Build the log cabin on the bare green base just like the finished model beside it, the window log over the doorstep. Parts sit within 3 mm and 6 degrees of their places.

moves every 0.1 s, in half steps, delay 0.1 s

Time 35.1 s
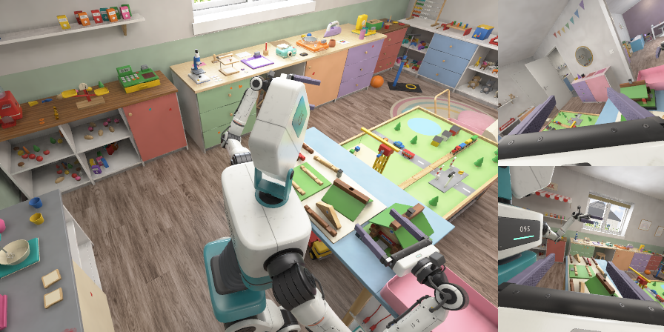C543 R598679379462507592592496539128e576728294 L571644516596507472471536411128e475702509

hold
R500496500 L500496500
R500484500e500484500 L500484500e500484500
R500470500e498468499 L500470500e500468500
R500456500e500458500 L500456500e500458500
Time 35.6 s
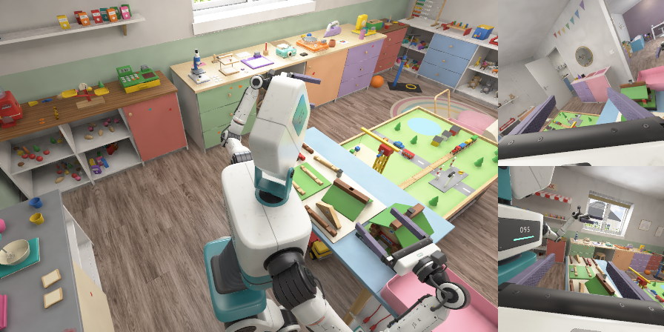C543 R598676379462507592592496539128e577726294 L572641516596507472471536411128e475701510

R500448500e506454501 L500448500e501450503
R500452500e504456500 L500452500e501454503
R500460500e500460500 L500460500e500460500
R500460500e498460499 L500462500e500460500
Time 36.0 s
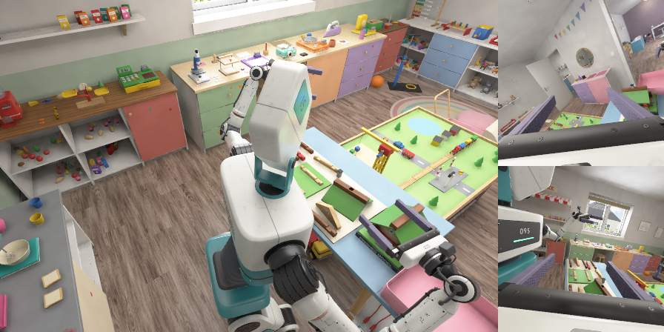C543 R598666379462507592592496539128e577716294 L571631516596507472471536411128e475690510

R500458500e500460500 L500460500e500460500
R500460500e500460500 L500460500e500460500
R500462500e500460500 L500460500e500460500
R500462500e498462499 L500462500e500462500
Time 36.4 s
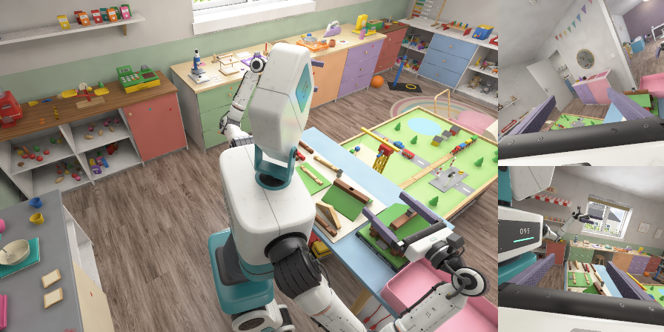C543 R598657379462507592592496539128e577707294 L571622516596507472471536411128e475682510

R500468500e496466500 L500468500e499468497
R500482500e491476500 L500482500e500480496
hold
hold
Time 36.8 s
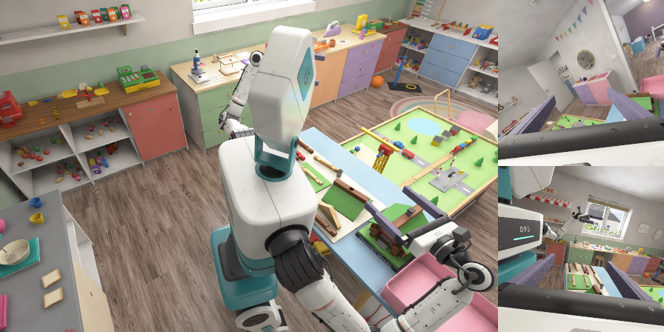C543 R598651379462507592592496539128e577700294 L571616516596507472471536411128e475675509

hold
hold
hold
B500500501
B500500505
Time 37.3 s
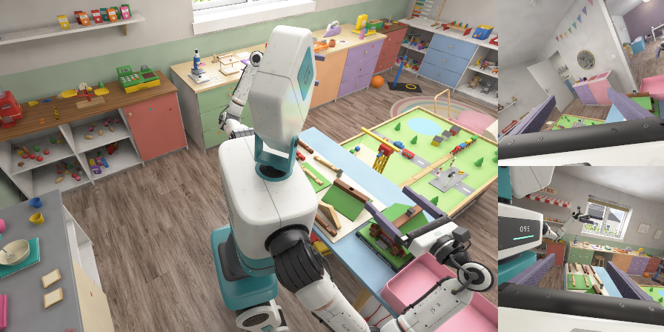C543 R598651379462507592592496539128e576700294 L571616516596507472471536411128e475675509

B500500512
B500500518
B500500524
L499500502 B500500530
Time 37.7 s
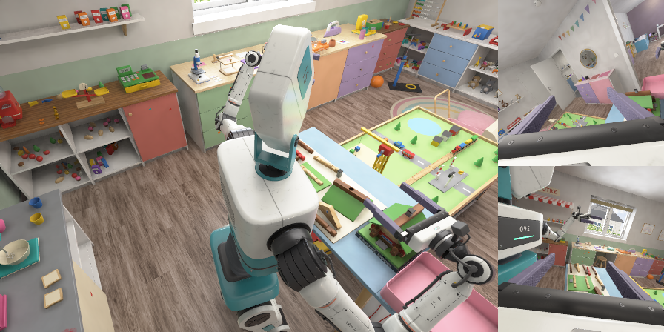C543 R598651383458507590590496543128e579700297 L566616519597507476475536410128e470675508

R499500502 B500500535
L497500501 B500500540
B500500546
B500500551
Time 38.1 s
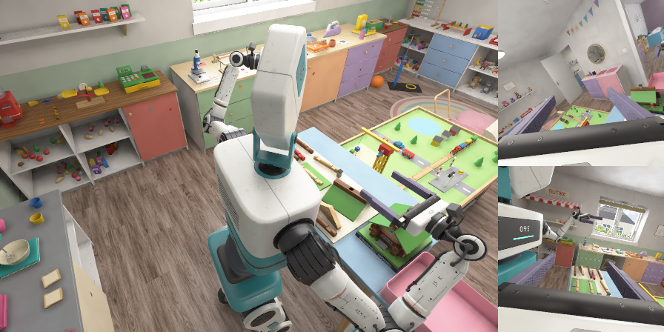C543 R597651395448507585585496553128e587700306 L549616525599507487485536408128e457675505

B500500556
B500500560
B500500565
B500500568
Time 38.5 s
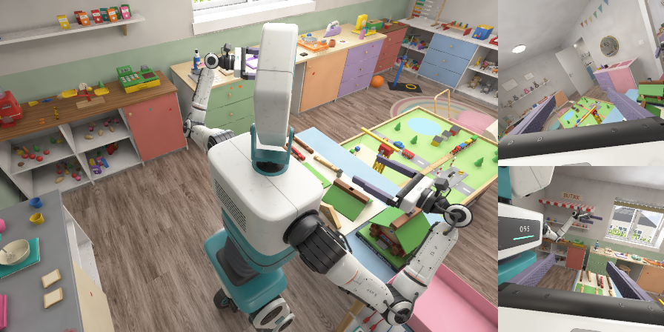C543 R592651412434507574574496567128e598700322 L522616532600507505502536407128e436675496

B500500572
L498500499 B500500575
R499498502 B500500577
B500500579
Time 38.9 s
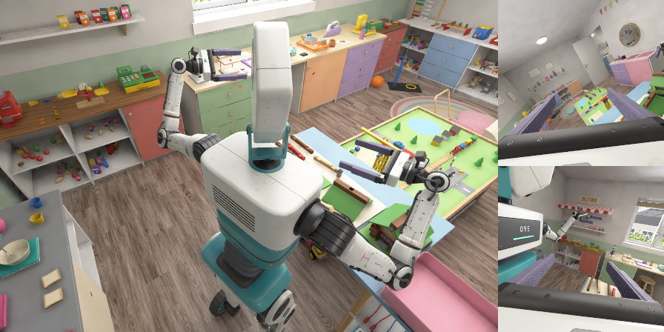C543 R580651434417507555555496583128e609700351 L482616533595507529525536410128e406675474

R500500500500500500500 B500500581
B500500583
B500500584
B500500585
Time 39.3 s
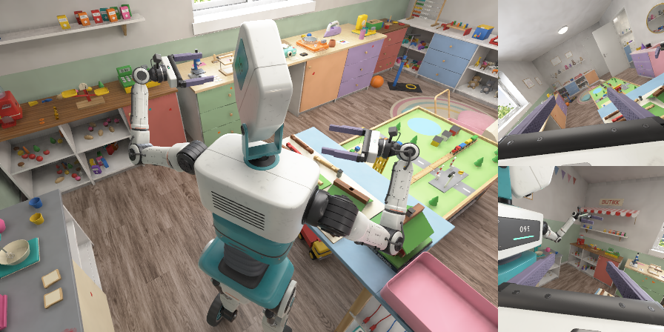C543 R566651451407507536535496593128e612700373 L449616526587507550544536418128e389675455

B500500585
L500498500 B500500584
B500500583
B500500582
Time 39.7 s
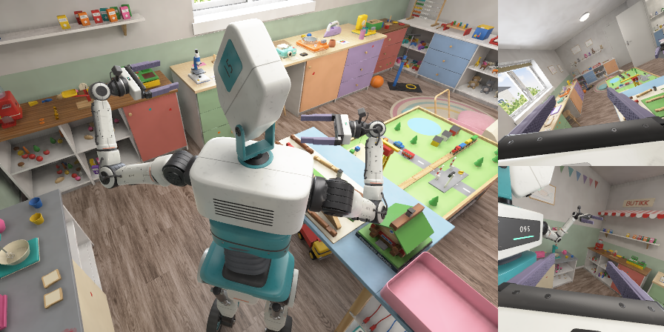C543 R545651466401507510510496599128e610700403 L412616508571507570564536432128e373675425

B500500580
B500500578
B500500576
B500500573
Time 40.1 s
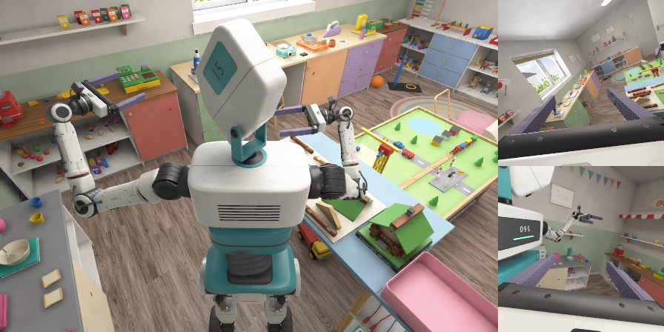C543 R522651475401507486486496599128e600700429 L383616483552507585579536449128e365675393

B500500569
B500500566
B500500562
B500500557
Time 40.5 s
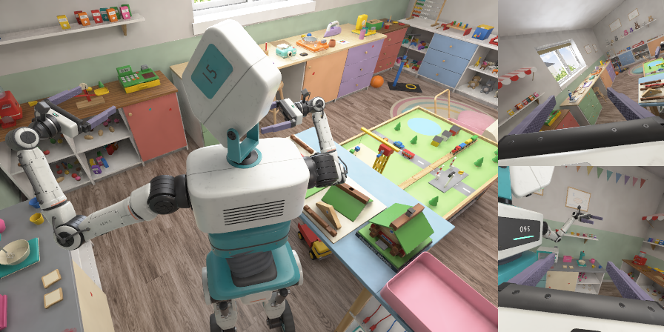C543 R501651477406507466465496594128e587700450 L364616457533507594587536467128e365675364

L501500503 B500500553
B500500548
B500500543
R502500501 B500500537
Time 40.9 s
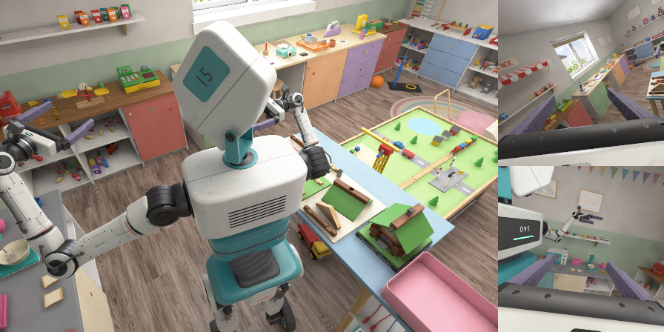C543 R486651477413507451451496587128e574700463 L353616435518507598591536481128e369675342

B500500532
B500500526
B500500520
L501500503 B500500514
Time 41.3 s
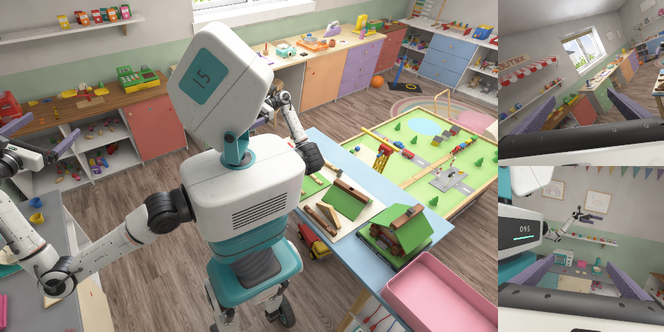C543 R477651475418507444443496582128e565700470 L348616422508507599593536490128e373675329

R502500501 B500500508
B502500502
B510500500
B522500500
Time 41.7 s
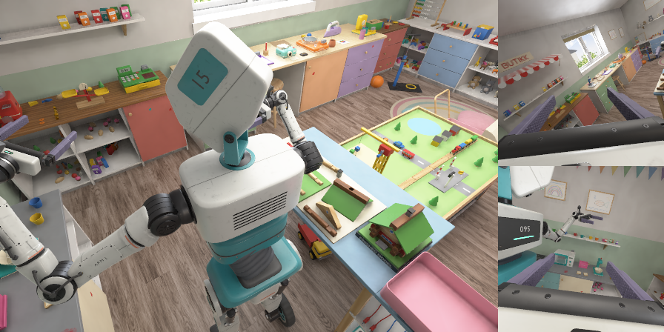C543 R475651475419507442442496581128e562700473 L347616419506507600593536492128e375675326

B535500500
B546500499
B554500499
B560500500
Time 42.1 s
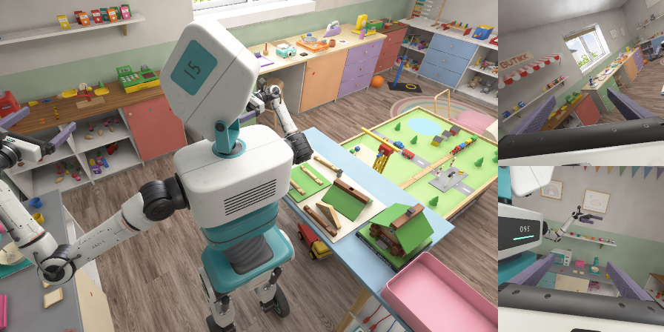C543 R467651490419507442442496581128e556700484 L339616434507507600593536491128e368675338

B562500500
B561500500
B558500500
B552500500
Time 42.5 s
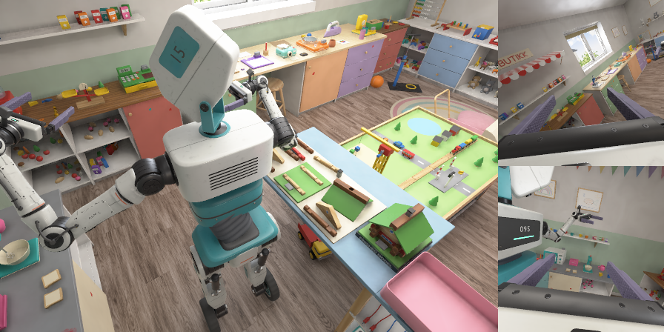C543 R454651514419507442442496581128e543700508 L326616458507507600593536491128e355675362

B543500500
B532500500
B519500500
B507500499
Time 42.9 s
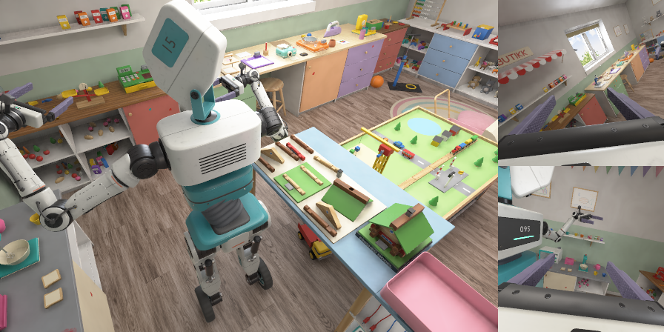C543 R445651529419507442442496581128e534700525 L318617474507507600593536491128e346675379

B500500496
B499500491
B500500485
B502500478
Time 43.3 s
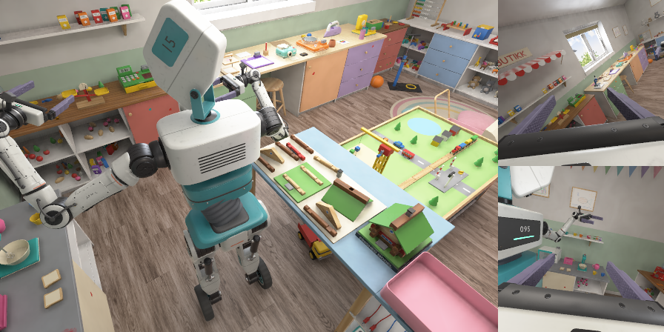C543 R447651529418507444443496582128e534700526 L319616476509507599593536490128e344675382

L501502503 B502500472
L501500503 B503500466
R503500499 B503500460
B503500455
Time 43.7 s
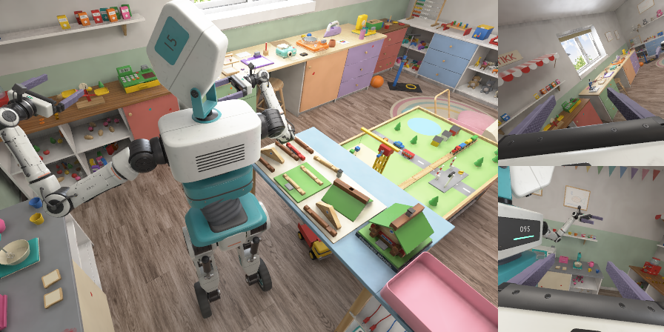C543 R456651532413507452451496587128e541700521 L323616491518507598591536481128e340675393

B503500450
L502500501 B503500445
B503500441
B503499437
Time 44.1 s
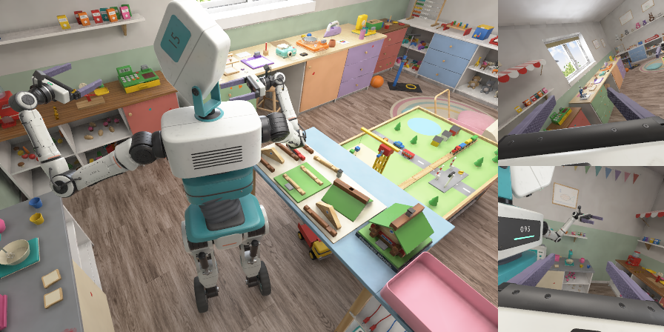C543 R471651534406507466466496594128e553700510 L334616515533507594587536467128e335675414

B504499432
B504500428
R502500501500502500500 B504500425
L500500500 B504500423
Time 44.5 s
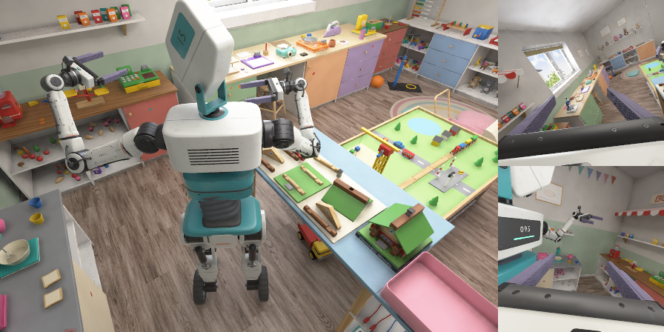C543 R492651533401507487487496599128e567700492 L354616543552507585578536449128e334675443

R501500498500500500500 B504500421
B504500419
B505499417
B505499416
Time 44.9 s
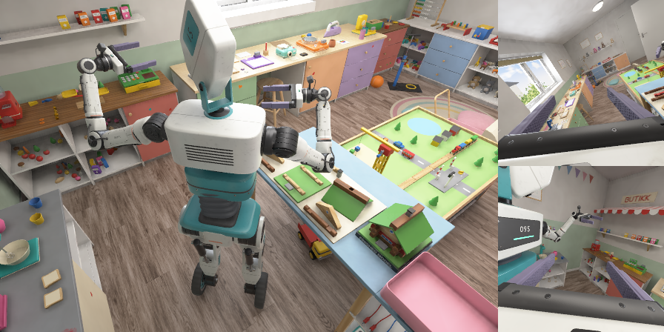C543 R515651525401507512512496599128e578700468 L383616569571507570564536432128e340674477

R502500501 B505500416
B504500416
B504500416
B505499417
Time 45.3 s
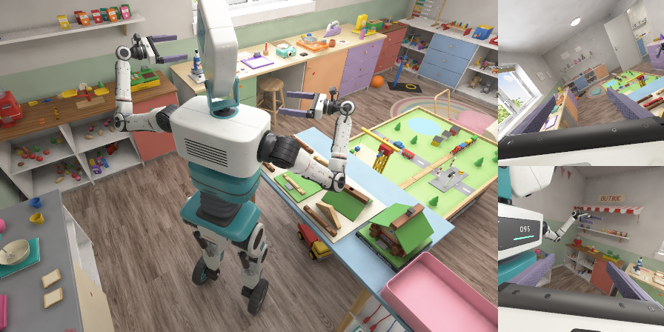C543 R537651512407507537537496593128e583700441 L420616589587507549544536418128e355674510

B505499418
B504500420
B504500422
B504500425
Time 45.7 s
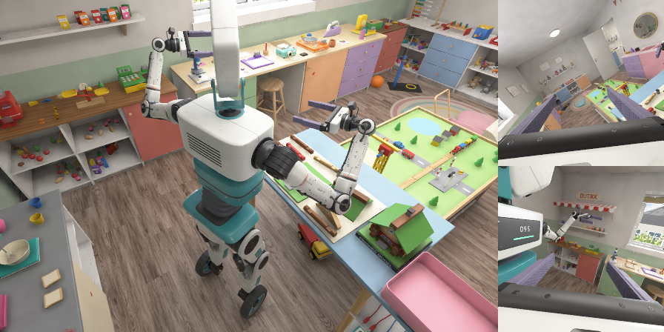C543 R554651494419507559559496581128e581700414 L460616597596507526522536409128e377674538

B504500428
B504500432
B504500436
R499500502 B503500440
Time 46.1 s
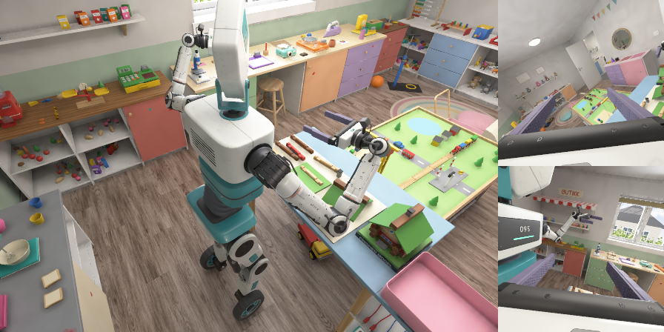C543 R565651476434507575575496566128e573700391 L495616597600507505502536407128e402674557

B503499444
L497500501 B503499449
B503500454
B502500460
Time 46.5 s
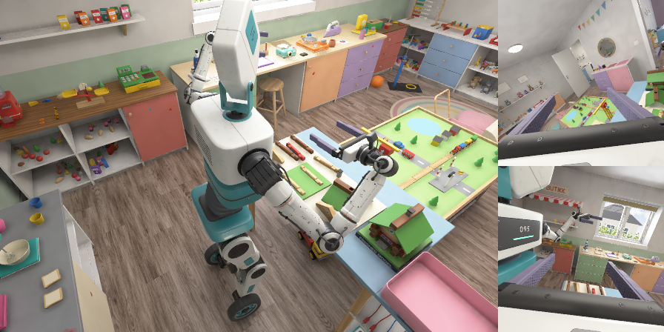C543 R570651461447507585585496553128e564700375 L522616591599507488487536408128e424675568

L497500501 B502500466
B501500471
B501500477
R499500502 B501500483
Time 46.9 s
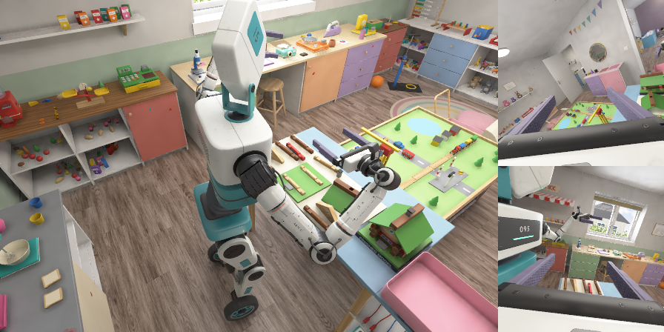C543 R572651451456507590590496544128e557700366 L537616586597507478477536409128e439675573

R499500502500498500500 L497500501 B501500490
B500500496
R499500502
hold
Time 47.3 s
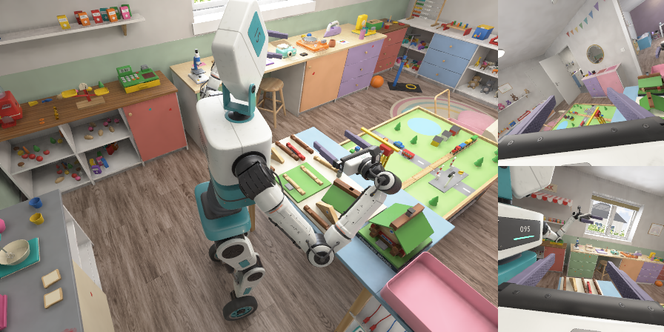C543 R573651449458507590590496543128e554700363 L540616584597507476475536410128e444675574

hold
hold
hold
L502502501504498500500
L506504505509496500500
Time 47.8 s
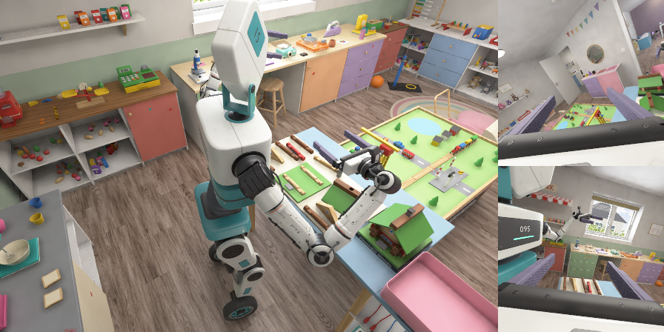C543 R572651449457507590590496543128e555700363 L540616584597507476475536410128e444675574

L513506510515494500500
L518508513524490500500
L524510515533488500500e488486501
L526510519541486502500e486482502
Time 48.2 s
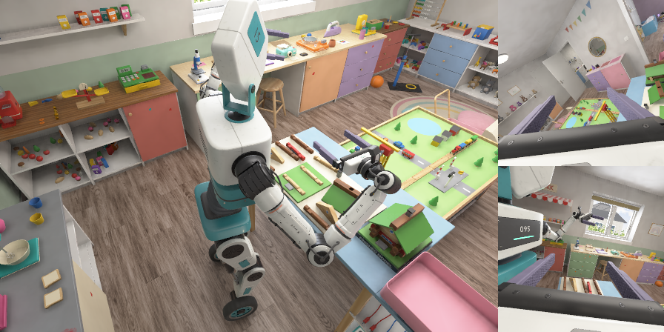C543 R572651449457507590590496543128e554700363 L543618587598510483481549415128e444674574

L527510522549484503500e488480503
L531510523558484503500e492484503
L532508521567484503500e492480503
L534504518573486503500e488476503
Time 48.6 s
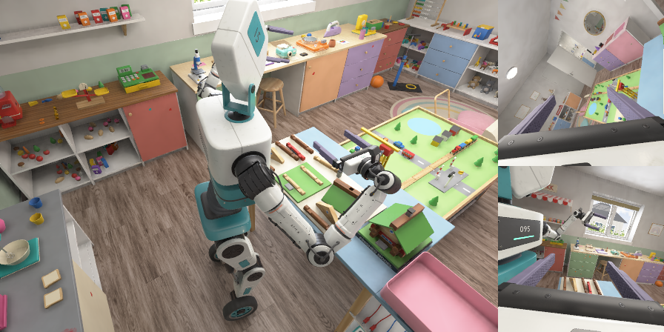C543 R572651449457507590590496543128e554700363 L550620592599516500488579440128e441670575

L535498514582488503500e489474504
L535492510590490502500e492476503
L534484507592490501500
L530472503594490497500
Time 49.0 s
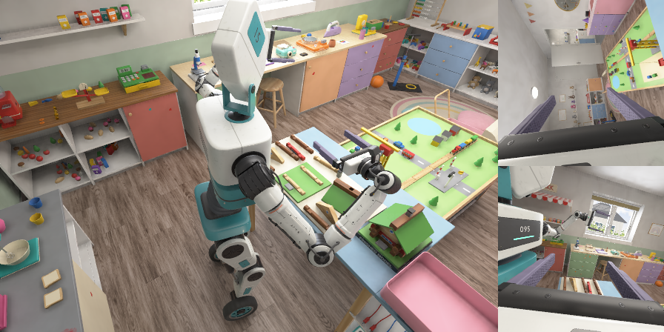C543 R572651449457507590590496543128e555700363 L558619594598512518488599498128e439665575

L522462501596490494500
L511452501595488489500e493502497
L502446496595488485500e485510493
L492444488596486483500e486518491
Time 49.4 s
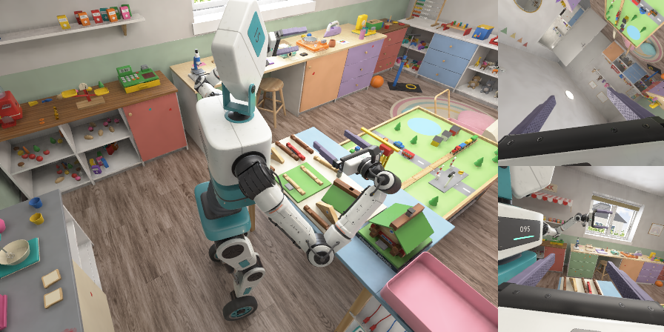C543 R572651449457507590590496543128e554700363 L562610594596489527490576564128e438664575

L486446474599484482500
L481454456601484481500
L480466433605484483500
L482484415608484486500
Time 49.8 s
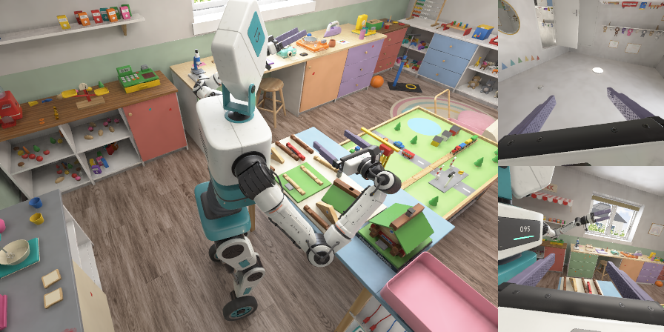C543 R572651449457507590590496543128e554700363 L559599587589458517486511598128e436668573

L483502399610486487500
L484524387611488485500
L486548379611490485500
L487572372611492485500e492530483
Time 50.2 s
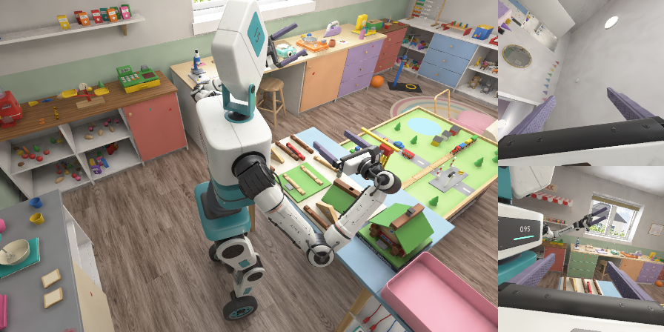C543 R572651449457507590590496543128e555700363 L555602564584448486474437573128e433673570

L486596374610496487500
L486618383607502488500
L484636393607506488500e492520485
L479650407604510489500e492522485
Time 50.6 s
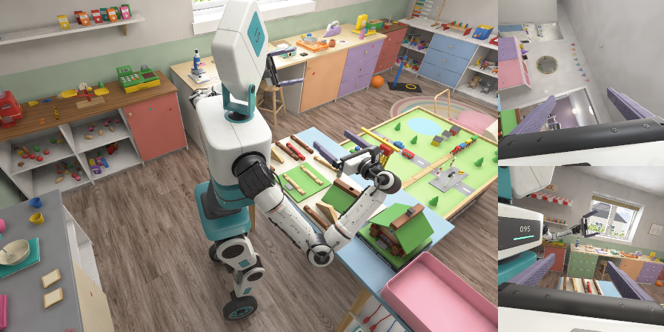C543 R572651449457507590590496543128e554700363 L552625537580467450464407504128e431678567

L474660424599514491500e490518484
L470666442593518495500e489514486
L465666457589520497500e491512487
L459662474584524499500e491512487
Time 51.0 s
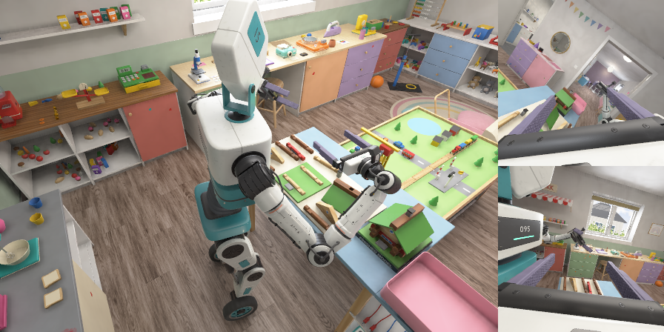C543 R572651449457507590590496543128e554700363 L546660522573507432455429445128e428684562

L453654491579526501500e492510488
L450644503573528505500e493508490
L446634512565528508500e493508490
L443620522559528510500e493506490
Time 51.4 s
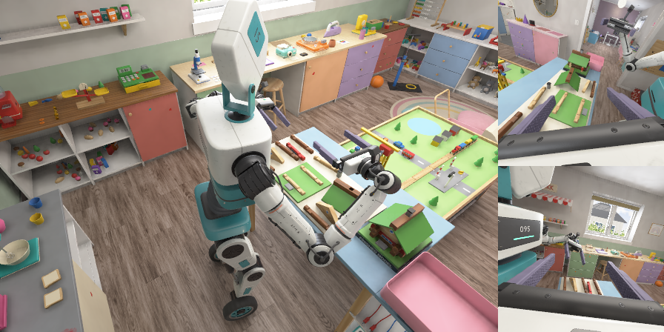C543 R572651449457507590590496543128e554700363 L536693520559547435443468425128e426687559

L444606529555528510500e495506491
L446590530548526511500e497506492
L448576531541524512500e496506494
L453564531534522512500e496504494
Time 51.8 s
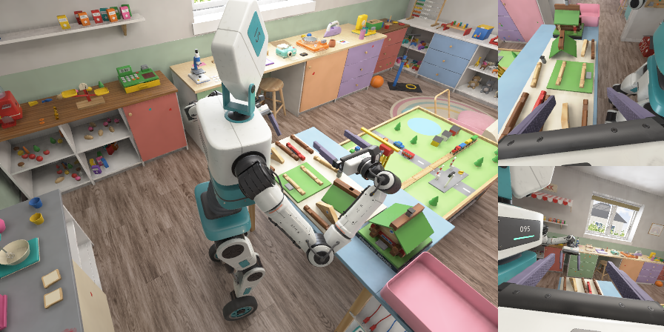C543 R572651449457507590590496543128e554700363 L524715526543574448429492430128e424689555

L455552530530518512500e496502494
L461542526525516512500e497502496
L468532521519512511500e501502498
L476524518514510509500e500502500
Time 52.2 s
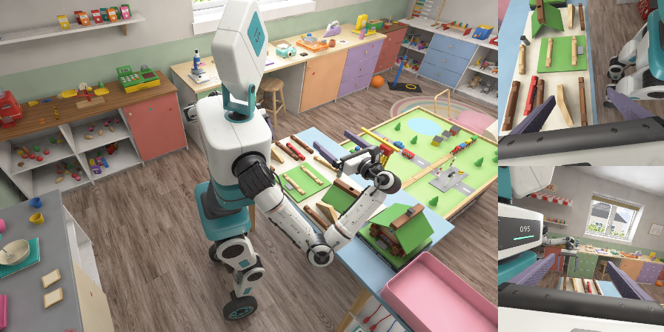C543 R572651449457507590590496543128e554700363 L515726532530587460421499439128e423690554

L483516512511508505500e498502499
L490508507
L495502502
hold
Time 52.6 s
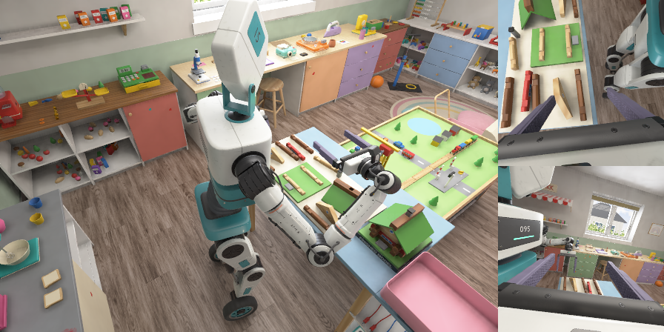C543 R572651449457507590590496543128e554700363 L511729534526590464418500443128e423691553

L500500500
hold
L502502501500500500460
L502520501500500500460
L503542504502500501460
L502558505
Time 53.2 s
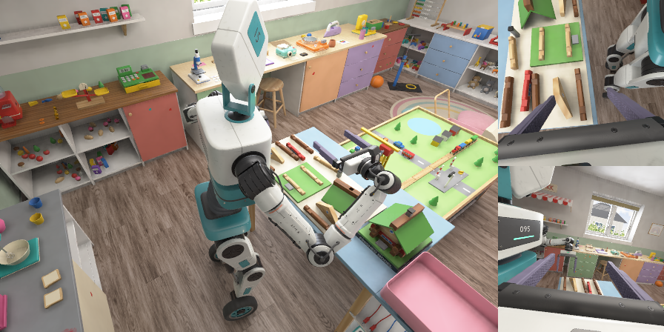C543 R572651449457507590590496543128e554700363 L512730535525590464418500443128e423691552

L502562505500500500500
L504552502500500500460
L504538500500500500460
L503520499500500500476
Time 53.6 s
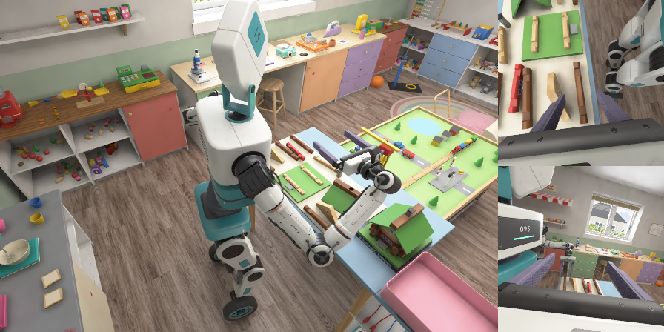C543 R572651449457507590590496543128e554700363 L512743535525590464418500443068e422693550

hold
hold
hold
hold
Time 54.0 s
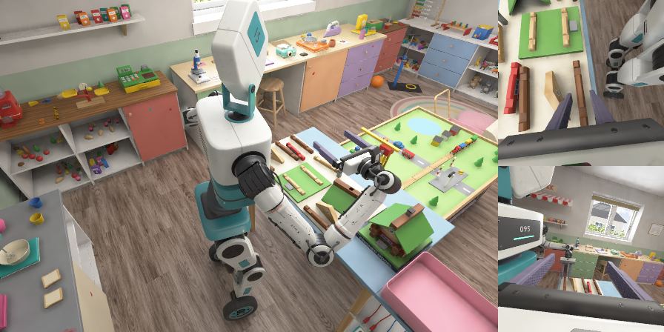C543 R572651449457507590590496543128e554700363 L513745535525590464418500443044e422693550

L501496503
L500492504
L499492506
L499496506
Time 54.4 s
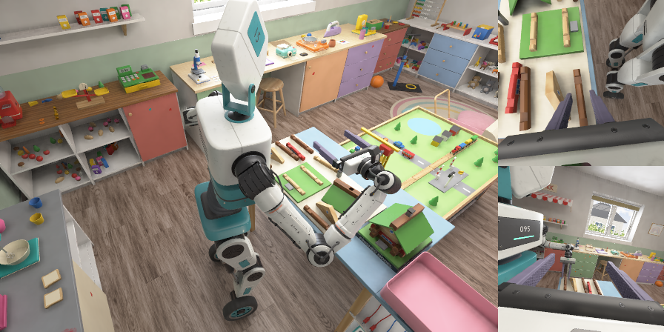C543 R572651449457507590590496543128e554700363 L513744536525590464418500443044e422693550

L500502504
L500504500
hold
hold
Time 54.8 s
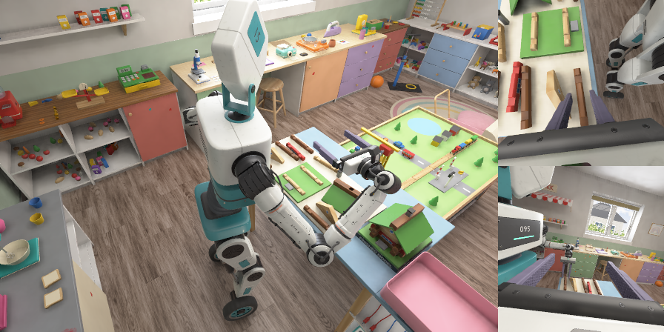C543 R572651449457507590590496543128e554700363 L512744536525590464418500443044e422693550

hold
L495500511500500500494
L490502522
L486502526
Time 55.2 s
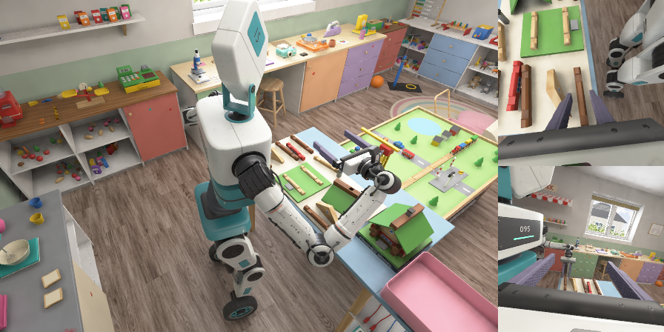C543 R572651449457507590590496543128e554700363 L512744538525590464418500443044e422693550

L487504523501498498500
L497522505
L510540489
L514542484
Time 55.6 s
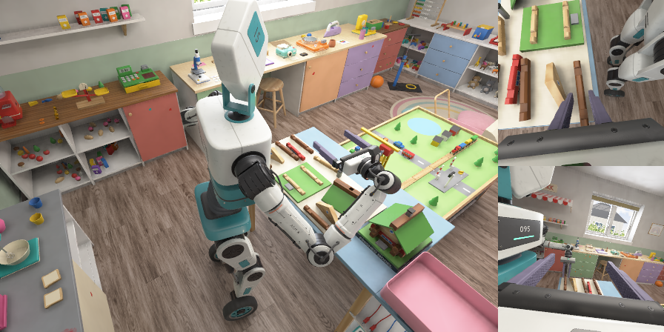C543 R572651449457507590590496543128e554700363 L510748541526590464418500442038e420692548

L511538485
L508530488
L506520492500500500462
L503510495
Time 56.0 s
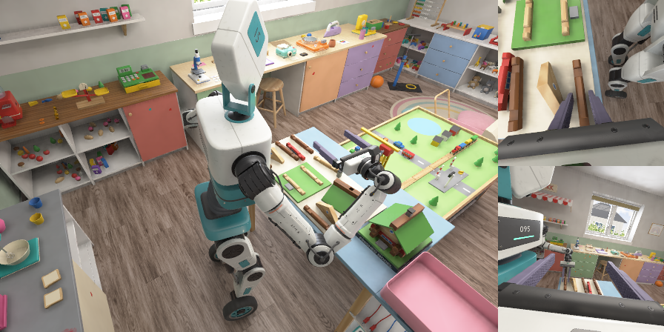C543 R572651449457507590590496543128e554700363 L513755538526590464418500443038e421695547

L501504498
hold
hold
hold
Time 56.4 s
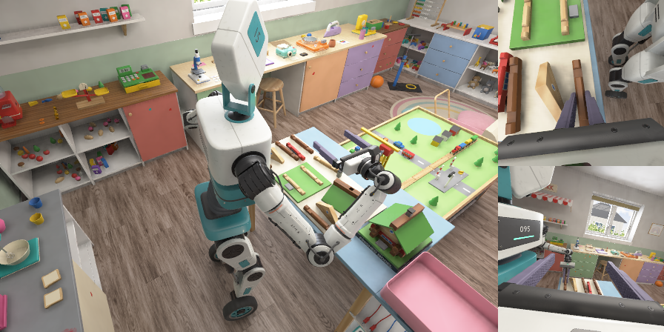C543 R572651449457507590590496543128e554700363 L513756537526590464418500443021e422695547

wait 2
R501496478500502500500 L502478501
R503490455500508500500 L505452503
R508490431500518500500 L522426506500494500500e520496523
R513494416499528502500 L541412512500484500500
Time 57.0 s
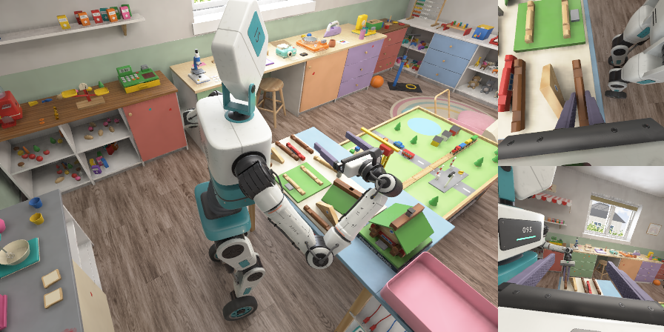C543 R573650444460507591591496540128e553700360 L513751538526590464418501442021e422694549

R514498409499534502500 L551406513500474500500
R514500409499534502500 L553408509500468500500
R514502407499534502500e434516467 L555412501500464500500
R514502407499534502500 L555416495500462500500
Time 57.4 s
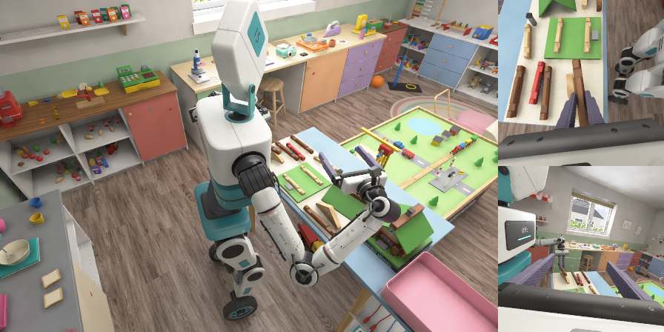C543 R576649425483507598598497517128e539701346 L523732540531590470430501429021e431693557

R514504407501536503500 L558420489498462499500
R514504407502536501500 L559426481498464499500e576470551
R514504414500532500500 L559436477498466499500e578458550
R513504420499528502500 L556446475498468499500e578458541
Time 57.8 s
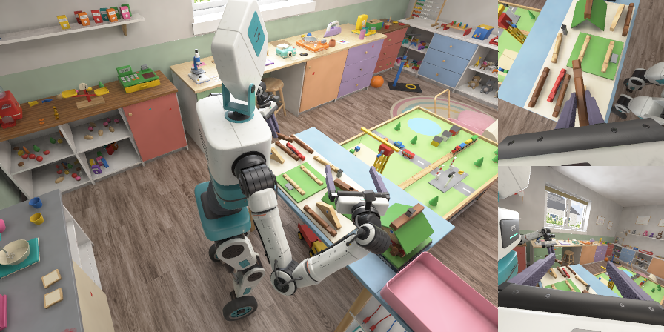C543 R579650405510507599599498490128e526705343 L536714538538590480452501412021e445687568

R513506420499528502500 L556456471498468499500e593482523
R514506418501530503500 L559466463499468497500
R513506416501530503500 L564476457499466497500e619510491
R514508407500532500500 L567490452498466499500e616494488
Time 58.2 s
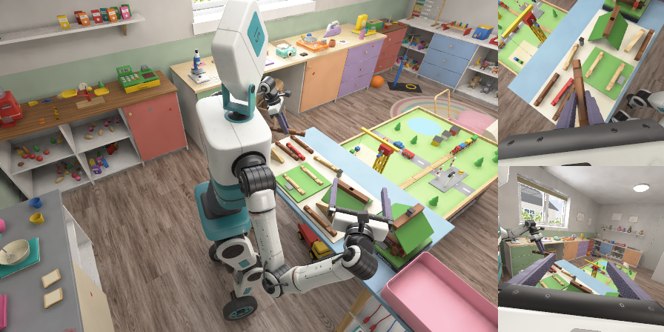C543 R582651387532507594595499468128e519706342 L548705531542590490475501403021e466683574

R512512408500530500500 L564506448500464500500e609484484
R508514426499520502500 L558526447501462498500e591484480
R505512452500508500500 L548544449499462497500e575486477
R504508478500502500500 L535560457498464499500e557496476
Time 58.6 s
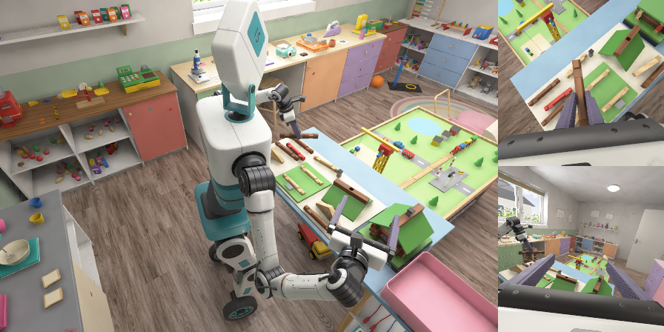C543 R584653368551507586586500449128e514707341 L562706521543590502503501400021e490681570

L523570460498464499500e548504474
R500500500 L508578464498462499500e540504475
L496584470498462499500e532510473
L484590473498464499500e528510473
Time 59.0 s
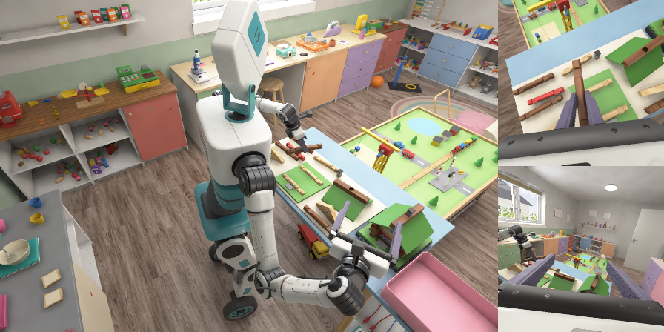C543 R585654365552507585586500448128e514707341 L567721512542590514531501405021e502681564

L476588476500468500500e525506479
L474576481500478500500e520500485
L476564485498486499500e507508490
L481548489
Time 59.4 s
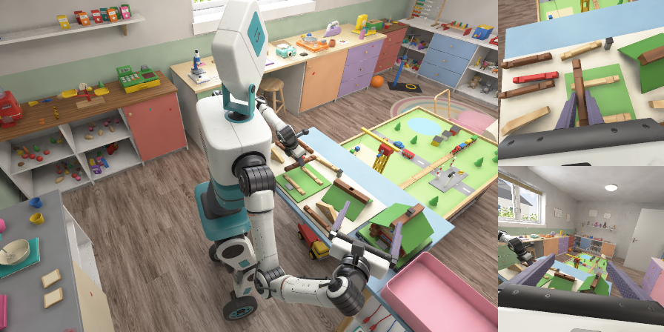C543 R585654365552507585586500448128e514707341 L563739507538590524552501414021e508682560

L487530494499498502500
L495514497
hold
hold
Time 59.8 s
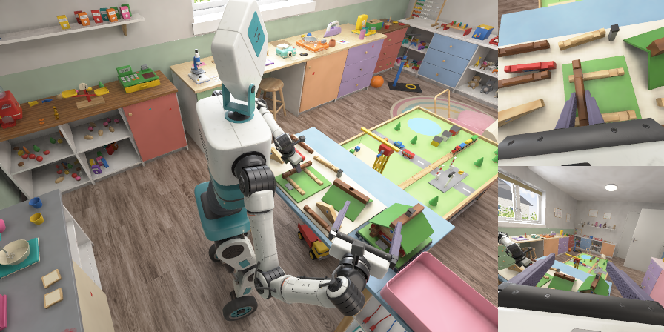C543 R585654365552507585586500448128e514707341 L561747505537590524554500416021e507685558

L499504502
L501510503
L501516503
L500520500
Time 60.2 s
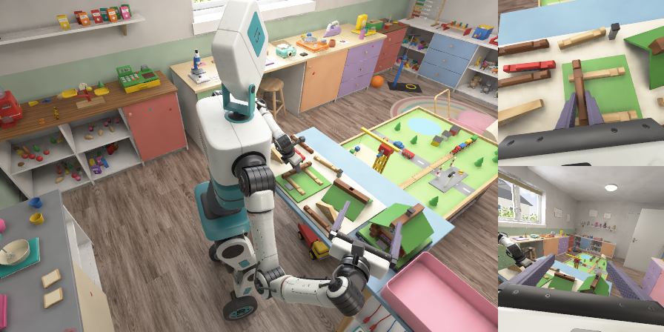C543 R585654365552507585586500448128e514707341 L561748505537590524554500416021e507685558

L500520500
L500516500
L500512500
L498508499
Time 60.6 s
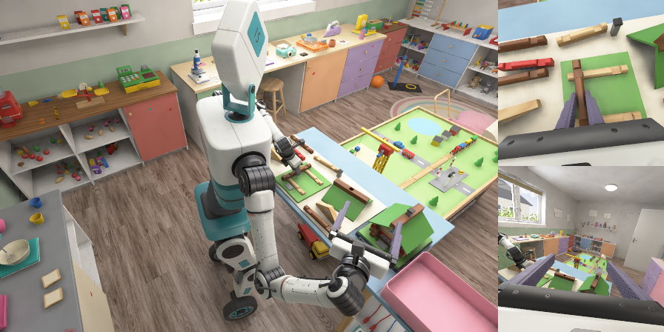C543 R585654365552507585586500448128e514707341 L561752506537590524554500416021e506687558

hold
hold
L500502500500500500517
hold
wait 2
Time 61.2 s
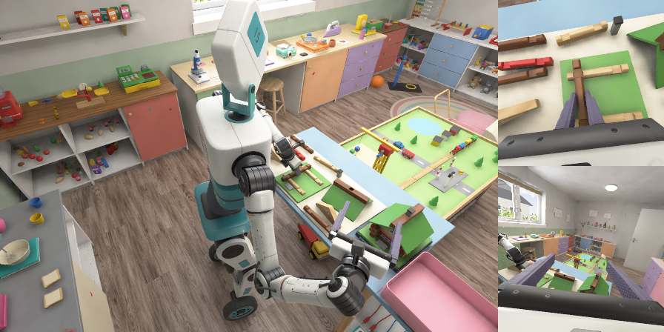C543 R585654365552507585586500448128e514707341 L561753505537590524554500416021e506687558

hold
hold
L500488500
L500466500
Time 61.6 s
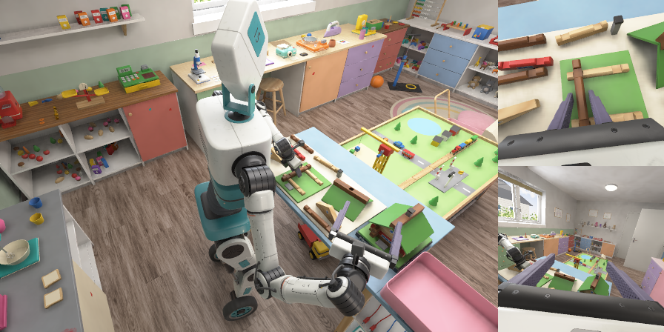C543 R585654365552507585586500448128e514707341 L561753505537590524554500416038e506687558

L504456515500506500506
L510458544500518500500
L512470561501528498500
L512482559501534498500
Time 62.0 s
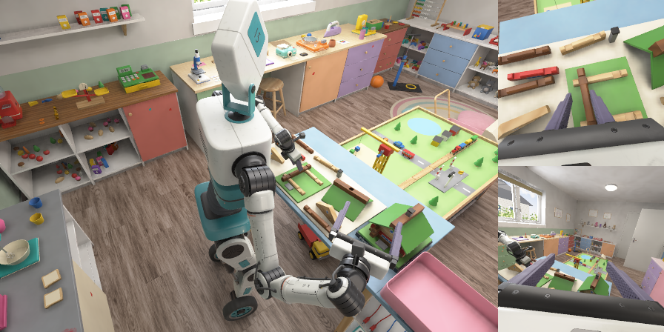C543 R585654365552507585586500448128e514707341 L562744512539590521547500411044e503682563

L512490550500536500500
L511494547500536500500
L510496549499536497500
L509496551499536497500
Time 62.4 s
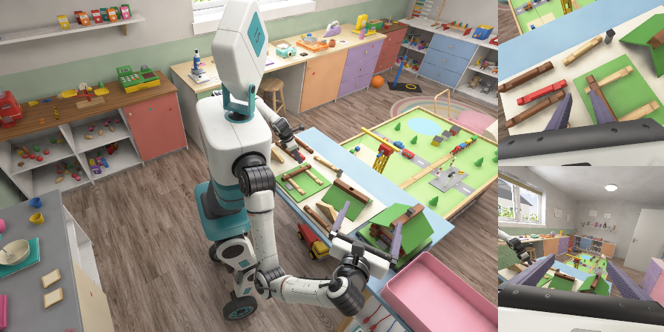C543 R585654365552507585586500448128e514707341 L564742523544589510521500402044e490673574

L509496551501534498500
L510498549501534498500e456462519
L510498549501536498500
L509498548501536498500
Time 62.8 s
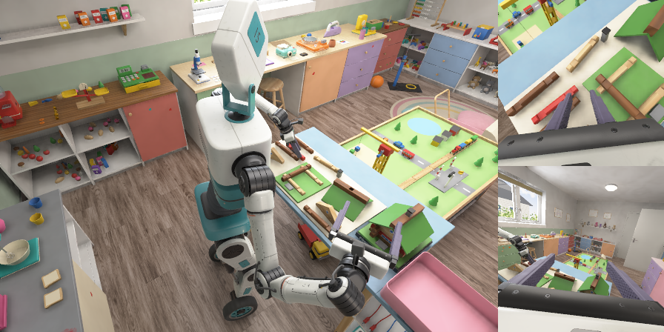C543 R585654365552507585586500448128e514707341 L566742534546589498495500400044e478665579

L508500550498536499500
L508500550498536499500
L508500550501536498500
L509502548501536498500
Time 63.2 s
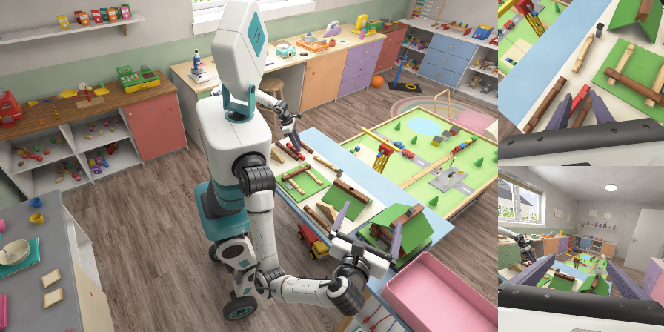C543 R585654365552507585586500448128e514707341 L568741545545588485468500405044e471660581

L508502550501536498500
L506502549499536497500
L507502547498538499500
L507502547500538500500
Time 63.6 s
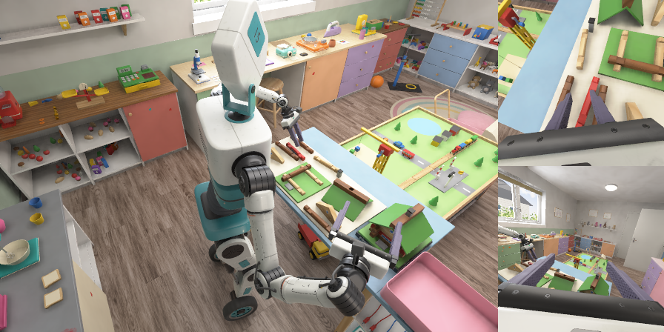C543 R585654365552507585586500448128e514707341 L570742556540587473444500417044e471659581

L507504547501536498500
L508504550499536497500
L508504550499534497500
L508506550500528500500
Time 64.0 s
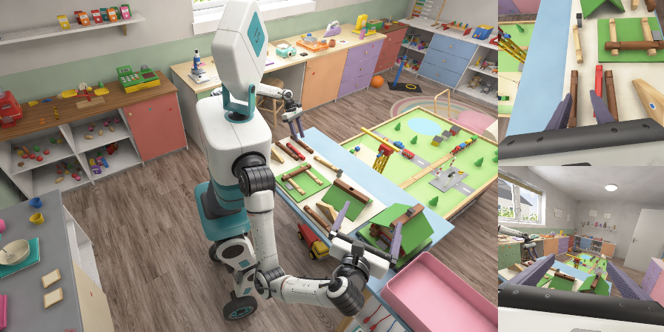C543 R585654365552507585586500448128e514707341 L571742567532587462424500435044e477662580

L509510542502518501500
L510514527503508499500
L505512513501502498500
L502508505
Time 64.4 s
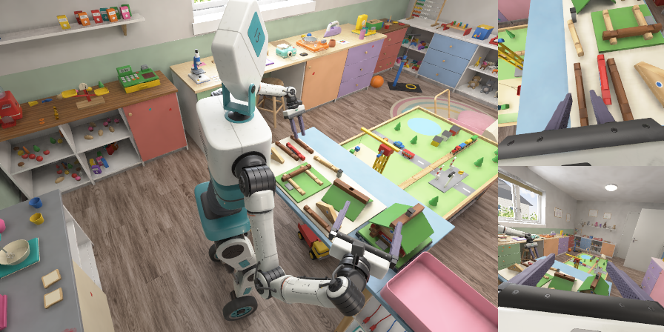C543 R585654365552507585586500448128e514707341 L573745574528587458417500445044e486665577

hold
hold
hold
L505518494502500501500
L511536485
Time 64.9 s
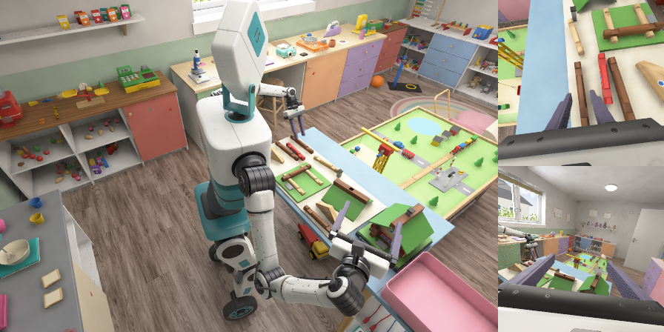C543 R585654365552507585586500448128e514707341 L573745574528586458417500444044e487666577

L512542479
L511536481
L509528486
L506518492500500500460
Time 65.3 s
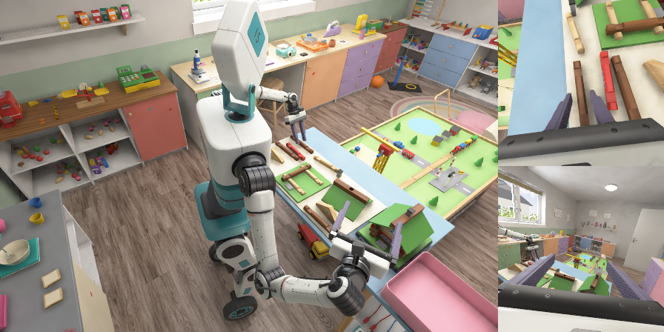C543 R585654365552507585586500448128e514707341 L575753571527587459417500445044e490669575

L504510495500500500460
L504506497500500500460
L500502500
hold
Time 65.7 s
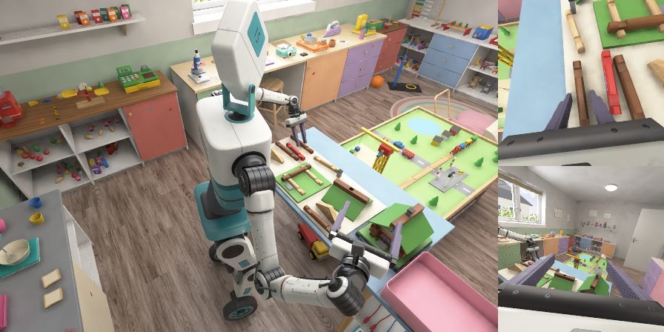C543 R585654365552507585586500448128e514707341 L577756569527587459417500445044e492671574

L500500500500500500477
hold
hold
hold
L500478500
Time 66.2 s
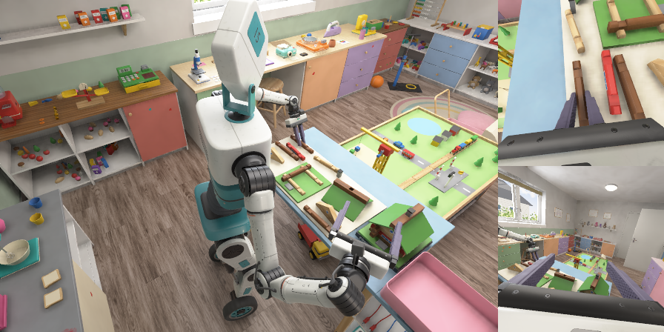C543 R585654365552507585586500448128e514707341 L576756569527587459417500445021e492671574

L499456493500498500500e484470515
L501452465500488500500
L500460434500476500500
L499472427500470500500
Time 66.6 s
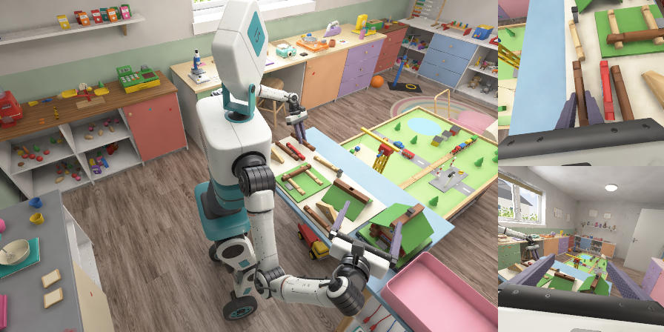C543 R585654365552507585586500448128e514707341 L577748564530587461420500439021e488666577

L500482434498466499500
L501488436498464499500
L498490437497464501500
L498490437497464501500
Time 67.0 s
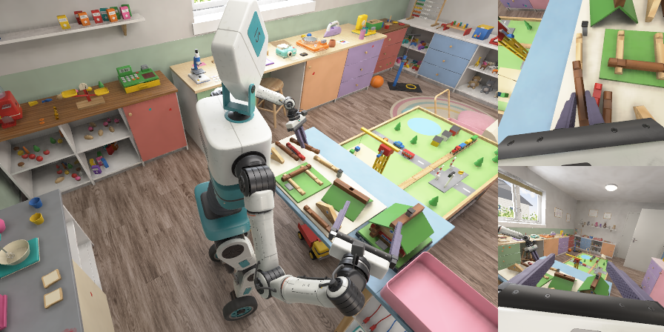C543 R585654365552507585586500448128e514707341 L577745550539587470439501421021e480662579

L501492436499464502500
L501492436500464500500
L500492438500464500500
L497494439498464499500
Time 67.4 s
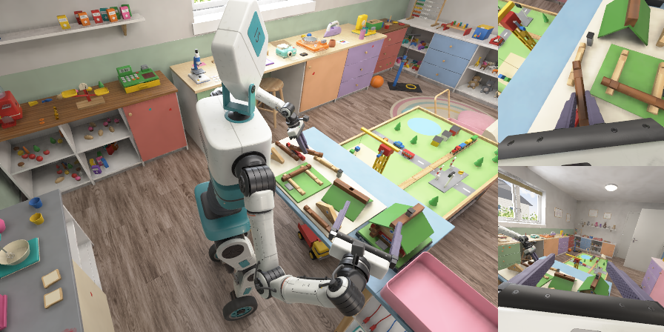C543 R585654365552507585586500448128e514707341 L577743536546587482462501408021e481661579

L500496438498464499500
L499498440500462500500
L499496440500462500500
L497496439500464500500e561526469
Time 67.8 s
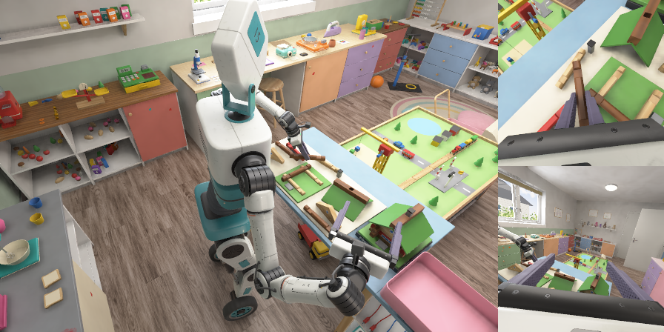C543 R585654365552507585586500448128e514707341 L576742522549587495488501401021e488666577

L497496439500464500500
L497498439500462500500
L496500438498462499500
L497500439500464500500
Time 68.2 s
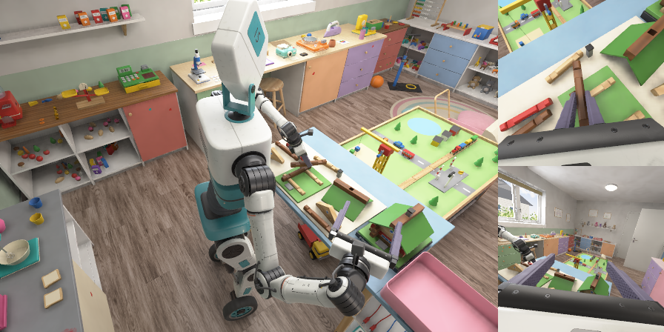C543 R585654365552507585586500448128e514707341 L576741509549587509516501401021e502673568

L496502438500464500500
L494504438500464500500
L494508438500466500500e561518420
L496510438500472500500e563494426
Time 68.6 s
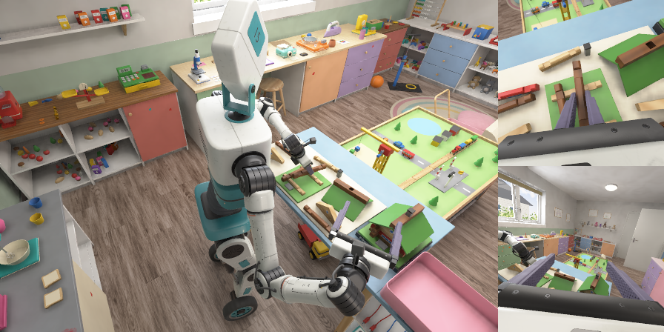C543 R585654365552507585586500448128e514707341 L575742495545587521542500409021e516681553

L498514444500480500500e555482435
L498520462500488500500e536482455
L499520479e522482477
L499514493e510490493
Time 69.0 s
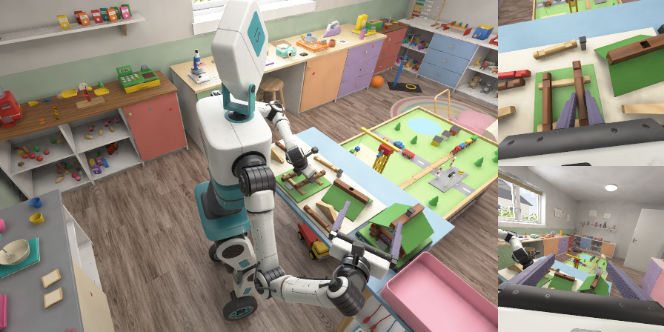C543 R585654365552507585586500448128e514707341 L575745485542586528554501416021e528679539

Le503496499
hold
hold
L499504502
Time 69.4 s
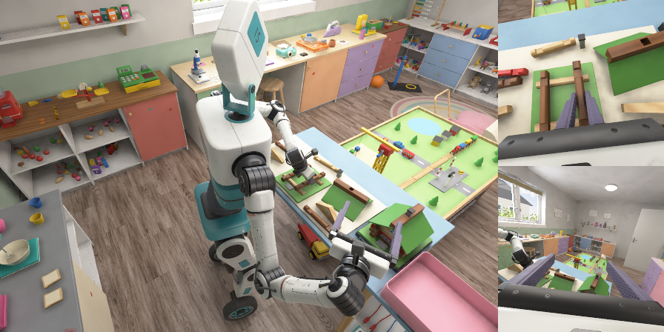C543 R585654365552507585586500448128e514707341 L574747484542587527554500416021e529677538

L499510502
L499516502497498501500
L500520500
L501520498500500500500
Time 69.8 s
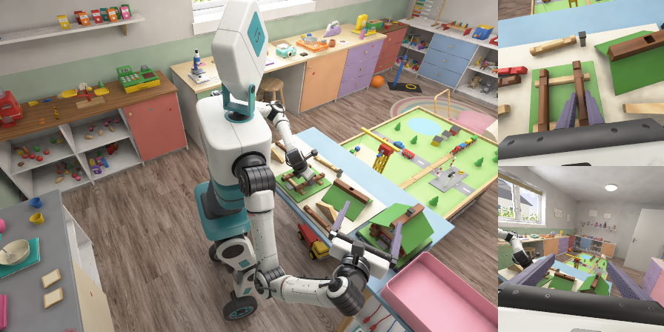C543 R585654365552507585586500448128e514707341 L574749485541587527555500416021e528678538

L501518498
L500512500
L500508500
hold
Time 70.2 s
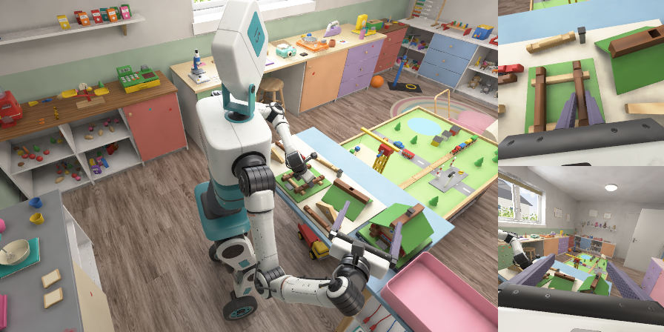C543 R585654365552507585586500448128e514707341 L574753484542587527554500416021e528680538

hold
hold
L500500500500500500517
hold
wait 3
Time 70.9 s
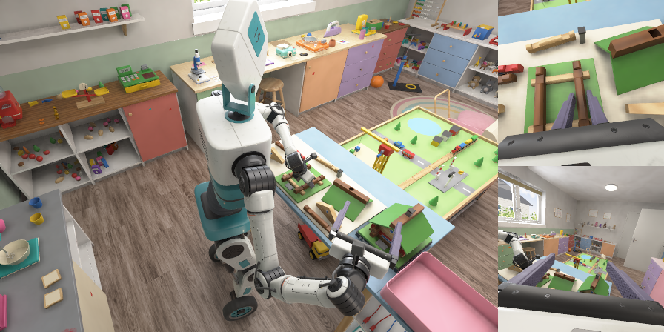C543 R585654365552507585586500448128e514707341 L575753484542587527554500416038e528680537

hold
L500488500
L500466500
L508454512500508500506
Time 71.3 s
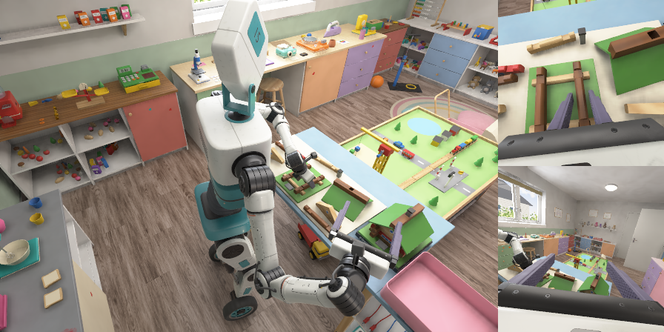C543 R585654365552507585586500448128e514707341 L574751484542587527554500416038e528680538

L520458533500522500500
L525470545499532502500
L526484543499538502500
L524492538500538500500
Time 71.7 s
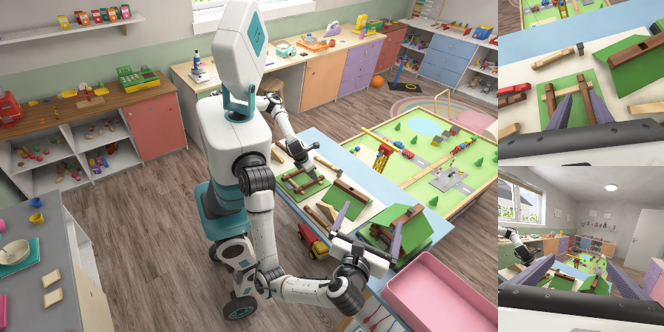C543 R585654365552507585586500448128e514707341 L579743492546587519539500408044e525673547

L524494538501538498500
L523494540500538500500e459468556
L523496540498538499500e459466549
L522498539498538499500
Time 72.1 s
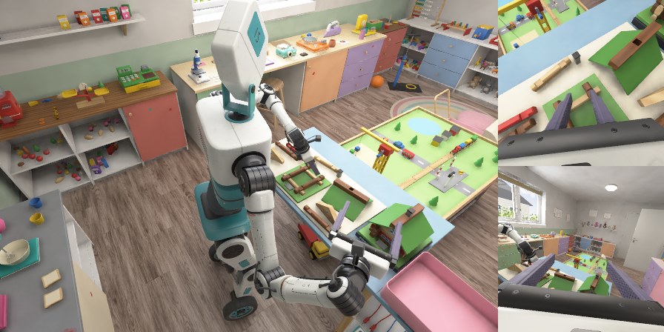C543 R585654365552507585586500448128e514707341 L584741500549587505510500401044e517666560

L522498539500538500500
L522500539500538500500
L522502539500538500500
L522500539500538500500
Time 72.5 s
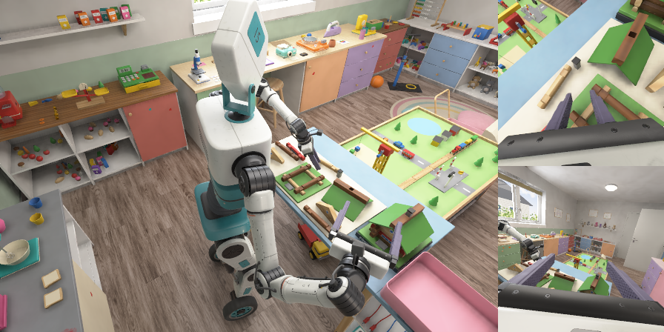C543 R585654365552507585586500448128e514707341 L588741509549587490482500402044e509660568

L520500538500538500500
L520502538500538500500
L520502538500540500500
L521502541502540501500
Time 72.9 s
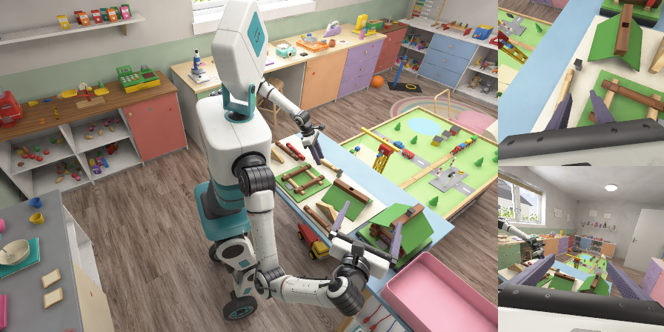C543 R585654365552507585586500448128e514707341 L593742517544587477455499411044e505656571

L522504539501538498500
L519508535500536500500
L519506535500530500500
L518508528500522500500
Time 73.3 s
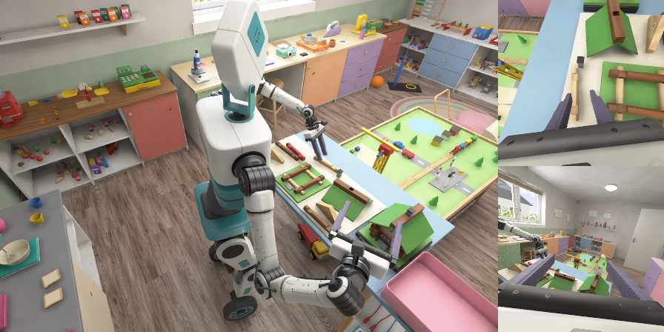C543 R585654365552507585586500448128e514707341 L598743526536587466432499426044e505658570

L516514518501512498500
L511514510501506498500
L505508503
hold
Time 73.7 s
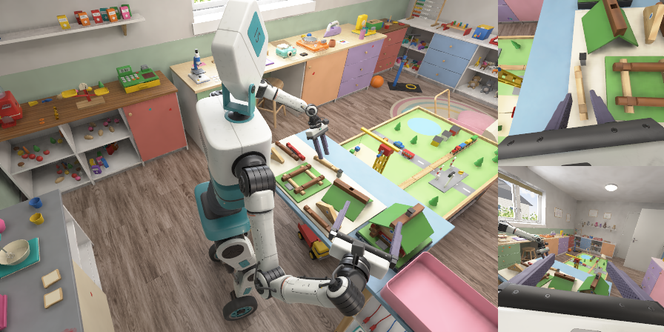C543 R585654365552507585586500448128e514707341 L600745529533587463426499433044e508662568

hold
hold
L508516493
L516534485503498499500
L517542482
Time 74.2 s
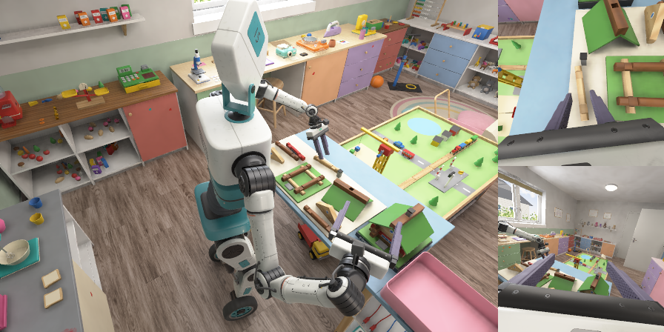C543 R585654365552507585586500448128e514707341 L601746529534587463426500432044e509663567

L515538483500500500500
L510528487
L506520492500500500460
L505510498500498500460
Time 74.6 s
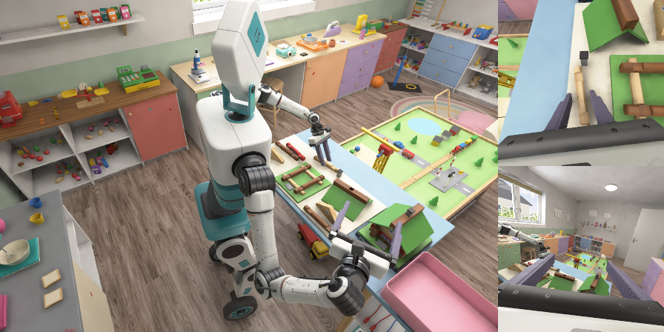C543 R585654365552507585586500448128e514707341 L604754525534587463426500432044e513668563

L504504497500500500460
hold
L500500500500500500472
hold
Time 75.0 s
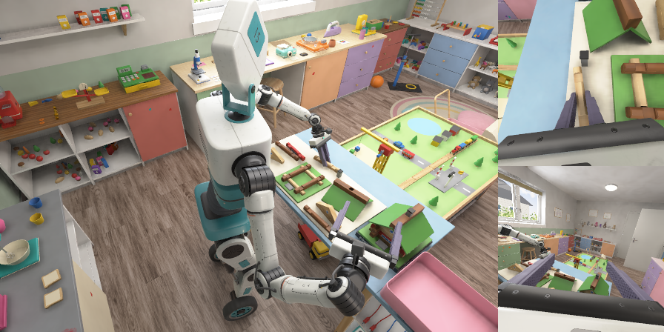C543 R585654365552507585586500448128e514707341 L605756524534587464427500432021e514668562

hold
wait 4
L498480499
L495458496
L477444478500504500500e485458524
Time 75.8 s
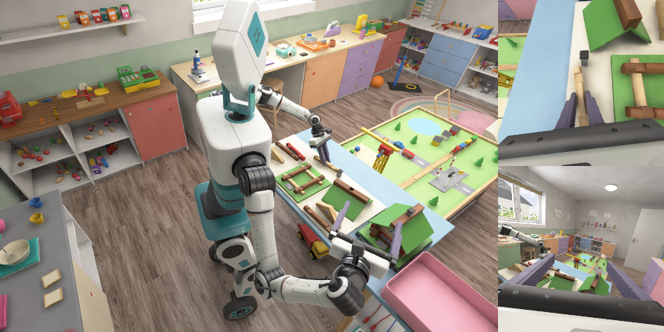C543 R585654365552507585586500448128e514707341 L605754525534587464427500432021e513668562

L454442457500510500500e478452529
L439444445500512500500
L435452441499514502500
L432464437499514502500
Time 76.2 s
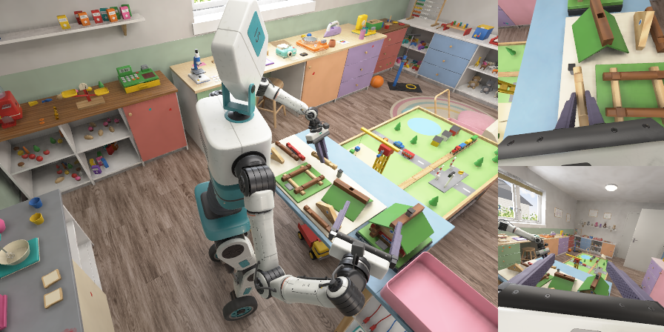C543 R585654365552507585586500448128e514707341 L597742517533587462423501436021e509658568

L433476436499514502500
L443498447497512501500
L459520461497508501500
L477530478499504502500
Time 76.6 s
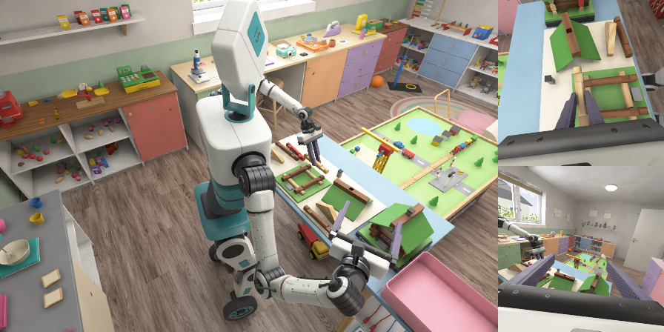C543 R585654365552507585586500448128e514707341 L583737504529587459417501444021e504655571

L491528491500502500500
L498516499500502500500
hold
hold
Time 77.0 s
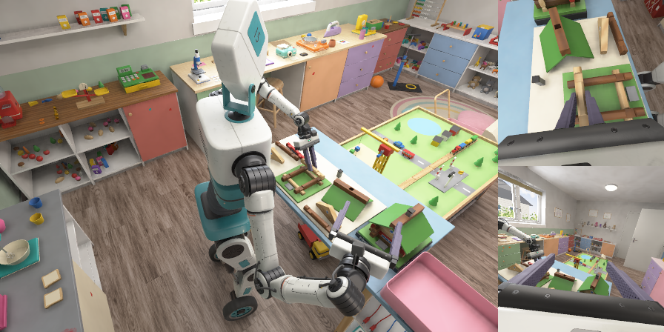C543 R585654365552507585586500448128e514707341 L580742501527587458416500446021e505657571

hold
L502506501
L502514501
L502520501
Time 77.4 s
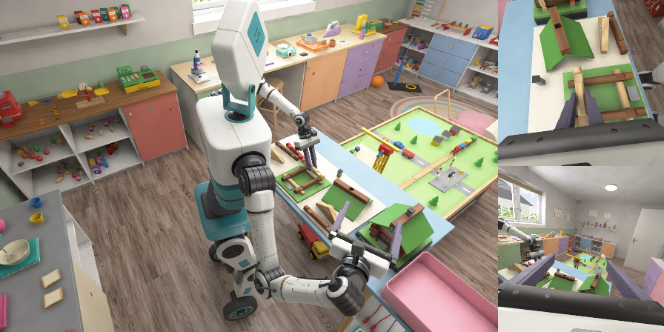C543 R585654365552507585586500448128e514707341 L580743501527587458416500446021e505657571

L500522500
L500520500
L500516500
L500512500
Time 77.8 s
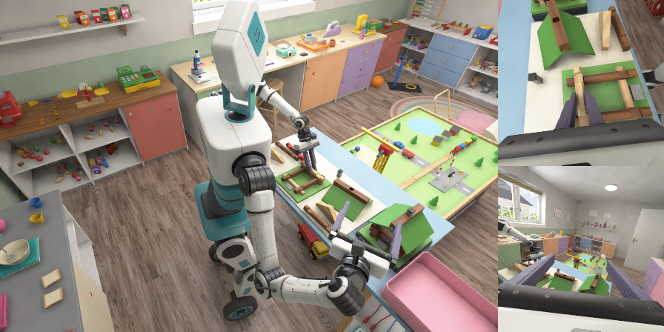C543 R585654365552507585586500448128e514707341 L580748501527587458416500446021e506660570

L500508500
hold
hold
L500502500500500500517
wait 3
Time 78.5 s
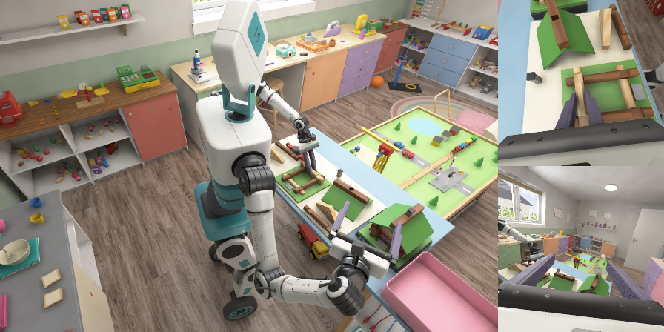C543 R585654365552507585586500448128e514707341 L580749501527587458416500446021e506661570

hold
hold
L500496500
L500478500
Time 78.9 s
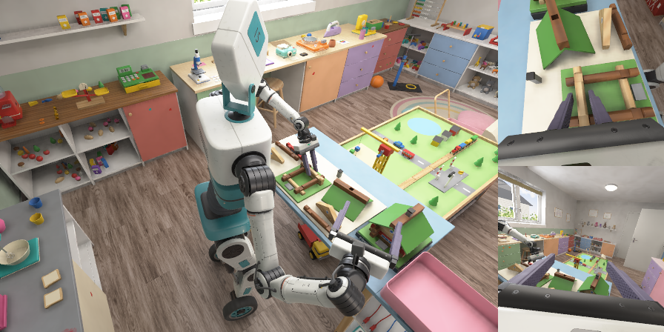C543 R585654365552507585586500448128e514707341 L580749501527587458416500446038e506661570

L498458508500500500490
L487454538e467470524
L474462570e442474535
L468474589500502500500e431486534
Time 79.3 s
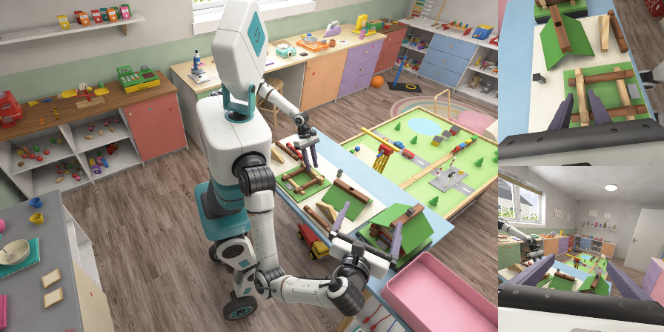C543 R585654365552507585586500448128e514707341 L579742505527587458416500446038e502657572

L467486595500504500500e431490530
L466496597
L466500597500502500500
L467500599500504500500
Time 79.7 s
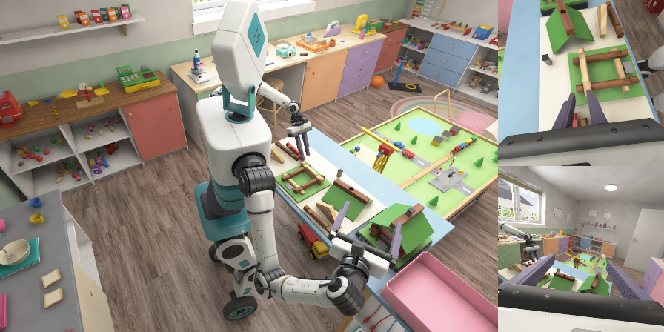C543 R585654365552507585586500448128e514707341 L571738525527587458415501447028e487654579

L465504599
L468506598500502500500
L469510596500504500500
L473510582
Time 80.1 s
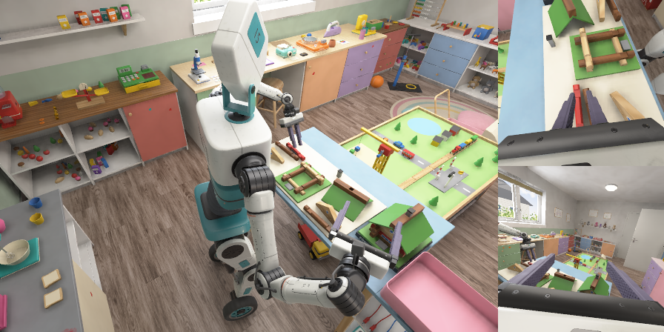C543 R585654365552507585586500448128e514707340 L564739546526586457414501449028e476655581

L479512565
L487514542
L494516522e503500499
L498510508502500501500e509496500
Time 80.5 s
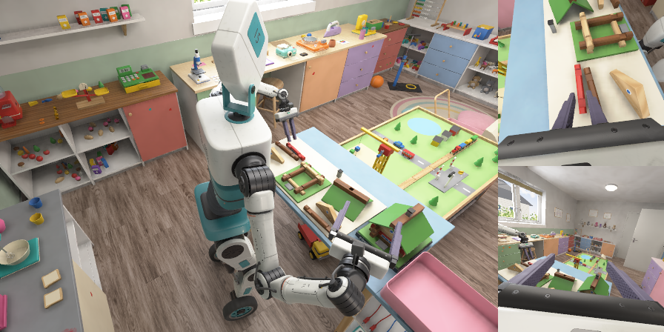C543 R585654365552507585586500448128e514707340 L559741561526586456413500450028e472656581

hold
hold
hold
L507520490
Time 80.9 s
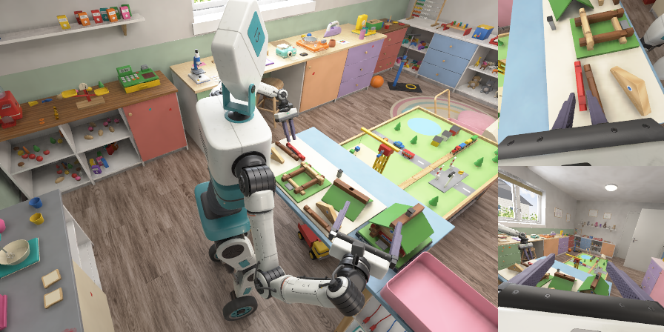C543 R585654365552507585586500448128e514707341 L559743562525587457413500450028e473655581

L514538480
L515544476
L511538481
L507528485500502500500
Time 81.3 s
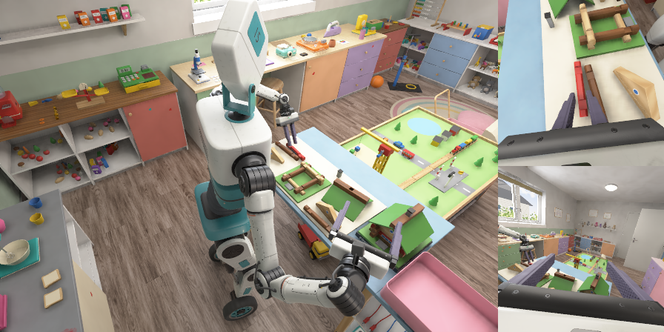C543 R585654365552507585586500448128e514707341 L561749559525587457413500450028e477658581

L504518491500502500472
L504510495
hold
hold
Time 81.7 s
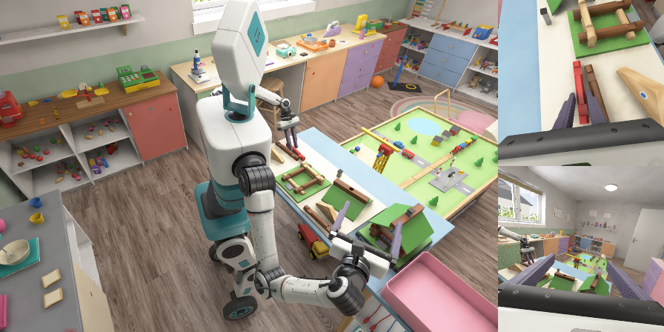C543 R585654365552507585586500448128e514707341 L562753556525587457413500451021e479660580

hold
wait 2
L501480498
L500458496
L496434480500498500500
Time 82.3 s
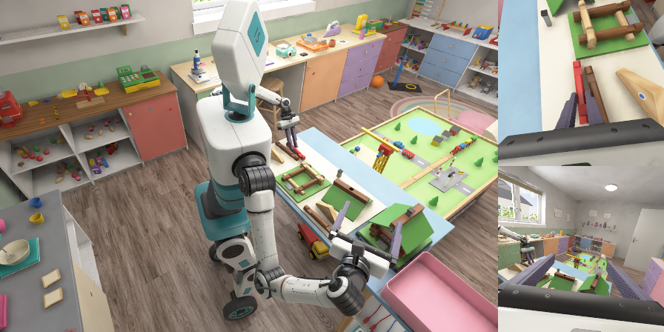C543 R585654365552507585586500448128e514707341 L562751556525587457413500451021e479660580

L493426457
L489438433500498500500
L486456416
L486472407499498502500
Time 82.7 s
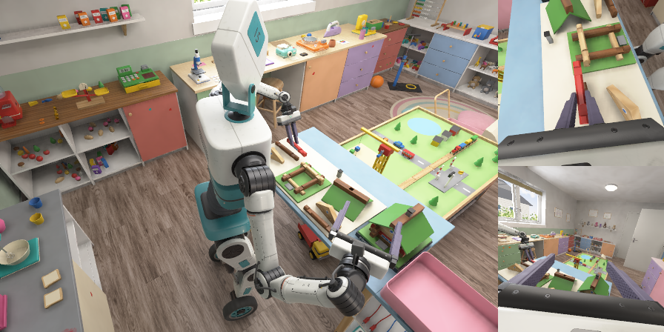C543 R585654365552507585586500448128e514707341 L561737545526587458414501449021e473654582

L485484405e506488501
L485494400498498499500
L485496400498498499500
L484502402497498501500
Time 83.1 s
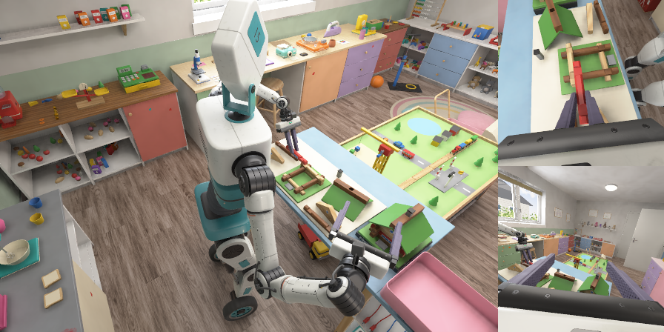C543 R585654365552507585586500448128e514707341 L557734524526587458415501448021e474652582

L484506402
L484510402500496500500
L485514405e554510488
L485516418e553510485
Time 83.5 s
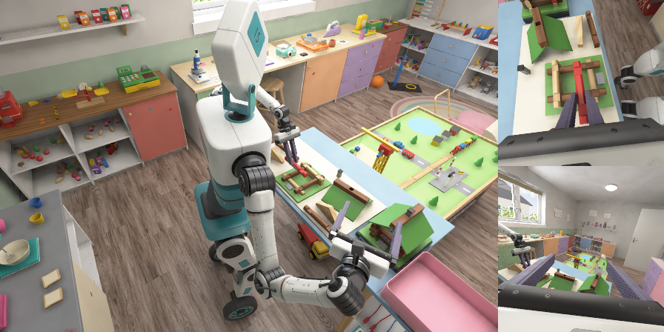C543 R585654365552507585586500448128e514707341 L554736502527587459416501446021e482654580

L490516436497498501500
L493518457
L496518476
L498512490
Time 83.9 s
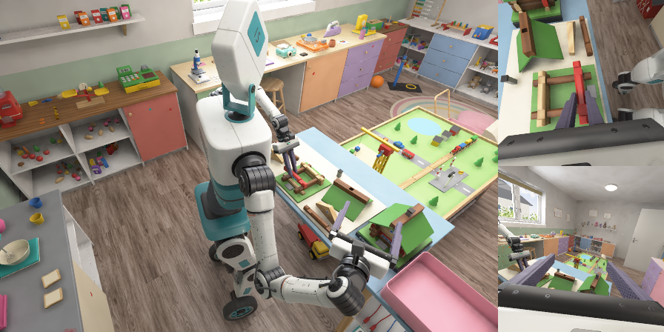C543 R585654365552507585586500448128e514707341 L552740489527587458416500445021e493658576

hold
hold
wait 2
L498504504
L497510505501502498500
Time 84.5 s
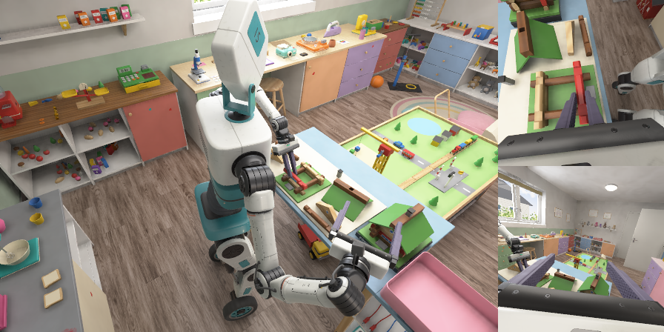C543 R585654365552507585586500448128e514707341 L552741489527587458416500445021e493658576

L498516504
L500520500
L500520500
L500518500
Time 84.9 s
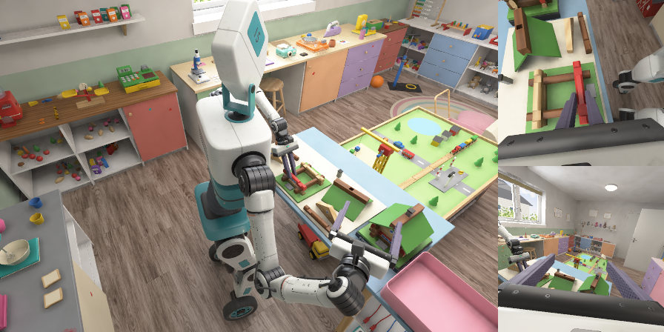C543 R585654365552507585586500448128e514707341 L552744490527587458416501446021e493660576

L500512500
L500506500
L500502500
hold
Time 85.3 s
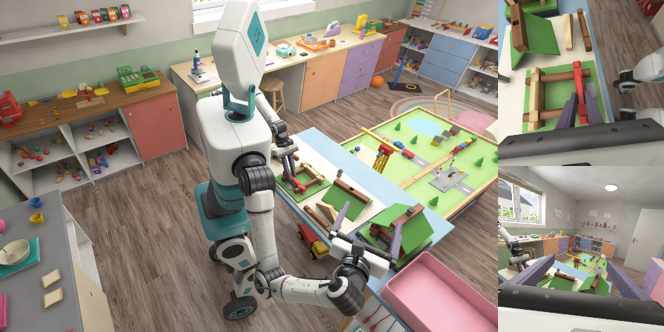C543 R585654365552507585586500448128e514707341 L552746490527587458416501446021e493661576

hold
L500502500500500500517
hold
hold
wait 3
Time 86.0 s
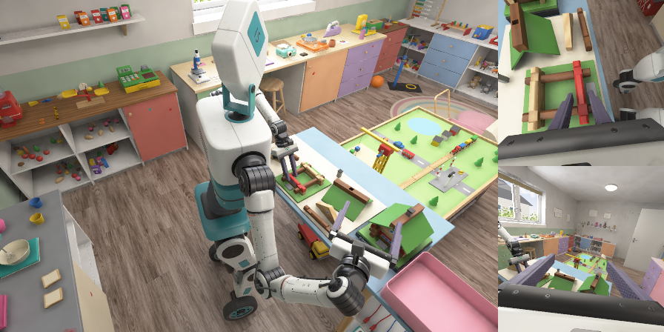C543 R585654365552507585586500448128e514707341 L552747490527587458416501446038e493661576

L500486500
L499466502
L499460526500500500506
L497474569500498500500
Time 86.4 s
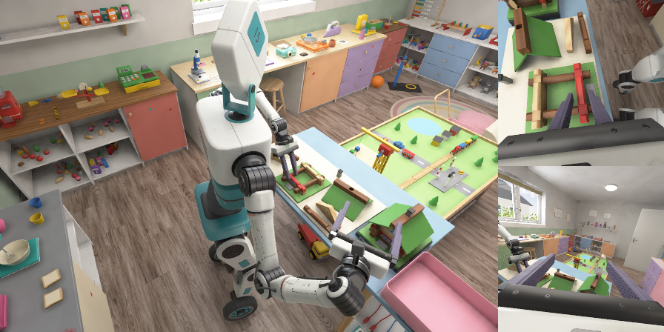C543 R585654365552507585586500448128e514707341 L552742491527587458416501446038e492660576

L496488599e422470525
L493496609500498500500e417474521
L496500608500496500500e423482515
L496504608e435490507
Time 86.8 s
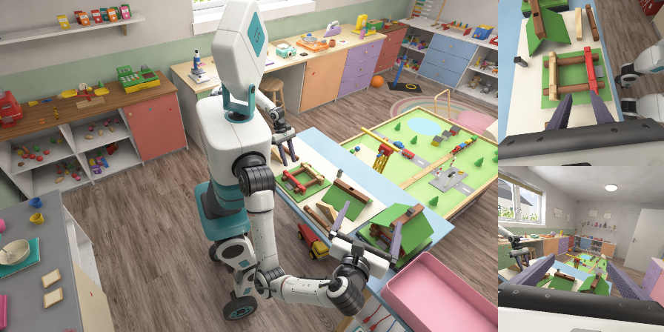C543 R585654365552507585586500448128e514707341 L550740515529586458417501444044e473653582

L496506608499498502500e447490504
L493506609e455494501
L496506608502498501500
L494510608502496501500
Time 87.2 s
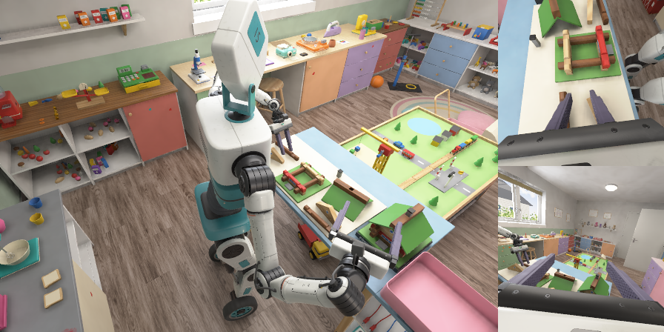C543 R585654365552507585586500448128e514707341 L549740536529586458418500443044e464652582

L496510599
L499510583
L501514560
L502518534
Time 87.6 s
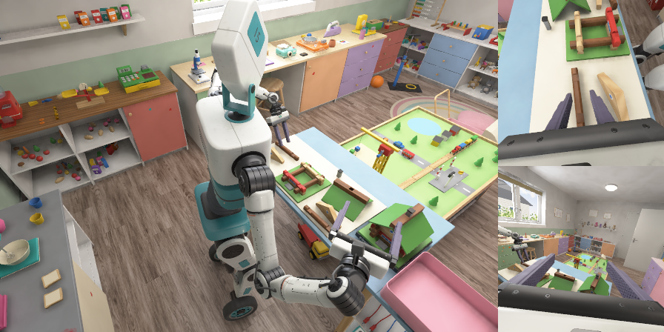C543 R585654365552507585586500448128e514707341 L548743556529586459419499442044e460652582

L504514515
L502506505
hold
hold
hold
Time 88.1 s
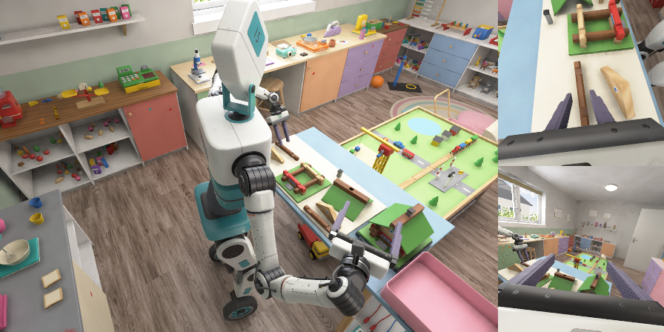C543 R585654365552507585586500448128e514707341 L548745559529587459419500442044e462653582

L509518491501498498500
L516536481
L515542478
L513538482
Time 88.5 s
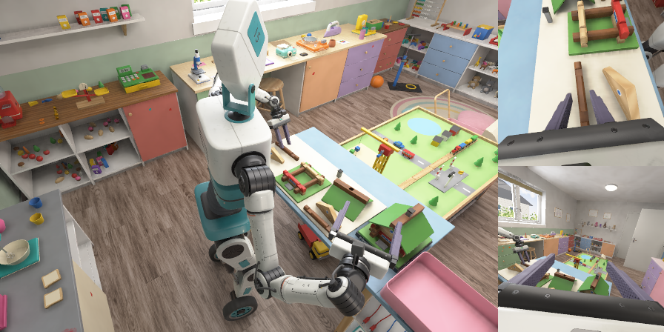C543 R585654365552507585586500448128e514707341 L551750556530586460419500441044e464654582

L509530486
L506518492500500500460
L504510495500500500460
L503504499500500500460
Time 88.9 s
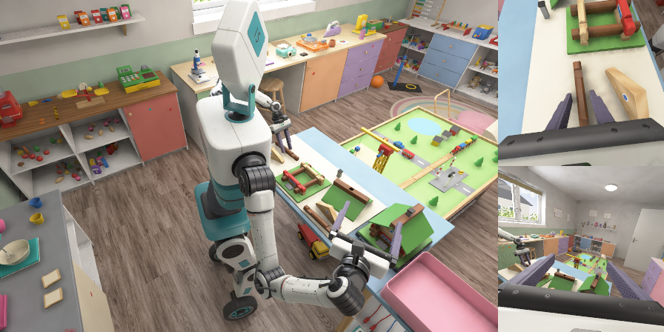C543 R585654365552507585586500448128e514707341 L553755554530586460419500441044e469657582

L500502500
L500500500500500500460
L500500500500500500478
hold
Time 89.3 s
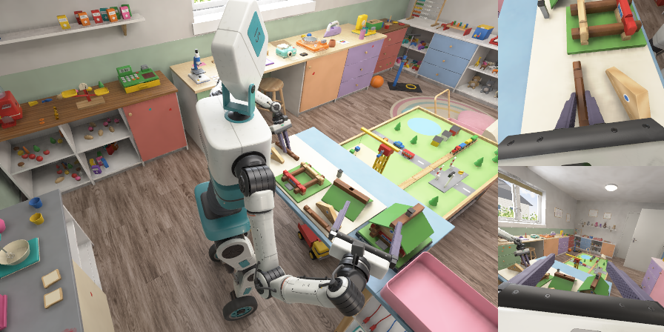C543 R585654365552507585586500448128e514707341 L553756554530586460419500441021e469657581

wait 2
L500476500
L502452496500498500500
L507434481500486500500
L512430464500474500500e474468503
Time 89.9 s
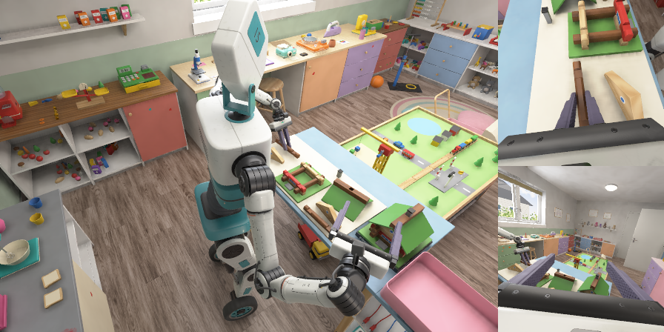C543 R585654365552507585586500448128e514707341 L553749553531587460420500439021e467656582

L517442453500468500500e484476501
L519460449500464500500
L518472447498462499500
L518476442498462499500
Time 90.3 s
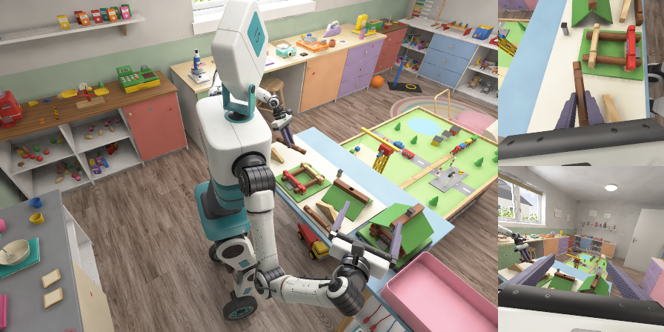C543 R585654365552507585586500448128e514707341 L557738543539587470438501422021e463651582

L519480440498462499500
L521484441498462499500
L520488443499460502500
L520490443499460502500
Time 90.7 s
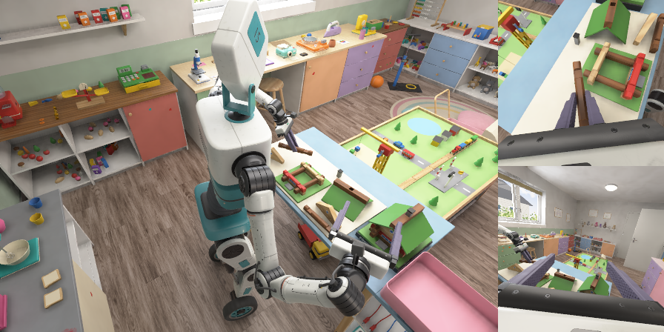C543 R585654365552507585586500448128e514707341 L561734530547586482462501407021e469651582

L520492443498460499500
L518494442498462499500e588516477
L518496442500462500500e598518469
L519496440500460500500e603524460
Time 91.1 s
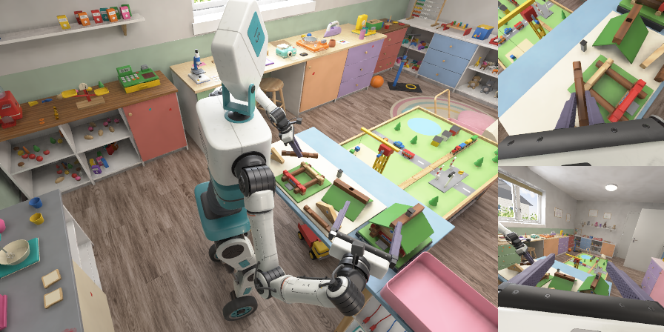C543 R585654365552507585586500448128e514707341 L565732517550586496490501400021e485654579

L517498440498460499500e601528448
L516502441500462500500e599526440
L517504444500462500500
L515506443500462500500
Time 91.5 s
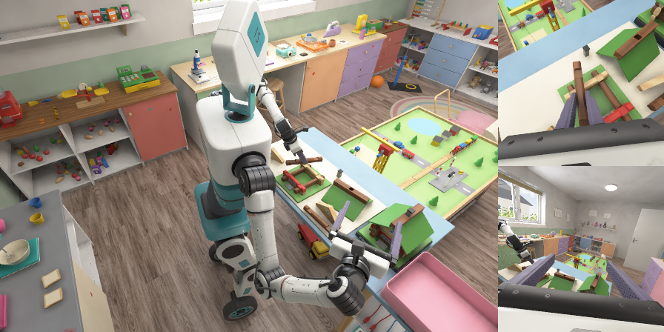C543 R585654365552507585585500448128e514707341 L569732504549586510520501402021e508660569

L514508441501462498500
L514510441501464498500
L514514442498470499500
L513518449498476499500
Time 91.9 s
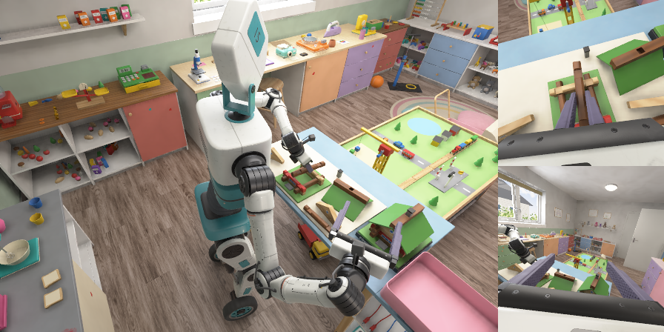C543 R585654365552507585585500448128e514707341 L573734491545586524546501411021e525667550

L509522462
L505524480500496500500
L501516494
hold
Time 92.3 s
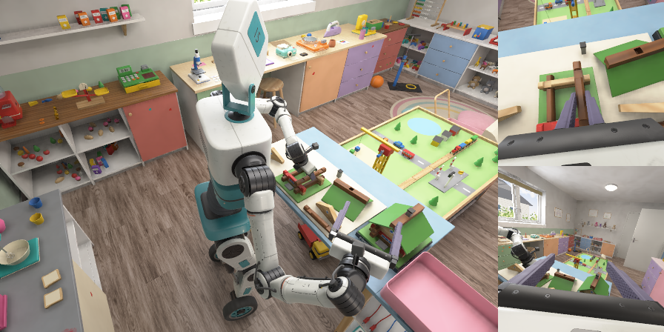C543 R585654365552507585586500448128e514707341 L574739485542586528554501416021e530673539

L501500498
hold
hold
L502504501
L502512501
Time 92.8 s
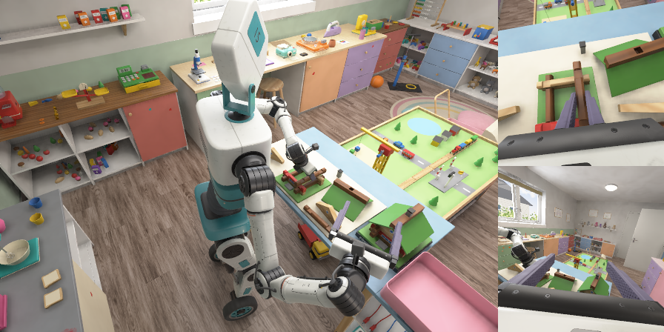C543 R585654365552507585586500448128e514707341 L574739484542586527554500416021e530673539

L500518500
L500520500
L500520500
L500518500
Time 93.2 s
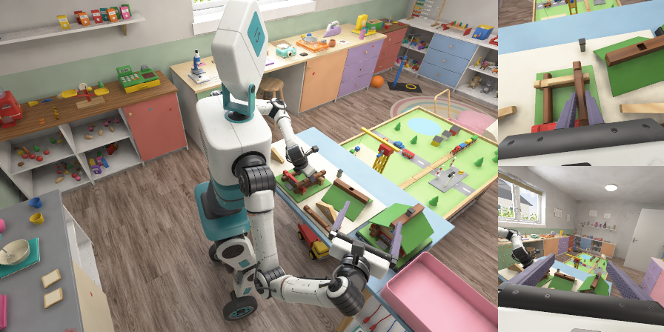C543 R585654365552507585586500448128e514707341 L575743485542586528554500416021e530675539

L500512500e502500496
L500506500
L500502500
hold
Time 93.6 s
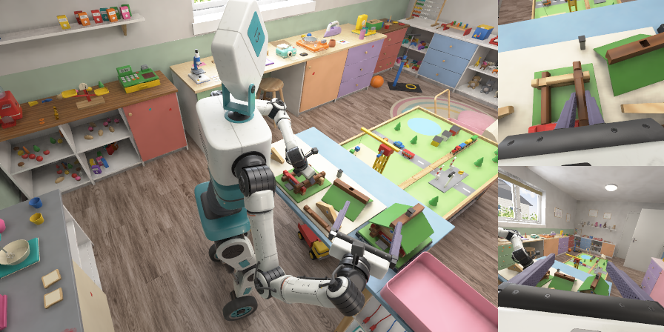C543 R585654365552507585586500448128e514707341 L575745484542586527554500416021e530675538

hold
L500502500500500500517
hold
hold
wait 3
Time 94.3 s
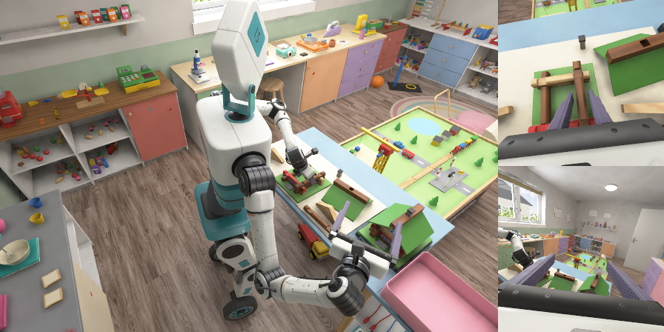C543 R585654365552507585586500448128e514707341 L575746484542586527554500416038e530675538

L500488500
L500466500
L501456489500508500506
L501464470500522500500
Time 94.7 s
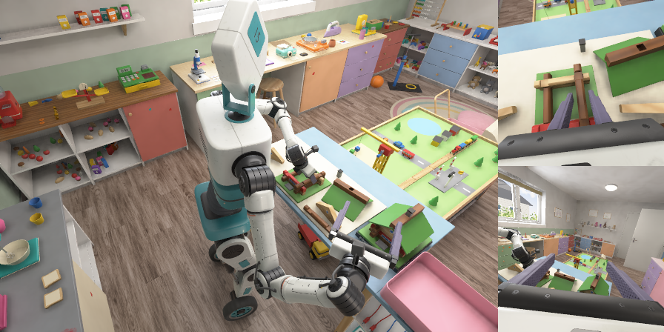C543 R585654365552507585586500448128e514707341 L575741484543586527553500415038e530674539

L502476457500532500500
L502488457500536500500
L501496461500538500500
L501500461500536500500
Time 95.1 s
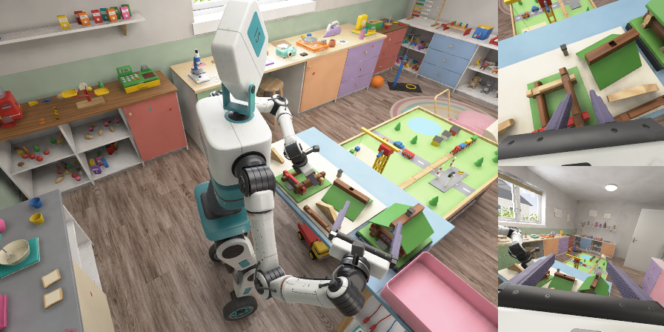C543 R585654365552507585586500448128e514707341 L575737476548586516531500405044e532670538

L501502461500536500500
L501502461500538500500
L501502461500538500500e502484505
L501504461499536502500
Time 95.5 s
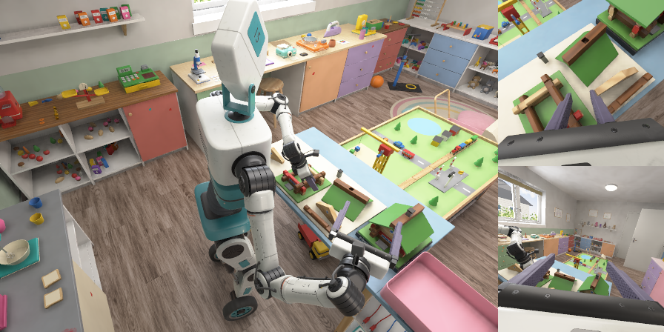C543 R585654365552507585586500448128e514707341 L575737466551586501500501400044e532667539

L499506460499536502500
L498506462498538499500
L498504462498538499500
L498504462500536500500
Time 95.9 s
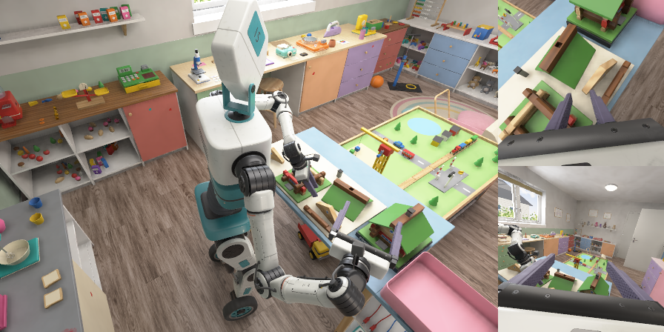C543 R585654365552507585586500448128e514707341 L575738458549586488475501403044e532666539

L499506460499536502500
L498508462499538502500e506484496
L495508463500538500500
L496508461500536500500
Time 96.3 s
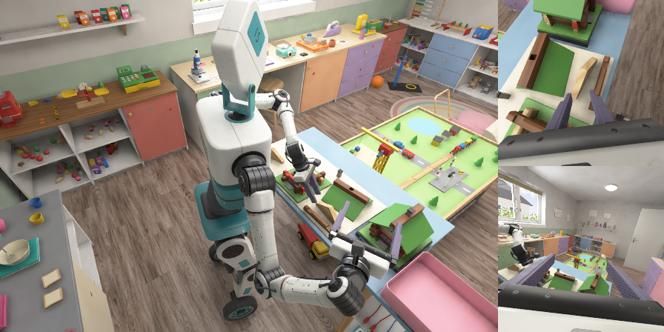C543 R585654365552507585586500448128e514707341 L575740450543587475449501414044e533664539

L495508463499536502500
L497508463498538499500
L498510466498534499500
L497510468500528500500
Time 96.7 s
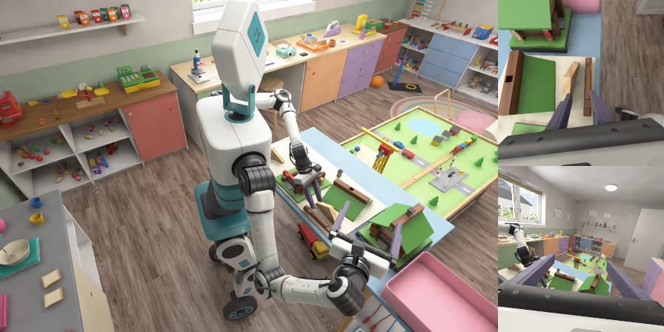C543 R585654365552507585586500448128e514707341 L574741442535587464427500431044e535662537

L500512471500522500500
L503516475500512500500
L502514481500506500500
hold
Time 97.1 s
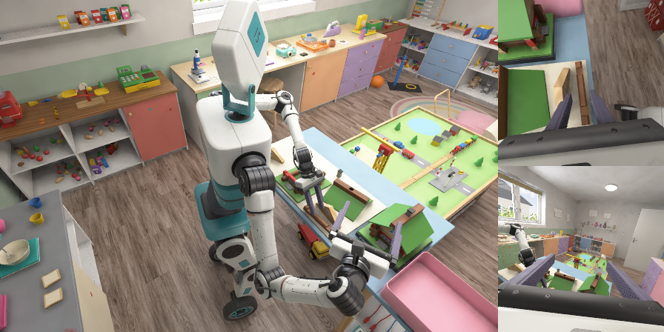C543 R585654365552507585586500448128e514707341 L574744435529587460419500442044e537662532

L500502500
hold
hold
L506518492499500502500e503504488
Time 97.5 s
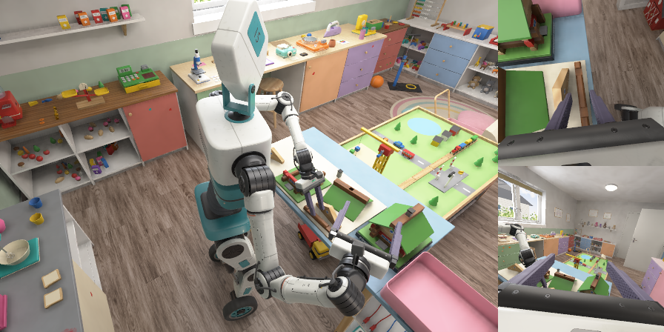C543 R585654365552507585586500448128e514707341 L574745435529587459418501442044e537663531

L512538484
L514542480
L511538481
L509528486
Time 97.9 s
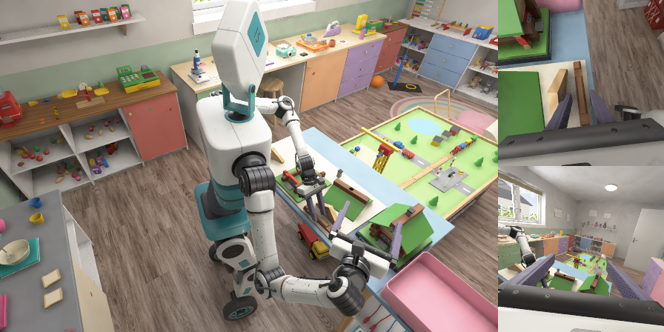C543 R585654365552507585586500448128e514707341 L577752432528587459418500442044e537666527

L506518492498500499460
L504510495498500499460
L503504499500500500460
hold
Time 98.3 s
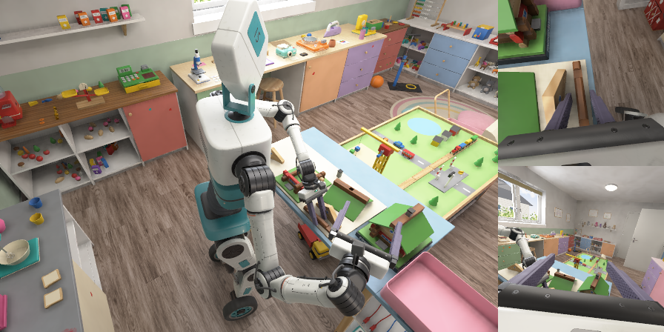C543 R585654365552507585586500448128e514707341 L578756430528586458418499442036e537669524

L500500500500500500475
hold
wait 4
L500478500
L500454500500498500500
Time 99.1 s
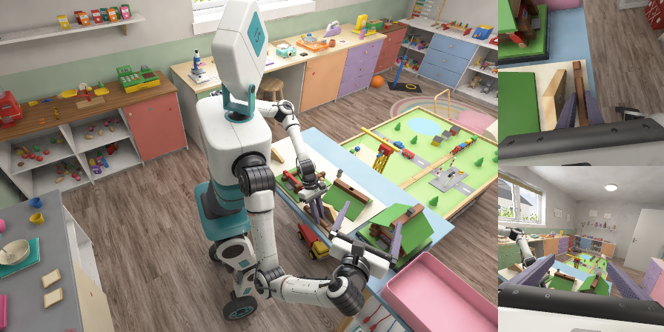C543 R585654365552507585586500448128e514707341 L578756430528587459418499442021e537669524

L501432507500488500500
L500420515500478500500e506454516
L498424523500470500500
L497438530500466500500
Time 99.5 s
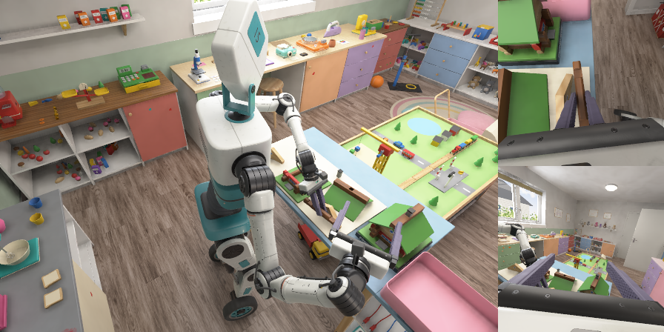C543 R585654365552507585586500448128e514707341 L578740432533586462425499433021e538662527

L495450540500464500500
L493456548500464500500
L491466553502466501500
L489472557502466501500
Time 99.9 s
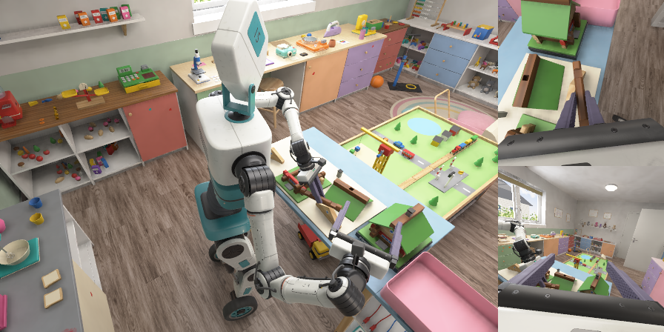C543 R585654365552507585586500448128e514707341 L576729441542586472446499416021e537657532

L488480563500464500500
L487488567500464500500e487494527
L485494566502466501500e488494525
L485498566502466501500e487496527
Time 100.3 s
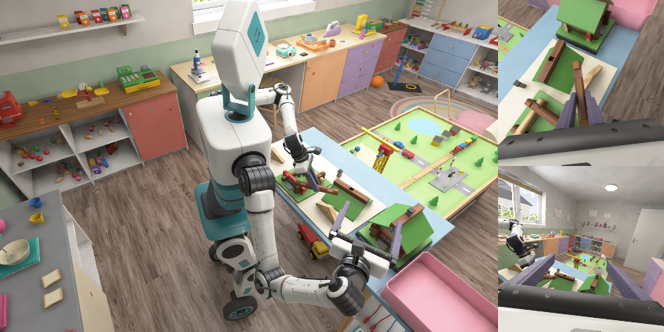C543 R585654365552507585586500448128e514707341 L573725455548586484470499405021e535656539

L485502566500464500500
L487506567500464500500
L485508566502464501500
L485510566502464501500
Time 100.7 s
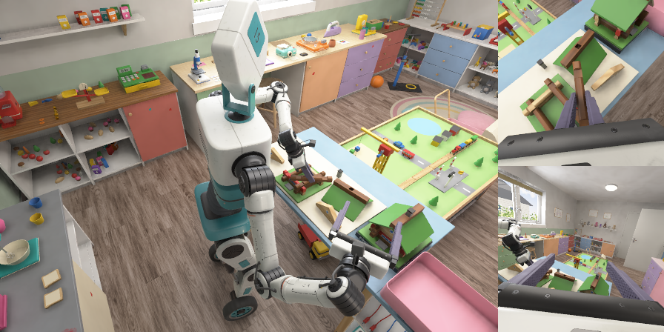C543 R585654365552507585586500448128e514707341 L570726470550586498497499400021e531656545

L485512566502466501500
L483516565500466500500
L483516565500464500500e482512520
L483518565502464501500e484508519
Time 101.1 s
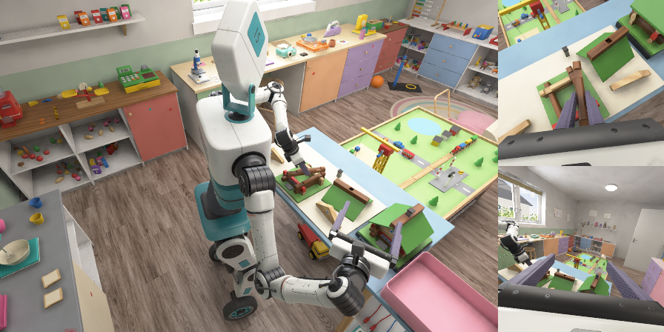C543 R585654365552507585586500448128e514707341 L566729484549586511523499403021e527659550

L483522565502466501500e482510520
L482524562500466500500
L484524559500472500500
L485526555502480501500
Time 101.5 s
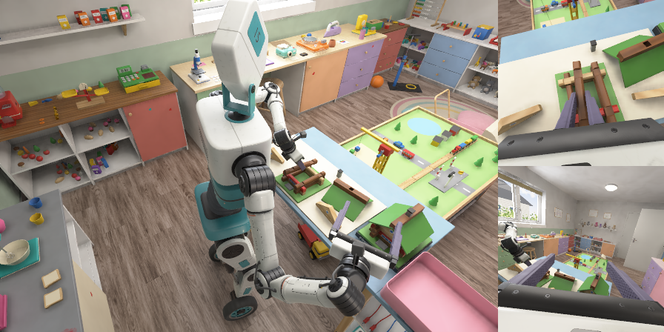C543 R585654365552507585586500448128e514707341 L563734498544587523547499412021e523662555

L490524540502488501500
L493522521
L498514508
hold
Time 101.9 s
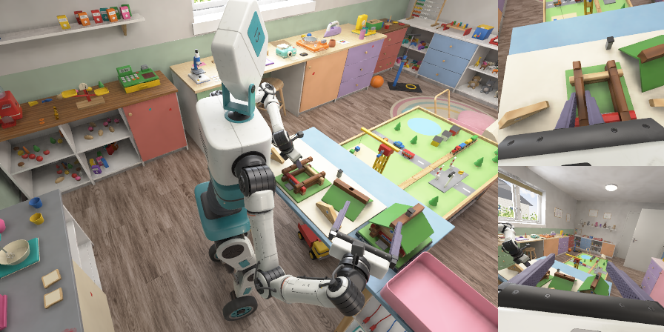C543 R585654365552507585586500448128e514707341 L560739505542587527554500416021e518665559

hold
hold
L500506500499500497500
L503514499
L501518498
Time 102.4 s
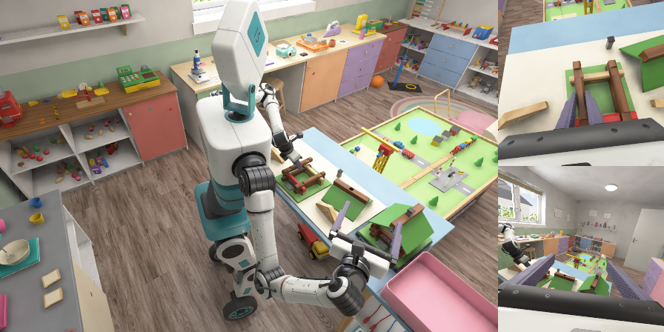C543 R585654365552507585586500448128e514707341 L561741506543586527554499416021e517666559

L500520500
L500520500
L500518500
L500512500
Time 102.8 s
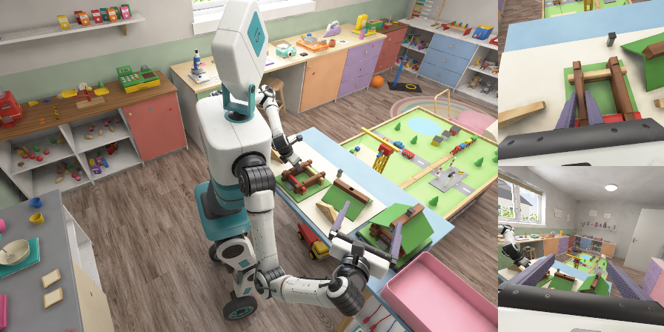C543 R585654365552507585586500448128e514707341 L561744505543586527554499416021e517668559

L500506500
L500502500
hold
L500502500
hold
L500502500500500500517
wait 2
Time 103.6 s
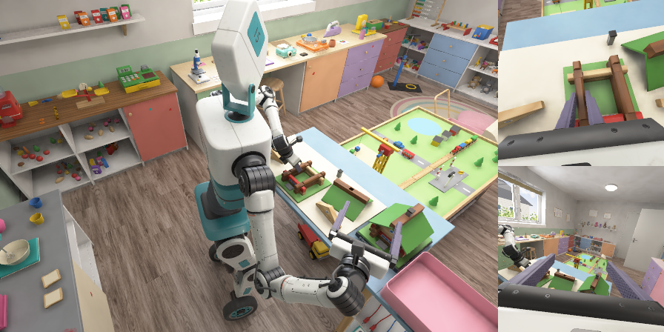C543 R585654365552507585586500448128e514707341 L561745505543586526554499416021e517669559

hold
hold
hold
L500496500
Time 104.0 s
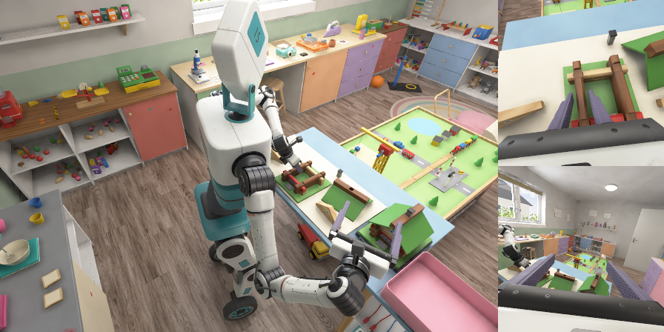C543 R585654365552507585586500448128e514707341 L561746505543586526554499416038e517669559

L500478500e504486502
L500460504500502500506e502468510
L503456526500512500500e475460535
L508462545499524502500e444454558
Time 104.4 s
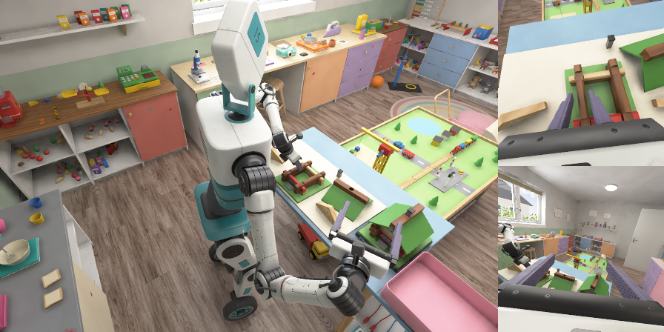C543 R585654365552507585586500448128e514707341 L561740506543586526552499415038e517666560

L508474554499532502500e427456563
L505484551499534502500e421464556
L500492547499534502500e420466549
L495494544499536502500
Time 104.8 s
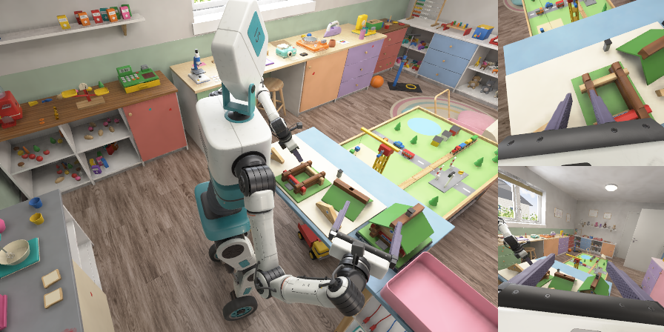C543 R585654365552507585586500448128e514707341 L562735518547587515531499405044e503656572

L489494543501536503500
L485494542501534503500
L480498539501534503500
L474498537501536503500
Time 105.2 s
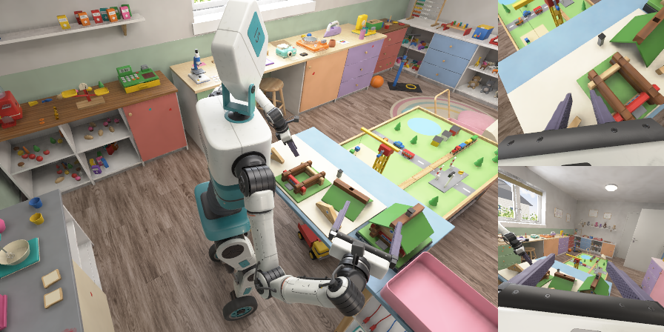C543 R585654365552507585586500448128e514707341 L559734527548588502505500400044e484651580

L469498534499536502500
L465500532499536502500
L459500532502536501500
L455500530502536501500
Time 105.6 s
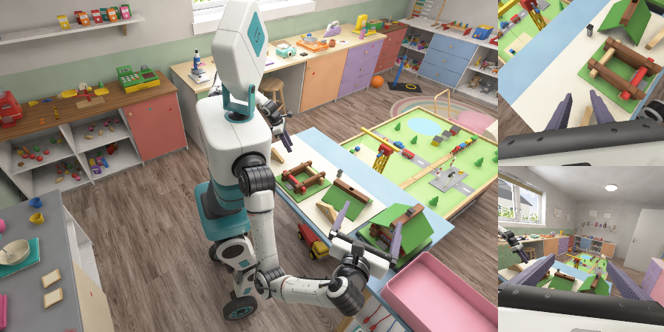C543 R585654365552507585586500448128e514707341 L552733534545588489478499402044e466649582

L450500527501534503500
L444502525503536504500
L439504522504536502500
L437504521502536501500
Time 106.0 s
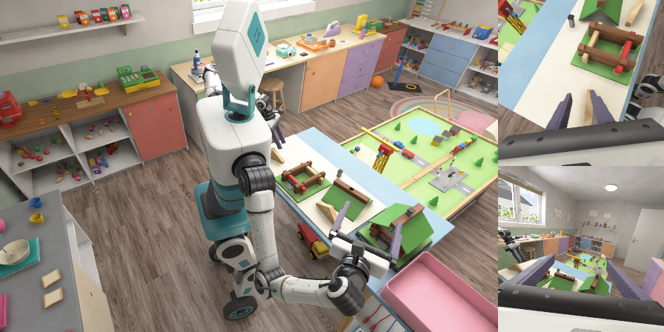C543 R585654365552507585586500448128e514707341 L541734540540589479453500412044e449649580

L440506520501530503500
L446508521501524503500
L462512515502514501500
L479516508502506501500
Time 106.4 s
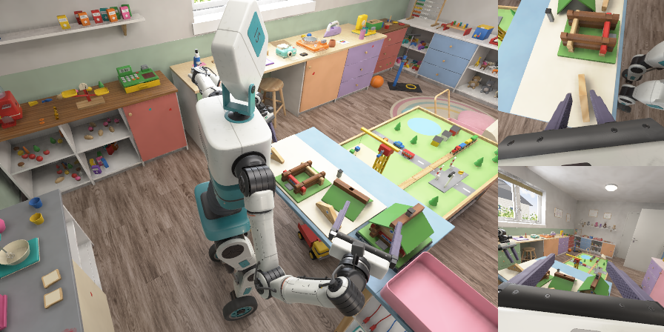C543 R585654365552507585586500448128e514707341 L528735544534590472437500423044e436650576

hold
L497504501
hold
hold
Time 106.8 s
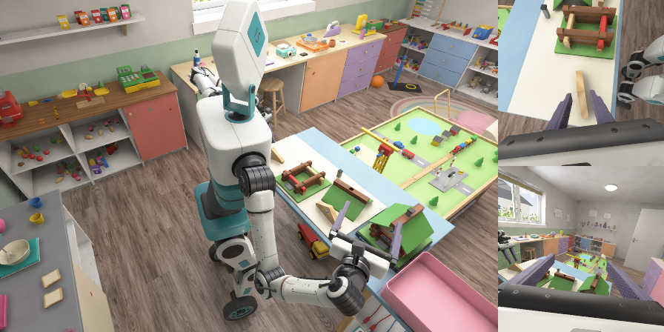C543 R585654365552507585586500448128e514707341 L526737545534590472435500424044e434650575

L508518493
L515538487
L518544486
L515538487
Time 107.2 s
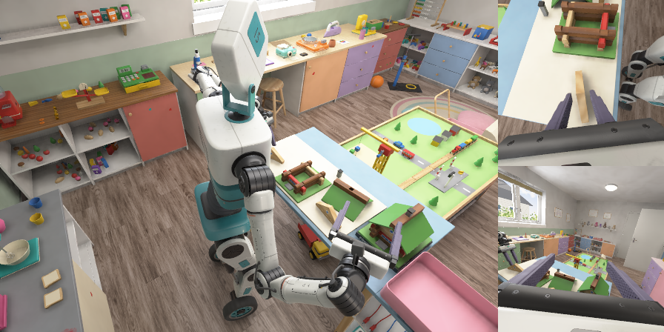C543 R585654365552507585586500448128e514707341 L528742543533590472435500424044e438650577

L511528490
L507520494500500500460
L504510497498500499460
L503504499500500500460
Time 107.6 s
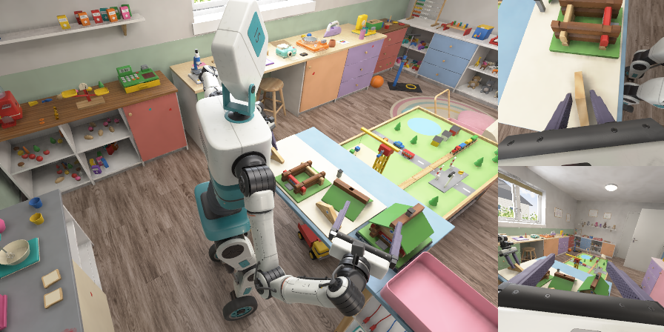C543 R585654365552507585586500448128e514707341 L531748541533590472435500424044e445651579

L500502500500500500464
hold
hold
hold
hold
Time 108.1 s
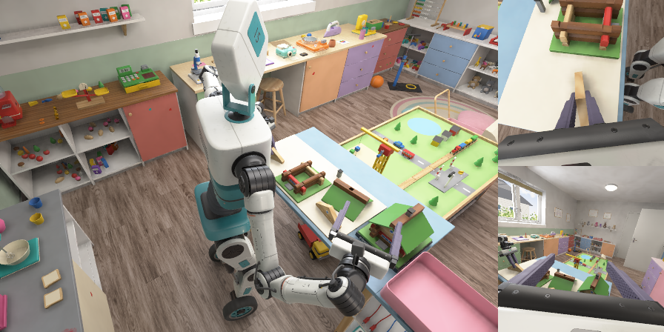C543 R585654365552507585586500448128e514707341 L531748541534590472435500424021e445651579

L500478500
L502452496
L512428479500506500500
L521418459500510500500
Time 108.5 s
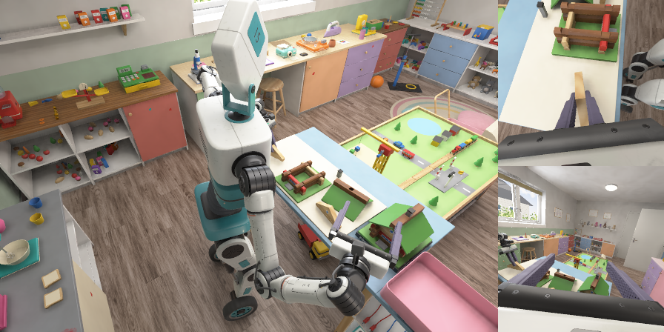C543 R585654365552507585586500448128e514707341 L531741540533590472435500424021e443650579

L534428436500512500500
L544448419500514500500
L548464410500514500500e602486519
L548474406498514499500e611482508
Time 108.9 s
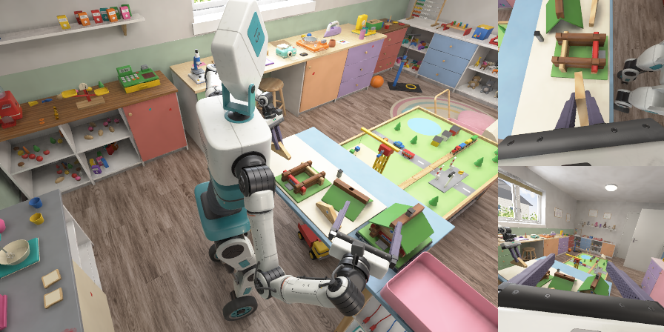C543 R585654365552507585586500448128e514707341 L539727526530590469428500431021e452649581

L545484404498516499500e618484498
L544490401498516499500e620486489
L542496400498514499500e621490477
L536500400498514499500e616490468
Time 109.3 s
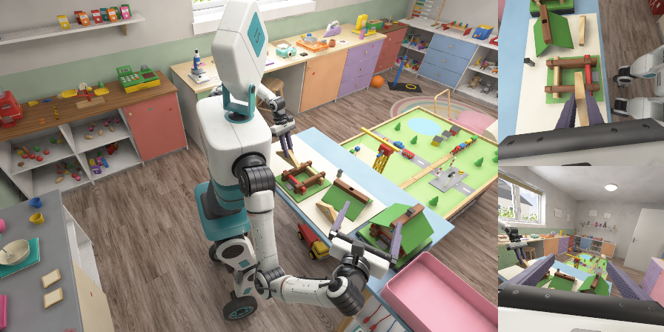C543 R585654365552507585586500448128e514707341 L549724504526590465421500439021e478645581

L525506412500512500500e597502466
L518508429499508497500e572506469
L509514453
L504514473
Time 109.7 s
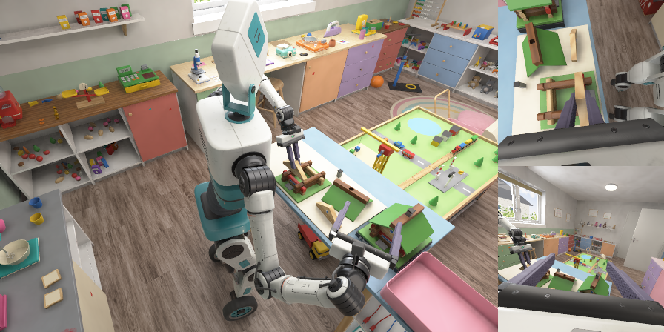C543 R585654365552507585586500448128e514707341 L555726487524590463416500445021e500645574

L501510489
hold
hold
hold
L500506500
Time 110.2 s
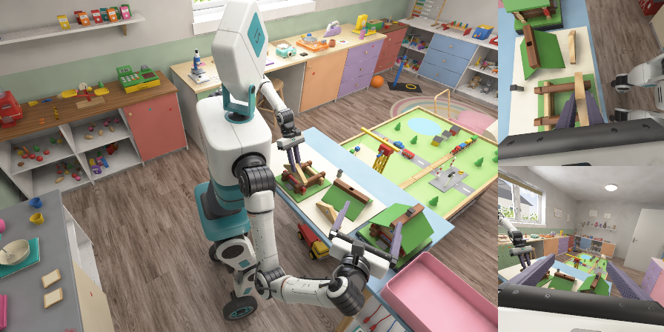C543 R585654365552507585586500448128e514707340 L555728484524590463416500445021e503646572

L502512501502502501500
L502518501
L500520500
L500520500
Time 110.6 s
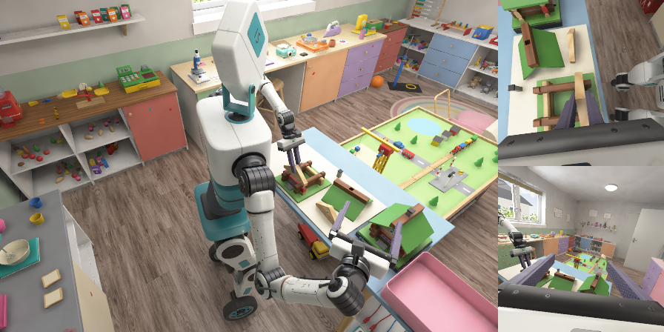C543 R585654365552507585586500448128e514707340 L555730485524590463416500446021e504647572

L500516500
L500510500
L499506502
L500504500
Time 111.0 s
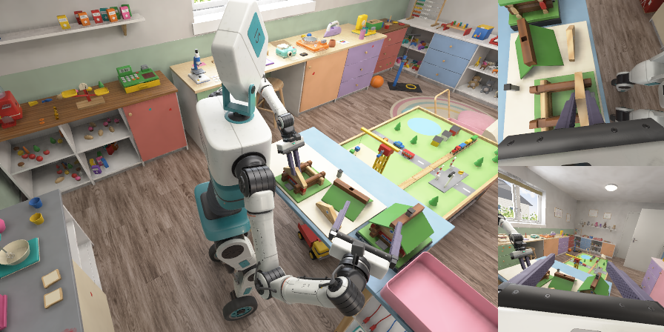C543 R585654365552507585586500448128e514707340 L555734485524590463416500446021e504649572

L500502500
hold
hold
L500502500500500500517
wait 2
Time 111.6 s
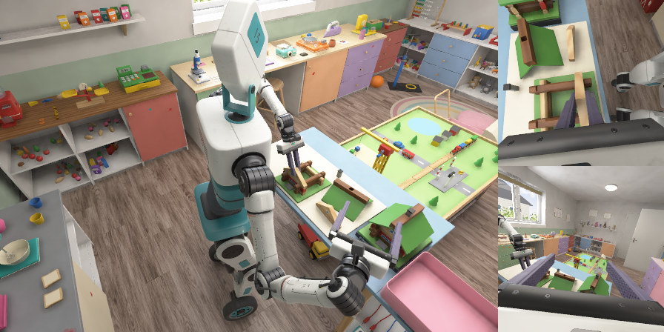C543 R585654365552507585586500448128e514707341 L555734485524590463416500446021e504650572

hold
L500500500
hold
L500488500
L500468500
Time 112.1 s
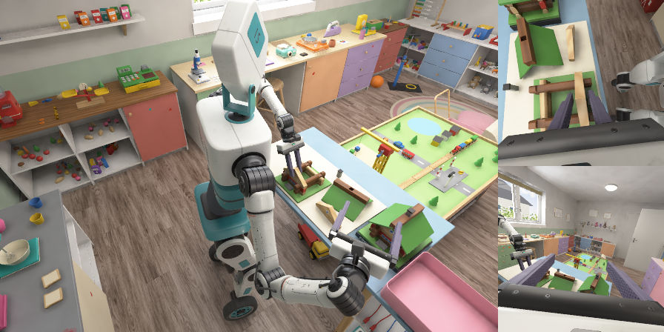C543 R585654365552507585586500448128e514707341 L555734485524590463416500446038e504650572

L512464484500500500506
L536478451496502498500e551486466
L555496429495506497500e571500451
L560506422493506497500
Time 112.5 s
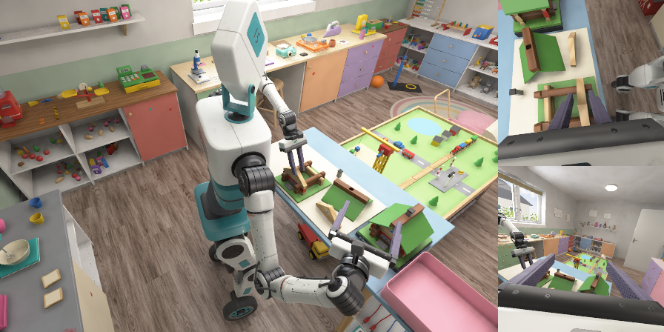C543 R585654365552507585586500448128e514707341 L559728480524589462415500447038e509647569

L559510421494506495500
L559512420492506494500
L559516420492508494500
L559520421491508496500e547528436
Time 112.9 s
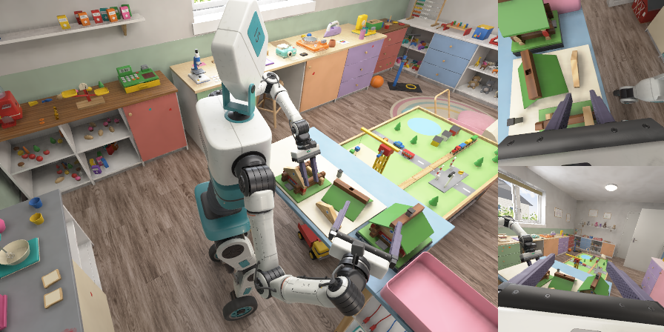C543 R585654365552507585586500448128e514707341 L572730463524587456413500451044e523651557

L553518428491506496500e539526441
L546518440494504495500e532520446
L534518454e522520457
L522516471
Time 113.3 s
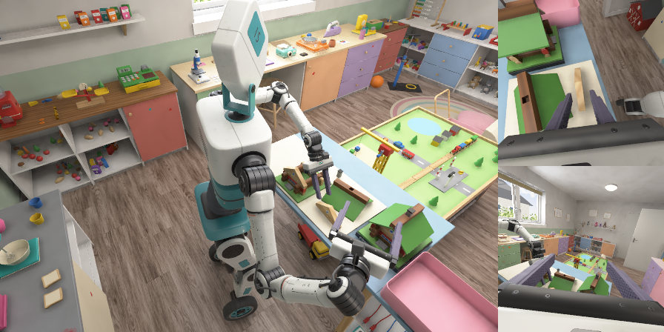C543 R585654365552507585585500448128e514707341 L583735447524584451410499456044e532657543

L511512485
L504506495498500499500
hold
hold
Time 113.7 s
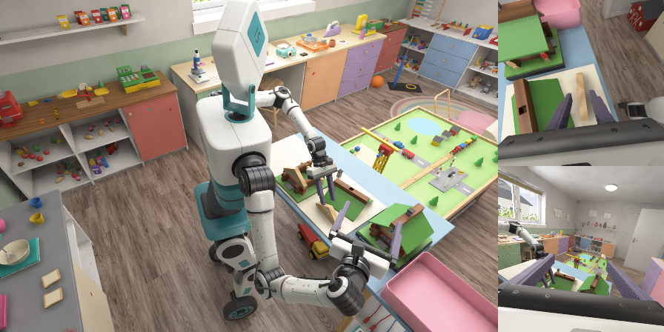C543 R585654365552507585586500448128e514707341 L586737443524583450410500456044e534659539

L500500500
L503510493
L507528481501502498500
L509538476
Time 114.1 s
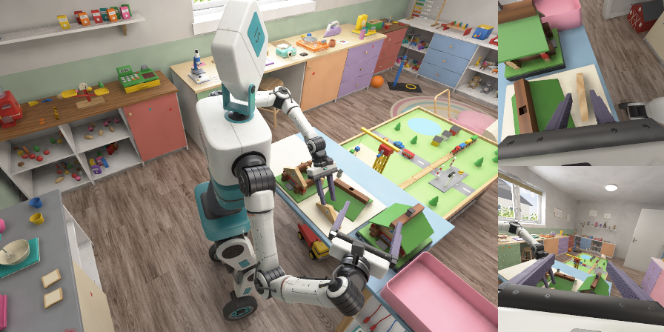C543 R585654365552507585586500448128e514707341 L587738442525583450410500456044e534660538

L511538476
L511532481
L506524487
L503514493500500500460
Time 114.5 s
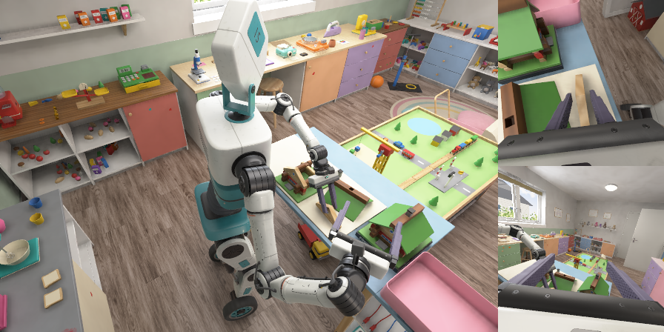C543 R585654365552507585586500448128e514707341 L589746437525583450410500457044e536665532

L502506496500498500460
L501502498500498500460
L501500498500500500464
hold
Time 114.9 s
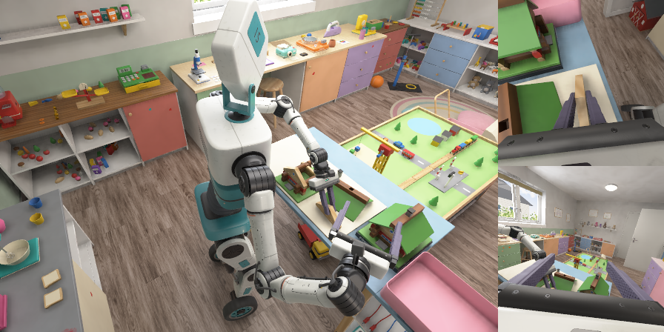C543 R585654365552507585586500448128e514707341 L589748436525583450410500456021e536667531

hold
L500500500
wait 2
L500480500
L500456504
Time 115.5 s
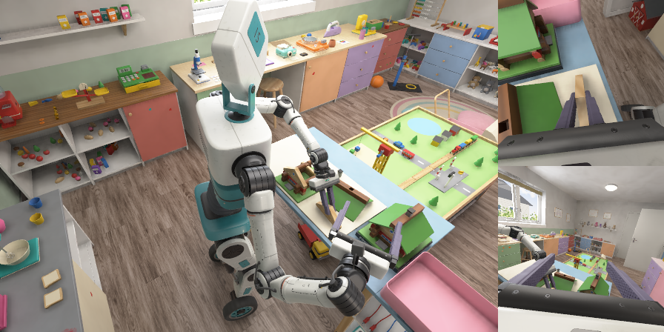C543 R585654365552507585586500448128e514707341 L590748436525583450410500456021e536667530

L498434519
L494424537500498500500
L492432560500496500500
L491446577500494500500e467460571
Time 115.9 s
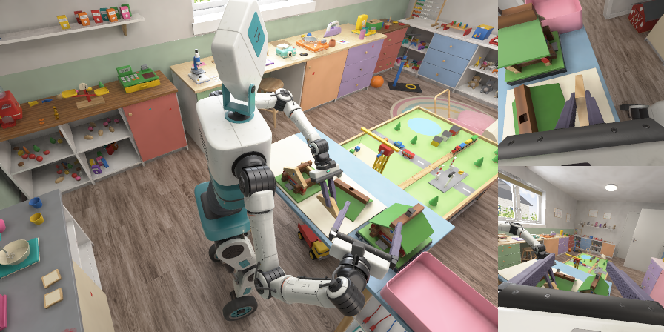C543 R585654365552507585586500448128e514707341 L589735440525583450411501455021e535659536

L488462587e459470574
L488474592499496502500e454480571
L487482593499494502500e448486569
L487484593500494500500e443488566
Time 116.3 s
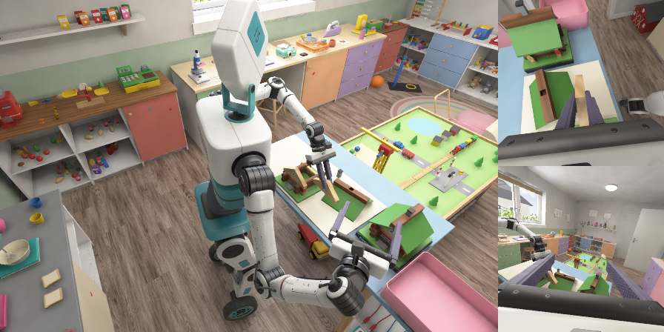C543 R585654365552507585586500448128e514707341 L586726459527583451412501452021e527653552

L487492595500496500500e442494559
L488498596500496500500
L488500596501494503500
L487504593501494503500
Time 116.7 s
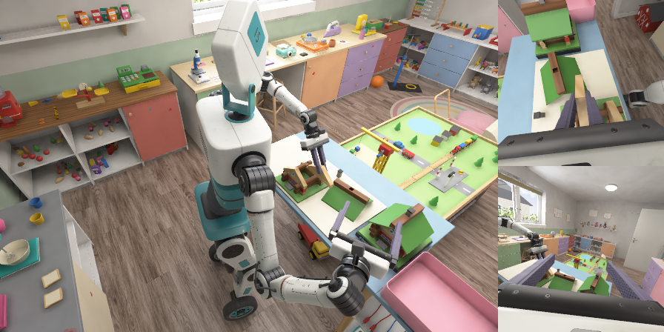C543 R585654365552507585586500448128e514707341 L584724480530582452414501448021e513651566

L489506581
L492510565500498500500
L495516544
L497518525
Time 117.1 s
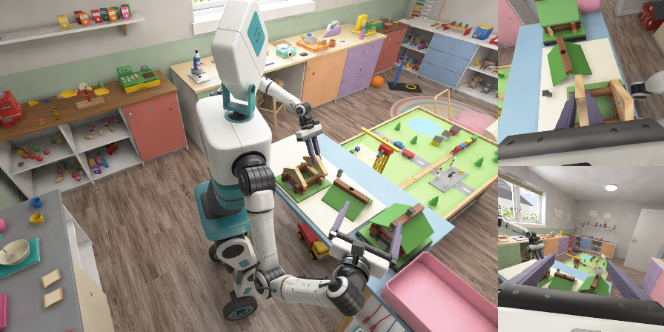C543 R585654365552507585586500448128e514707341 L581725497530583453416500446021e502652573

hold
hold
L500500500
hold
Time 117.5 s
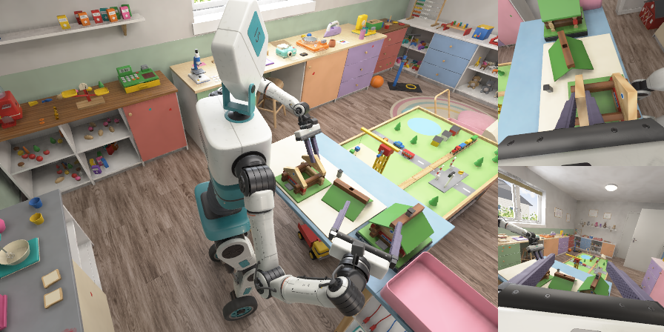C543 R585654365552507585586500448128e514707341 L581728501530583453416500446021e500654574

hold
L501506498
L500512496
L499516497
L500520500
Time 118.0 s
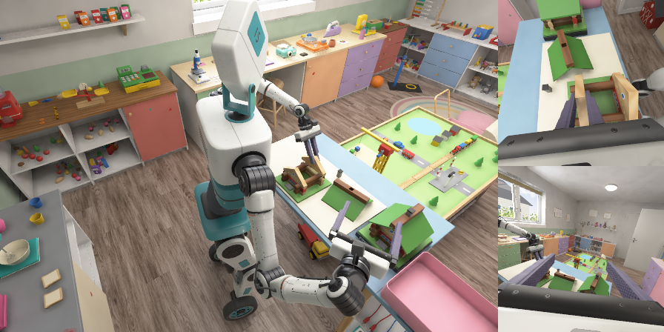C543 R585654365552507585586500448128e514707341 L580729500530583453416500446021e500654574

L500520500
L500516500
L500510500
L500508500
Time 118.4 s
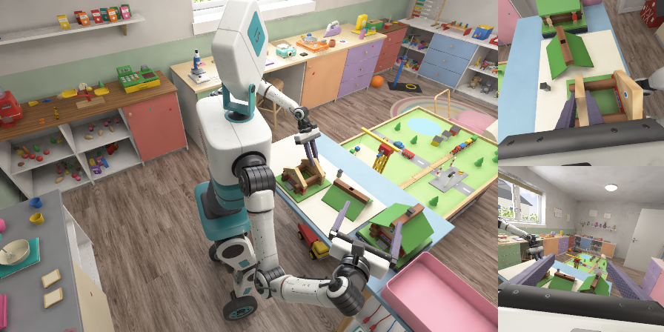C543 R585654365552507585586500448128e514707341 L581733500530583453416500446021e501656573

hold
hold
L500502500500500500517
hold
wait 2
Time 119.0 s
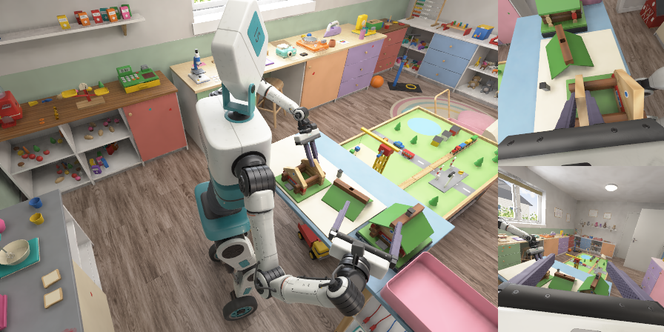C543 R585654365552507585586500448128e514707341 L581734500530583453416500446021e501657573

hold
hold
L500496500
L500480500e502484501
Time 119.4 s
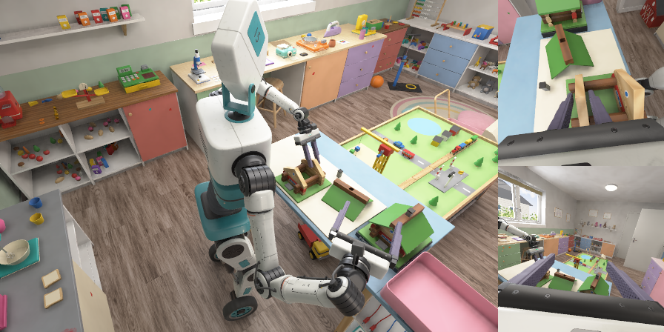C543 R585654365552507585586500448128e514707341 L581734500530583453416500446038e501657573

L504464495500498500512
L525464474500496500500
L545474450500494500500
L559486439502492501500
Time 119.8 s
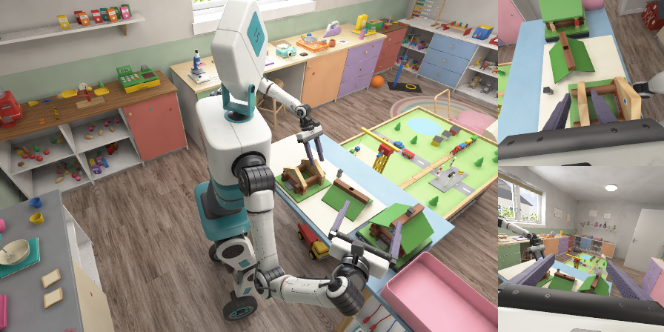C543 R585654365552507585586500448128e514707341 L584728496531583453417500444050e503653572

L563494436500490500500
L563500435501488498500
L563504435501488498500
L563506435501490498500
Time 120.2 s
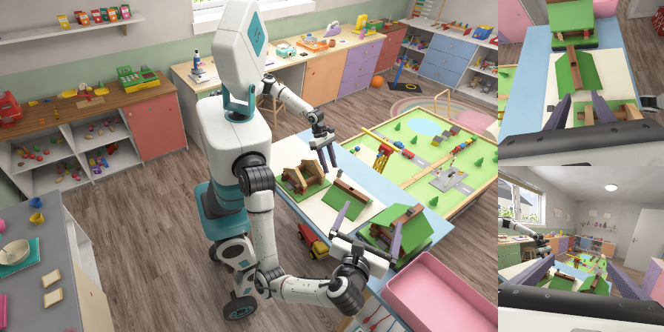C543 R585654365552507585586500448128e514707341 L598727482534583457422500438050e518653562

L560508437500490500500e552502436
L553508447498490499500e543502441
L544508459499492497500
L530512470
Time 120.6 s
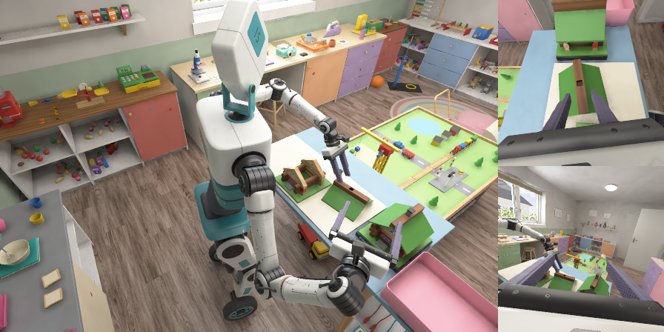C543 R585654365552507585585500448128e514707341 L610728470537583459426499432050e530654547

L517514482
L508510493
hold
hold
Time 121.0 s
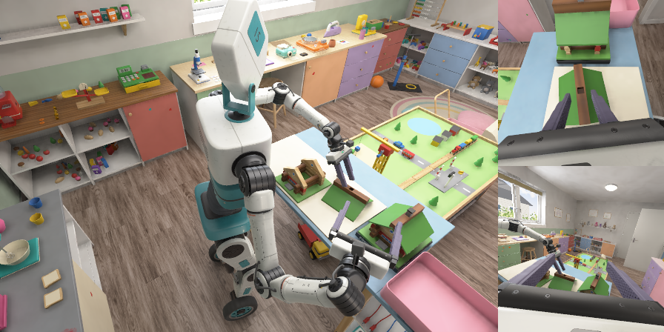C543 R585654365552507585586500448128e514706341 L614731466538583459427500432050e533656542

hold
L509516491
L517534482
L519540478
L517536482
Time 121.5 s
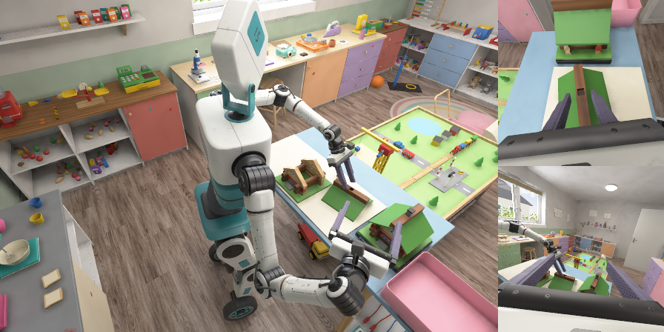C543 R585654365552507585586500448128e514706341 L615734464538583459427500432050e534659539

L512526488
L508516493500500500460
L504510495500500500460
L502506496500500500460
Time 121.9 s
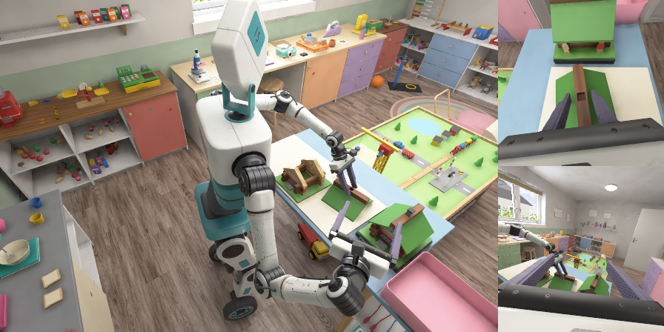C543 R585654365552507585586500448128e514706341 L618740461538583459427500432050e536663533

hold
L500500500500500500460
L500500500500500500490
L500500500500500500490
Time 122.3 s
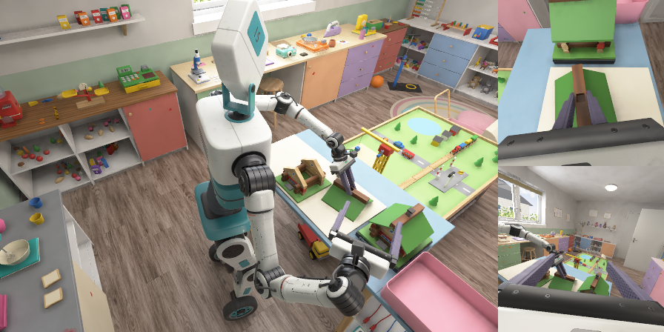C543 R585654365552507585586500448128e514706341 L619741461538583459427500432028e536663533

L500500500500500500490
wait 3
L500478500
L499454502500498500500
L496426505500488500500
L489414508500478500500
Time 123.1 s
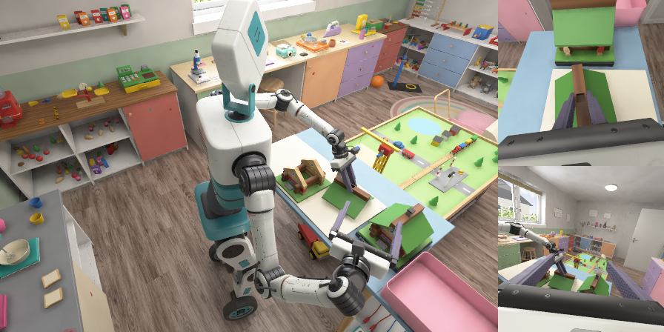C543 R585654365552507585586500448128e514706341 L618732461539583461429500429028e536657535

L482418516501472498500
L475432519500468500500
L470442521499464502500
L467446524500464500500
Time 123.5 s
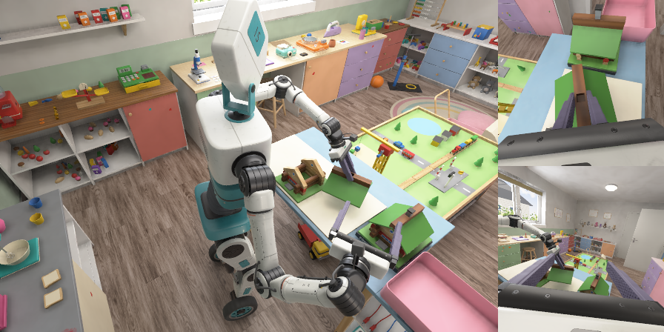C543 R585654365552507585586500448128e514706341 L614718465547583470445501416028e535647540

L461450528500466500500e484452519
L457454531499464502500e483454518
L454458532499464502500
L452462533500464500500
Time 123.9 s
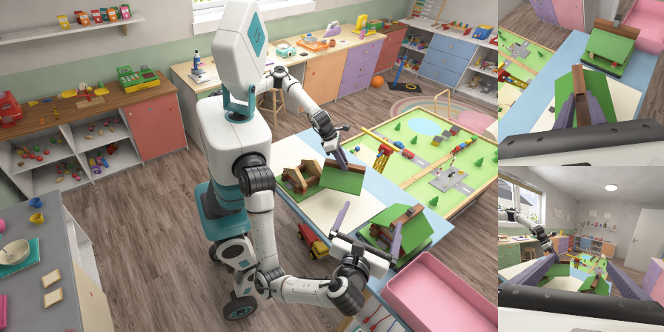C543 R585654365552507585586500448128e514707341 L605708471553583484470501405028e531636544

L448468535500464500500
L447474539500464500500
L443480537499466502500
L440484538499464502500
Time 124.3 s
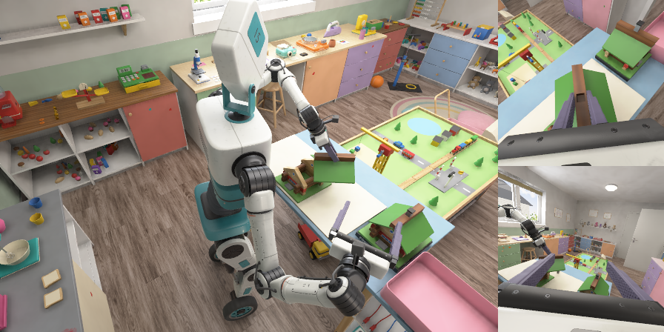C543 R585654365552507585586500448128e514707341 L594701479557582498496501400028e528630547

L440492538500464500500e492480503
L440502538502464501500e496484500
L440512538501464503500e499492497
L443522537499464502500
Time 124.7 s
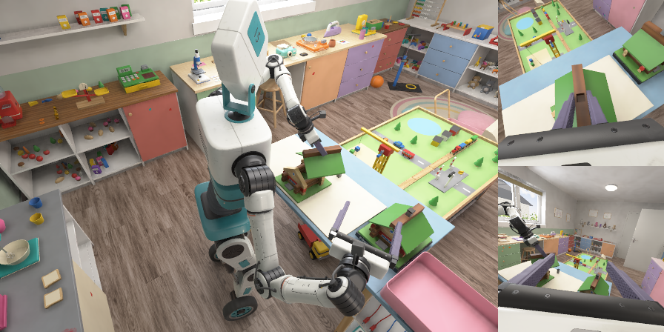C543 R585654365552507585586500448128e514707341 L580700487555582513523501403028e526626549

L449536534500464500500
L455550530502466501500
L468556521501472503500
L481556513499480502500
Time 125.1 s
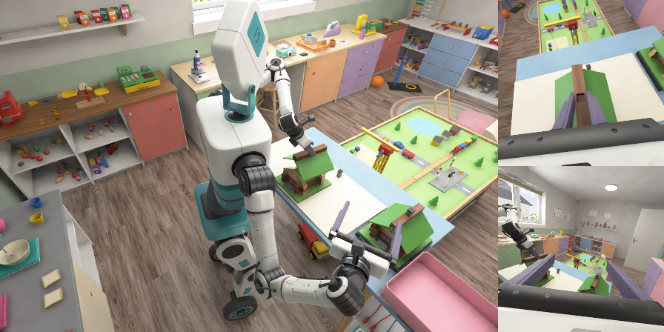C543 R585654365552507585586500448128e514707341 L570709494550582527547501412028e528629547

L489548504500488500500
L496534500
L498516499
L500504500
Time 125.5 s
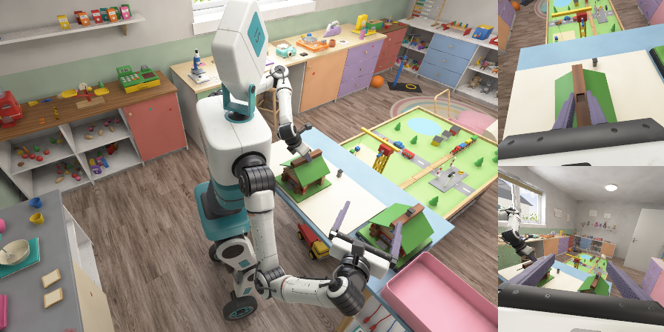C543 R585654365552507585586500448128e514707341 L568718495547583531554501416028e531636545

hold
hold
L500500500
L500504500497500501500
L500514500
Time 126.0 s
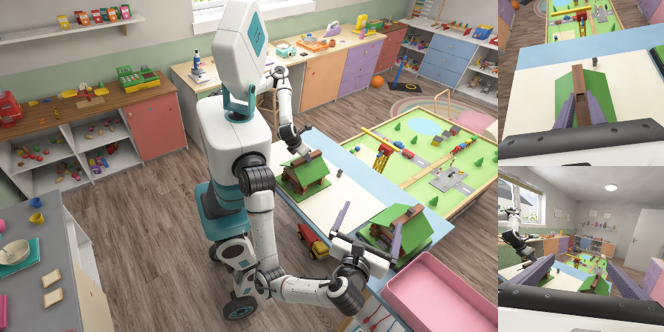C543 R585654365552507585586500448128e514707341 L568718495547583531553501416028e531636545

L500520500
L498520499e505506494
L498514499
L500510500
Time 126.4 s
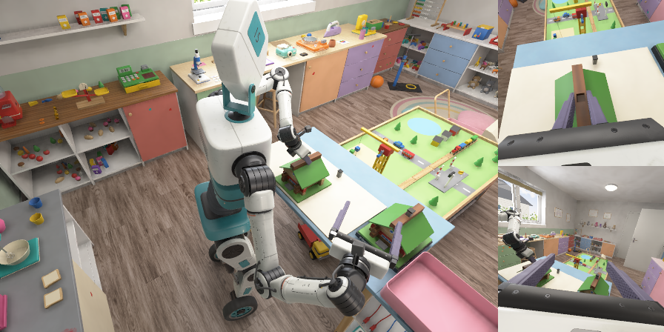C543 R585654365552507585586500448128e514706341 L568722495547583530554500416028e531638545

L499508502
hold
hold
L498502499502500501516
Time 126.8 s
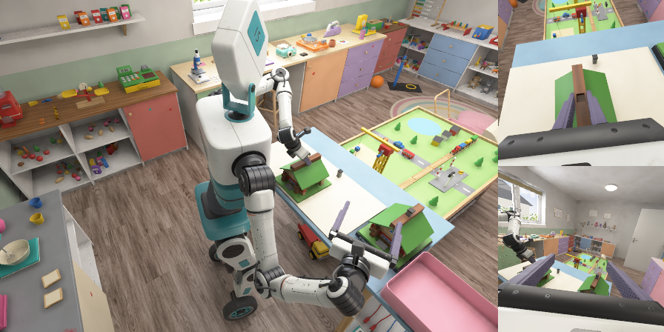C543 R585654365552507585586500448128e514706341 L568724495547583530554500416028e532639545

hold
hold
hold
hold
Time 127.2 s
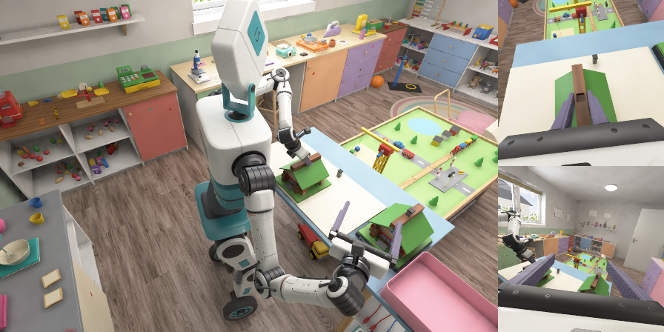C543 R585654365552507585586500448128e514706341 L568724495547583530554500416042e532639544

hold
L502488501
L502468501
L507450510500506500500
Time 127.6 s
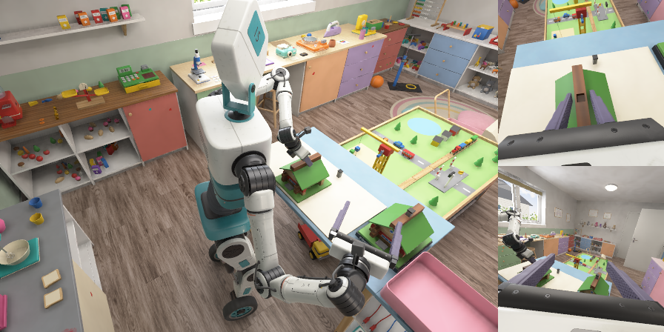C543 R585654365552507585586500448128e514706341 L568722495547583530554501416044e532639544

L520440523500518500500
L529450533501528498500
L534468536499532497500
L536484537501534498500e439484560
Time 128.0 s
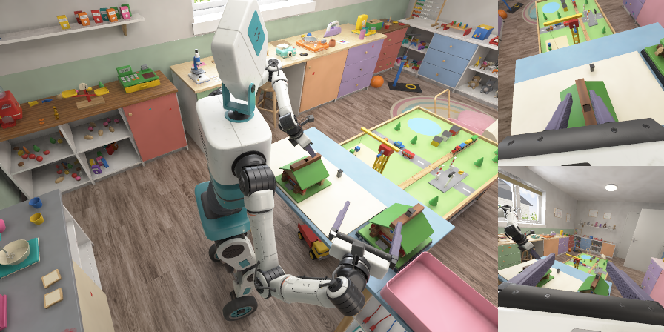C543 R585654365552507585586500448128e514706341 L573711501552582523540501408044e524632553

L537492535501536498500
L538496533501536498500
L538500533499536497500
L538504533499536497500
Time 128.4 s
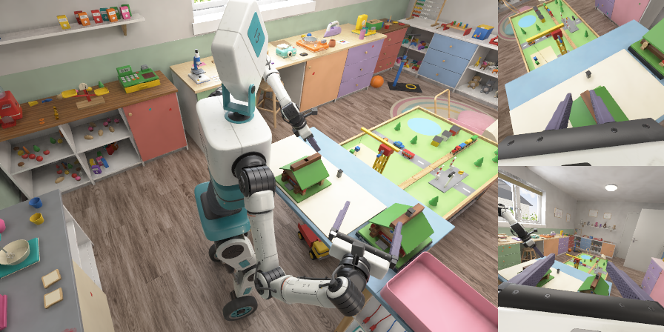C543 R585654365552507585586500448128e514707341 L581710508557582509514500401044e511630565

L538508531502536496500
L539512529502536496500e468506521
L539516525499536497500e479502512
L539520520499536497500
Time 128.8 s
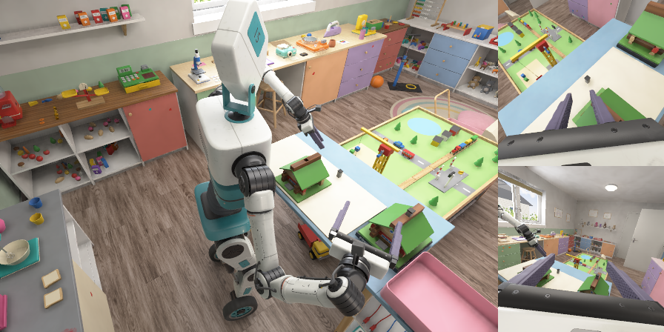C543 R585654365552507585586500448128e514707341 L589712515559581493487500401044e502633571

L538524518499536497500
L538528513499536497500
L538532509499536497500
L538534504501536498500
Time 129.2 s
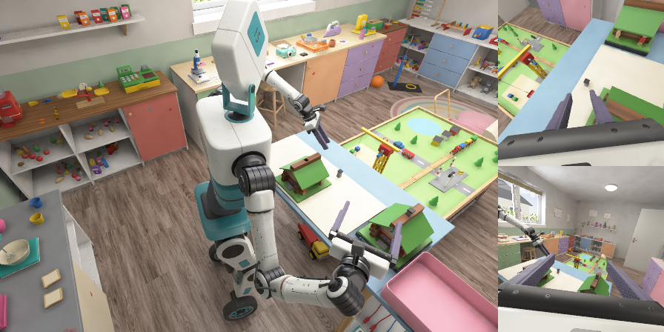C543 R585654365552507585586500448128e514707341 L598717518556580476461500408044e501634572

L536536499502536496500
L532538493500536496500
L530540488499536497500
L528542482499536497500
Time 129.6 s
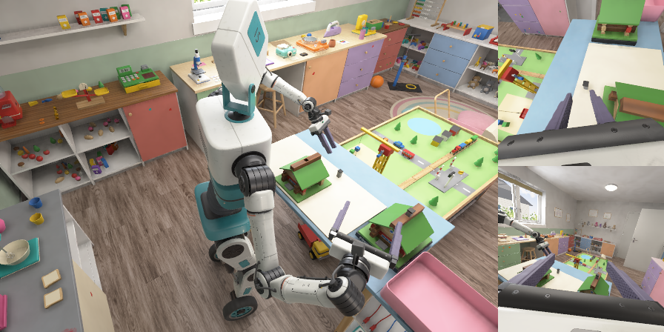C543 R585654365552507585586500448128e514707341 L605726518549579462438500421044e507644570

L524542478499536497500
L520542476499534497500
L521542474499528497500
L518538475499518497500
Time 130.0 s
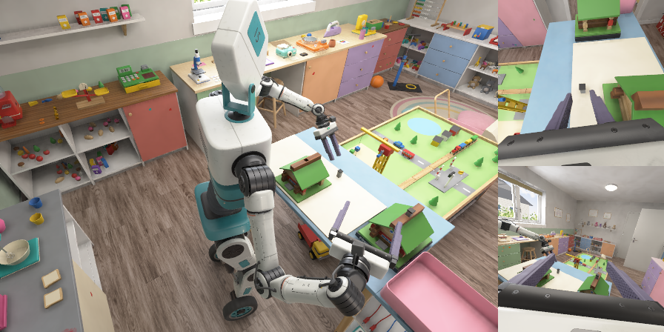C543 R585654365552507585586500448128e514707341 L611736512537577449419500442044e516661562

L514530480499508497500
L509520486
L503510495500500500500
L502500501
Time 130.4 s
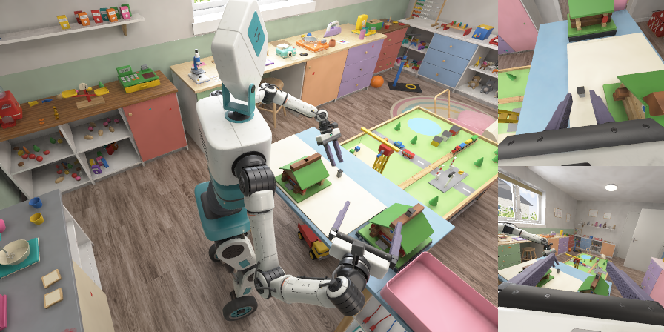C543 R585654365552507585586500448128e514707341 L613741509536577447417500445044e519664558

hold
hold
L500500500
L501504498
L509516486
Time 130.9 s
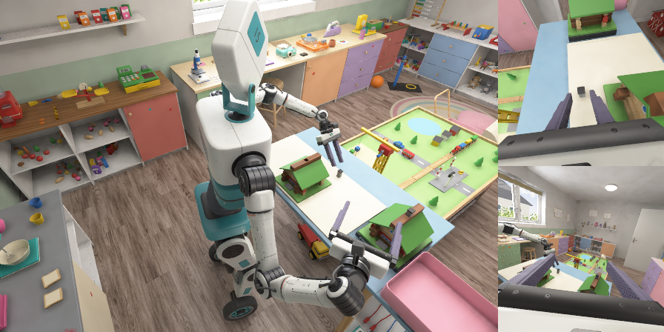C543 R585654365552507585586500448128e514707341 L613741509535577447417500445044e519664558

L516528474
L518534471
L515532476
L510526483
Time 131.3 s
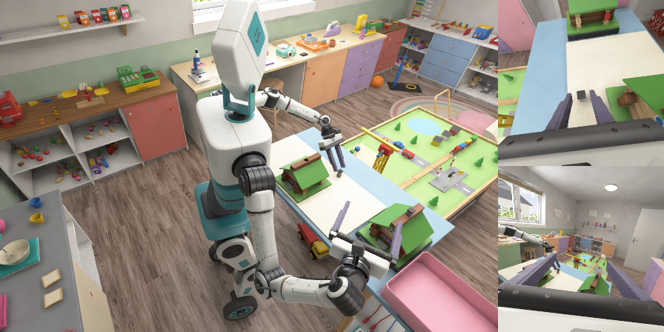C543 R585654365552507585586500448128e514707341 L617747504535577447417500445044e523668553

L508516488501500498460
L505510494500500500460
L502506496500500500460
hold
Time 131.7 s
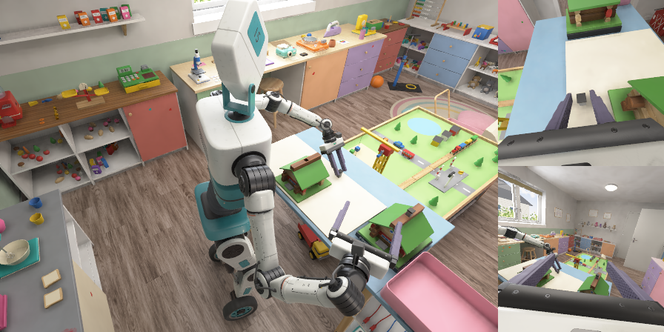C543 R585654365552507585586500448128e514707341 L618750502535577446417500445044e525671549

hold
L499498502500500500475
hold
L500500500
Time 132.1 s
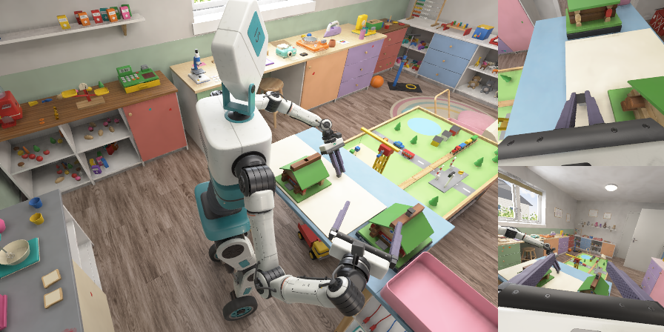C543 R585654365552507585586500448128e514707341 L618750502536577447417500445021e525671549

hold
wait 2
L500478500
L500454500
L496428500
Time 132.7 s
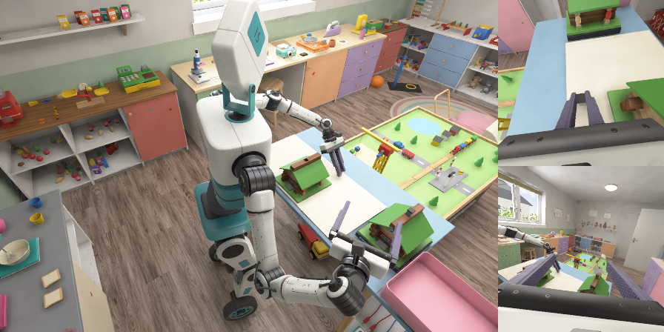C543 R585654365552507585586500448128e514707341 L618747502536577447417500445021e524670550

L490412498e491436533
L479404497499502502500e483430536
L468406494
L454414490
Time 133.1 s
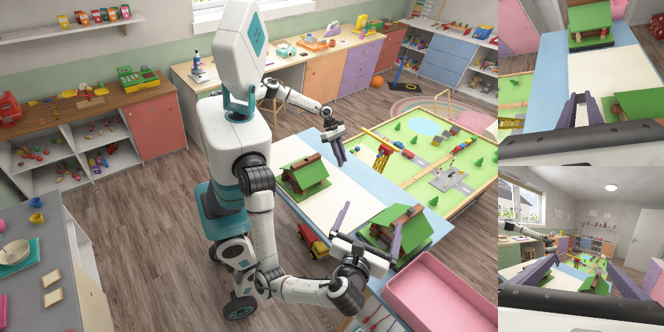C543 R585654365552507585586500448128e514707341 L615728501536577447417500445021e522657557

L442422488500502500500
L431432488
L421444485501502503500
L413458484
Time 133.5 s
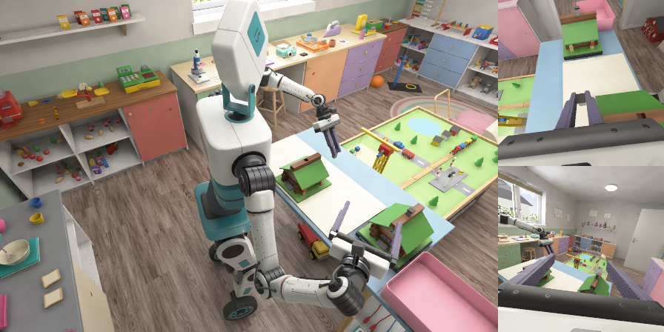C543 R585654365552507585586500448128e514707341 L601712499536577447416501445021e513645566

L409468482499502502500
L405480482
L405488482499502502500e444480525
L417500484
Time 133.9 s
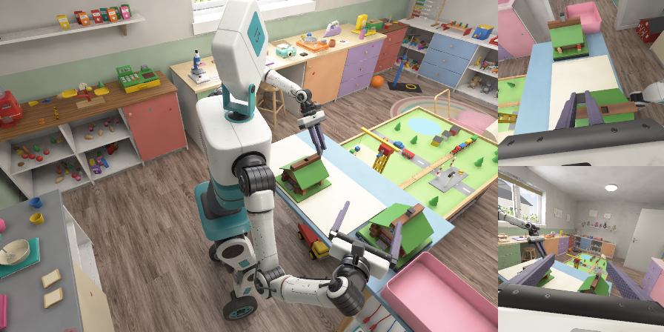C543 R585654365552507585586500448128e514707341 L581705495535577447416501446021e500639574

L434508485
L456514491
L476516495500502500500
L490512498
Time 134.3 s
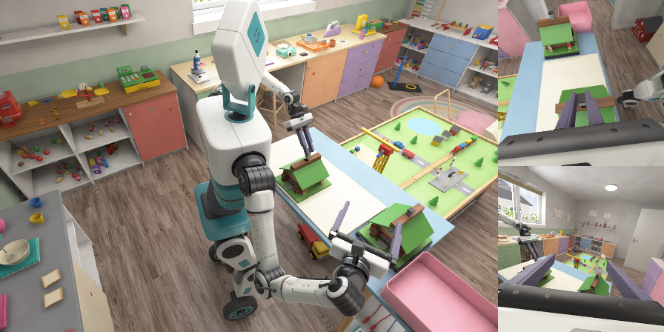C543 R585654365552507585586500448128e514707341 L568707492534577447416500446021e491637577

hold
hold
hold
L502508501501500498500
L501514503
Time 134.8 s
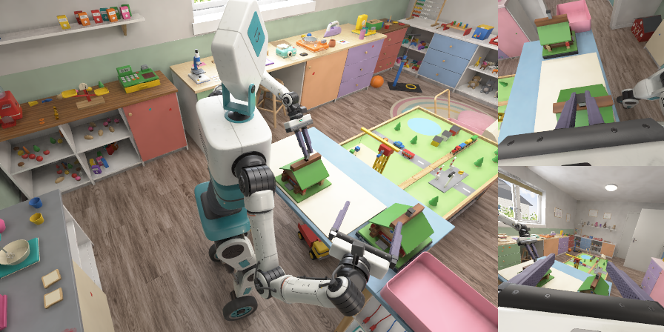C543 R585654365552507585586500448128e514707341 L568708492534577447415501447021e491638577

L499512502501500498500
L502506501
hold
hold
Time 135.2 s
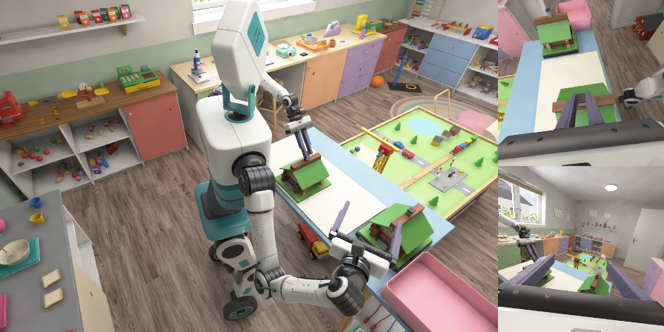C543 R585654365552507585586500448128e514707341 L568710492535577447415502447021e491639577

hold
L500502500498500499500
L500506500
L500510500
L500516500
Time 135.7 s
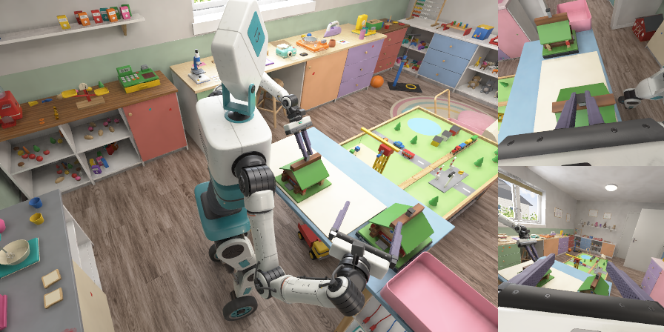C543 R585654365552507585586500448128e514707341 L568711492535577446415501447021e491639577

L500518500
L500516500
L500510500
L500506500
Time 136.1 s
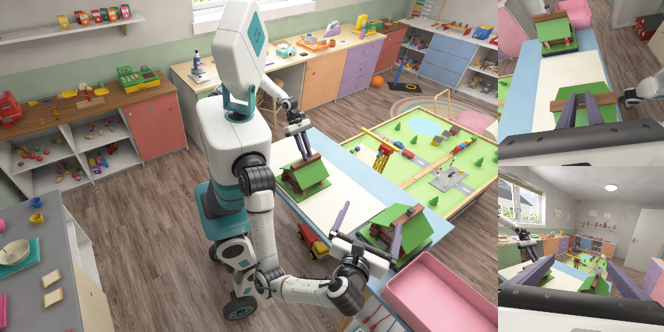C543 R585654365552507585586500448128e514707341 L568715492535577446415502447021e491641577

hold
hold
L500502500500500500517
hold
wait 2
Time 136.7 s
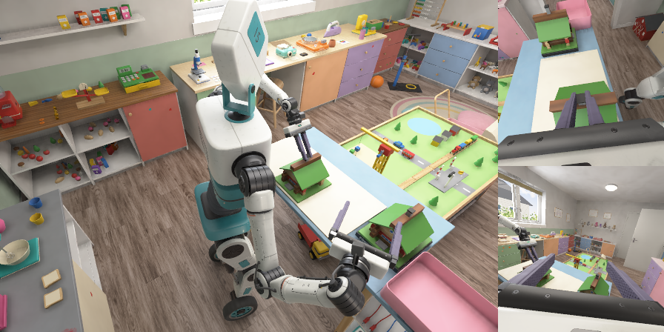C543 R585654365552507585586500448128e514707341 L568715492535577446415502447027e492641577

L500500500
hold
L500490500
L500472500
L494452508500500500520e480478504
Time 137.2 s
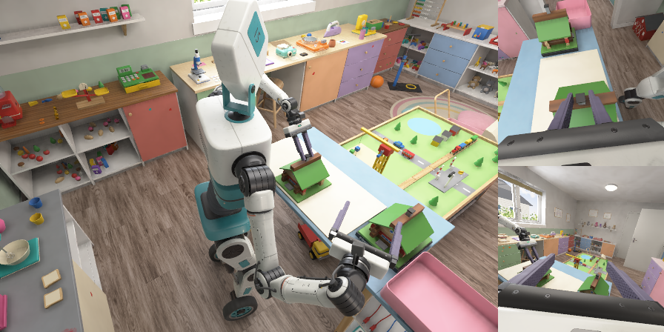C543 R585654365552507585586500448128e514707341 L568715492535577446415502447038e491641577

L485434522
L478428534
L472432542
L472446542
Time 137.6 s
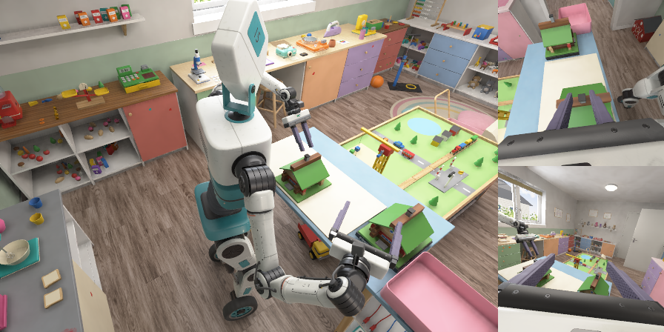C543 R585654365552507585586500448128e514707341 L565702497535577446415502447052e483637579

L478466534
L485484522
hold
hold
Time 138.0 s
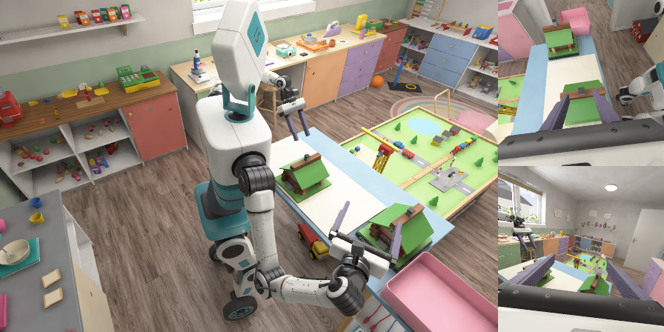C543 R585654365552507585586500448128e514707341 L560693504535577446415502447058e473637581

hold
L500500500
hold
hold
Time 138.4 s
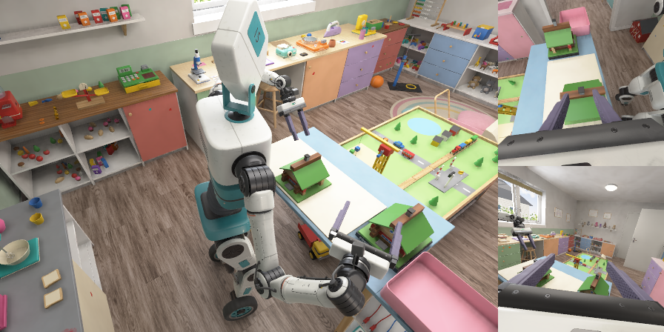C543 R585654365552507585586500448128e514707341 L560693504535577446415502447058e473637581

hold
hold
hold
hold
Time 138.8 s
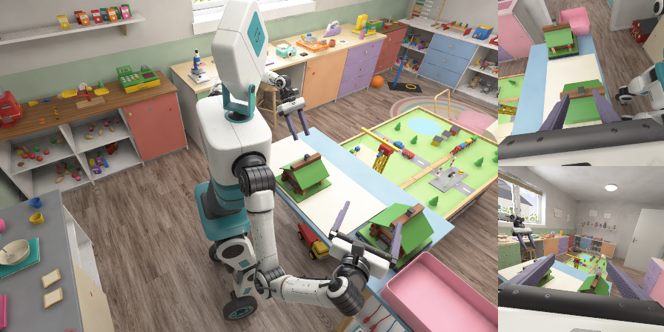C543 R585654365552507585586500448128e514707341 L560693504535577446415502447058e473637581

hold
hold
hold
hold
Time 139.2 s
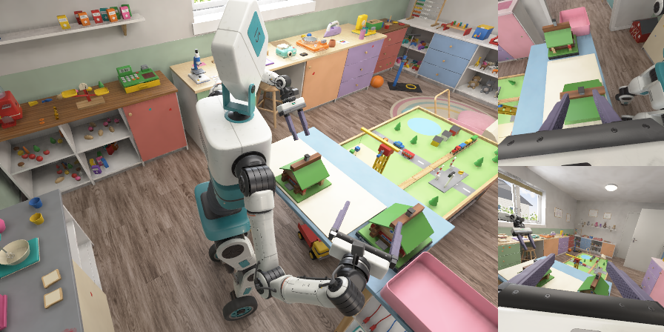C543 R585654365552507585586500448128e514707341 L560693504535577446415502447058e473637581

done
